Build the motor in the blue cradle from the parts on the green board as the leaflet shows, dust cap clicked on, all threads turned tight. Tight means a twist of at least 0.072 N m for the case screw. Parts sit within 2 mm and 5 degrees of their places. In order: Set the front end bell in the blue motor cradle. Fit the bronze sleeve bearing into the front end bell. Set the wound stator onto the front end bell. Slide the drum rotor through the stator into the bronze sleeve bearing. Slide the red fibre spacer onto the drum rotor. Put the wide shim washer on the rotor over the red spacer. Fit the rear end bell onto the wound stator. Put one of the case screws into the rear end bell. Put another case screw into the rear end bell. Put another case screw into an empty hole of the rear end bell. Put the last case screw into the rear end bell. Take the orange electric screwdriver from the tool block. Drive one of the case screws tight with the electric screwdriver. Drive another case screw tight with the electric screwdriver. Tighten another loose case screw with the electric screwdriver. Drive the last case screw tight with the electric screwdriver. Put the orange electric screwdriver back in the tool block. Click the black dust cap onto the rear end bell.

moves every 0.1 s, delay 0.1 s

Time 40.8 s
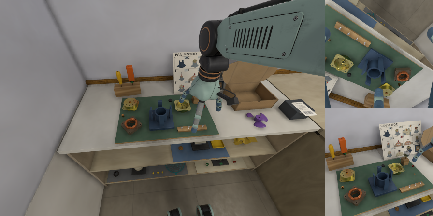C546 R532589332499600500402499482142t500418647i571541647m429541647e550507249

hold
B502502500
B506506500
B512512500
B518518500
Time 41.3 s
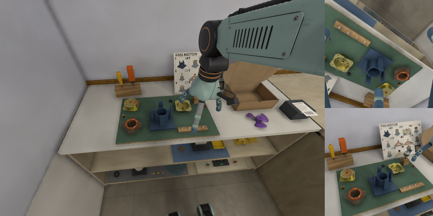C546 R532589332499600500402499482142t500418647i571541647m429541647e550507249

B523524500
B527528500
B531531500
B533533500
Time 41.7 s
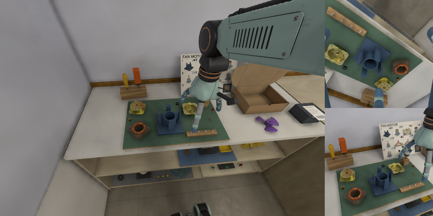C546 R532589332499600500402499482142t500418647i571541647m429541647e552507248

B534534500
B534535500
B533534500
B531532500
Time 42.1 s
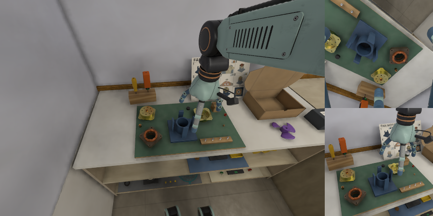C546 R532589332499600500402499482142t500418647i571541647m429541647e552507247

B528528500
B523523500
B518518500
B513513500
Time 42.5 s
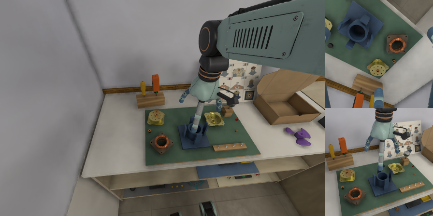C547 R533589332499600500402499482142t500418647i571541647m429541647e551507248

B507508500
hold
hold
hold
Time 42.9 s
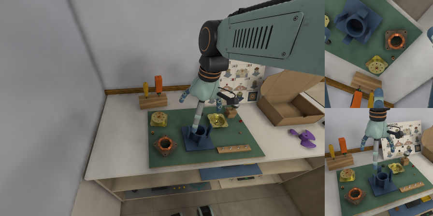C546 R533589332499600500402499482142t500418647i571541647m429541647e550507249

hold
hold
hold
hold
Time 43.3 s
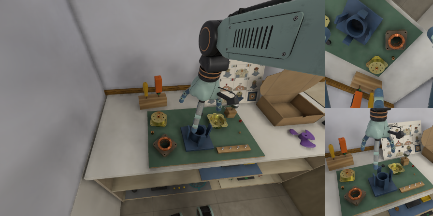C546 R532589332499600500402499482142t500418647i571541647m429541647e550507249

hold
R500495500e500495500
R500486501e500487500
R500478502e500480500
R500475502500500500500e500477499
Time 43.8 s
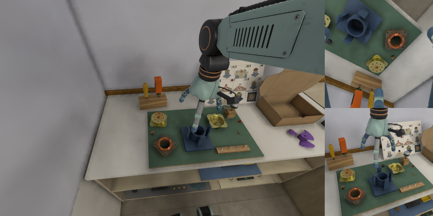C546 R532588332499600500402499482142t500418647i571541647m429541647e550507249

R500476501e500477499
R500480500500500500500e500478500
R500486499e500478501
R500496498e500483502
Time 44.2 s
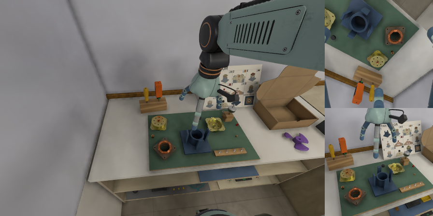C546 R532587333499600501402499482142t500418647i571541647m429541647e550507250

R500501499499500500500
hold
hold
hold
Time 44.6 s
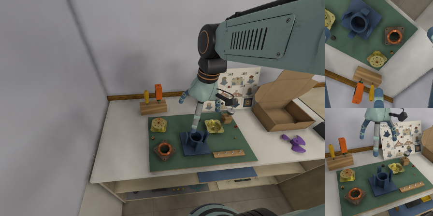C547 R532591333499600499402499482142t500418647i571541647m429541647e549507250

R506508507500502500500t500503500i497498500m503498500
R514520514500505500500t500505500i496498500m504498500
R520528519500509500500i496498500m504498500
R524534521500513500500t500504500i496498500m504498500
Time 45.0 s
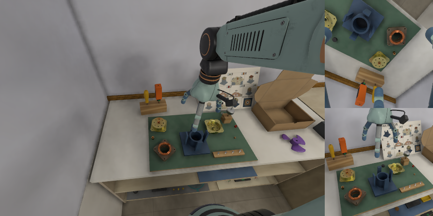C546 R535594335499600500401499485141t500421647i568539647m432539647e549507253

R526536522501518499500t500503500i496498500m504498500
R527536523501523499500t500503500
R527536523501526499500t500505502i492495502m508495502
R526537523501526499500t500501500i500500499m500500499
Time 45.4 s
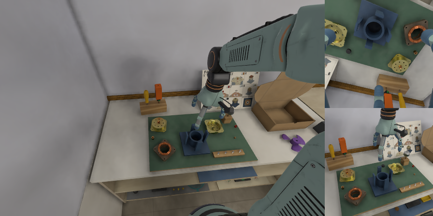C546 R547610345499600499401499512130t500426647i563537647m437537647e549509268

R526536522501525500500t500506501i492495501m508495501
R526536522501526500500t500498499i503501499m497501499
R526537523501526499500t500498499i504502499m496502499
R526538524500526499500
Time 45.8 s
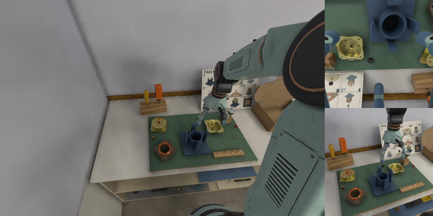C546 R558626355499600500413499550119t500430648i558533648m442533648e552515284

R526538523501526499500
R526537523501526499500
R526537522501526499500
R525537522501524499500
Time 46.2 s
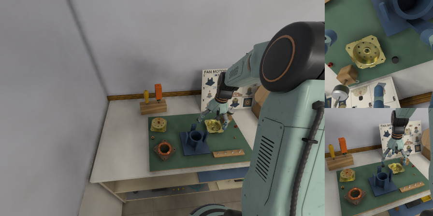C546 R570643365500600499439500580129t500427647i563536647m437536647e557525300

R525537522501519500500
R523536521501514500500
R519530517501509499500
R512521511501505499500
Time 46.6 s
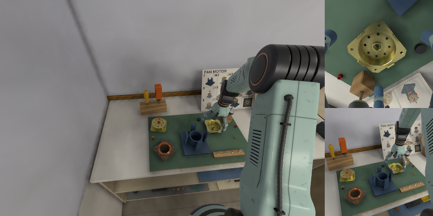C546 R581660375499600499466500594129t500427647i563536647m437536647e564538314

R506512505501503500500
hold
hold
hold
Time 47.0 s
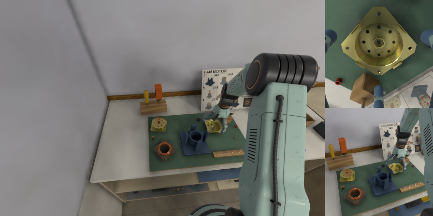C546 R584666378500600500471500596129t500427647i563536647m437536647e567543318

R500507501
R500514501
R500518501500500499500
R501518501
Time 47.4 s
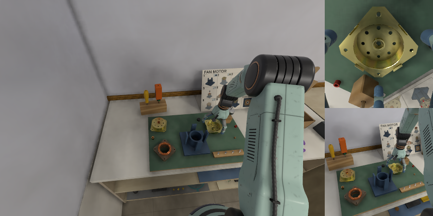C546 R584669378500600500470500596129t500427647i563536647m437536647e567545319

R501515501500500500500
R501513500t500507500i494497500m506497500
R501508500t500514500i489494500m511494500
R500503500t500512500i489494500m511494500
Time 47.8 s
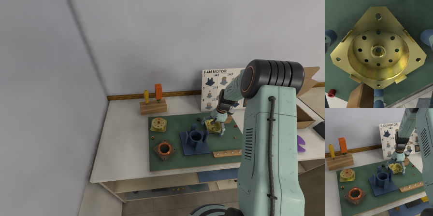C546 R585676378500600500471500596127t500429647i562536647m438536647e568549322

Ri489494500m511494500
Rt500493500i499499500m501499500
Rt500497501i496498501m503498501
Rt500500501m503498501
R500500500t500507500i490495500m509495500
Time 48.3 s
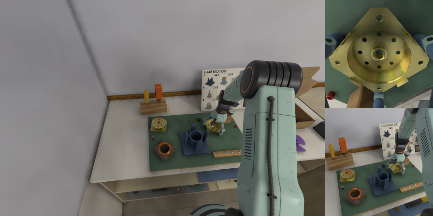C546 R585677378500600500471500596107t500434647i552530647m448529647e568550322

Rt500507500i491495500m509495500
Ri491495500
Rm508496500
Rt500505500i493496500
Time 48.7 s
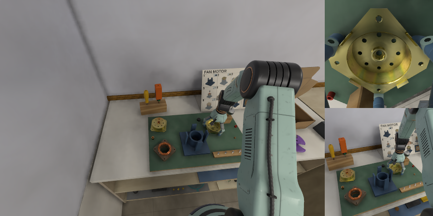C546 R585677378500600500471500596100t500438647i549528647m451528647e568550322

R500497500
R497487498
R494475495
R489462492500499500500
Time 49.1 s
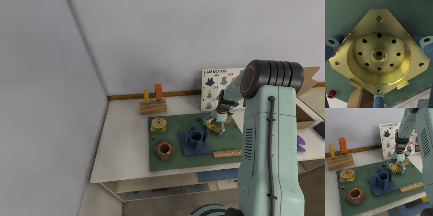C546 R584674378500600500471500596099t500438647i548527647m452528647e567548321

R485456488
R481455485499499500500
R477457483499499500500
R473460480500498500500
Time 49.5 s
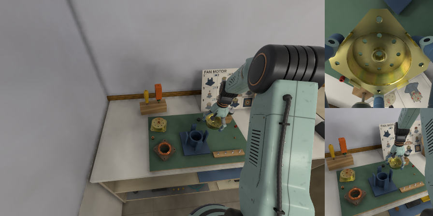C546 R578657373501600500469500595099t500438647i548527647m452528647e562535311

R469466476m505496500
R465474474499499500500
R462482472499499500500
R461495471499498501500
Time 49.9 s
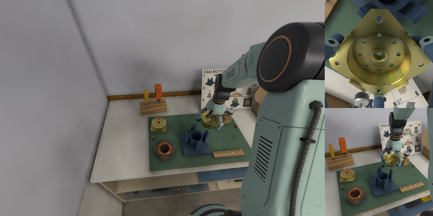C546 R564642363501600501467500595099t500438647i548527647m452527646e554522297

R463506472
R474515480
R485521489
R494522496
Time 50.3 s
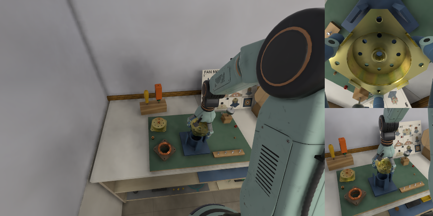C546 R550643352501600500466500594099t500438647i548527647m452527646e549519291

R498521498
R500512500
Ri496495500
hold
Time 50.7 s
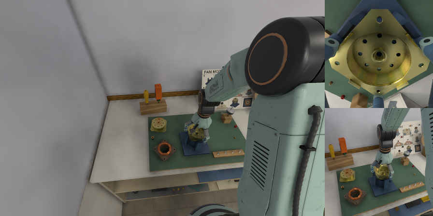C546 R548652350500600500466500594099t500437647i547528646m452527646e548522296

hold
R500500499499500500500
R500502499496499501500
R500504500496499502500
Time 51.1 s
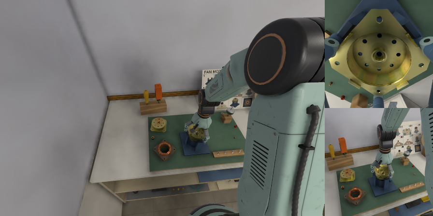C546 R548652350500600499466501594099t500438647i547528646m452527646e548522296

R500505499
R500505499
R500505499
R500506499
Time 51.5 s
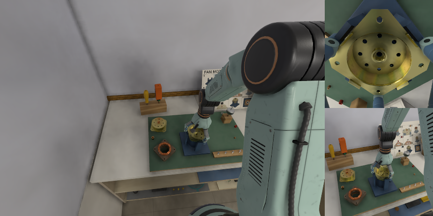C546 R548654351498600496465503594099t500438647i547528646m452527646e549523299

R500506499i497493500
R499505499
hold
hold
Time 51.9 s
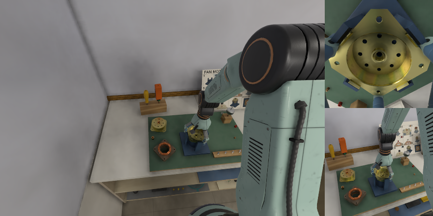C546 R548656351498600496465503594098t500437647i547528646m452527646e548524300

R500501499
hold
R500499500
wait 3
R499501499500500500500t500504500i498496500m503498500
Rt500501500i500499500m501500500
R500501499t500498500i501501500m499501500
R500500499t500496500i503502500m497502500
Rt500494500i508504500m493504500
R500499499t500489500i518508500m485509500
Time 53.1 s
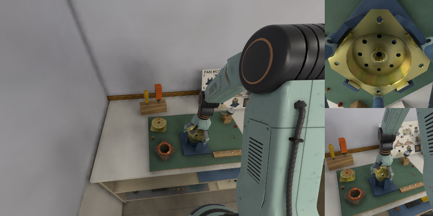C546 R548656350498600496465503594103t500435646i548529646m450528646e549524300

Rt500488499i518508499
R500497500t500495500i514506499m493505500
R500489500t500502500i502501500m499501500
R499481500t500505500i496498500m501500500
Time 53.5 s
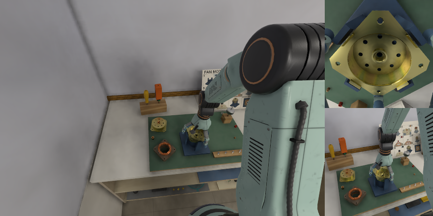C546 R548655350498600496465503594135t500423646i566538646m436536646e549524300

R496477501500499500500t500503500i495497501
R491477501t500508500i494497500m506497500
R477483503t500511500i489494500m511494500
R462491505i489494500m511494500
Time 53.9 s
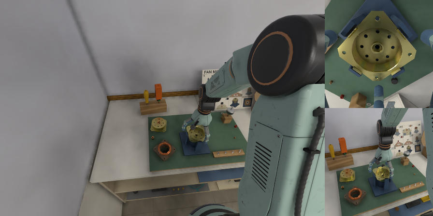C546 R546646351498600496464503593126t500429646i562536646m438535646e548520294

R455502505500500500500t500506500i489494500m511494500
R453509505501500500500t500505500i489494500m511494500
R453515505501500500500t500505500i489494500m511494500
R455518505501500500500t500507500i489494500m511494500
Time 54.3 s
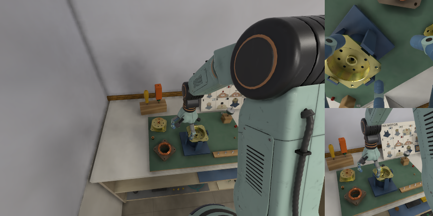C546 R527646353499600496464503593098t500440646i549528646m452528646e540522295

R456521505501500500500t500508500i489494500m510494500
R456523505502500500500t500509500i490494500m510494500
R457525505t500509500i490494500m510494500
R458526504501500501500t500512500i490494500m510494500
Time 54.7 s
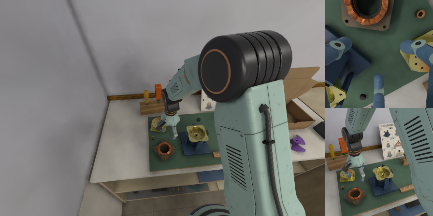C546 R508655355501600498464502593072t500449646i536521646m465521647e530528302

R460527504501500501500t500512500i490494500m510494500
R462527504t500512500i490494500m509494500
R470523503501500500500t500512500i496498500m504497500
R480516502t500511500i496497500m504498500
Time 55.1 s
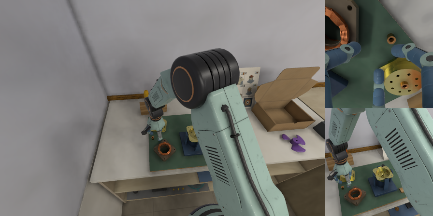C546 R490666357500600499465501594045t500464646i524514647m476514647e519539308

R490508501501500501500t500501500i498499500
Rt500502499i492495498m508496498
Rt500501500i499499500m501499500
Rt500506499i496498498m504498498
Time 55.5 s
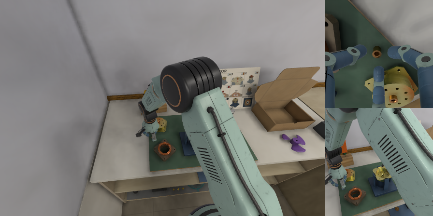C546 R484671358500600500465500594033t500471646i519511646m481511646e515543310

R501502500t500503501i502502501m497502501
R502506500t500499501i501501501m498501501
R504510500t500502499i497498499m502498499
R503511500t500502500i502501500m499501500
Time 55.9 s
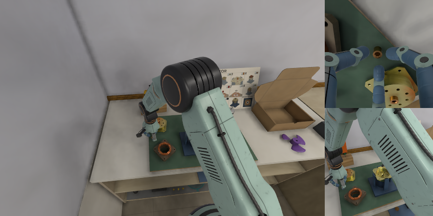C546 R485672358500600500465500594029t500475647i518511646m481511646e515543310

R501510500t500506500i497498500m504498500
R500507500t500510501i494496501m507496501
R500503500t500507500i497498500m503498500
Rt500504499i495497498m505497498
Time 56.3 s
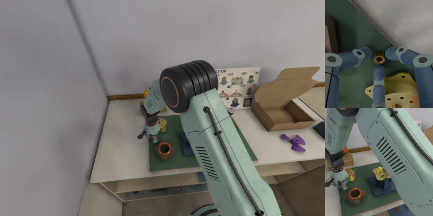C546 R485676358500600500465500594021t500481647i516509646m485509647e514545312

Rt500504500i497498500m503498500
Rt500504498i495497498m505497498
Rt500509496i490494494m511494494
Rt500512494i484491490m516491490
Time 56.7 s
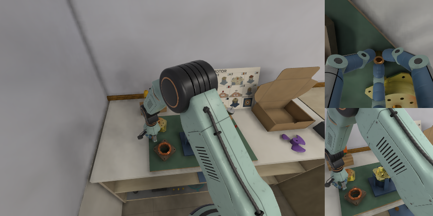C546 R485676358500600500465500594012t500486647i513507646m488507647e514546312

Ri485492491
R502499500
R511492499500499500500m514492491
R522484498500498500500
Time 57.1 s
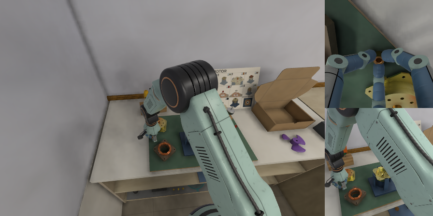C546 R486676358500600500465500594010t500487646i511507645m489506645e514545312

R533475496500496500500
R539469495499494500500
R540466495499493500500
R541466495500492500500
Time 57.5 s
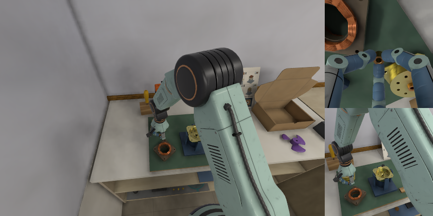C546 R499666356500600500459500591010t500487646i511507645m489506645e523536307

R542466495500491499500
R542467494499491499500
R544469494499491499500
R545472495499491499500
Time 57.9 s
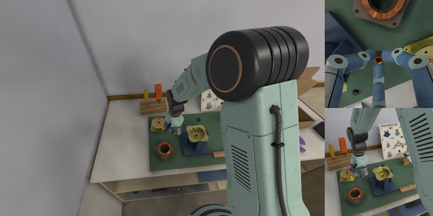C546 R517651354499600500448499585010t500487646i511507645m489506645e535524298

R548478495500491499500
R548487494500493499500
R543501494499495499500
R534515496499497499500
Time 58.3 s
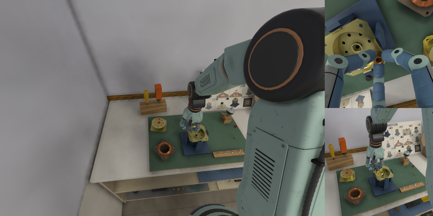C546 R538641351499600500437499578010t500487646i511507645m489506645e545518289

R519522498500498499500
R507521500
R501513500
hold
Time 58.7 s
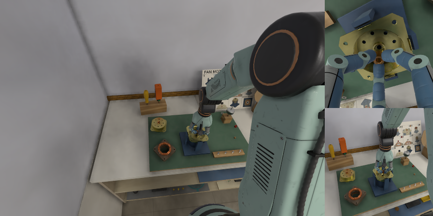C546 R547649350500600500435500576010t500487646i511507645m489506645e548520294

hold
R499500499
R499502499
R499503500
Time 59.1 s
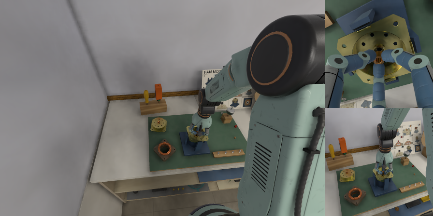C546 R547650350500600500435500576010t500487646i511507645m489506645e548521294

R499504500
R500505500
R500506500
R500506500
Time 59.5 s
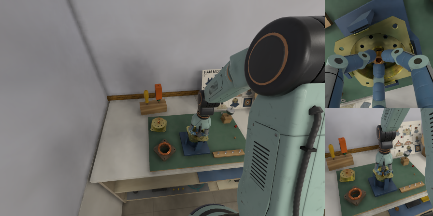C546 R547652349500600500435500576010t500487646i511507645m489506645e548521296

R500504500
hold
hold
hold
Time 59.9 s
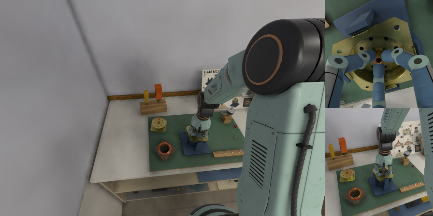C546 R547654349500600500435500576010t500487646i511506645m489506645e548522297

Rt500506497i492496496m508496496
R500500500500499501500t500501500i499500500m501500500
Rt500498500i502501500m498501500
R500498500t500497500i502501500
R500488500
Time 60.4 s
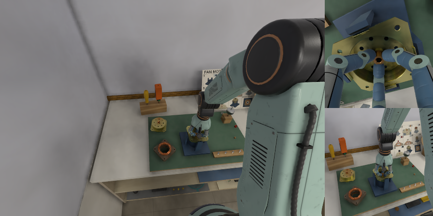C546 R547654349499600500434500575013t500485646i513507646m488507646e548522297

R498478500500501499500m499500500
R491478497t500499500m499501500
R482484495500499500500t500494500i506503500m494504500
R469492492499495500500t500482500i516509501m483510501
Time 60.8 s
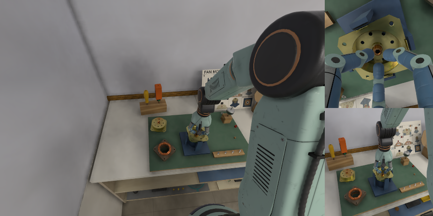C546 R545647349500600500435500576016t500483646i514508646m486508646e547519291

R457499489499493500500t500471500i526515501m474515501
R452506488500492501500t500465500i532519501m468518501
R452510488500491501500t500463500i534520500m466520500
R454515488500490501500t500476500i526515499m474515499
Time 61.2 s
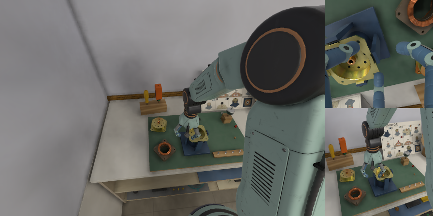C546 R528645345500600500428500569072t500454647i537521647m463522647e541518289

R454520489500490501500t500484500
R459526490500491501500t500494499
R466531491500492501500t500497500m498501500
R478530494500495501500
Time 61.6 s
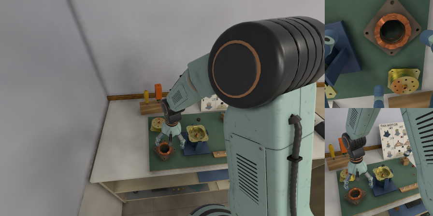C546 R509654340500600500418500558128t500427647i563536647m437536646e531522293

R490524498500498501500
R497514499
hold
R500500500
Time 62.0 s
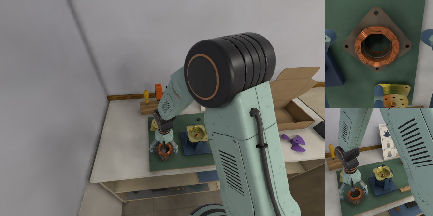C546 R502664338500600500416500554130t500427647i563536646m437537647e525528299

hold
R500501500
R501506500500499500500
R501512500
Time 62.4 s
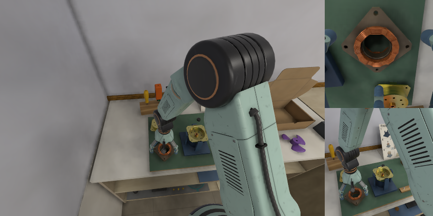C546 R502665338500600500416500554130t500427647i563536646m437537647e525528299

R501516501
R501516501
R502514500
R502511500t500506500i494497500m505497500
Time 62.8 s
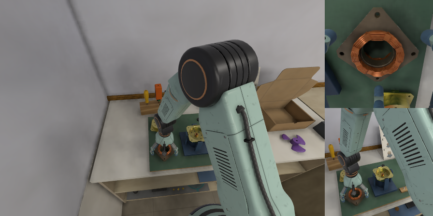C546 R503672338500600500415500553130t500427647i563536646m437537647e523532303

R501507500t500512500i489494500m510494500
Rt500511500i489494500m510494500
Rt500508500i489494500m510494500
R500500500t500504500i496497501m510494500
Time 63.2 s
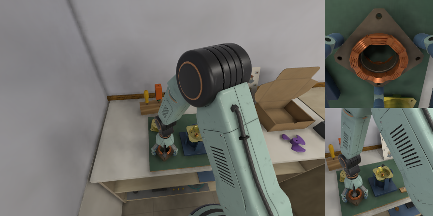C546 R503674338500600500415500553108t500438647i553531646m446531647e523534305

Rt500498501i492495501m507496501
Rt500512501i475486498m524487499
Rt500527499i459477492m539478493
Rt500532497i455475488m543476489
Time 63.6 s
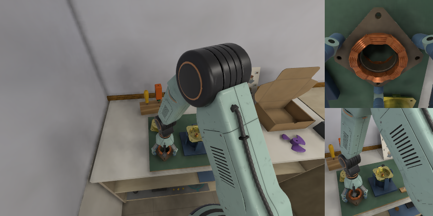C546 R503674339500600500415500553104t500438648i552529647m448529647e523534305

Rm543476489
Rt500530497i456477488
R501498500
R501488500500501499500
R502475500500504499500
R504460502500507500500
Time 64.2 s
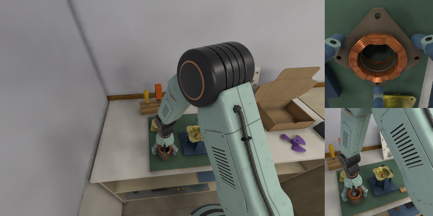C547 R503671338501600500416501554103t500439647i551528647m448529647e523533304

R508449503500510500500
R514447504500513500500
R520451506500515500500
R527457508499516500500
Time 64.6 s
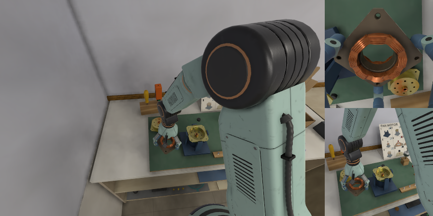C546 R508652340500600500426500568103t500439647i551528647m448529647e530522293

R533462510499516500500
R539471512500515500500
R543481513500515499500
R545490513500516499500
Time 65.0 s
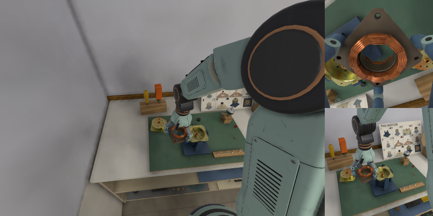C546 R523638344499600500445500583103t500439647i551528647m448529647e540516284

R546497513500515499500
R544505512500512499500
R539511511500508499500
R526514508500505500500
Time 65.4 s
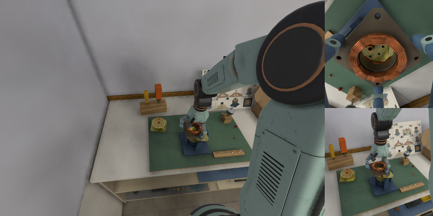C546 R543639350500600500463500593103t500439647i551528647m448529647e546516286

R512514503
R503508500
R500500500500500499500
hold
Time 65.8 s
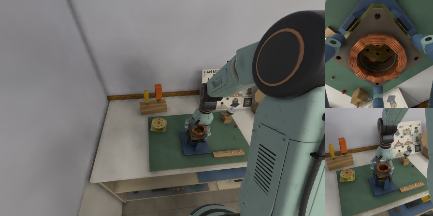C547 R548645351500600500466500594103t500439647i551528647m448529647e548519292

hold
R500497499
R500498498500500501500
R499500497501500501500
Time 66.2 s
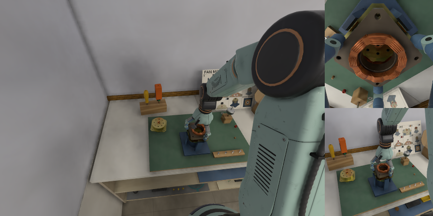C546 R548645351500600500466500594103t500439647i551528647m448529647e548519292

R500501498
R500502499
R500502500
R500502500
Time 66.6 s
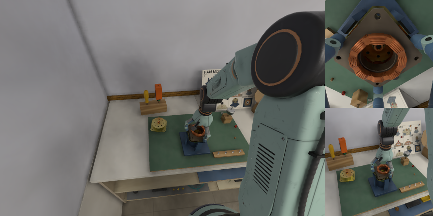C546 R548647351500600501466499594103t500439647i551528647m448529647e548519292

R500502500
R500502499
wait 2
R500504499t500526499i461480492m540478492
Rt500519500i469484497m532483497
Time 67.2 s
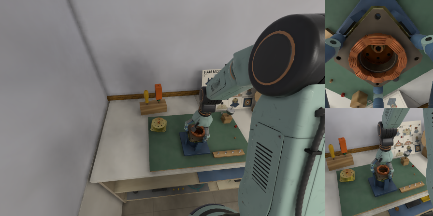C546 R548649351500600500466500594103t500439647i551528647m448529647e548520294

Rt500506503i486494503m517492503
Rt500490502i503503503m498502503
Rt500481499i518511500m484511500
Rt500484498i518511498m484511498
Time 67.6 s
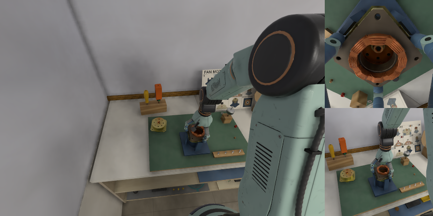C546 R548649351500600501466499594107t500436649i552529649m446530649e548520294

Rt500490498i514508497m486508497
Rt500495499
Rt500496499
Rm499501500
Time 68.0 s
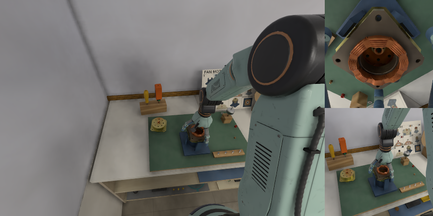C546 R548650351500600501466499594142t500419647i570540647m430540647e548521294

R500498500t500500499i501501500
R500488500t500501500
R501479501t500501500
R507478505
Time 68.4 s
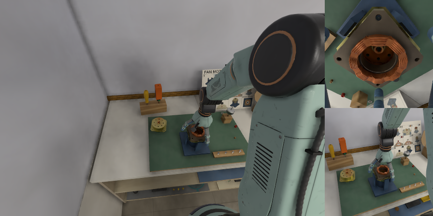C546 R548648351500600501466499594142t500417646i571541647m429541647e548520293

R514482510t500506500i495497500m506497500
R526488518t500513500i489494500m511494500
R535493524t500512500i490494500
R540497527t500509500i491495499m509495499
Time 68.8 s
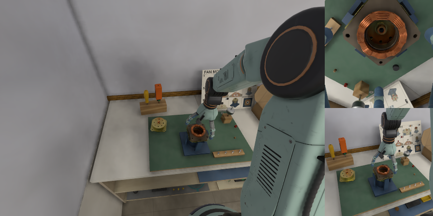C546 R555639355499600501466499594135t500424647i565538647m435538647e551518291

R541499528t500506500i491495500m509495500
R542500529t500505500i491494500m509494500
R542501528t500505500i490494500m510494500
R541501527t500506500i490494500m510494500
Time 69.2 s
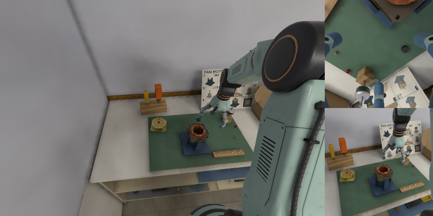C546 R573638368499600500466499594110t500435647i554531647m446531647e558524299

R540502527500500499500t500508500i490494500m510494500
R540503528t500508500i490494499m510494499
R540504528t500508500i490494495m510494495
R540505527t500508500i490494491m510494491
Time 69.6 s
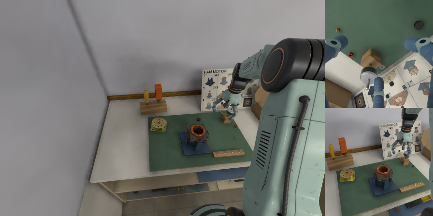C546 R591639380499600500465500594085t500444647i542524647m458524647e567533309

R538506525t500509499i489494487m511494487
R530506520t500511495i490494490m510494490
R521507514t500512492i490495495m510495495
R509504507t500512489i491495499m509495499
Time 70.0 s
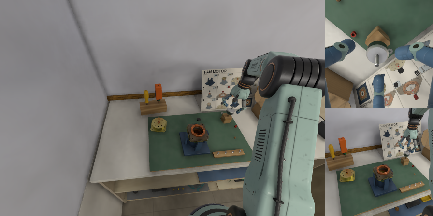C546 R607642390499600500465500594056t500455645i527516634m472516634e576546317

Rt500513491i495497500m505497500
R500500500i496498500m504498500
Rt500507498
Rt500505499
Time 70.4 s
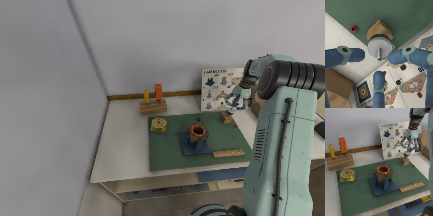C546 R610643392500600500465500594033t500471634i520511633m480512633e578548318

Rt500505499m501499500
R500503501t500505500
R500509502499501500500t500503500
R501511502
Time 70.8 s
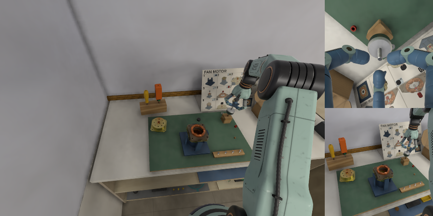C546 R610643392500600500465499594027t500478633i518511633m482511633e578548318

R501510502i499499500m501499500
R500507501t500505500i496497500m505497500
Ri496497500
R500502500t500505500i495497500m505497500
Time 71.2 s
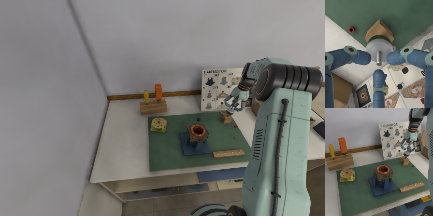C546 R610647393500600500466500594023t500480633i517510633m483509633e578551320

Rt500504500i495497500m505497500
Rt500504500i495497500m505497500
Rt500504500i495497500m505497500
Rt500505500i495497500m505497500
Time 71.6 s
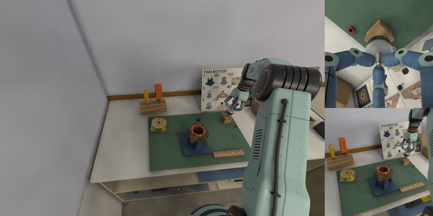C546 R610648393500600500466500594010t500486633i511506633m489506633e578551320

Rt500505499i495497499m505497499
Rt500503497i495498496m505498496
R500500500t500507494i489494490m511494490
Rt500511490i484491484m516491484
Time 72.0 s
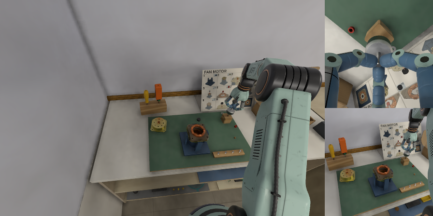C546 R610648393500600500466500594004t500489633i509505634m492504634e578551320

Rt500512490i483490484m517490484
Rt500511491i484491485m516491485
hold
hold
R500497500
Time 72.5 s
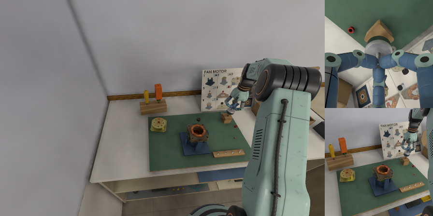C546 R610648393500600500466500594002t500490632i508505632m493504632e578551320

hold
hold
hold
R500486499
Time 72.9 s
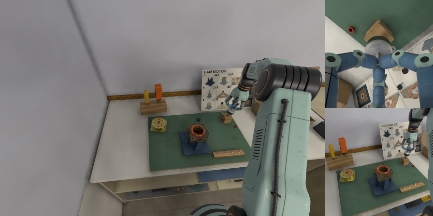C546 R610648393500600500466500594002t500490632i508505632m493504632e578551320

R500473499
R500466500
R499464499
R491467493
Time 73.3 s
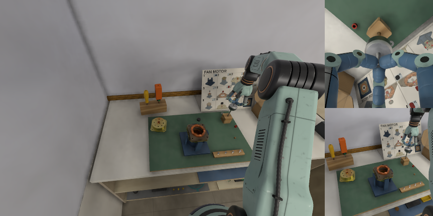C546 R610636393500600500466500594002t500490632i508505632m493504632e578548318

R480470486
R469472479
R462474474
R459477471
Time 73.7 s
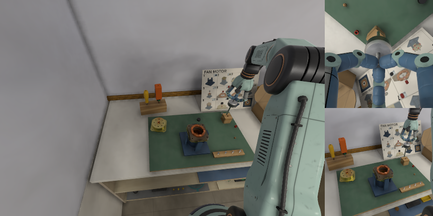C546 R599624386500600500466500594002t500490632i508505632m493504632e572536310

R458479470
R457480469
R457481470
R456482469499500500500
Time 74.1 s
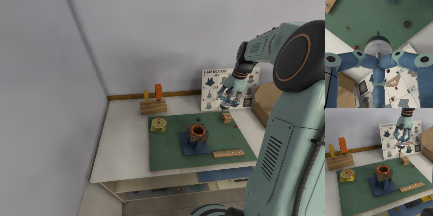C546 R581615373500600500466500594002t500490632i508505632m493504632e561523296

R457484470
R457487470
R457489470
R458493470
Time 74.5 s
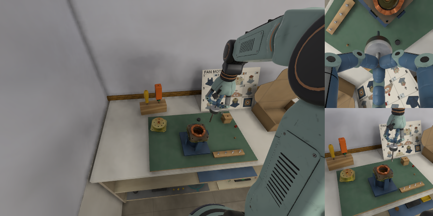C546 R562609359501600500466500594002t500490632i508505632m493504632e553514281

R461499473
R474510482
R487520491
R496523497
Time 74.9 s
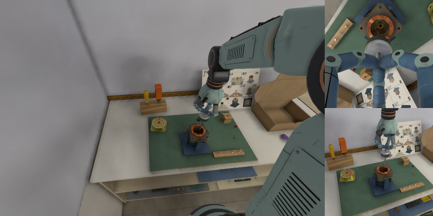C546 R548611350501600500466501594002t500490632i508505632m493504632e549510272

R499521500
R499513500
hold
hold
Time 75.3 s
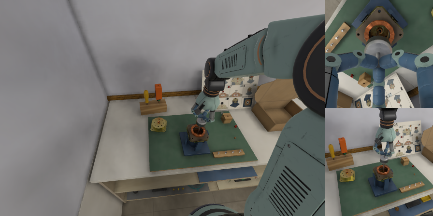C546 R547619349500600499466501594002t500490632i508505632m493504632e548512275

hold
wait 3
R500500501
hold
hold
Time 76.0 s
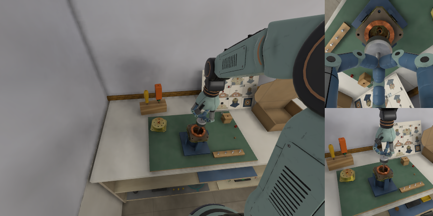C546 R547619349500600499466501594002t500490632i508505632m493504632e548512275

hold
R500499499501500500500
R500501499502500500500
R499502499502500500500
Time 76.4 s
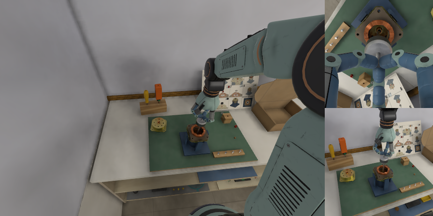C546 R547619349500600500466500594002t500490632i508505632m493504632e548512275

R499503499
R500504500
R500504500
R500504500
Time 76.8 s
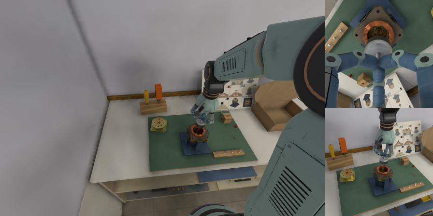C546 R547621349500600502466499594002t500490632i508505632m493504632e548512275

R500505499
R500505499
R500505500
R500505500
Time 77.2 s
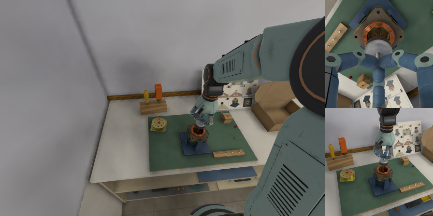C546 R547623349500600502466499594002t500490632i508505632m493504632e548512276

R500504500t500511493i484490485m516490485
R500504500
R500504500
R500505500
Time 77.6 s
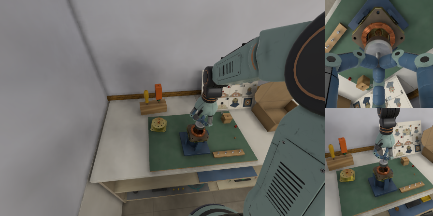C546 R547626349500600501466499594002t500490632i508505632m493504632e548512278

R500505499
R500505499
R500504500
R500504500
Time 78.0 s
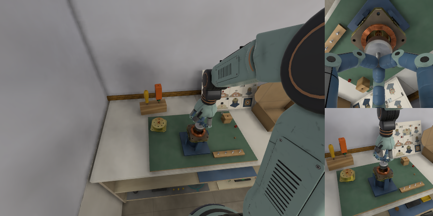C546 R547629349500600501466499594002t500490632i508504632m493504632e548513279

R500504500
R500504500
R500505500
R500505500
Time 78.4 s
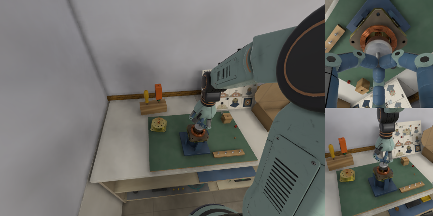C546 R547631349500600501466499594002t500490632i508504632m493504632e548514281

R500505500
R500504500
R500504499
R500505499
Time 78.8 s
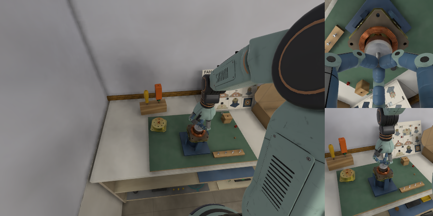C546 R547633349500600501466499594002t500490632i508504632m493504632e548514282

R500505500
R500504500
R500504500
R500505500
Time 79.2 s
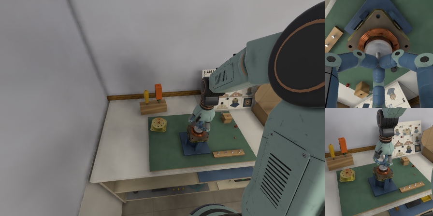C546 R547636349500600501466499594002t500490632i508504632m493504632e548515284

R500505500
R500504500
R500504499
R500505499
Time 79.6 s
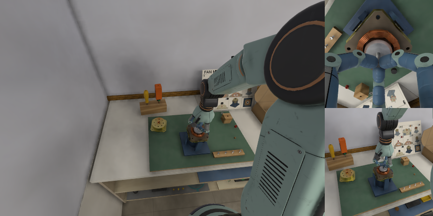C546 R547638349500600501466499594002t500490632i508504632m493504632e548516285

R500505500
R500505500
R500504499
R499502499
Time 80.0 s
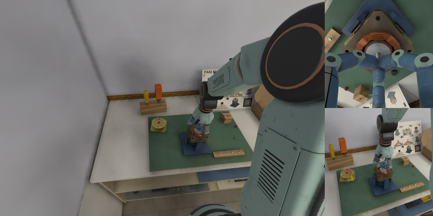C546 R547641349500600502466499594002t500490632i508504632m493504632e548517287

hold
hold
R500499500500499500500t500509493i486492487m514491487
R500500500t500504497i494496495m506496495
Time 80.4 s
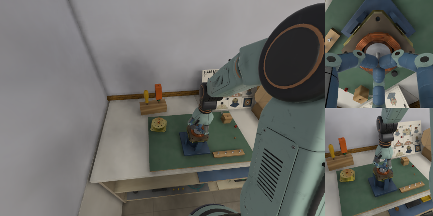C546 R547642349500600502466499594002t500490632i508504632m493504632e548517288

R500500500500499500500t500499500i501500500m499500500
R500497500t500497500i502501500m498501500
R501488500t500495500i504502500m496502500
R505480501500501500500t500499500i502501500
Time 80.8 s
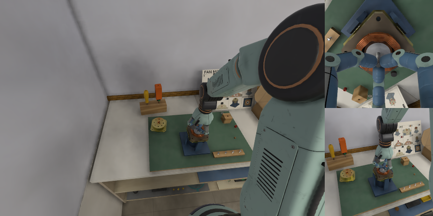C546 R547642349500600502465499594006t500488633i510505633m491505633e548517288

R516483506t500495500i505503500m494504500
R529492512t500495500i506504500m493504500
R538504516500499500500
R542512518500498500500m497502500
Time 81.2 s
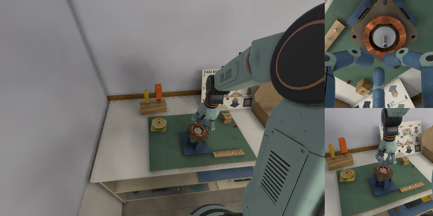C546 R554635352500600502466499594017t500482632i514508632m486508632e550516286

R544517518
R543520518500498499500
R543522518500498499500
R542523517500498499500
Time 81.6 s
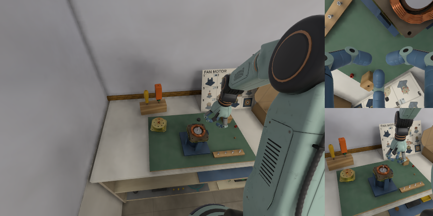C546 R573642360500600501463499593023t500480632i517510633m483510632e558522296

R541524517500498500500
R540524517500498500500
R540526517500498499500
R540527517501498499500
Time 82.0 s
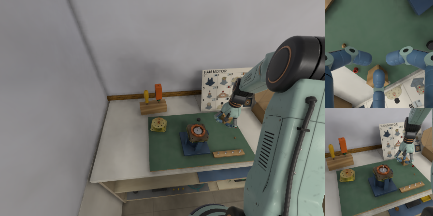C546 R591652367499600500460500592023t500480632i517510633m483510632e568532307

R539526516501498499500
R539526515500498499500
R538528516
R536528515
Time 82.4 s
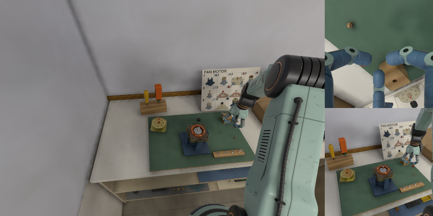C546 R609664374500600500457500590023t500480632i517510633m483510632e579545315

R527523511
R519518508501499500500
R508509504
R502503501
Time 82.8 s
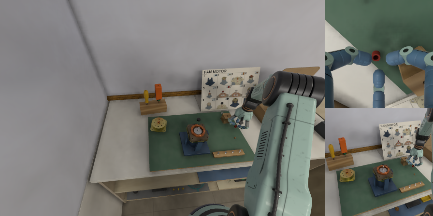C546 R621674379499600500457500590023t500480632i517510633m483510632e587558320

hold
hold
R500505500500500499500
R501510500
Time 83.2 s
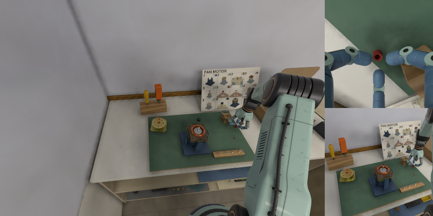C546 R622675380499600500456499590023t500480632i517510633m483510632e588559320

R501510500
R501508500t500506500i496498500m504498500
R500505500
R500503500i496498500m504497500
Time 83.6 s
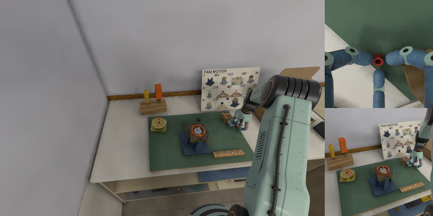C546 R622679380500600500456500590022t500482632i517510633m483510633e588561321

Rt500504500i496497500m504497500
Rt500504500i496497500m504497500
Rt500501500i499500500m505498500
Rt500501498i497498497m503499497
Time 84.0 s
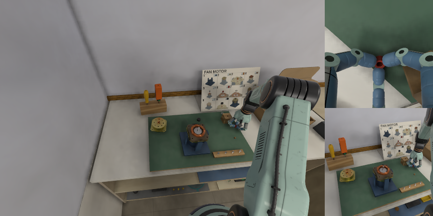C546 R622680380500600500456500590011t500488633i513507633m488507633e588562322

Rt500503497i493496495m506497495
Ri493496495
R499498500
R495487498
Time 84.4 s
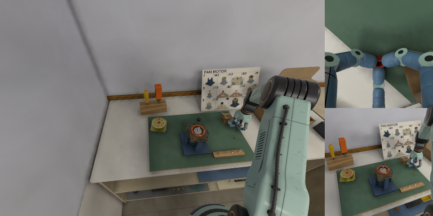C546 R622680380500600500456500590009t500488632i512506632m489506632e588562322

R489474495
R478466491499499499500
R468464487499498500500t500504498m506497496
R462466485500497500500t500504497i493496495
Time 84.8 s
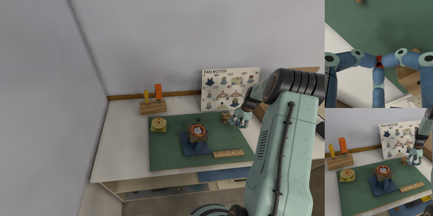C546 R617670377501600500456500590009t500488632i512506632m489506632e584552318

R459467484500497500500t500505497i492496495m507496495
R457469483499497501500i492496494
R456471482499496501500
R455474482499496501500
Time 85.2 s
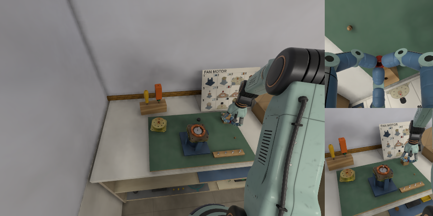C546 R599655371501600501452500588009t500488632i512506632m489506632e572536310

R455475482499497501500
R455477482499497500500
R454478482499497500500
R452479481499496501500
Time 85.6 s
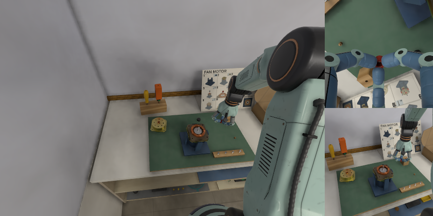C546 R580644363502600500447500585009t500488632i512506632m489506632e561525299

R452481481499496501500
R452484481
R454488482500498501500
R464497486
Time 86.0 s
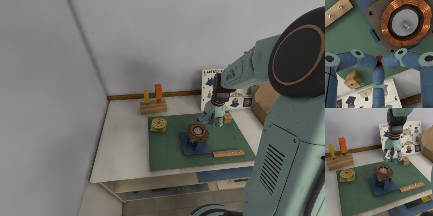C546 R558636354502600500443501582009t500488632i512506632m489506632e551517288

R475505490
R488505495
R496502499
hold
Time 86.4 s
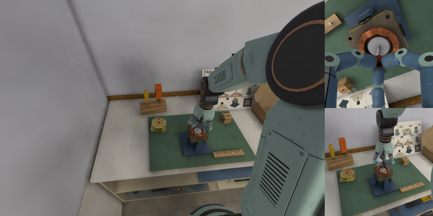C546 R547636349501600500442500581009t500488632i512506632m489506632e548515284

hold
hold
R502502500
R503503500
R502504500
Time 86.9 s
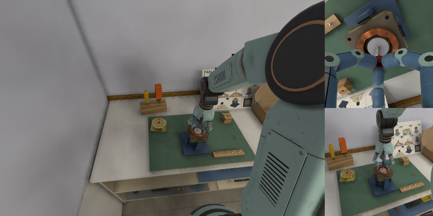C546 R547636349501600500442500582009t500488632i512506632m489506632e548515285

R500505499
R500506499
R500506500
R500505501
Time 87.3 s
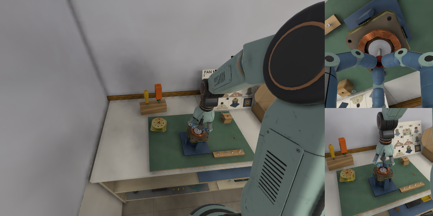C546 R547639349501600500442500582009t500488632i512506632m489506632e548516286

R500505500
R500506500
R500506500
R500505500i492495495m508496494
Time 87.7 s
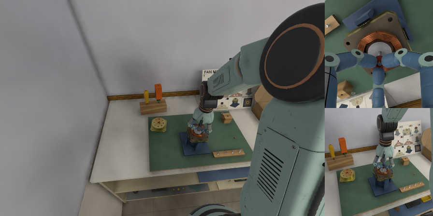C546 R547641349501600500442500582009t500488632i512506632m489506632e548517288

R500505500
R500505500
R500506500
R500506500
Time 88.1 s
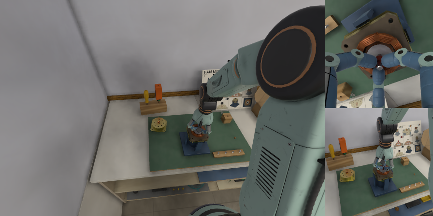C546 R547643349501600500442500582009t500488632i512506632m489506632e548518289

R500506500
R500505500
hold
R500500500
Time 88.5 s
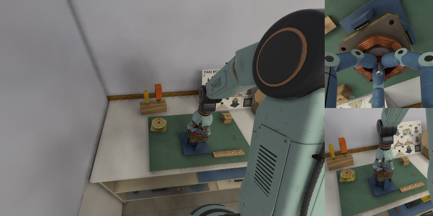C546 R547646349501600500442500582009t500488632i512506632m489506632e548519291

hold
hold
hold
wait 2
R500488500
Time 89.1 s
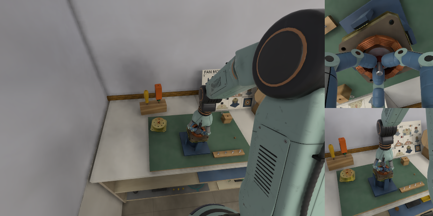C546 R547646349501600500442500582009t500488632i512506632m489506632e548519291

R501477501
R507478506
R515485515500499500500t500504497i494497496m506497496
R526496526t500501499i497499498m501499499
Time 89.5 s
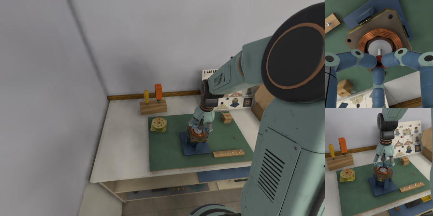C546 R549638350501600500442500582009t500488632i513506633m490505631e549516287

R534506534500499500500t500499500i500501500m498501501
R536511536500498500500t500497500i502502500m497502501
R537513536501498500500t500494500i504503500m495503500
R536515535501498499500t500490500i508505500m491505500
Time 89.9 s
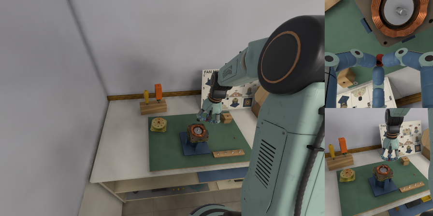C546 R562639364500600500440500580011t500487632i513507633m488506632e554522297

R536516535501498499500
R536518536502498500500m495504501
R536518535502498500500t500498501
R536518535
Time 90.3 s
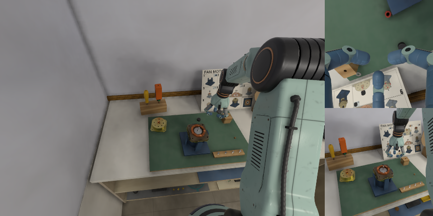C546 R578646379500600501438499578029t500477632i520511633m480511632e562533310

R536519535502498499500
R535521535502497499500
R535521534
R535522534501499500500
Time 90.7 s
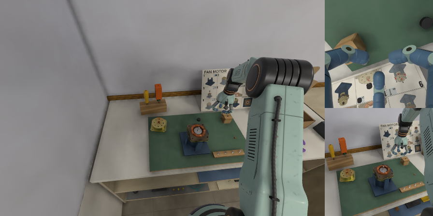C546 R594654394500600502435499576031t500476633i521512633m480512633e571549321

R533521533501499500500
R525519526
R517516518
R508509509
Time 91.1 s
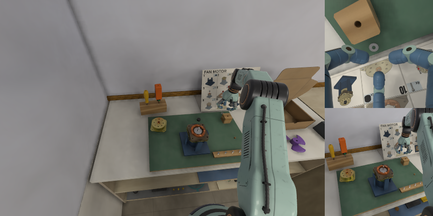C546 R607663407499600502434498575031t500476633i521512633m480512633e579571329

hold
R500500501
hold
R500498500
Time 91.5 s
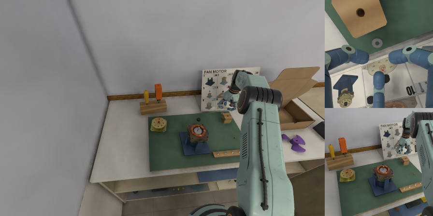C546 R610665410500600503434498575031t500476633i521512633m480512633e581577331

R500488498
R501477494t500495500i504503500m495503500
R504469483500501500500t500490504i515509510m485508510
R506465472500502500500t500480512i524514514m476514514
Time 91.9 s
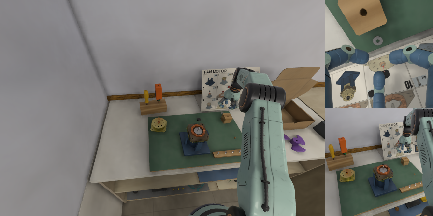C546 R610660409500600503434498575033t500475633i521512633m479513633e580572329

R507463465499503500500t500469512i529516511m471516511
R508463462498504500500t500473508m479512505
R509464461498504500500i511506501
R509465460498505501500
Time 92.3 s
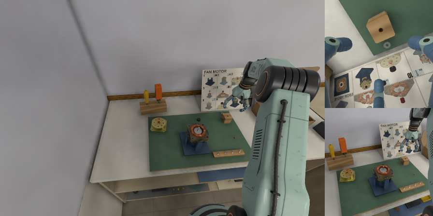C546 R613644395500600503437498578099t500444647i551529647m449529647e579550319

R508465459498505501500t500497500
R509466458498504500500t500498500
R509467458498504500500
R509470460498504500500
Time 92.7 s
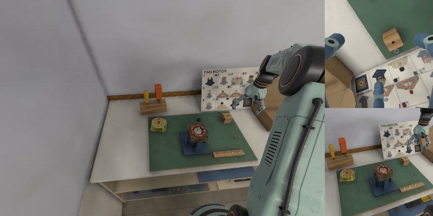C546 R617629377500600502443499582109t500437647i554531647m445531647e578534305

R508478467
R505486476
R503493487
hold
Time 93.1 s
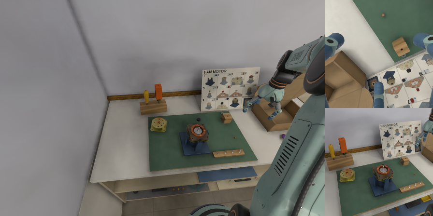C546 R619619362500600501446500584109t500437647i554531647m445531647e575524294

hold
hold
R487502504500497500500
R473504509500491500500
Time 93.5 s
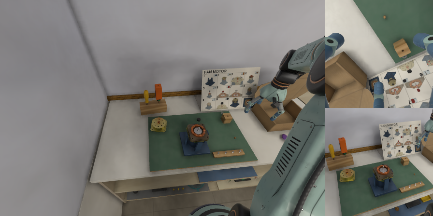C546 R620619361500600500446500584110t500437647i554531647m445531647e575524294

R462507514500481500500
R456510515500471500500
R454512516500466501500
R454513516499464501500
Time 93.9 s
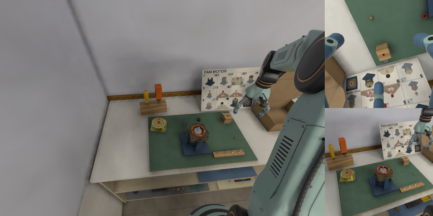C546 R605622366501600500424500566110t500437647i554531647m445531647e569523295

R454515516500463500500
R454515516500463500500
R454515515500466501500
R456515515500470501500
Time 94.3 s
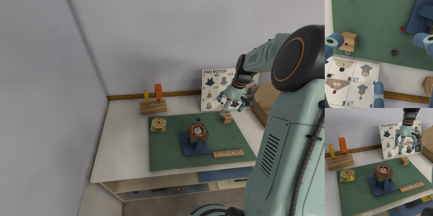C546 R584628373501600499401501515110t500437647i554531647m445531647e562525300

R465512512500480501500
R474509509500489501500
R487505505
R497501501501499500500
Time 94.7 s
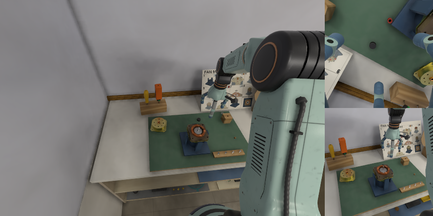C546 R568633379500600499402500482110t500437647i554531647m445531647e557528305

hold
hold
R499513497500496501500t500507500i496498500m504498500
R498527494500490500500t500513500i490495500m509495500
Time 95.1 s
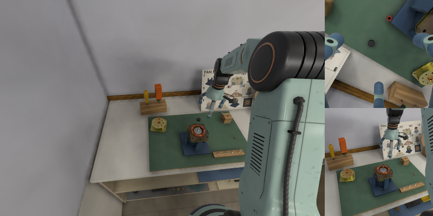C546 R567634379500600500402500481110t500437647i554531647m445531647e556528305

R498538491500481500500i490495500m509495500
R498545489500472500500i490495500m509495500
R498548488500468500500t500503500i490494498m510494499
R497548488500469500500t500503500i490494495m510494497
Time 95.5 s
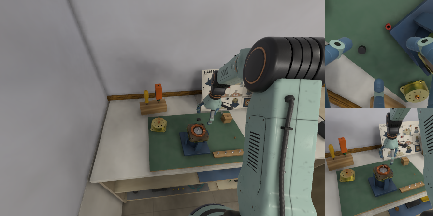C546 R566650376500600500411500455087t500449647i544526647m454526647e557532309

R498541491500479500500t500505500i490494491m510494492
R499535493500489500500t500511493i489493488m512493487
R500528497t500512490m510495489
R500520499501499500500t500512488i497498494m503498494
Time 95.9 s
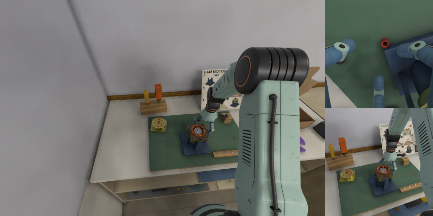C546 R566668371500600499431500428061t500456645i530518638m469518639e557540316

R500511500t500505494i499499498m502499498
R500503500500500500500t500501498
R500500500t500500498i499500500
Rt500503498
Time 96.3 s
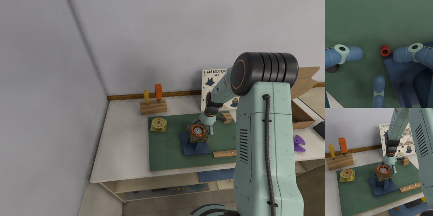C546 R566674371500600500432500427047t500466635i527515632m473515633e558543319

R500500500500501500500t500502500i497499499m503498499
R501502500500503500500t500502500i500500501m500500499
R501504500500505500500t500502499i497498499m503498499
R501505500501504500500t500500499i500499500m499500500
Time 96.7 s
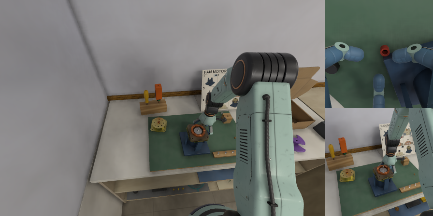C546 R566674371500600500430500429043t500468634i525515632m475514632e558543319

R501506500t500502499i497498498m503498499
R500506500t500501500i502501501m498501501
R500506500
R500505500
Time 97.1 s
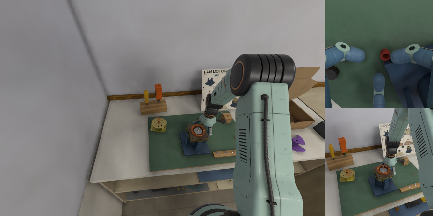C546 R566677371500600501428501431040t500470633i524513631m476513632e558544320

R500505500i501501500
R500506500
R500504500
hold
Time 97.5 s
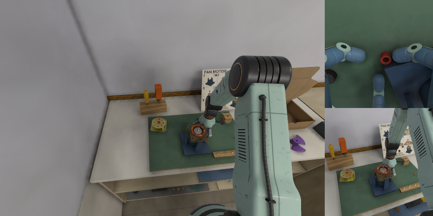C546 R566679371500600500428500431043t500470633i526515633m474515633e558546321

R500500500
hold
Rt500502500i499500500m501500500
Rt500506500i496498500m505498500
hold
Rt500504500i496497500m504497500
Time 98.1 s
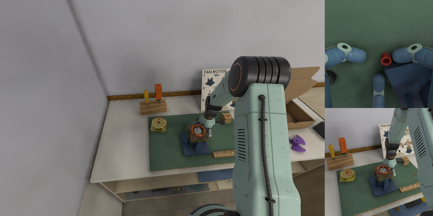C546 R566680371500600501428501431040t500473633i525515632m475514633e558546321

Rt500503500i496497500m504497500
Ri496497500m504497500
Rt500503500i496498500m505497500
Rt500503500i496498500m505498500
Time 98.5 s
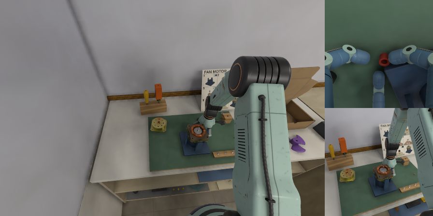C546 R566680371500600501428501431029t500478633i520511633m481511633e558546321

Rt500504500i496498500m505498500
Rt500504500i496498500m505497500
Rt500504500i496498500m504497500
Rt500504500i496498500m505497500
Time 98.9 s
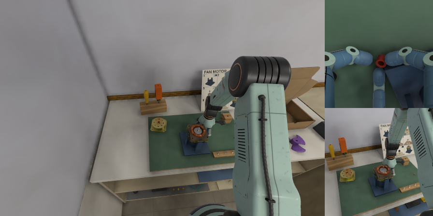C546 R566680371500600501428501431018t500482633i516509633m486508633e558546321

Rt500504500i496498500
Rt500505500i496497500
Rt500500499i498499499m502499498
Rt500502497i495497496m505497496
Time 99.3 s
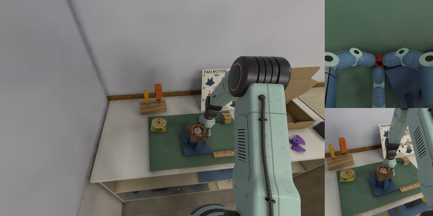C546 R566680371500600501428501431011t500486633i513507634m490506634e558546321

Rt500505495i492495493m509495493
Rt500507496i491495493m510495493
Rm509496494
Rt500505497
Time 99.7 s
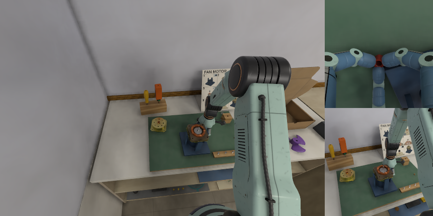C546 R566680371500600501428501431009t500486632i512507633m491505632e558546321

Rt500505497
hold
hold
R500487500
R500473500
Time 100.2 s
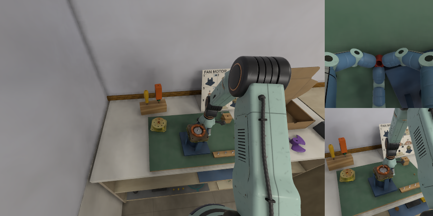C546 R566679371500600500428500431009t500487632i512507633m491505632e558546321

R500461500
R500455500
R500453500499501500500
R499454499499502500500i490495493m508496495
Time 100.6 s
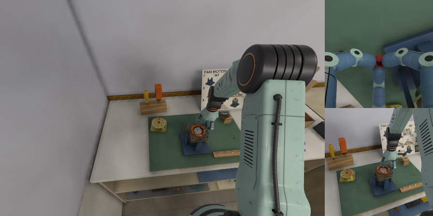C546 R566661371500600501427501431009t500487632i512507633m491505632e557536313

R493459493499510500500
R486466484499519500500
R479471477500528500500
R475476473500533501500
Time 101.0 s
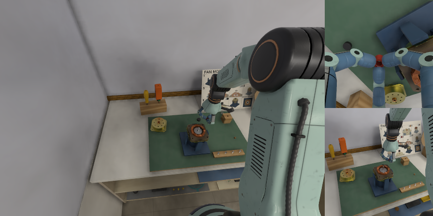C546 R562644366500600500415501448009t500487632i512507633m491505632e554526302

R473481470499535501500
R473485470499533500500
R477492475499524500500
R484498482499513501500
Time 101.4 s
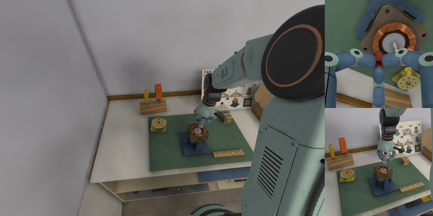C546 R550636354500600501400501495009t500487632i512507633m491505632e549517289

R492501491499505501500
hold
hold
R500500500500500500500
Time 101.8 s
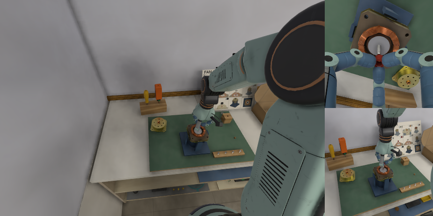C546 R547636350500600500400500503009t500487632i512507633m491505632e548516285

Ri489495492
hold
R500500500501500500500
R500501500506500498500
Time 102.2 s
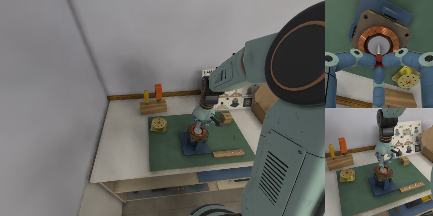C546 R547636350500600500400500503009t500487632i512507633m491505632e548516285

R500503499510500497500
R500504498508500498500
R500505499
R500506500
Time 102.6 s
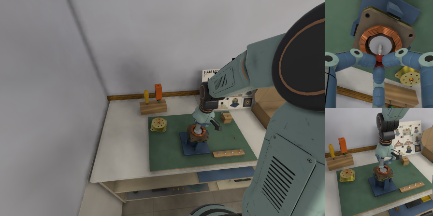C546 R547637350503599510400503503009t500487632i512507633m491505632e548514282

R500506501
R500506500
R500505500
R500505500
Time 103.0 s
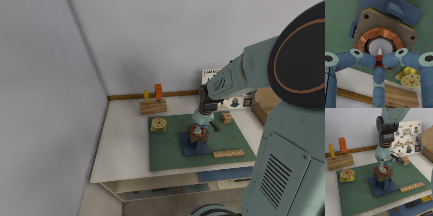C546 R547640350503599510400503503009t500487632i512507632m491505632e547515283

R500506500
R500506500
R500506500
R500506500
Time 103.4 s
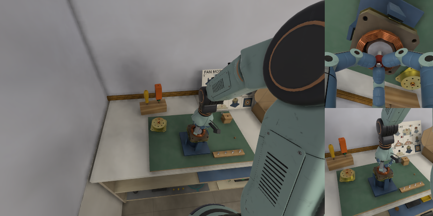C546 R547642350503599510400503503009t500487632i512507632m491505632e547516285

R500506500
R500506500
R500506500
R500506500
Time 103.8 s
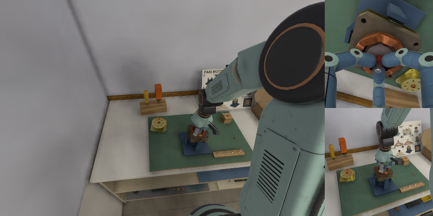C546 R547645350503599510400503503009t500487632i512507632m491505632e547516287

R500505500
R500500500
hold
hold
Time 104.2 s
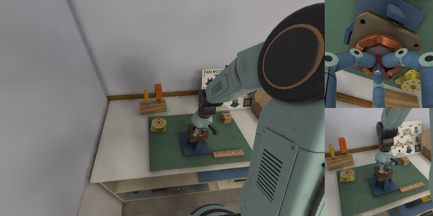C546 R547645350503599510400502503009t500486632i512507632m491505632e547517288

hold
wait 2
R500494500
R500488500
R500485500
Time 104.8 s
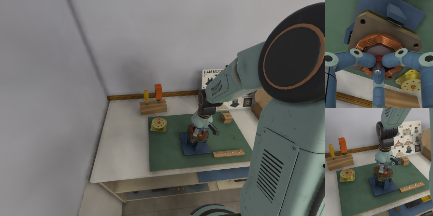C546 R547644350503599510400503503009t500486632i512507632m491505632e547516287

R500486500
R500487500
R500488500
R500493500
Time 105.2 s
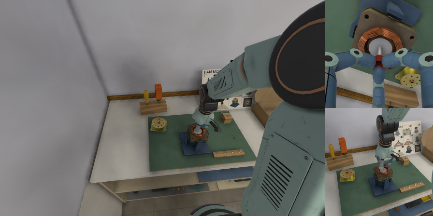C546 R547638350503599510400503503009t500486632i512507632m491505632e547514282

hold
hold
hold
R500501500t500505498i489495491m508497495
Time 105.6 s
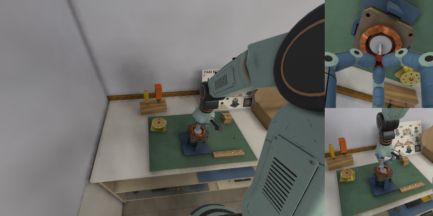C546 R547636350503599510400503503009t500486632i512507632m491505632e548514281

R501503500
R501504500
R500505500
R500506500
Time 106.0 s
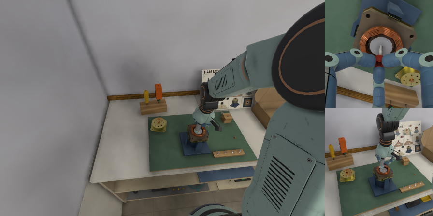C546 R547638350503599510400503503009t500486632i512507632m491505632e548514282

R500506500
R500505500
R500505500
R500506500
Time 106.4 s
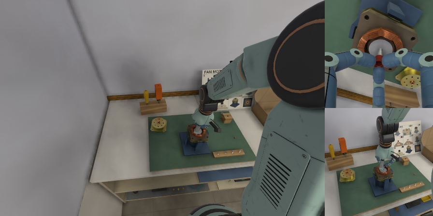C546 R547640350503599510400503503009t500486632i512507632m491505632e548515284

R500506500
R500506500
R500506500
R500506500
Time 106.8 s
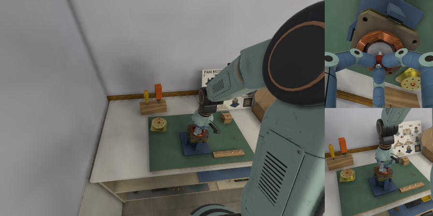C546 R547643350503599510400503503009t500486632i512507632m491505632e547516286

R500506500
R500506500
R500505500
hold
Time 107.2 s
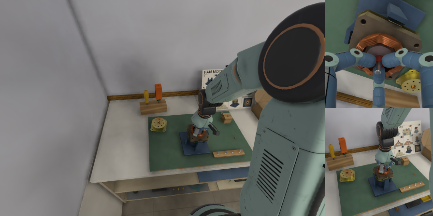C546 R547645350503599510400503503009t500486632i512507632m491505632e547517287

R500500500
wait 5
Rt500504497i491495493m506497496
R500500500500501500500t500502499i496498497m503499498
Rt500499500i501500500m499500500
R500498500t500497500i502501500m498501500
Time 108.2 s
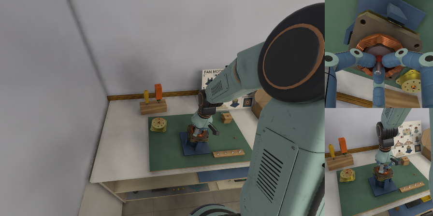C546 R547645350503599510400503504009t500486632i512507632m491505632e547517288

R500488500t500495500i504502500m496502500
R501478501
R507474506t500498500i501501500m496503500
R515477513500503500500t500498500i502501500m495503500
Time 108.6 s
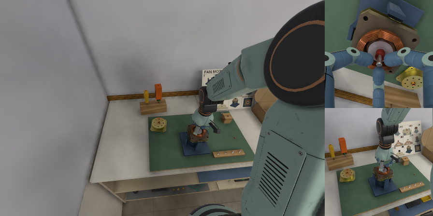C546 R547640350503599510400503504017t500482632i515509632m487507632e548515284

R525488524500506501500
R533499533499509501500
R536507536499512501500
R536512535500514501500
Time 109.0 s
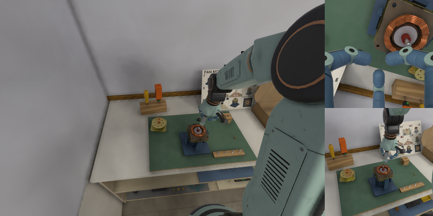C546 R558634360502600509401501512023t500480632i517510632m483510632e551517288

R537515534500516501500
R536517534500516502500
R535518533500516502500
R536519534499516501500
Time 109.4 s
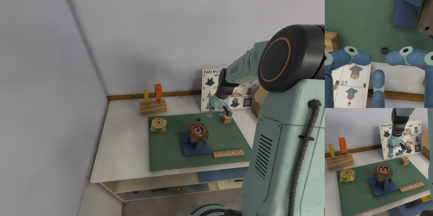C546 R573640375501600507406499534024t500480632i517510632m482510633e558526302

R535520534500516501500
R534521533500516501500
R534522532500516500500
R534523533500515500500
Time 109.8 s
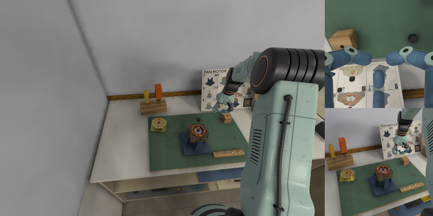C546 R589649389500600505417497556024t500480632i517510632m482510633e567541315

R534524533500514501500
R532525531500512501500
R528525527500509500500
R523525523501506500500
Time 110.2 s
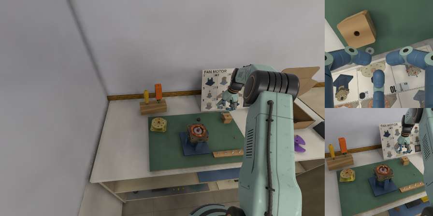C546 R604659403500600503431497572024t500480632i517510632m482510633e577562326

R514526514501503500500
R505526505
R501524502501500499500
R499521501
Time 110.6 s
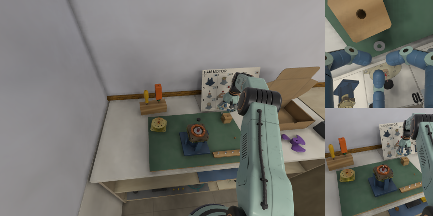C546 R611671410500600503435497576024t500480632i517510632m482510633e581579331

R499513500
R500504500
R500500500
hold
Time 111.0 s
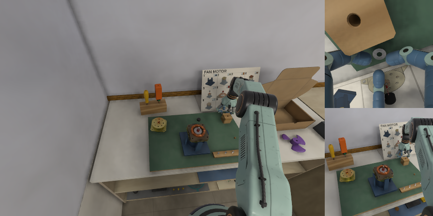C546 R611676410500600504435497576024t500480632i517510632m482510633e582583332

hold
R500502500499500500500
R500505500498500500500
R500506500498500500500
R500506500498500500500
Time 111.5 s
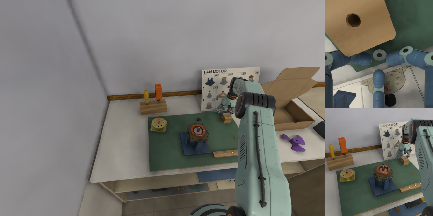C546 R611677410500600502435498576024t500480632i517510632m482510633e582585332

R500505499498500500500
R500506499
R500506500
R500505500
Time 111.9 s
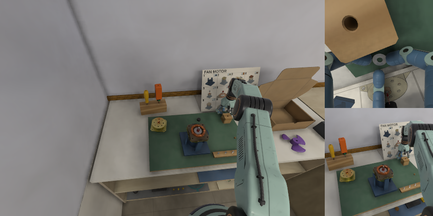C546 R611680410500600500435500576024t500480632i517510632m482510633e582589333

R500504499
hold
R500500500i501501501
hold
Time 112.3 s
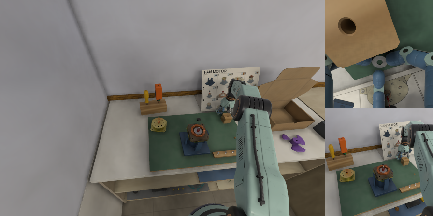C546 R611681410500600500435500576024t500480632i517510632m482510632e582589333

hold
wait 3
Rt500505500i496498500m504498500
hold
Rt500505500i496498500m504498500
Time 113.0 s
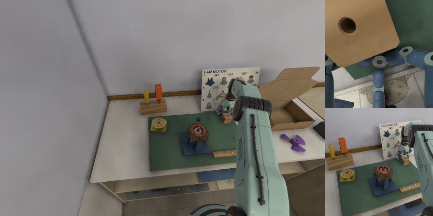C546 R611681410500600500435500576021t500482632i516509632m484509632e582590333

Rt500504500i496498500m504498500
Rt500504500i496498500m504498500
Rt500500499i498499499m501499499
R500502500t500502497i496497496m504497496
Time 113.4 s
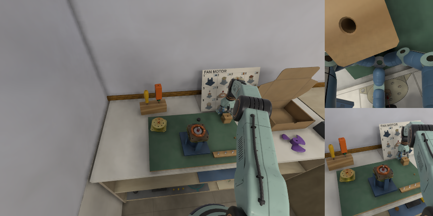C546 R611681410500600500435500576015t500485633i514508634m486508634e582589333

Ri495497496m505497496
R500501499
hold
Ri496498497m505498497
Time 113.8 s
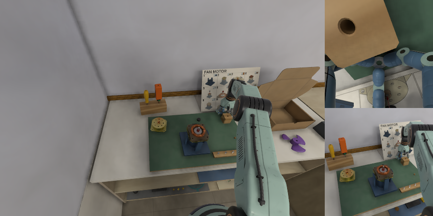C546 R611681409500600500435500576015t500485632i514508632m486508632e582589333

hold
R500501500
hold
hold
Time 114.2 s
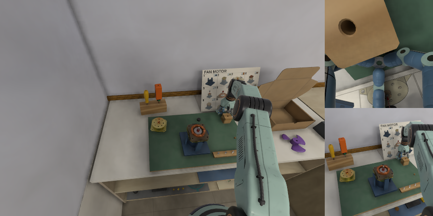C546 R611681409500600500435500576015t500485632i514508632m486508632e582589333

hold
R500489500
R500477500
R499469500
R497469497
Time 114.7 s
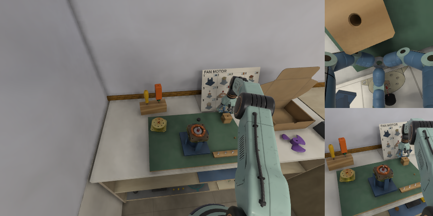C546 R611675409500600500435500576015t500485632i514508632m486508632e581585332

R489470489
R479472480500501500500
R471473473499502500500
R468475469499503500500
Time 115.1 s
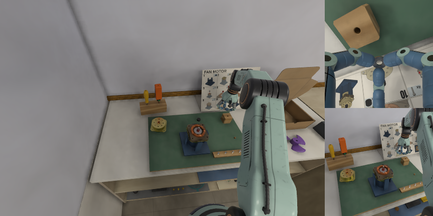C546 R604662403500600501436500577015t500485632i514508632m486508632e578568329

R467476468499503501500
R466477467499503501500
R466479467499503500500
R465479467499503500500
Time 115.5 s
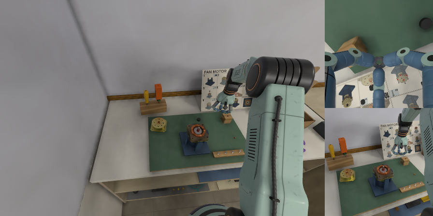C546 R589652389500600500440500580015t500485632i514508632m486508632e569546319

R464480467499504501500
R465481467499504501500
R465482467499503500500
R465483467499503500500
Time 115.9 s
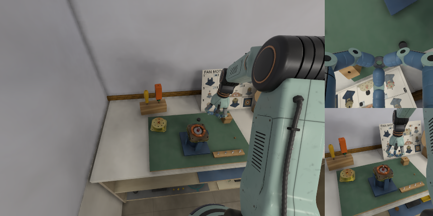C546 R574643374500600500444500583015t500485632i514508632m486508632e560530307

R464485466499503501500
R464486466499503501500
R464488466499503501500
R466492468499502500500
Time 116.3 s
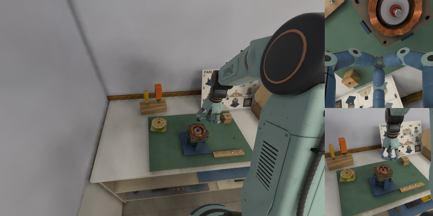C546 R558636359500600500448500585015t500485632i514508632m486508632e553520293

R473500475
R482506484500501501500
R491505493
hold
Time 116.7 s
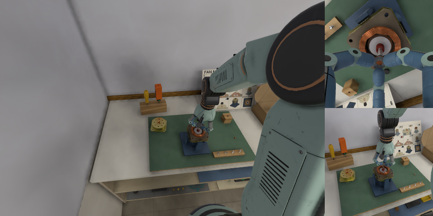C546 R548637349500600501450500586015t500485632i514508632m486508632e548516285

hold
R500501500499500500500
hold
hold
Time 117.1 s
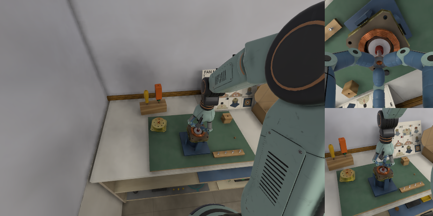C546 R547637349500600500450500586015t500485632i514508632m486508632e548516285

R500501500
R500503500
R500504500
R500505499
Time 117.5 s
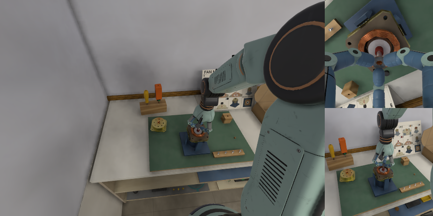C546 R547638349500600500450500586015t500485632i514508632m486508632e548516286

R500506499
R500506500
R500505501
R500505500
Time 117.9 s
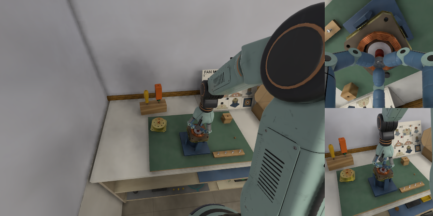C546 R547640349500600499450500586015t500485632i514508632m486508632e548517287

R500505500
R500506500
R500506500
R500505500
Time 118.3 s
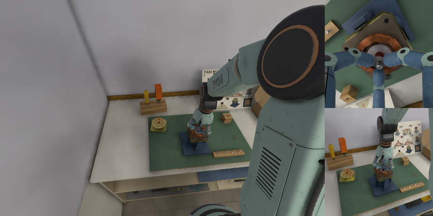C546 R547643349500600499450501586015t500485632i514508632m486508632e548517289

R500505500
hold
hold
R500500500
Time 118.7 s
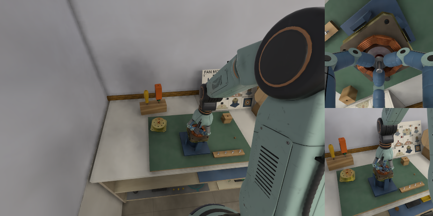C546 R547644349500600500450500586015t500485632i514508632m486508632e548518290

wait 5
Rt500501500i498499499m502499499
R500500500500501500500t500500499i499500500m501500500
R500499500t500498500i502501500m498501500
R500497500t500495500i504502500m496502500
R500487500i504502500m495503500
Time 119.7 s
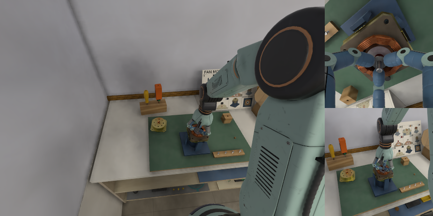C546 R547644349500600500450500587017t500484632i515508632m486508632e548518290

R498478501500499500500t500495500i505503500m495503500
R488477508t500487502i514508504m487508504
R476484515500500500500t500483510i519511513m482511513
R465498522500502500500t500469514i530517514m470517514
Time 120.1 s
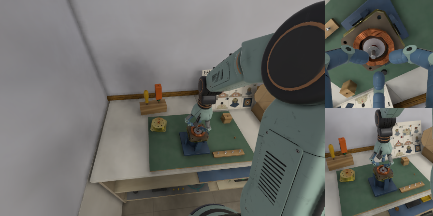C546 R543635352500600500450500586039t500473634i524514635m476514635e547516286

R458511525t500469511i523513508m477513508
R457519526500502500500i517510503m483510503
R458523526501503501500
R459525525501503501500m496502500
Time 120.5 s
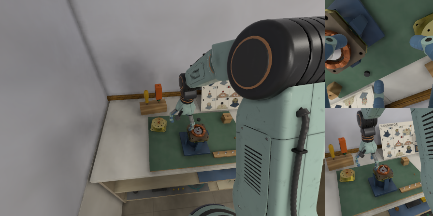C546 R526640362501600499452501588103t500440648i552530647m449530647e541522295

R459527524501503501500
R459529524501503501500
R460530524
R463530523501502501500
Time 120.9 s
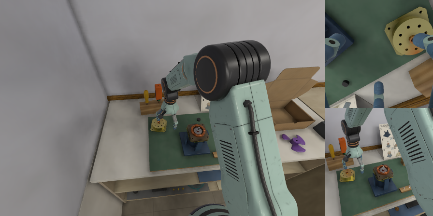C546 R508652373500600500456500590107t500438647i554531647m447531647e531533308

R466530521501502501500
R474527516
R483522511501501500500
R491512506
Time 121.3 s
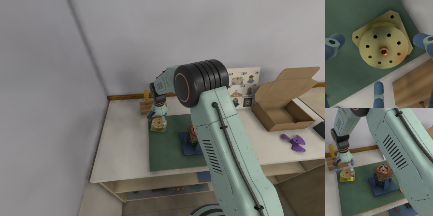C546 R495664381500600500458500591107t500438647i554531647m446531647e523547317

hold
R500500500
hold
R500502500
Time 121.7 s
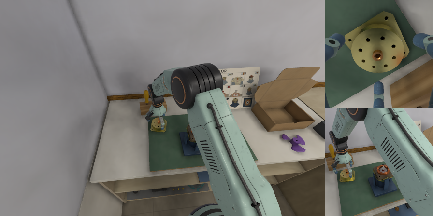C546 R493666382500600500459500591107t500438647i554531647m446531647e521551319

R501508500500500501500
R502514500
R502515501
R502513500t500509500i496498500m505497500
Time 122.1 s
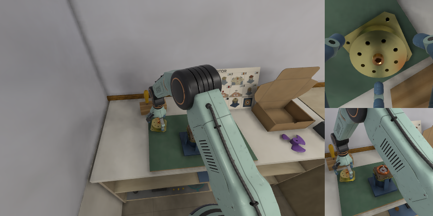C546 R494670382500600500459500591107t500438647i554531647m446531647e521552320

R501508500t500515500i491495500m511494500
R500503500t500512500i491495500m511494500
R500501500i491494500m509495500
Rt500491500i496498500
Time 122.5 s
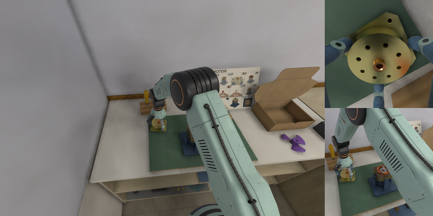C546 R494673382500600500459499591087t500450647i546527647m456526647e521554321

Rt500495500i496498500m505497500
Rt500506499i484491497m516491497
Rt500519498i473485494m527485494
Rt500520497i470484492m530484492
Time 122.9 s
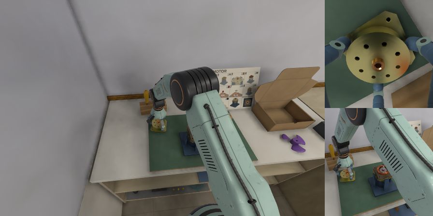C546 R494673382500600500459499591084t500448647i544524647m458523646e521554321

R501498499m528485492
R504487498m528486492
R509474496500499500500
R515463491499498500500
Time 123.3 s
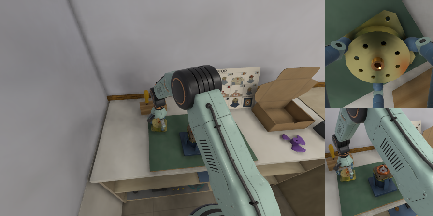C546 R496670381500600500459499591082t500448647i543524646m459522646e521552320

R519457489499498500500
R523454487500497500500
R527456485500496500500
R531460482499496500500
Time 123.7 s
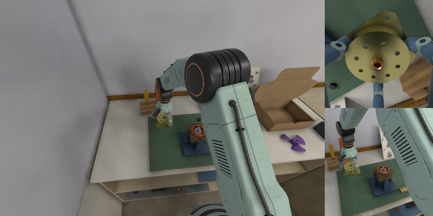C546 R505651376499600501455499589082t500448646i543524646m459522646e528539312

R532464481499496499500
R534466481500496499500
R538469479499496499500
R540475477499496500500
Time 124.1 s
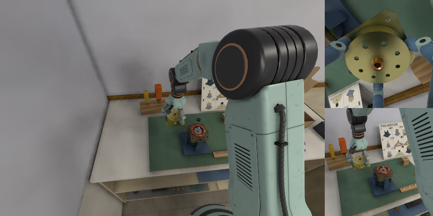C546 R519635368499600501449499586082t500448646i543524646m459522646e537525299

R541480476499496500500
R544487475499497499500
R543495475499497499500
R537505479
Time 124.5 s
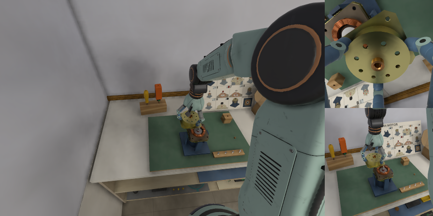C546 R538628357499600500445499583082t500448646i543524646m459522646e545517287

R529513483500499499500
R515519491
R504520497
R500512500
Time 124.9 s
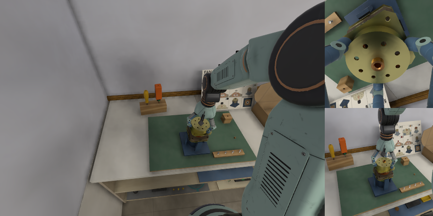C546 R548635351499600500443499582082t500448646i543524646m459522646e548515284

R500503501
hold
hold
R499500499
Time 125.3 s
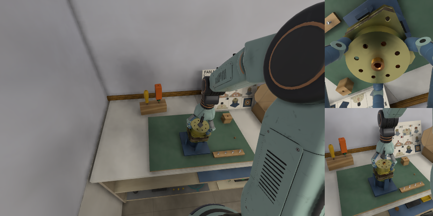C546 R548637351500600500443500582082t500448646i543524646m459522646e548516286

R498502498
R497503497501501500500
R498503497
R500504499500500500500
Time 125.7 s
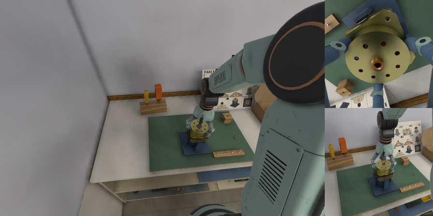C546 R547638350500600501444499583082t500448646i543524646m459522646e548516286

R500505500
R500505500
R500505500
R500505500
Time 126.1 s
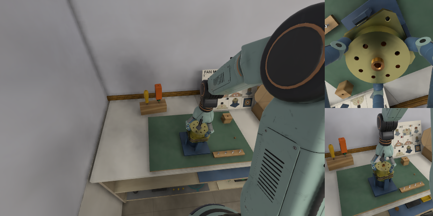C546 R547640350500600501444499583082t500448646i543524646m459522646e548517287

R500505500
R500505500
hold
hold
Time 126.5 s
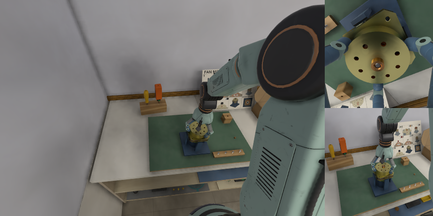C546 R547642350500600501444499583082t500448646i543524646m459522646e548517289

R500500500
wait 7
R500501500500499500500t500517498i474487494m526488494
R500502500t500508500i488494499m512494499
Rt500499500i501500500m499500500
R500499500t500497500i502501500m498501500
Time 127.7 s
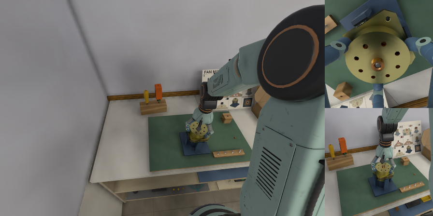C546 R547642350500600501443499582083t500448647i544524646m458523646e548517289

R500490500t500496500i504502500m497502500
R502479498t500504500i495498500m506499500
R514475491t500515499i482491498m518491498
R527480484500499500500t500524497i472485494m528485493
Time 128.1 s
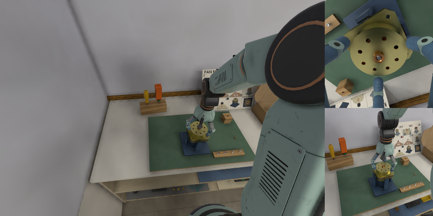C546 R548636349500600501443499582083t500448647i544524646m459523646e548516285

R538491477499496500500t500526495i470483491m529483490
R534500479499496500500t500501496i498499489m500500489
R517502489t500498494i505503491m495503492
R504500498500499499500t500500490i499500494m502499495
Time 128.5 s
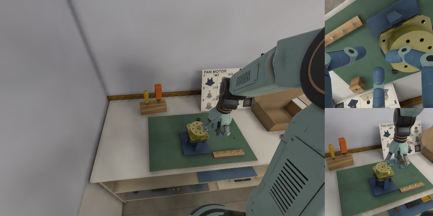C546 R562633341499600501440499580035t500467642i520511636m481511636e552512277

Rt500507492i493496498m507496498
Rt500506495i495497499m505497499
R500500500500500500500t500505498i495497500m503498500
Rt500506499m502499500
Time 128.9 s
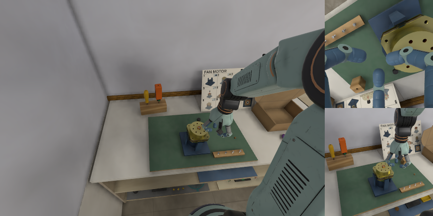C546 R562633341500600501439499579027t500473633i517510633m484509633e552512276

Rt500506500
Rt500505500
R506505496t500505500
R513513492500499500500t500505500
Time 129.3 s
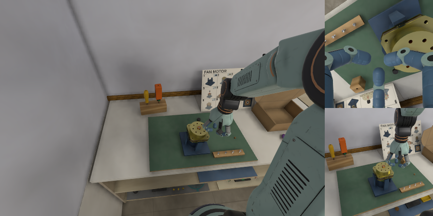C546 R562633341500600501439499579019t500480633i514508633m486508633e552512276

R518524489500498500500t500504497i494496496m506497496
R520534487500497500500t500501500i499500500m500501500
R519541488499496500500t500501501i501500501m499501501
R517542489499496499500
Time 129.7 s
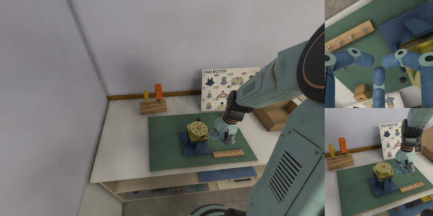C546 R570645336499600500436499577013t500484632i512507631m488507631e555514282

R515543490500496499500
R513543492500496499500
R510536494
R506526496500499500500
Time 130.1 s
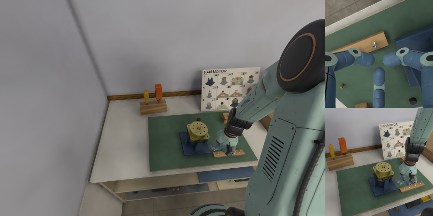C546 R576664332500600499432501573015t500484633i514507633m487508633e562522296

R503515497
hold
hold
R500505500501499499500
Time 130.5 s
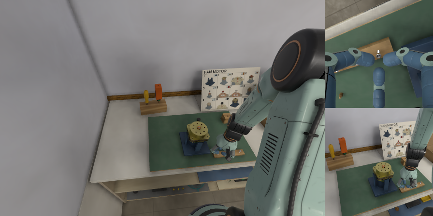C546 R578670331500600499432500573015t500484633i514507633m487508633e565527301

R500510501
R500511501
R500508501t500505500i495498500m504497500
R500505500
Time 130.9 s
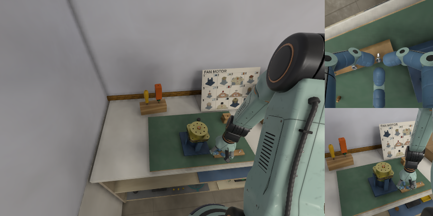C546 R578673331501600500431500572015t500485633i514507633m487508633e565529304

R500502500t500505500i495497500m505497500
Rt500505500i495497500m505497500
Rt500505500i495497500m505497500
Rt500501499i499499499m501499499
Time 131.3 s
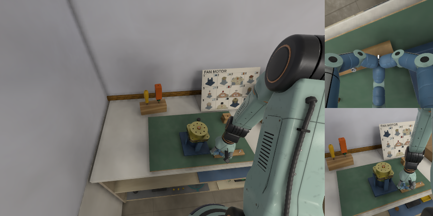C546 R578674331501600500431500572003t500491633i508505634m492505634e566530305

R500501500t500504496i494497495m505497495
R500500500
R500488500500501500500i494497495m506497495
R499475500500502500500i493496495m507496495
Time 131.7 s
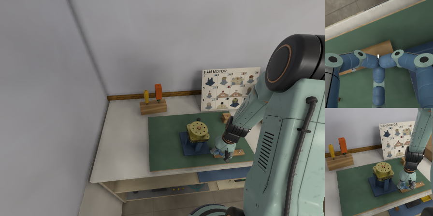C546 R578674331501600500431500572002t500491633i508505633m492505633e566530305

R495463502500504500500t500505496i493496494
R491457506500507500500t500506496i492496494m508495494
R487457509499511499500i491495493m508495493
R483459511498515498500t500507495i490495492m509494493
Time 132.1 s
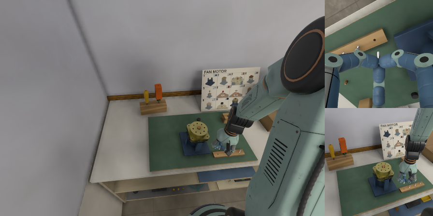C546 R575657333501600501438500578002t500491633i508504633m492505633e561520293

R480462513499517498500
R478463515499517499500t500508494i489494491m511493491
R476466516499517499500
R474468517499517499500t500509493i488493489m512493490
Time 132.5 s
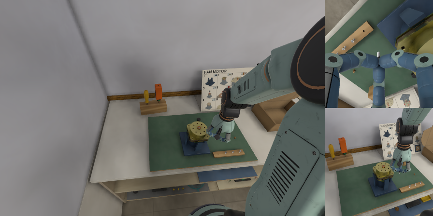C546 R566640339504600498459503591002t500491633i508504633m492505633e554514282

R472470518499518498500
R471473519500517498500t500510493i486493489m513492489
R468476521500517498500t500510492i486492488m514491488
R466481522500517499500t500511492i485492487
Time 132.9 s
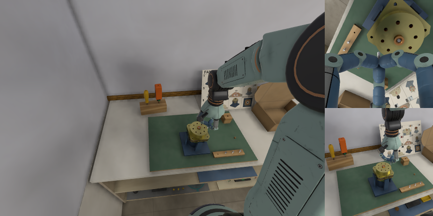C546 R553627347506600496485505599002t500491633i508504633m492505633e549513279

R465492523500517499500t500511491i484492486m515491487
R466504522500517498500
R473521518500513498500t500512490i483491485m516490485
R481535512501509499500
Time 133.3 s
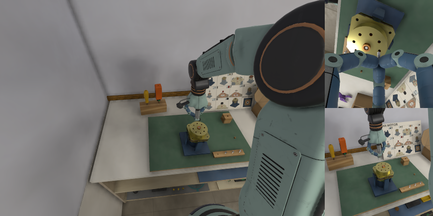C546 R539625356509599494510505599002t500491633i508504633m492505633e545516286

R491535506501506500500t500513489i482490483m517489484
R498526501
R500514500t500514489i481490482m518489483
Rt500515488i480489481m519488482
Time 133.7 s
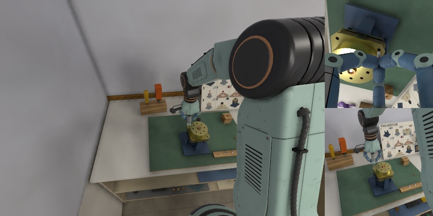C546 R535638358509599493517505598002t500491633i508504633m492505633e541522295

hold
Rt500516487i479489479m520488480
R501501500500501501500
R502502499499501503500t500516486i478488478m521487479
R503504499499501505500t500517486i478488477m522487478
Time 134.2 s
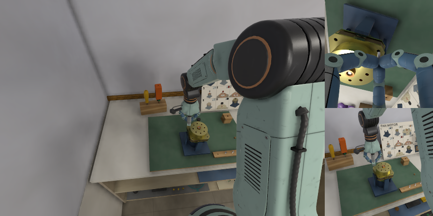C546 R535639359508599494518505598002t500491633i508505633m492505633e542522296

R503504500499501504500
R502503500t500518485i477487476m523486477
R501503500t500518484i476487474m523486475
R501503500
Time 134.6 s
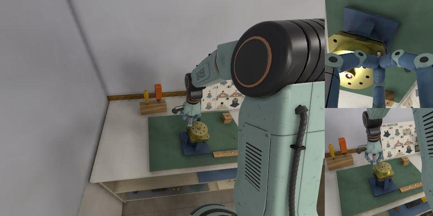C546 R536640358503600492518507598002t500491633i508505633m492505633e543522297

R501503500
R500503500
hold
R500501499
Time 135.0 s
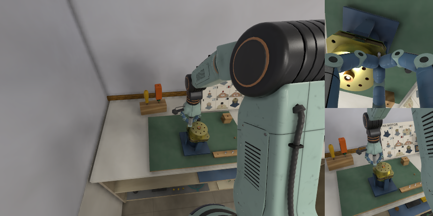C546 R536642358503600492519507598002t500491633i508505633m492505633e543523298

hold
R500500500
Rt500516487i479488479m520487480
Rt500507495i490494493m510494493
R500500500500499500500t500499500i501500500m499500500
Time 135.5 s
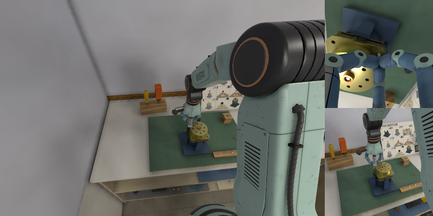C546 R536642358503600492519507598002t500491633i508505633m492505633e543523298

Rt500497500i502502500m498501500
R500498500t500495500i504503500m496503500
R500490500t500493500i506504500m494503500
R501481499m496502500
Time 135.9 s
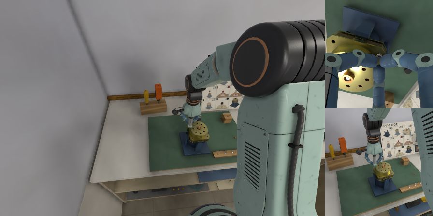C546 R536642358503600492518507598007t500488633i510506633m490506633e543523297

R511479495500499501500t500498500
R523481489500497501500i501500500
R533489483501494501500
R540497479501490501500
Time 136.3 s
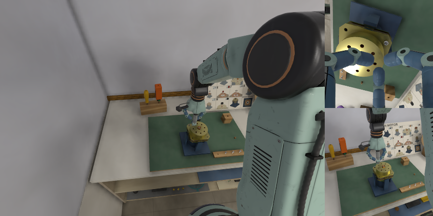C546 R541633356502600493516507599016t500484633i514508633m486508633e546519291

R543504478501488501500t500500499
R544509478501487501500
R542514479501487500500
R541519479501486500500
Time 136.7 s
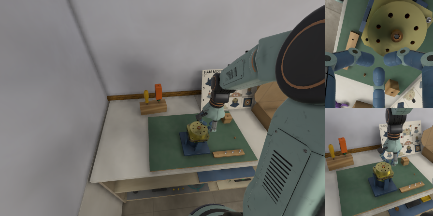C546 R559634346501600495498505600016t500484632i514508633m486508633e552515284

R538523480501486501500
R537528481501486501500
R532532484501486500500
R528537486502486500500
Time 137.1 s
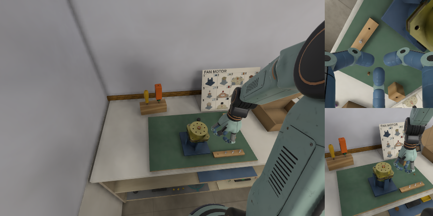C546 R577644337499600497477502597016t500484632i514508633m486508633e559516286

R521540489502488500500
R515542492501491500500
R509538494500494499500
R504527498501497499500
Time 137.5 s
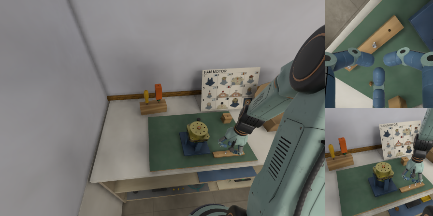C546 R587662332499600499460500592016t500484632i514508633m486508633e568523296

R501515499
R500505499
hold
hold
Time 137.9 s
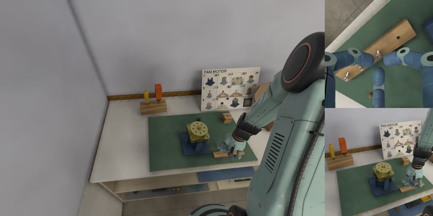C546 R588670332500600500458500591016t500484632i514508633m486508633e571528301

R500505501499499500500
R501510502
R501511502
R501508501t500505500i495497499m505497499
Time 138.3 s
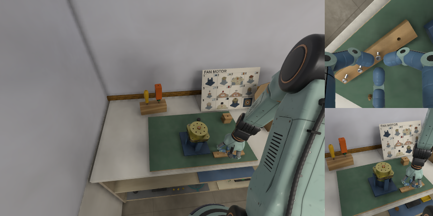C546 R588672332500600499457500590016t500484632i514508633m486508633e571529303

R501505500
Ri495497500m505497500
R500501500t500504500i496498500m504498500
Rt500504500i496498500m504498500
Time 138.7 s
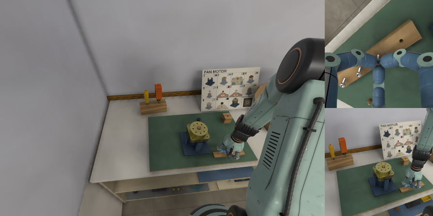C546 R589674332500600499457500590006t500489632i510505632m491505632e572531305

Rt500502500i495497500m504497500
Rt500502498i495497496m505497496
R500499500t500503497m505497495
R499489500
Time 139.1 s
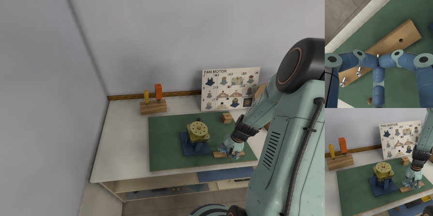C546 R589674332500600500457500590003t500490633i508504634m492504634e572531305

R497476500500498500500t500504497m506497495
R488466502501494501500i495497496
R479460505502491502500t500505496i494496495m507496494
R473460507502487502500
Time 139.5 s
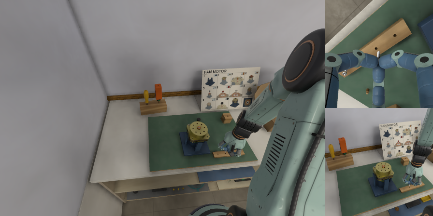C546 R586665333499600500453499588003t500490633i508505633m492504633e568525298

R469461507502484502500t500506495i493495494m509496493
R467463507503484503500
R466464508503484503500t500507495i491495493m510495492
R466469508502487503500
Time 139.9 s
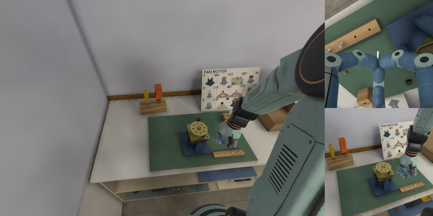C546 R573647336496600504435494576003t500490632i508505633m492504633e558515284

R468475508502490503500t500508494i490494492m511494491
R477491506501494502500i489493491m512494490
R487504504501497501500
R495506502t500510493i488492490m513493489
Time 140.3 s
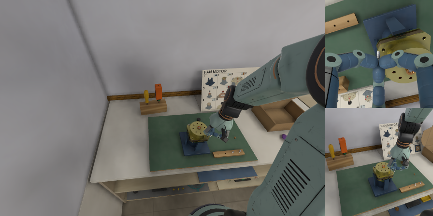C546 R560637339493600506424490565003t500490632i508505633m492504633e553512277

hold
R500500500t500511492i487492489m514492488
Ri486491488m515492487
R500501500500500501500
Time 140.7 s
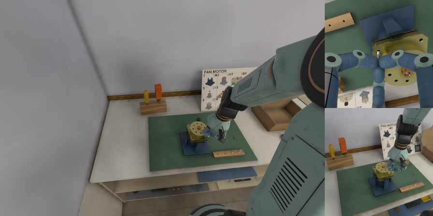C546 R558639339492599507424490564003t500490633i508505633m492504633e553512278

R500503500502500503500t500512491i485490487m516491486
R501505500504500505500t500513490i485490486m517491485
R501504501503500504500i484490485m517490484
R501503502
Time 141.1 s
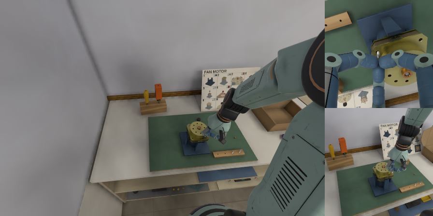C546 R558640340488599509424485563002t500490633i508505633m492504633e553513278

R500503502t500514489i483489484m519490483
R500503502t500514488i483489483m519490482
R500502501t500515488i482488482m520489481
R500502500
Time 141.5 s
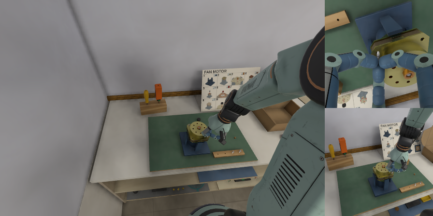C546 R558641340487599510424483563002t500490633i508505633m492504633e554513279

R499502500t500516487i481488481m521489480
Rt500516486i480487480m521488479
hold
Rt500517485i479487478m522488477
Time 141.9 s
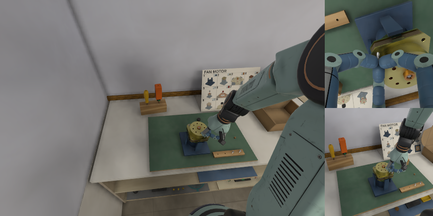C546 R558642340487599510424483563002t500490632i508505633m492504633e554513280

Rt500515488i482488482m520489481
R500500500500501500500t500507495i491494493m509495493
Rt500499500i501500500m499500500
Rt500497500i502501500m498501500
R500499500t500495500i505503500m496503500
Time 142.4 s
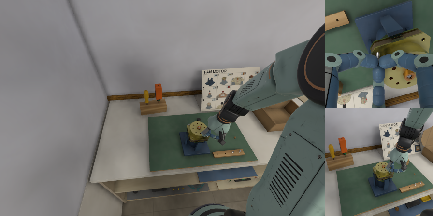C546 R558642340487599510425483564003t500490633i508505633m492504633e554513280

R500491500t500495500i506504500m494504500
R501483500i505503500
R510489498
R521502496499500499500i501500500
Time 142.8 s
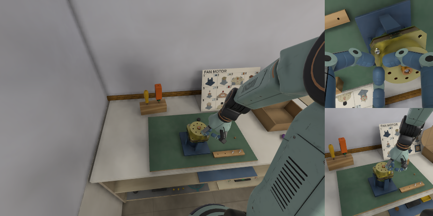C546 R558638340487599510425483564014t500484632i513508633m487507633e553512277

R530515495498501498500
R535523494497502497500
R537529493497503496500
R536530493497503495500
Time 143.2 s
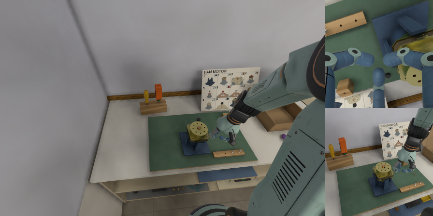C546 R571643338489599508426486565016t500484632i514508633m486508633e558514281

R536531493496504495500
R536531494496504495500
R534531494497503495500
R532532494498502496500m501500500
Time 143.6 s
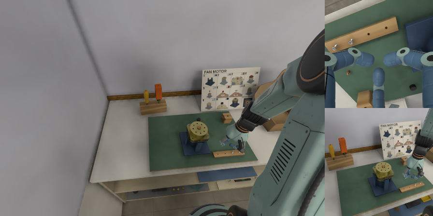C546 R587657335495600503429495570016t500484632i514508633m486508633e567521292

R525527496498502497500
R517521496
R508512498
hold
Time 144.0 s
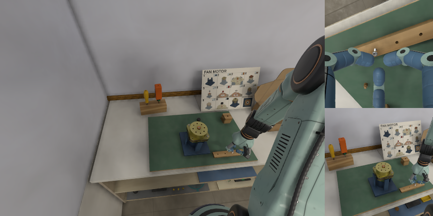C546 R598669333499600500430499572016t500484632i514508633m486508633e575529300

R500500500500500499500
hold
hold
R501505501
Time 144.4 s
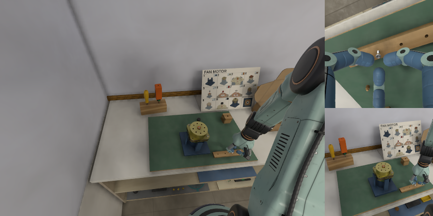C546 R599670333500600500430500572016t500484632i514508633m486508633e576529301

R501510501
R501511501
R501509501t500505500i495498500m504497500
R501505501
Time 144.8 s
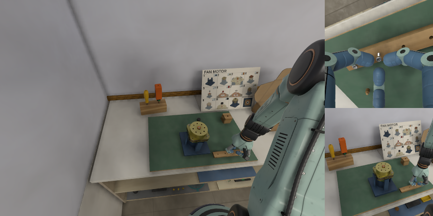C546 R599673333500600500430500572016t500484632i514508633m486508633e577532303

R500502500t500505500i495497500m504497500
R500501500t500504500i496497500m505497500
Rt500504500i496497500m505498500
Rt500504500i495497500m505497500
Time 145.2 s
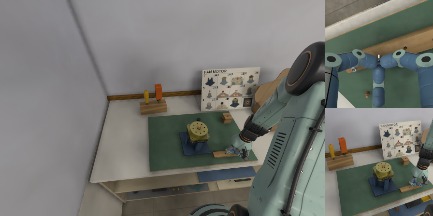C546 R599674333500600500430500572004t500490632i509505633m491505633e578533304

Rt500503497i495497495m505497495
R499499500
R499490500i495497495
R497477500500499499500t500504497i494497496m505497496
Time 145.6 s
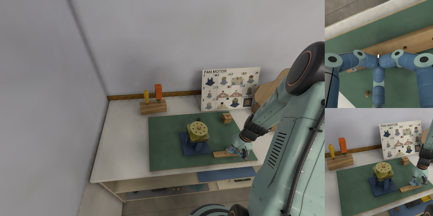C546 R599674333500600500430500572003t500490633i508504633m492504633e578532304

R486468500501497499500
R475464501501495500500t500505496i493496494m506496495
R468463502501491499500t500506496i492496494m507496495
R464464503501488499500m508495494
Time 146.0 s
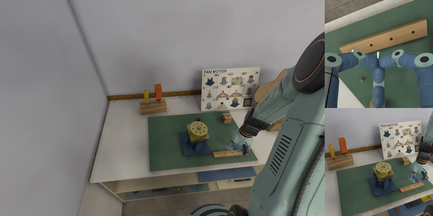C546 R593661333501600501427500569003t500490633i508504633m492504633e570524295

R462466503501487499500i491495493
R461468503501486499500t500507495i490495492m509494493
R459468503501486499500t500508494i489494491m510494492
R458470503501486499500
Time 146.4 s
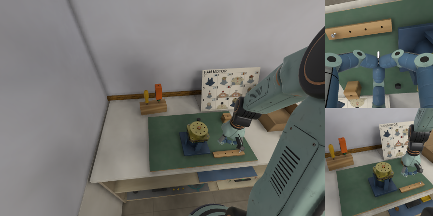C546 R577646335503600504415501553003t500490633i508504633m492504633e557515282

R458473503500486499500t500509493i488493490m511493491
R455474504500486498500
R453478504501486498500t500510493i487493489m512492490
R453484504501486499500t500510492i486492488m513492489
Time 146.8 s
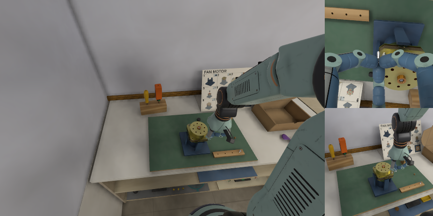C546 R558633336506600506406504534003t500490632i508504633m492504633e550510271

R459500504500490500500
R467515503500494500500t500511492i485492487m514491488
R480523503500497500500t500512491i484491486m514491487
R493523501500498501500m515490486
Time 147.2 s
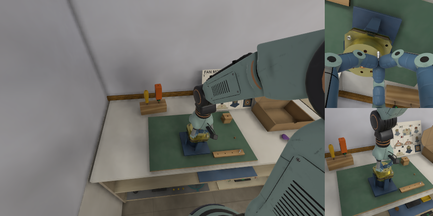C546 R540632338507599508402506519003t500490632i508504633m492504633e546510271

R499514500t500513490i483491485m516490486
Ri482490484m516490485
hold
Rt500514489i481490483m517489484
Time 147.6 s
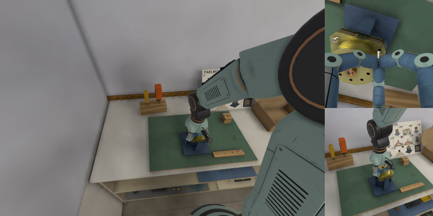C546 R538639338507599508402505518002t500490633i508504633m492504633e545512276

R499501500t500515488i481489482m518489483
R500503499501500501500i480489481m518488482
R500504499501499502500
R500504500501499502500t500516486i479488479m519488480
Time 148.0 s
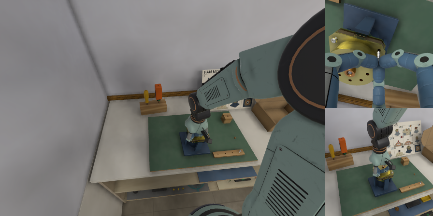C546 R538639338506599508402504518002t500490633i508504633m492504633e545512276

R500504501
R500503501t500517486i478488478m520487479
R500502502
R500503501t500518485i477487477m521486478
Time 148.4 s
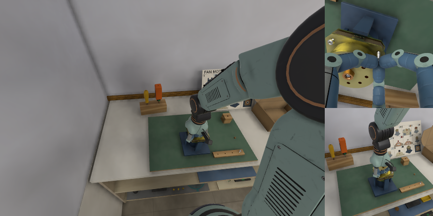C546 R538641338504599509401503517002t500490633i508504633m492505633e545512277

R500503500t500518484i477487476m522486477
R500502500
hold
hold
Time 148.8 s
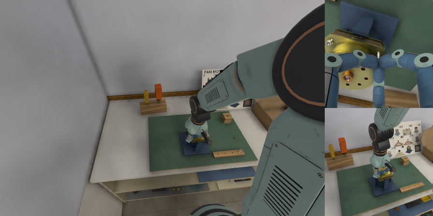C546 R538642338504599509401503517002t500490633i508505633m492505633e545513278

R500500499500501500500t500516487i479488480m519488481
Rt500507495i490494493m509494493
R500500500t500499500i501500500m499500500
R500498501t500497500i502501500m498501500
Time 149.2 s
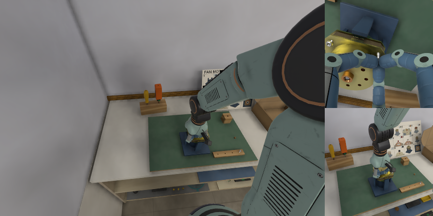C546 R538642338504599509402503518002t500490633i508504633m492504633e545513278

R501489500t500495500i504503500m496503500
R504482499500499500500t500494500i506504500m494504500
R517483499
R532490499499500500500t500499500
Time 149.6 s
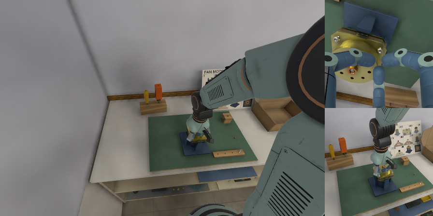C546 R540637338504599509401502517013t500485633i512507633m488507633e546511274

R542500498i501500500
R547508497498500500500
R547515497498500500500
R548520497498500500500
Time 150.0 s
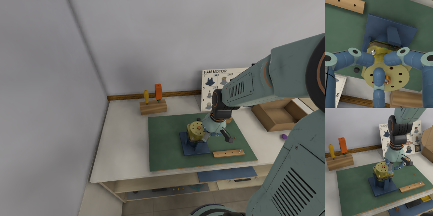C546 R558638337503600507401502517016t500484633i514508633m486508633e550511273

R546523497498500500500
R544525497498500500500
R544527497498500500500
R544527498498500500500
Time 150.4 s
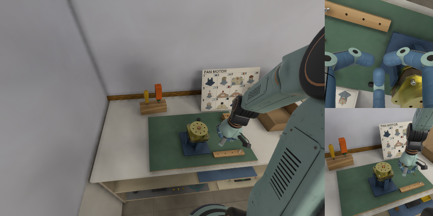C546 R578648335501600504401501517016t500484633i514508633m486508633e558515283

R543528498498500500500
R541529497498500500500
R539530497498500500500
R538529498
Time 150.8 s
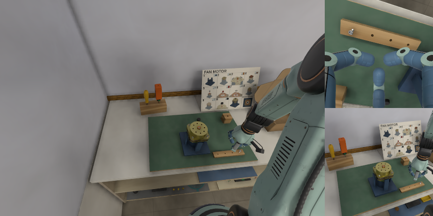C546 R597660334500600501401500517016t500484633i514508633m486508633e570523294

R531523498
R522517498
R511509499500500499500
R502503500
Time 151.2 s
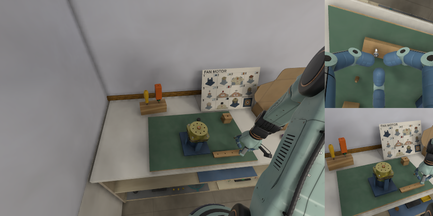C546 R609669333500600500401500517016t500484633i514508633m486508633e581531300

hold
R500500500
R500501500
R500505501
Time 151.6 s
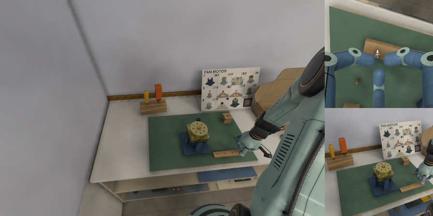C546 R609670333500600500401500517016t500484633i514508633m486508633e582531301

R501509502
R501510502
R501508502t500505500i495498500m504497500
R501505501
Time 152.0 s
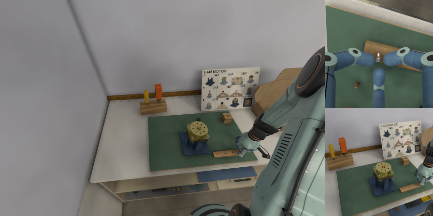C546 R609673334500600500401500517016t500485633i514508633m486508633e583534302

R500503500t500505500i495498500m504497500
Rt500505500i495497500m505497500
Rt500505500i495497500m505498500
Rt500503500i495497500m502499500
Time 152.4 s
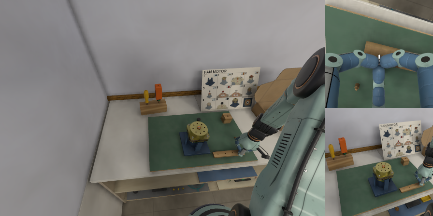C546 R609674334500600500401500517003t500491633i508505634m491505633e583535303

Rt500503497i495497495m505497495
R500500500i495497494
R500491501m506497495
R499479505499499500500t500504497i494497495m507497495
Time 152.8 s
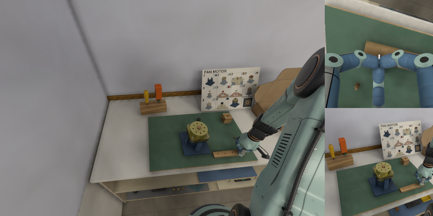C546 R609674334500600500401500517003t500491633i508505633m491505633e583535303

R493473514499495500500
R485471522499491501500t500505496i493496495m508496494
R475470526499484502500
R467470527498476502500t500506496i491495494m509495493
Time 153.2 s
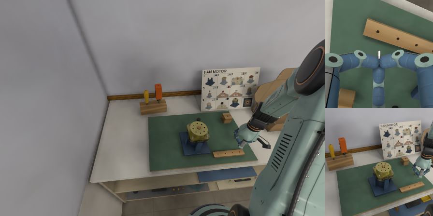C546 R605661341500600499400500506003t500491633i508505633m491505633e577529300

R464472525498473503500i491495493m510494492
R462473523498473503500t500507495i490495492m511494491
R460474522499473503500
R458475521499473504500t500508494i489494491m512493490
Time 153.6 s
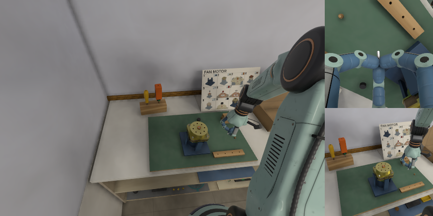C546 R588649352498600495406496465002t500492632i508505633m491505633e567525299

R458477519499474505500i488493490
R456479518499474504500t500509494i487493490m513492489
R455482514499479503500t500509493i487493489m514492488
R458488508500485503500i486492488m515492487
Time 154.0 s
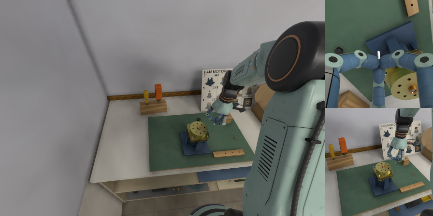C546 R568639360495600492427491432003t500492632i508505633m491505633e558523298

R471498501500491503500t500510492m515491486
R484507496500496502500t500511492i485492487m516491486
R494507497i484491486m517490485
hold
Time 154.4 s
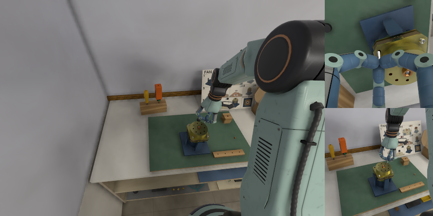C546 R557638361493599491436489424003t500492632i508505633m491505633e554523298

Rt500512491i483491485m518490484
Rt500513490i482490484m518489483
R501501500i482490483m519489482
R501503500499500502500
R500504500498500505500t500514489i481489482m520488481
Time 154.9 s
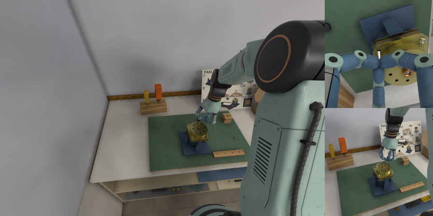C546 R557639361493599492436489424003t500492633i508505633m491505633e554523298

R499504500t500515488i480489481m521488480
R499504500
R498503499t500515487i479488479m522487478
R498503500
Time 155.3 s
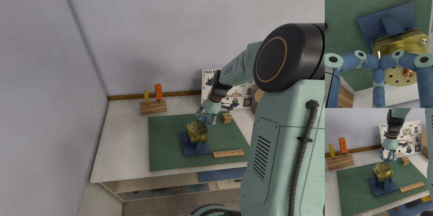C546 R557641361489599490437485424003t500492633i508505633m491505633e555524300

R499503500t500516486i478488478m523487476
R500503500
Rt500517486i477487477m524486475
hold
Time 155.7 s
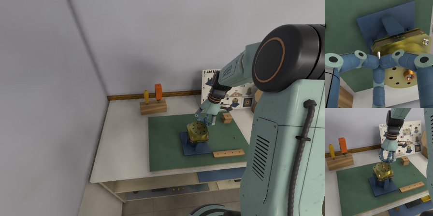C546 R556642360489599490437485424003t500492632i508505633m491505633e555525300

hold
R500500500500499500500t500509493i487493489m514492488
Rt500500499i499500500m501500500
Rt500498500i502501500m498501500
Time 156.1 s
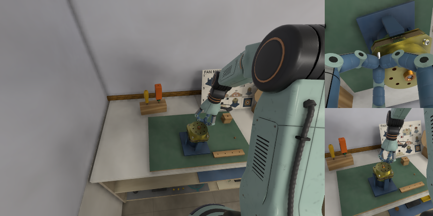C546 R556642360489599490437485424003t500492633i508505633m491505633e555525300

R500497500t500495500i504502500m496502500
R500489500t500493500i507504499m494504499
R498481502i505503500m496502500
R490481510501499500500t500486501i513507500m488507500
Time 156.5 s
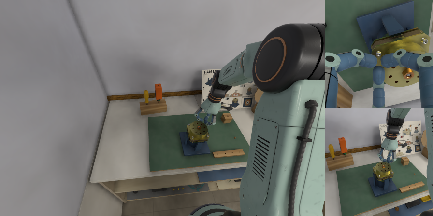C546 R556640360489599490437485423011t500487632i511507633m488507633e554524299

R480484520502497500500t500481504i521512508m480512508
R471486528503495500500t500480508
R467488532504493500500
R466489534506490500500i504502502
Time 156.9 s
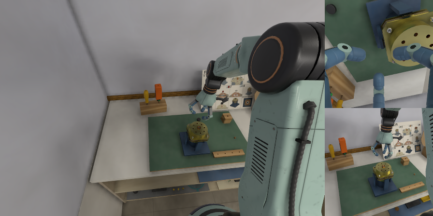C546 R548632369489599492441488420051t500468637i530517639m470517639e551524300

R465490535507489500500t500498501
R465491534508489500500t500498500
R465491535508488500500t500500499
R465492534508488499500
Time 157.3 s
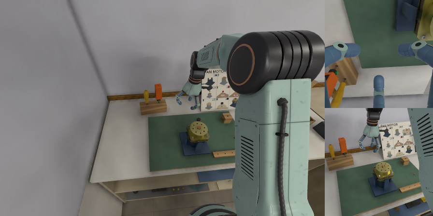C546 R533627384491600500454496411061t500462641i534519641m466520641e545529305

R465493534508489499500t500500501
R465493534508489499500t500499501
R464494535508488498500
R464494536508488498500
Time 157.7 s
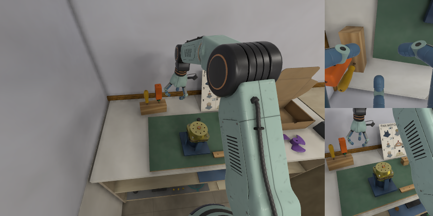C546 R518624399492599510471507405062t500461641i534519641m466520641e538536312

R465495535508489498500
R466496534506491498500
R467497533505494499500
R473500528504496500500
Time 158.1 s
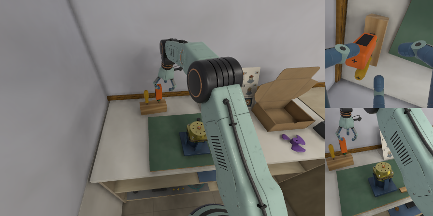C546 R502621415494598518487517402062t500461641i534519641m466520641e530549321

R482502519502497500500
R491502509501499500500
R497501503501500500500
hold
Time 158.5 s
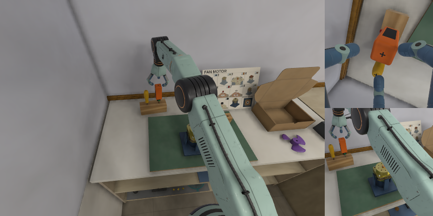C546 R493622423493598521492520402062t500461641i534519641m466520641e524565328

hold
R501510500
R501520500499500500500
R500526500
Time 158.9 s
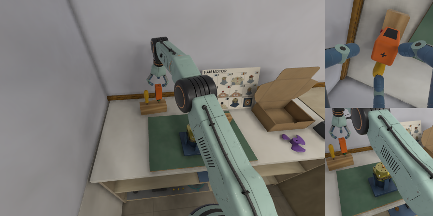C546 R493623424493597521492521403062t500461641i534519641m466520641e524564328

R500530500499499500500
R500532499
R500530499
R500524500
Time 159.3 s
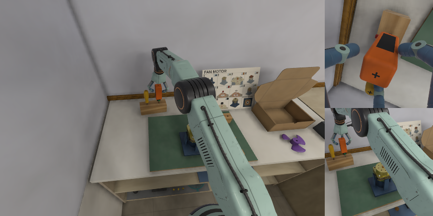C546 R493636424493598520493519402062t500461641i534519641m466520641e524567329

R500517500t500502498i496498494m504497494
R500509500t500505494
R500504500i496498494m504498494
Ri498499498m504498496
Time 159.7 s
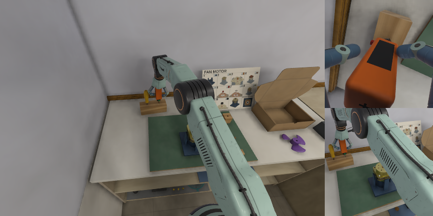C546 R493644423493598520493519402055t500464639i531518637m470517636e524569329

Rt500501498i500500501m504498498
R500499500t500501498m504498499
Rt500502498m505497500
Rt500503499m500500499
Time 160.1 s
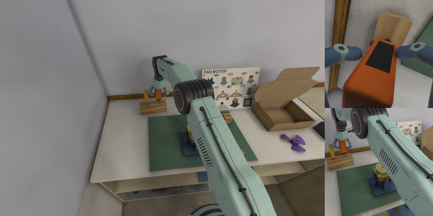C546 R493644424493598520493519402050t500466634i530518636m474515633e524569329

Rt500504499m499500499
hold
Rt500502500
Ri494497498m505498498
Rt500508496i483490492m515492492
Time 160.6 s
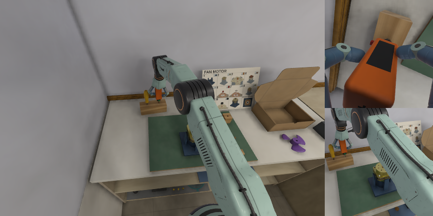C546 R493644424493598520493519402047t500471633i531518636m473515632e524569330

Rt500515492i474485484m523487485
R500496500t500517490i472484482m523487483
R500490500t500517491m523488484
R500481500i472485483
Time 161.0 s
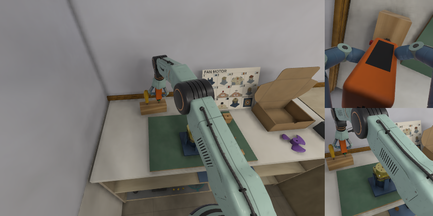C546 R494643423493598519493519402043t500472632i529516635m476513631e524569329

R500474500m523487484
R500467500
R500464500
R500468500
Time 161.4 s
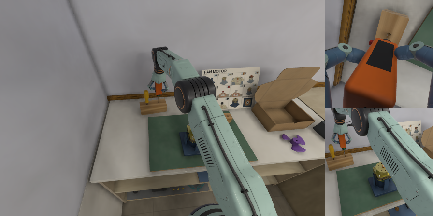C546 R494631423493598520493519402043t500472632i529516635m476514631e525566328

R500476500
R500487500
hold
hold
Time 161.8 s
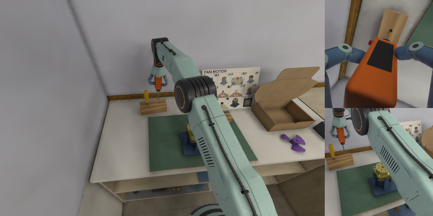C546 R494623423493598520493519402042t500473632i529516635m476513631e525565328

hold
R506491491500501500500
R513483480500503500500
R521477468500505500500
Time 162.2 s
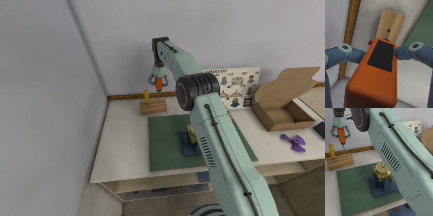C547 R495621421493598520492519402042t500473632i529516635m476513632e525562326

R526479460499506500500
R529480456499508500500
R529483456499510500500
R529484456498510500500
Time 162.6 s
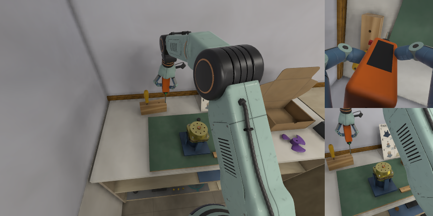C546 R507613404495598521481519404042t500473632i529516635m476513632e532536311

R529484456498510500500
R529485456498510500500
R529487456498510499500
R529488456498510499500
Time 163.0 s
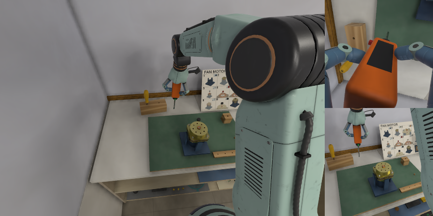C546 R519607384498598520466518408042t500473632i529516635m476513632e539521293

R529488456499509500500
R529490457499507500500
R527494460498506499500
R518502473
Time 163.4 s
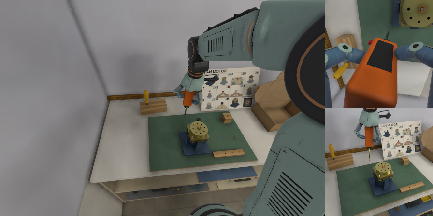C546 R532603365500598520455517412042t500473632i529516635m476513632e545511274

R511508485499502500500
R504506494
R501502498
hold
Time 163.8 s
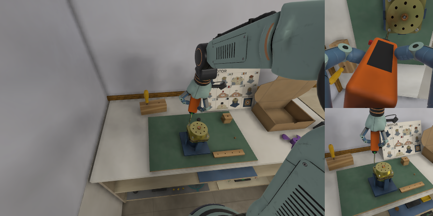C546 R536605358501598519452517414042t500473632i529516635m476513632e547509267

hold
R501501500499499499500
R502503500
R501504500
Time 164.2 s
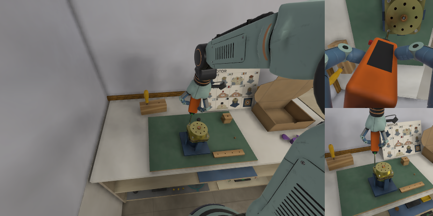C546 R536606358501598518453516413042t500473632i529516635m476513632e547510268

R501505500
R500504500
R500503500
hold
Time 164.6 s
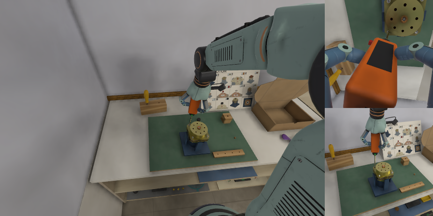C546 R537608359501598518453516413042t500472632i529516635m476513631e547510269

hold
R500503500
hold
hold
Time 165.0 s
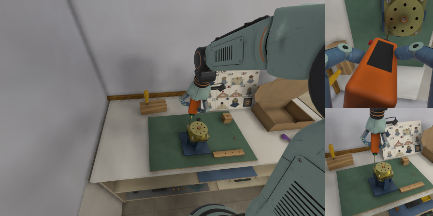C546 R537608359501598518453516413042t500472632i529516635m476513631e547510270

R500504500500501500500
Rt500515493m524488484
hold
hold
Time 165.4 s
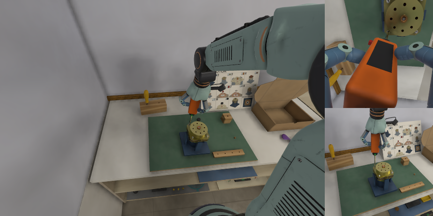C546 R537608359501598518453516413042t500472632i529516635m476513631e547510270

hold
R501504501499501500500
hold
hold
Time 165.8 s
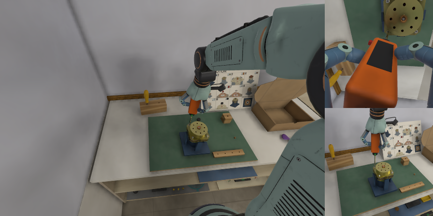C546 R537608359501599517452515414042t500472632i529516635m476513631e547510270

hold
hold
R500504500500501500500
hold
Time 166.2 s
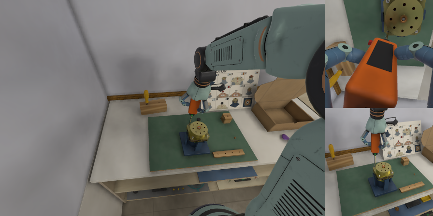C546 R537608359501599517452515414042t500472632i529516635m476513631e547510270

hold
hold
hold
R500504500500501500500
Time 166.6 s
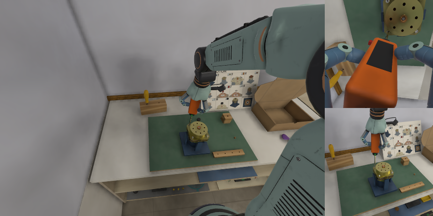C546 R537608359501599517451515414042t500472632i529516635m476513631e547510270

hold
hold
hold
hold
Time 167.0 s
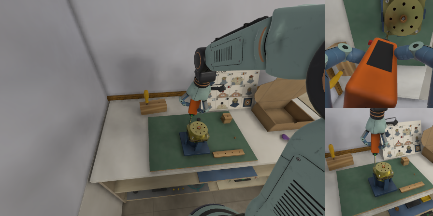C546 R537608359501599517450515415042t500472632i529516635m476513631e547510270

R500504500500501499500
hold
hold
hold
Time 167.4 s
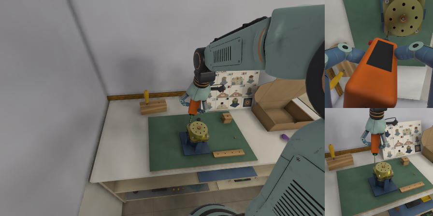C546 R537608359502598517450516415042t500472632i529516635m476513631e547510270

R500503500500501500500
hold
hold
hold
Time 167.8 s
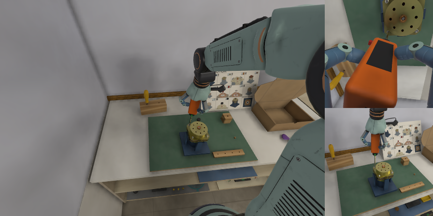C546 R537608359502598517449516415042t500472632i529516635m476513631e547510270

hold
R500503500500501500500
hold
hold
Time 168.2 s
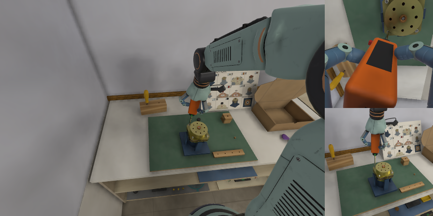C546 R537608359502598517448516416042t500472632i529516635m476513631e546510270

hold
hold
R500503500500501500500
hold
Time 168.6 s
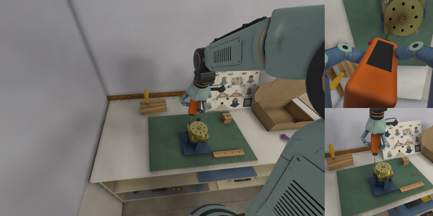C546 R537609359502598517448516416042t500472632i529516635m476513631e546510270

hold
hold
hold
R500503500500501500500
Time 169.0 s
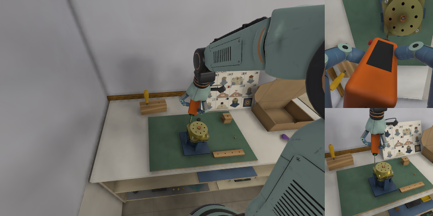C546 R537609359502598517448516416042t500472632i529516635m476513631e546510270

hold
hold
hold
hold
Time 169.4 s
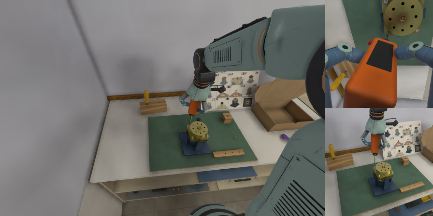C546 R537609359502598517447516417042t500472632i529516635m476513631e546510270

R500503501499501500500
hold
hold
hold
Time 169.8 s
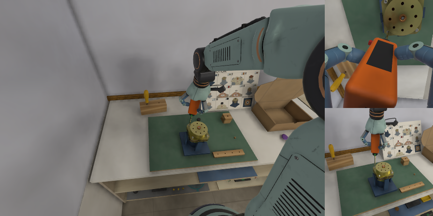C546 R537609359502599517446515417042t500472632i529516635m476513631e546510271

R500503500500501500500
hold
hold
hold
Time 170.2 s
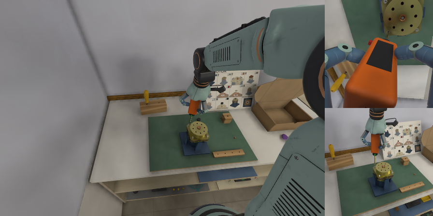C546 R537609359502599517445515418042t500472632i529516635m476513631e546510271

hold
R499503500500501500500
hold
R500503500
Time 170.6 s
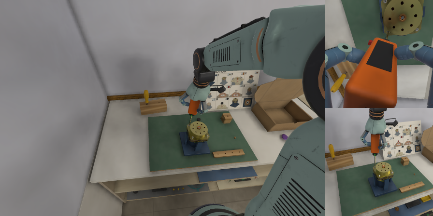C546 R537609359502599517445515418042t500472632i529516635m476513631e546510271

hold
R500502500500501500500
hold
hold
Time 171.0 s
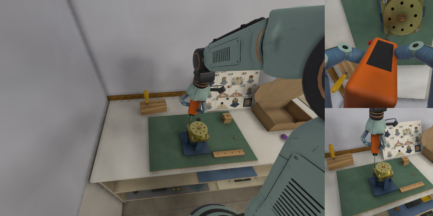C546 R537609359503599517444515418042t500472632i529515635m476513631e546510271

hold
hold
R500499500
Rt500516492m522488484
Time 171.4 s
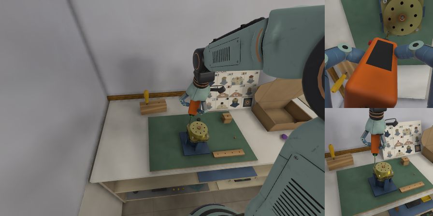C546 R537609359503599516444515418042t500472632i530515636m477514631e546510271

Ri470487481
hold
hold
R500498500500497500500
R500497500500493500500
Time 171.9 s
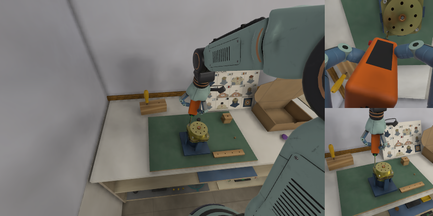C546 R537609359502599516445515418042t500472632i530515636m477514631e546510271

R500497500500492500500
R499496499500493500500
R496492498500495500500
R492486495
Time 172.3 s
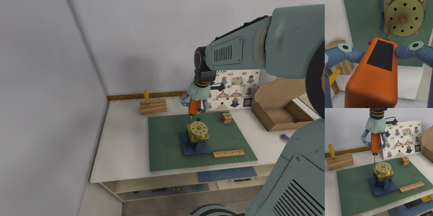C546 R536608358501599517455515412042t500472632i529515636m477514632e547510270

R488486482501501500500
R487489468
R497496460500502501500
R509502461
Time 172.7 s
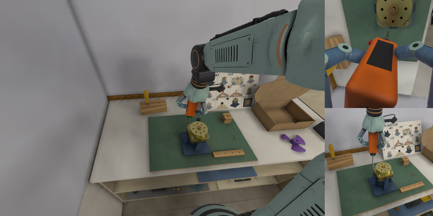C546 R532603349501598518454516412042t500472632i529516636m477514632e547508261

R516505473
R517505486500501500500
R511503496
R504501499
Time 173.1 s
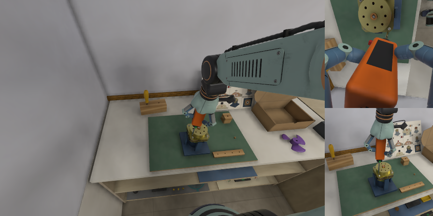C546 R538605339500598518452516414042t500472632i529516636m477514632e549507250

hold
Ri470487481m522487484
hold
R500501500499499499500
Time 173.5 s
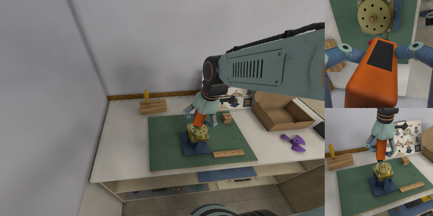C546 R538605339500598518452516413042t500472632i529516636m476513632e549507250

R500503500
R500504500
R500504500499500500500
R500504500m524488482
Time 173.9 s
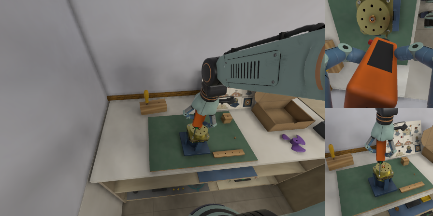C546 R538607339501599517453515413042t500473632i528516636m475513632e549507251

R500503500
hold
hold
hold
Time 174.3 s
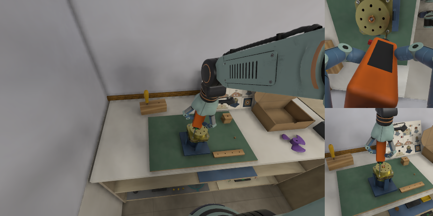C546 R538608339501599516453515413042t500472632i528517636m475513632e549507252

hold
R500503500
R500504500
hold
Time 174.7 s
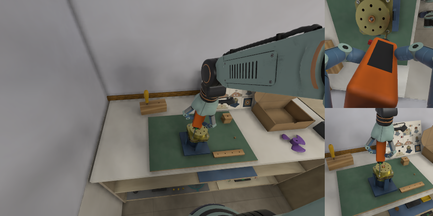C546 R538608339501599517453515413042t500472632i528517636m475513632e549507252

R500504500500501500500
hold
Rt500515493i472485482m524489483
hold
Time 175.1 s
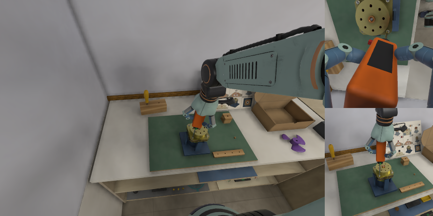C546 R538608339501599517453515413042t500472632i528517636m475513632e549507252

hold
R500504500500501500500
hold
hold
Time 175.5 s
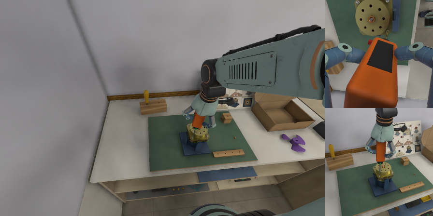C546 R538608339501599517452515414042t500472632i528516636m475513632e549507252

hold
R500504500500501500500
hold
hold
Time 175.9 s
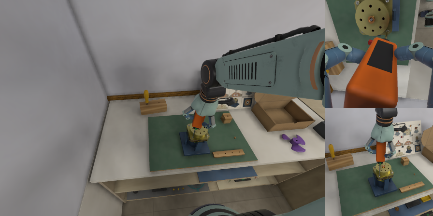C546 R538608339501599517451515414042t500472632i528516636m475513632e549507252

hold
hold
R500504500500501500500
hold
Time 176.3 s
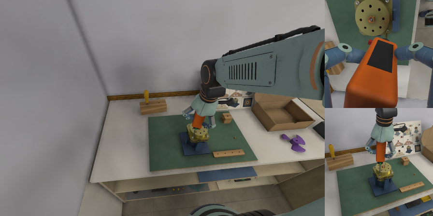C546 R538608339501599517451515414042t500472632i528516636m475513632e549507252

hold
Ri472484481m525490482
hold
R500503501500501500500
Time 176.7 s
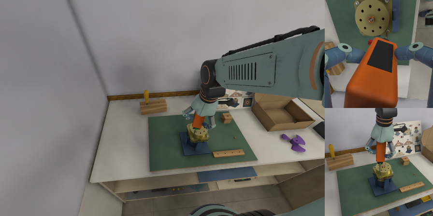C546 R538608339501599517451515414042t500472632i528516636m476513632e549507252

Ri472485482m524490483
R500503500
R500503500500501500500
hold
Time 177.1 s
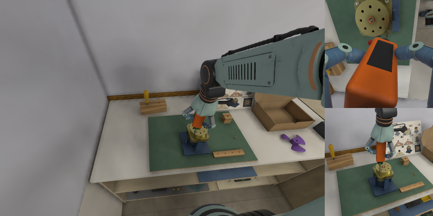C546 R538608339502599517450515415042t500472632i529516636m476513632e549507252

R500503500
hold
hold
R500503500500501500500
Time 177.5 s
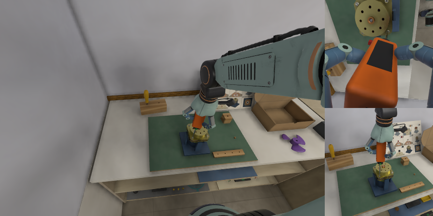C546 R538609339502599517449515415042t500472632i529516636m476513632e549507252

hold
hold
hold
R500503500500501500500
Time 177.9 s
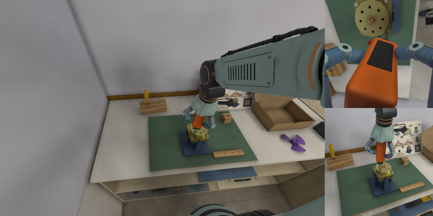C546 R538609339502599517449515416042t500472632i529516636m476513632e549507252

hold
hold
hold
R500503500499501500500
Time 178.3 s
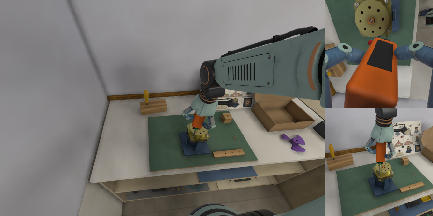C546 R538609339502599517448515416042t500472632i529516636m476513632e549507252

hold
Ri472484481
hold
R500502500500501500500
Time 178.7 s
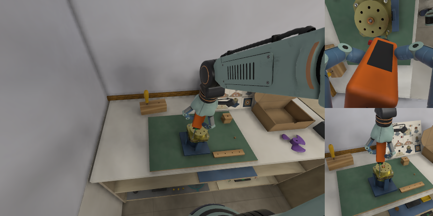C546 R538609339502599516447515416042t500472632i529516636m476513632e549507253

hold
R500503500
hold
R500502500500501500500
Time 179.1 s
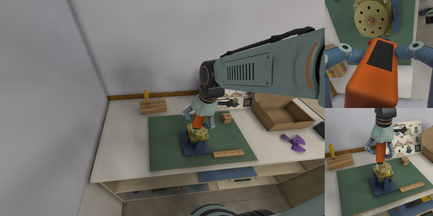C546 R538609339502599516447515417042t500472632i529516636m477514632e549507253

hold
hold
R500499500i471486482
hold
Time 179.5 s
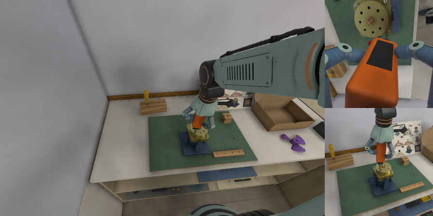C546 R538609339502599516446515417042t500472632i530515636m477514631e549507253

Ri470485480m522488483
hold
hold
R500499500500500500500
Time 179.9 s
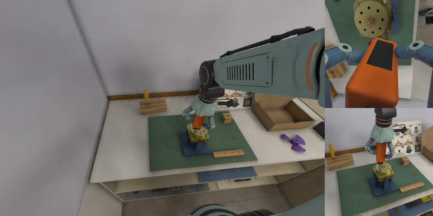C546 R538609339503599516446515417042t500472632i530515636m477514631e549507253

R500498500500497500500
R500497500500494500500
R500497500500493501500
R500496499500493501500
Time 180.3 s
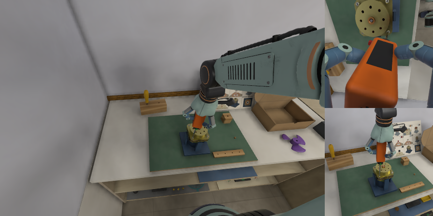C546 R538608339502599517452515414042t500472632i529515636m477514631e549507253

R501491495
R505486491i470486480m522488484
R518486487
R531490486500502500500
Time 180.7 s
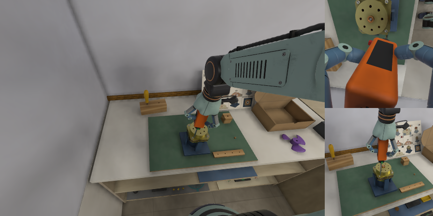C546 R540604336500599517456515411042t500472632i529516636m476513632e550507249

R538497496
R538503508500502500500
R527506516
R513505517500502499500
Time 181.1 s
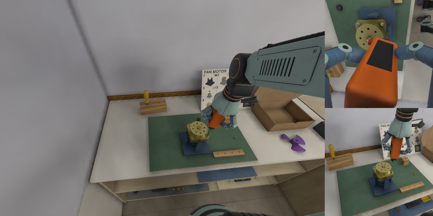C546 R556604336499599517453515413042t500472632i529516636m476513632e548507246

R505503511500501499500
hold
R500499500
hold
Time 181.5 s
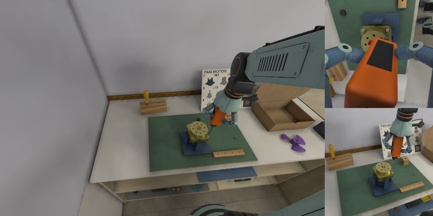C546 R558605340500599517453515413042t500472632i529516636m476513632e549507252

hold
R500501501
R499503501
R499504501
R500504500
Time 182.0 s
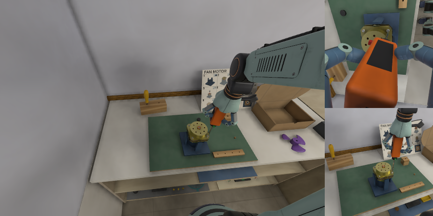C546 R558606341501599517453515413042t500472632i529516636m476513632e549507252

R500504500
R500503500
hold
R500501499
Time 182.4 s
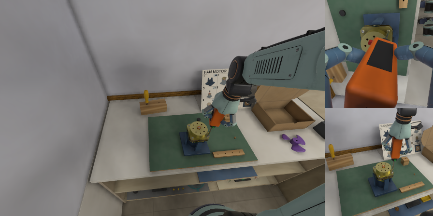C546 R558608341501599517453515413042t500472632i529516636m476513632e549507253

hold
hold
R500502500
R500504500
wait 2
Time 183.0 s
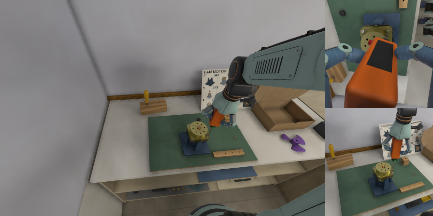C546 R558608341501598517453516413042t500472632i529516635m476513632e549507253

hold
R500504500500501500500
hold
hold
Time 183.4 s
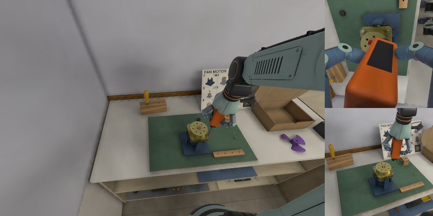C546 R558608341501598518452516414042t500472632i529516635m476513632e549507253

hold
hold
R500504501500501500500
hold
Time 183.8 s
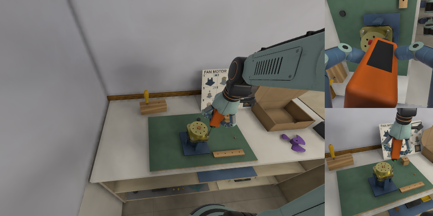C546 R558608341501598518452516414042t500472632i529516635m476513632e549507253

hold
hold
hold
R500504500500501500500
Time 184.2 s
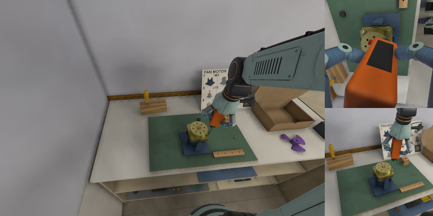C546 R558608341501598518451516414042t500472632i529516635m476513632e549507253

hold
hold
hold
hold
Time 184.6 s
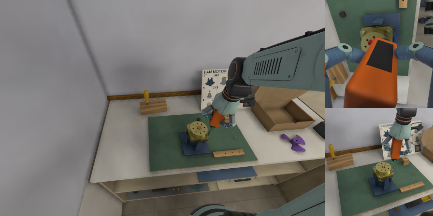C546 R558608341501598518451516415042t500472632i529516635m476513632e549507253

R500504500500501500500
hold
hold
hold
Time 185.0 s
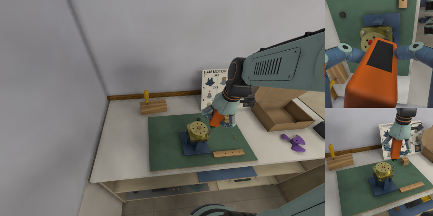C546 R558609341501598518450516415042t500472632i529516635m476513632e549507253

hold
R500503501500501500500
hold
hold
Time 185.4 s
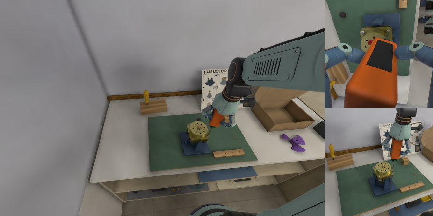C546 R558609341501598518449516415042t500472632i529516635m476513632e549507253

R500503500
R500503500500501500500
hold
hold
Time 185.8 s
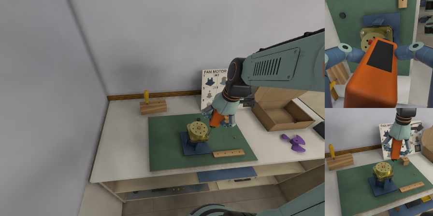C546 R558609341502598517449516416042t500472632i529516635m476513632e549507254

hold
R500503500500501500500
hold
hold
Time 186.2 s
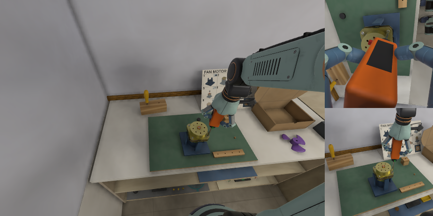C546 R558609341502598517448516416042t500472632i529516635m476513632e549507254

hold
hold
R500503501500501500500
hold
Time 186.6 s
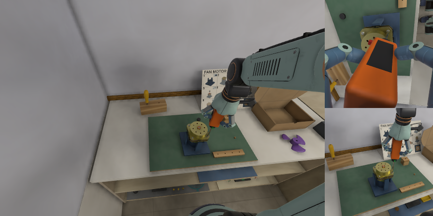C546 R558609341502598517448516416042t500472632i529516635m476513632e549507253

hold
hold
R500502500500501500500
hold
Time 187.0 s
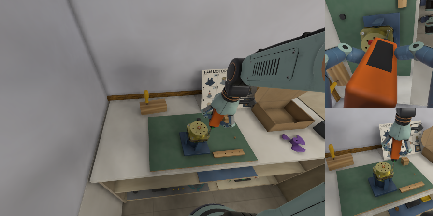C546 R558609341502598517447516417042t500472632i529516635m476513632e549507254

Rt500514494i471486482m523489483
R500499500500500500500
hold
Ri469485480
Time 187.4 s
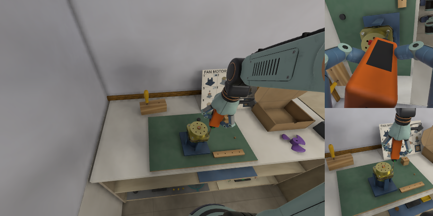C546 R557609341502598517447516417042t500472632i529515636m477514632e549507254

hold
Rt500515493i470486481
R500499500500499500500
R500498500500495500500
R500497500500493501500i469486480
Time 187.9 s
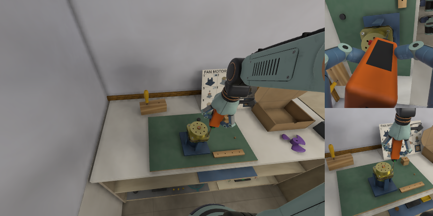C546 R557609341502598517448516416042t500472632i529515636m477514632e549507253

R500497500500492501500
R502494500500494500500
R506488501
R511486510
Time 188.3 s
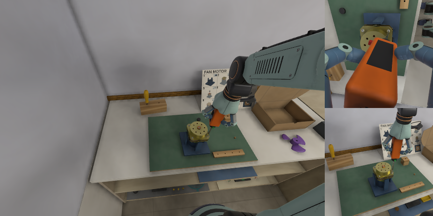C546 R558608341500598517457516411042t500472632i529516636m476513632e549507253

R515488524500502500500
R509494535500503500500
R497500540500504500500
R487504533500503500500
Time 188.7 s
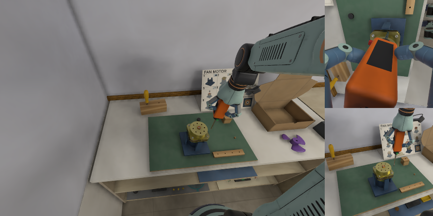C546 R562603350500599517455515412042t500472632i529516636m476513632e550508260

R482505519500502500500
R485503507
R493501501
hold
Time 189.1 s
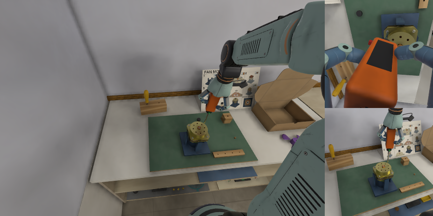C546 R557605360501599516452515413042t500472632i529516636m476513632e550510269

hold
hold
R499501500501499500500
R499503500
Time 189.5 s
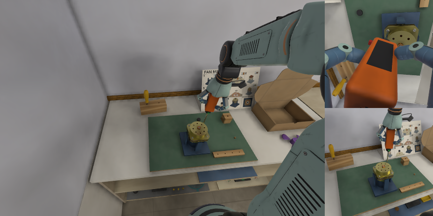C546 R556605360501599517452515413042t500472632i529516636m476513632e550510269

R499504500
R500505500
R500504500
R500503500
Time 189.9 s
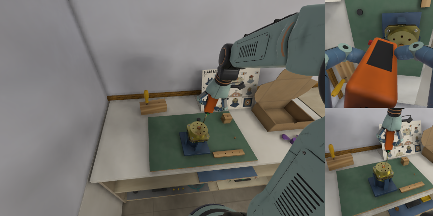C546 R556607360500598518453516413042t500472632i529516636m476513632e550510270

hold
hold
R500503500
R500504500
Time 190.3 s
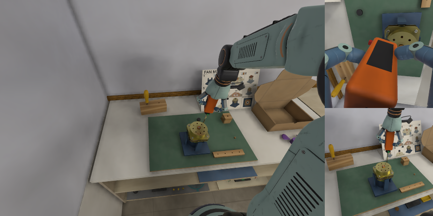C546 R556608360501598518453516413042t500472632i529516636m476513632e550510270

hold
hold
R500504501500501500500
hold
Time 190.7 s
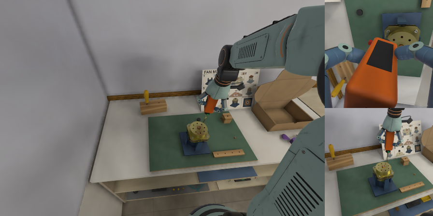C546 R556608360501598518453516413042t500472632i529516635m476513632e550510271

Ri470486482m522489483
hold
R500504500500501500500
Ri470485480
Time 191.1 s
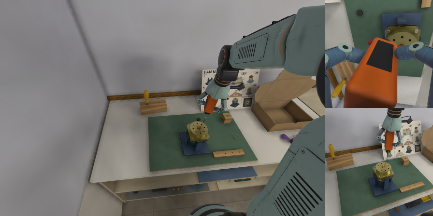C546 R556608360501598518452516414042t500472632i529516635m476513631e550510271

hold
hold
Ri471485482
hold
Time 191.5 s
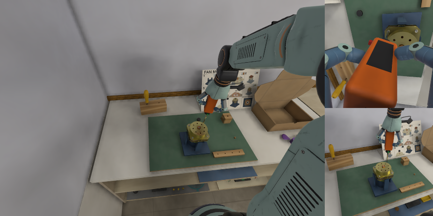C546 R556608360501598518452516414042t500472632i529516635m476513631e550510271

R500504500500501500500
hold
hold
hold
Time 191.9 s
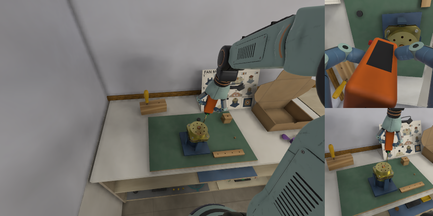C546 R556608360501598518451516414042t500472632i529516635m476513631e550510271

R500504500500501501500
hold
hold
hold
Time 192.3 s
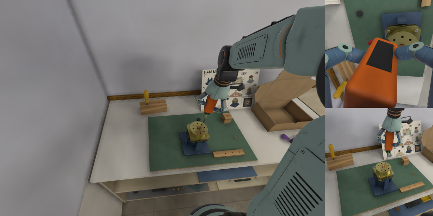C546 R556608360501598518450516415042t500472632i529516635m476513631e550510271

R500504501500501500500
hold
hold
hold
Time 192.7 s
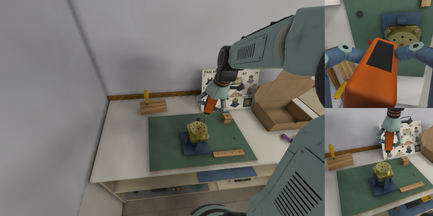C546 R556608361502598518450516415042t500472632i529516635m476513631e550510271

hold
R500503500500501500500
hold
hold
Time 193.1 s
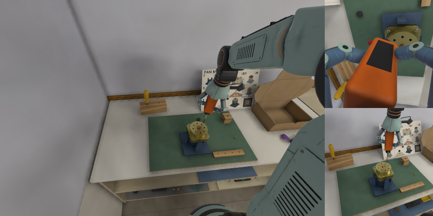C546 R556608360502598518449516415042t500472632i529516635m476513631e550510271

R500503500
hold
R500503500500501501500
hold
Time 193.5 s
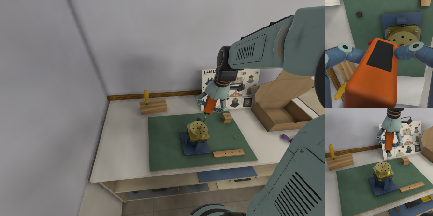C546 R556609360502598518449516416042t500472632i529516635m476513631e550510271

hold
hold
R500503500500501500500
hold
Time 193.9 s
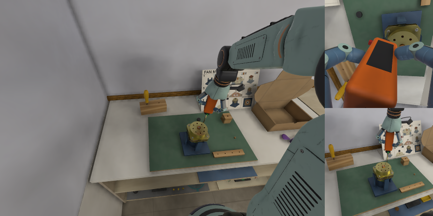C546 R556609360502598518448516416042t500472632i529516635m476513631e550510271

hold
Rm523490484
hold
hold
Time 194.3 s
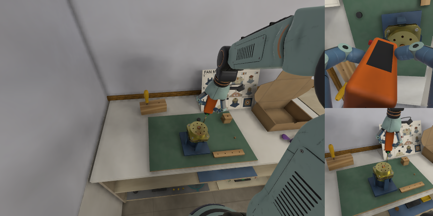C546 R556609360502598518448516416042t500472632i529516635m476513631e550510271

R500503500500501500500
hold
hold
hold
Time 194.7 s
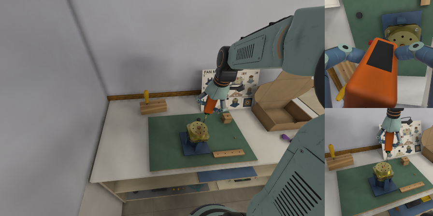C546 R556609360502598518447516417042t500472632i529516635m476513631e550510271

hold
R500503500500501500500
hold
hold
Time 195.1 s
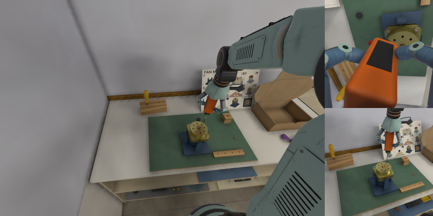C546 R556609360502598518446516417042t500472632i529516635m476513631e550510271

R500502500500501501500
hold
Ri471486483
R500499500500500500500
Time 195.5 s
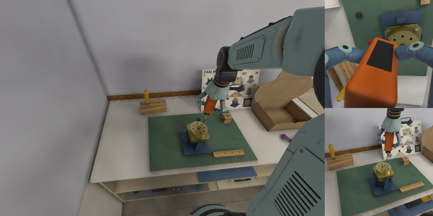C546 R556609360502598517446516418042t500472632i529516635m476514631e550510271

hold
Ri469485481
Ri470486481
hold
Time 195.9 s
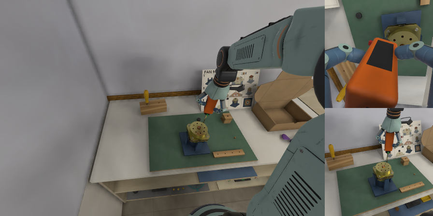C546 R556609360502598517446516417042t500473632i529516636m477514631e550510271

hold
R500498500500497500500
R500497500500494500500
R500497500500492501500i469485479m522489484
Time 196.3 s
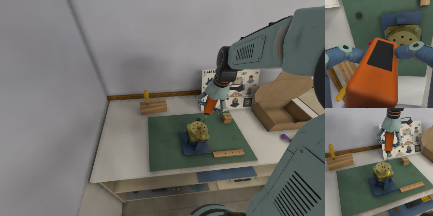C546 R556609360502598517448516416042t500473632i529516636m476514632e550510271

R500496500500492501500
R501490503
R500484509501498500500
R492487521
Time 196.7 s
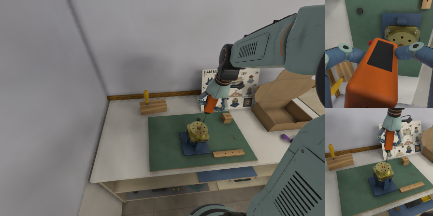C546 R556607361500598517456516411042t500473632i529516636m476514632e550510271

R482494533500498500500
R474500540500496500500
R469504541500494500500
R467506539500493500500
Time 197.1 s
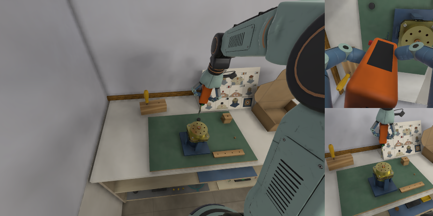C546 R549603374499598518460516410042t500473632i529516636m476514632e549514281

R466507537501493500500
R466508536501493500500
R465509536501492501500
R464510536501492501500
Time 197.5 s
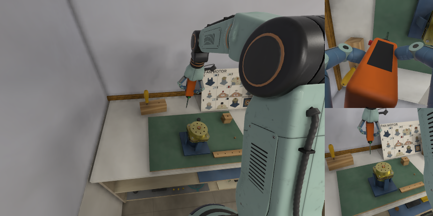C546 R534607391498599517470516406042t500473632i529516636m476514632e544522297

R464511534502493500500
R464511533502493500500
R463511533501493501500
R462513531501493501500
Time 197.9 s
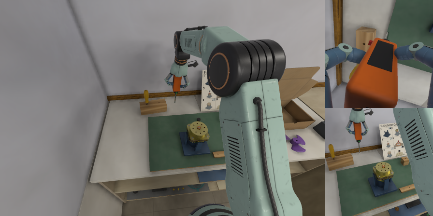C546 R518612406496598518481516403042t500473632i529516636m476513632e538535311

R462514530501493500500
R461516527501495500500
R464517521501497501500
R473516512502498501500
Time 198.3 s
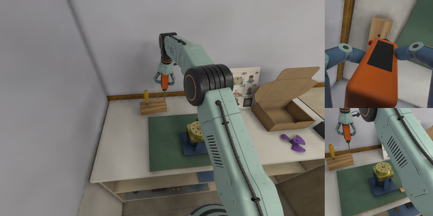C546 R502618419494598517490516402042t500473632i528516636m476513632e529556325

R485514503
R494507499
hold
hold
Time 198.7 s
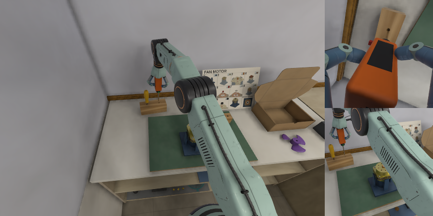C546 R493624422493598518492518402042t500473632i528516636m476513632e524565328

R500499500
R500500500
R500503501499499499500
R501506502
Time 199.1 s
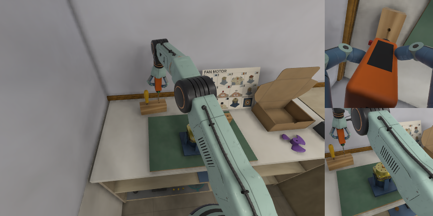C546 R493625423493598518492518402042t500473632i528516636m476513632e524565328

R500509502
R500510500
R500514500
R500519501
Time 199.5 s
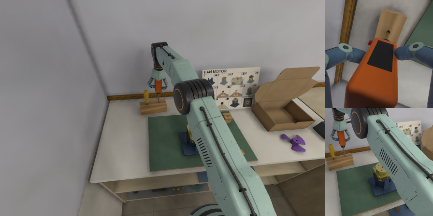C546 R493629423494598518493517402042t500473632i528516636m476513632e524569329

R500525501499500499500
R500526501
R499523501
R500517500
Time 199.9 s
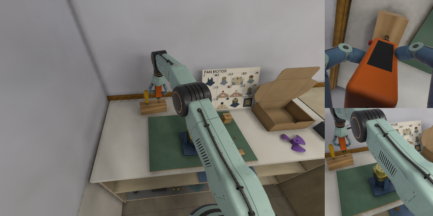C546 R493641424495599516493516402042t500473632i528516636m476513632e524573330

R500510499i470484480m522490484
hold
hold
R500500500t500507496i483491492m512495493
R500500500499501500500t500500501i499500500m501500500
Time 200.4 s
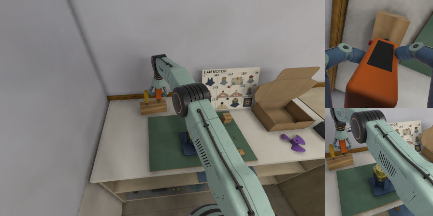C546 R493644424495598517493516402042t500473632i529516636m476513632e523574331

Rt500498500i501501503m498501500
R500498500500500500500t500496501i503502505m497502501
R500492500t500493505i509505510m490506511
R500485500500499500500t500487510i511506510m489506512
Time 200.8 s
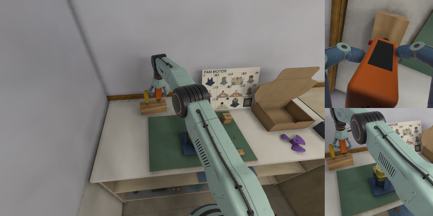C546 R493644424495599516492515401047t500470633i531518639m474515632e523575331

R500476500t500492508i505503505m493504508
R500468500501499501500i497498497
R500464500502500501500t500500501
R503463499503501501500t500502499i496498495m506497493
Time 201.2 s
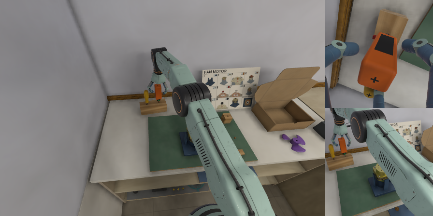C546 R493634424494598517494516402067t500460643i538522646m464520643e524572330

R517473493t500511493i490494488m511494489
R532483486499502500500t500512490i490494490m510495491
R541500483497504500500i491495493m507496495
R543515483497506500500i498499498m502499499
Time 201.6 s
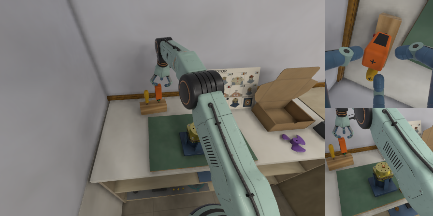C546 R501622421494598519492518402045t500470637i527516635m474515634e528557325

R541525483496507500500t500501499i497498499m502499500
R539529484496507500500t500500501i498499499m501499499
R537532485496508499500t500498502i491495496m509495496
R536534485495508499500t500501500i499500500m501499500
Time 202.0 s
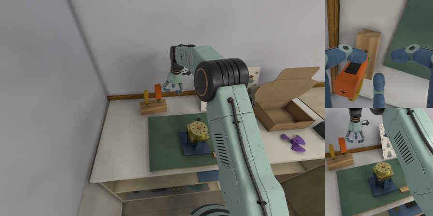C546 R519631413495599514482513403038t500473633i523513633m477514633e537548321

R535535486495508499500
R535537486496508499500
R533536486496508499500t500501499
R533536486496508499500i501500500
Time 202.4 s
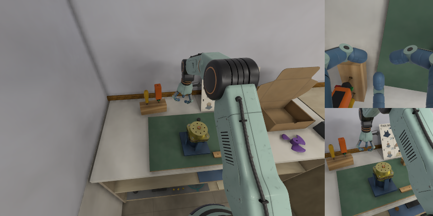C546 R535647406497600508470507405035t500473633i522513632m478512632e543548323

R535537486496508499500
R534535487497507499500
R534533486497506499500
R534530486498505499500
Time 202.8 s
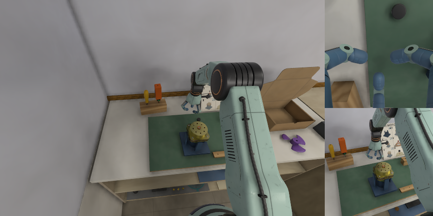C546 R550663400499600503459502409035t500474632i522513632m478513633e550553326

R529523488499503499500
R522515490499501499500
R512506495
hold
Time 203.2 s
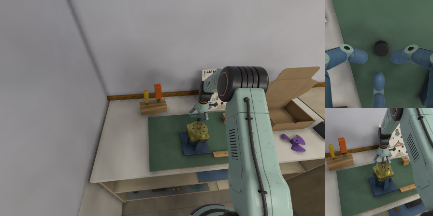C546 R562674395500600500454500411035t500474632i522513632m478513633e556556328

hold
R500500500500501500500
R500500500
R500501500
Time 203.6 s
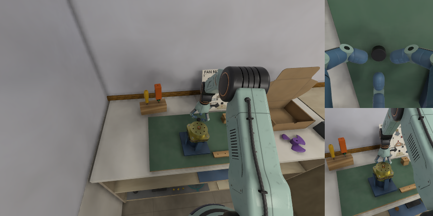C546 R563674394500600500454500411035t500474632i522513632m478513633e556556328

R500506501
R500512501
R500513500
R500510500t500506500i495497500m505497500
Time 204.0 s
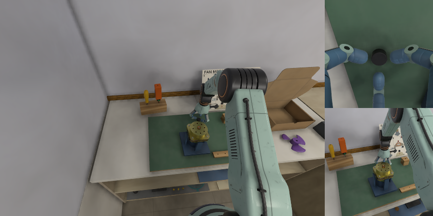C546 R563678394500600500454500411035t500474632i522513632m478513633e557558329

R500506500t500502499i498499499m502499499
Rt500507496i490494494m510494494
R500501500t500503500i496498500m504498500
hold
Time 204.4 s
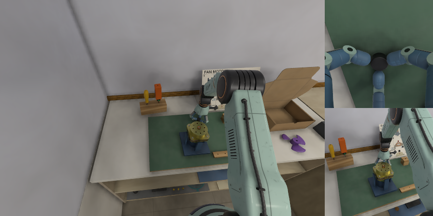C546 R563680395500600500454500411022t500480630i516509630m484509630e557560330

Rt500497502i501501502m499501502
Rt500500499i498499499m502499498
Rt500502499i496498498m504498498
hold
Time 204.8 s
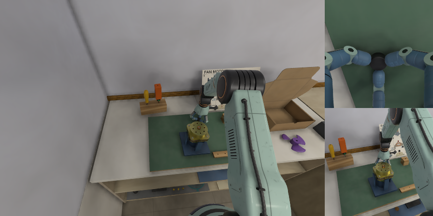C546 R563680394500600500454500411021t500480631i516509631m485509631e557560330

R499498499i497498499
R497488494
R495475487t500503499i497498499m504498499
R493463480i496498498m504498498
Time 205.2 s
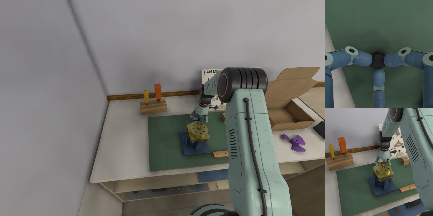C546 R563676392500600500453500411019t500480632i515508631m486508631e556558328

R491455475t500504498i495497497m505497497
R490454473i494497497
R489454471t500505497m506496496
R489455469i493496496m507496495
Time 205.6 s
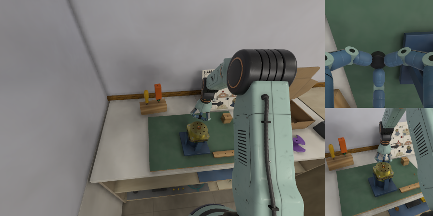C546 R559657382500600501453501411019t500481632i515509632m486508632e554540317

R489456468t500506497i492496495m508495495
R488458466i492495494
R486461462t500507496i491495494m509495494
R485472460t500508496i490494494m510494493
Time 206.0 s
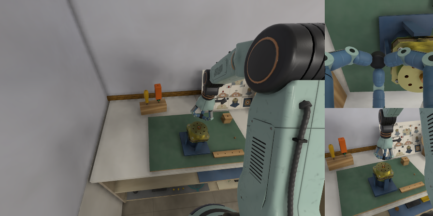C546 R553638367500600501453501412019t500481632i515508632m486508632e551524300

R485482458t500508495i490494493m511494492
R488499467t500509495i489494493
R492511479t500509494i488493491m512493491
R496510490t500510494m513493491
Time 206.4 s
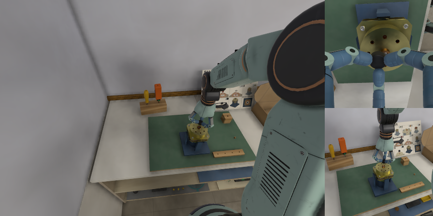C546 R548634351500600501454501411019t500481632i515509632m486508632e548515285

R499503497i487492490m513492490
Rt500511493i486492490m514492489
hold
R500501500t500512492i485491488m515491488
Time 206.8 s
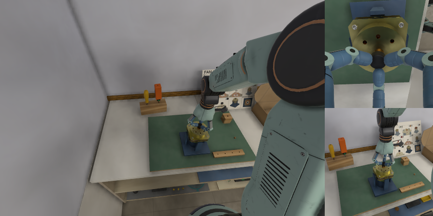C546 R547635349500600500454500411019t500481632i515509632m486508632e548515284

R499502499
R499503498
R500504499i485491489
R500505500
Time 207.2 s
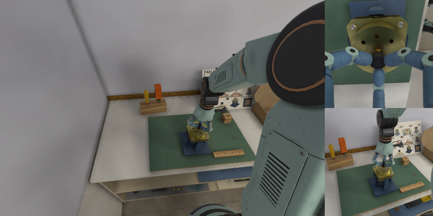C546 R547636349500600500454500411019t500481632i515509632m486508632e548515285

R500506500
R500506500
R500506500
R500506500
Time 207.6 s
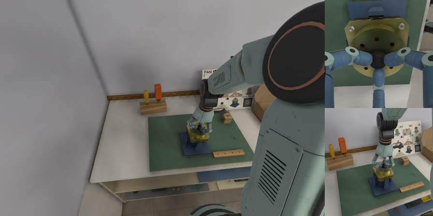C546 R547639349500600500454500411019t500481632i515509632m486508632e548516286

R500507500
R500500501
R500500500i484490488m516490487
hold
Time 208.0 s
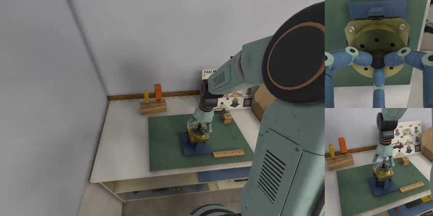C546 R547639349500600500454500411019t500481632i515509632m486508632e548516286

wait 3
Ri485491488m516491487
R499501500500501500500t500506497i492495495m508495495
Rt500499500i500500501m500500501
R500500500t500497500i502501500m498501500
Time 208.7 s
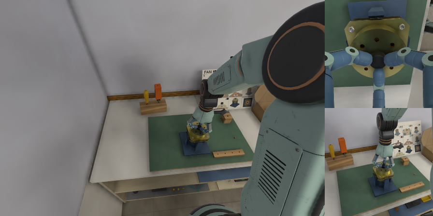C546 R547639349500600500453500412019t500481632i515508632m486508632e548516286

R500498500t500495500i504503500m496502500
R500491499t500494500i507505500m492505500
R500481498t500497500i506503500m494504500
R501472493t500490503i514508507m486508507
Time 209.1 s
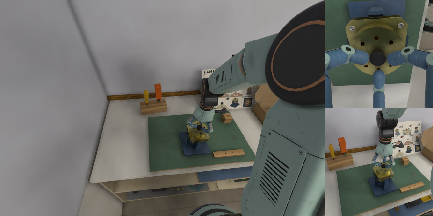C546 R547636349500600500453500412030t500475632i519512632m481511632e548515285

R501465489t500488507m487507507
R501461486t500490506i510505506
R501462485i504502502
R501469487m499501501
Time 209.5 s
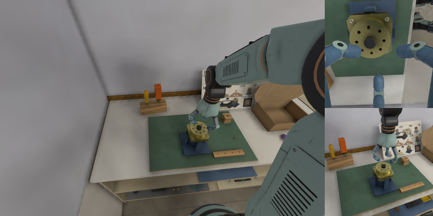C546 R547620344500600501453501412057t500464639i532518639m468518639e548511273

R501479491t500499500
R501490496t500500499
R500497499
Rt500499501
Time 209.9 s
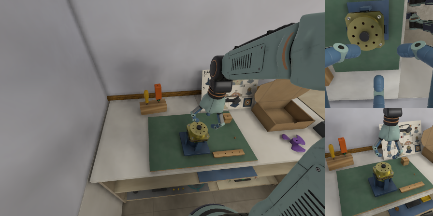C546 R548613340500600500453500412058t500463638i532519639m467519640e549508264

hold
hold
hold
hold
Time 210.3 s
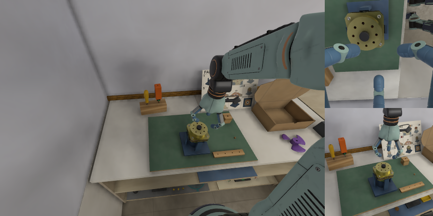C546 R547612340500600500453500412059t500462640i532519639m467519640e549508264

hold
hold
hold
hold
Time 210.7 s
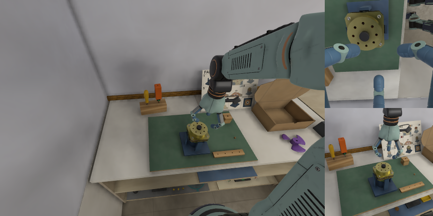C546 R547613340500600500453500412059t500462640i532519639m467519640e549508264

done
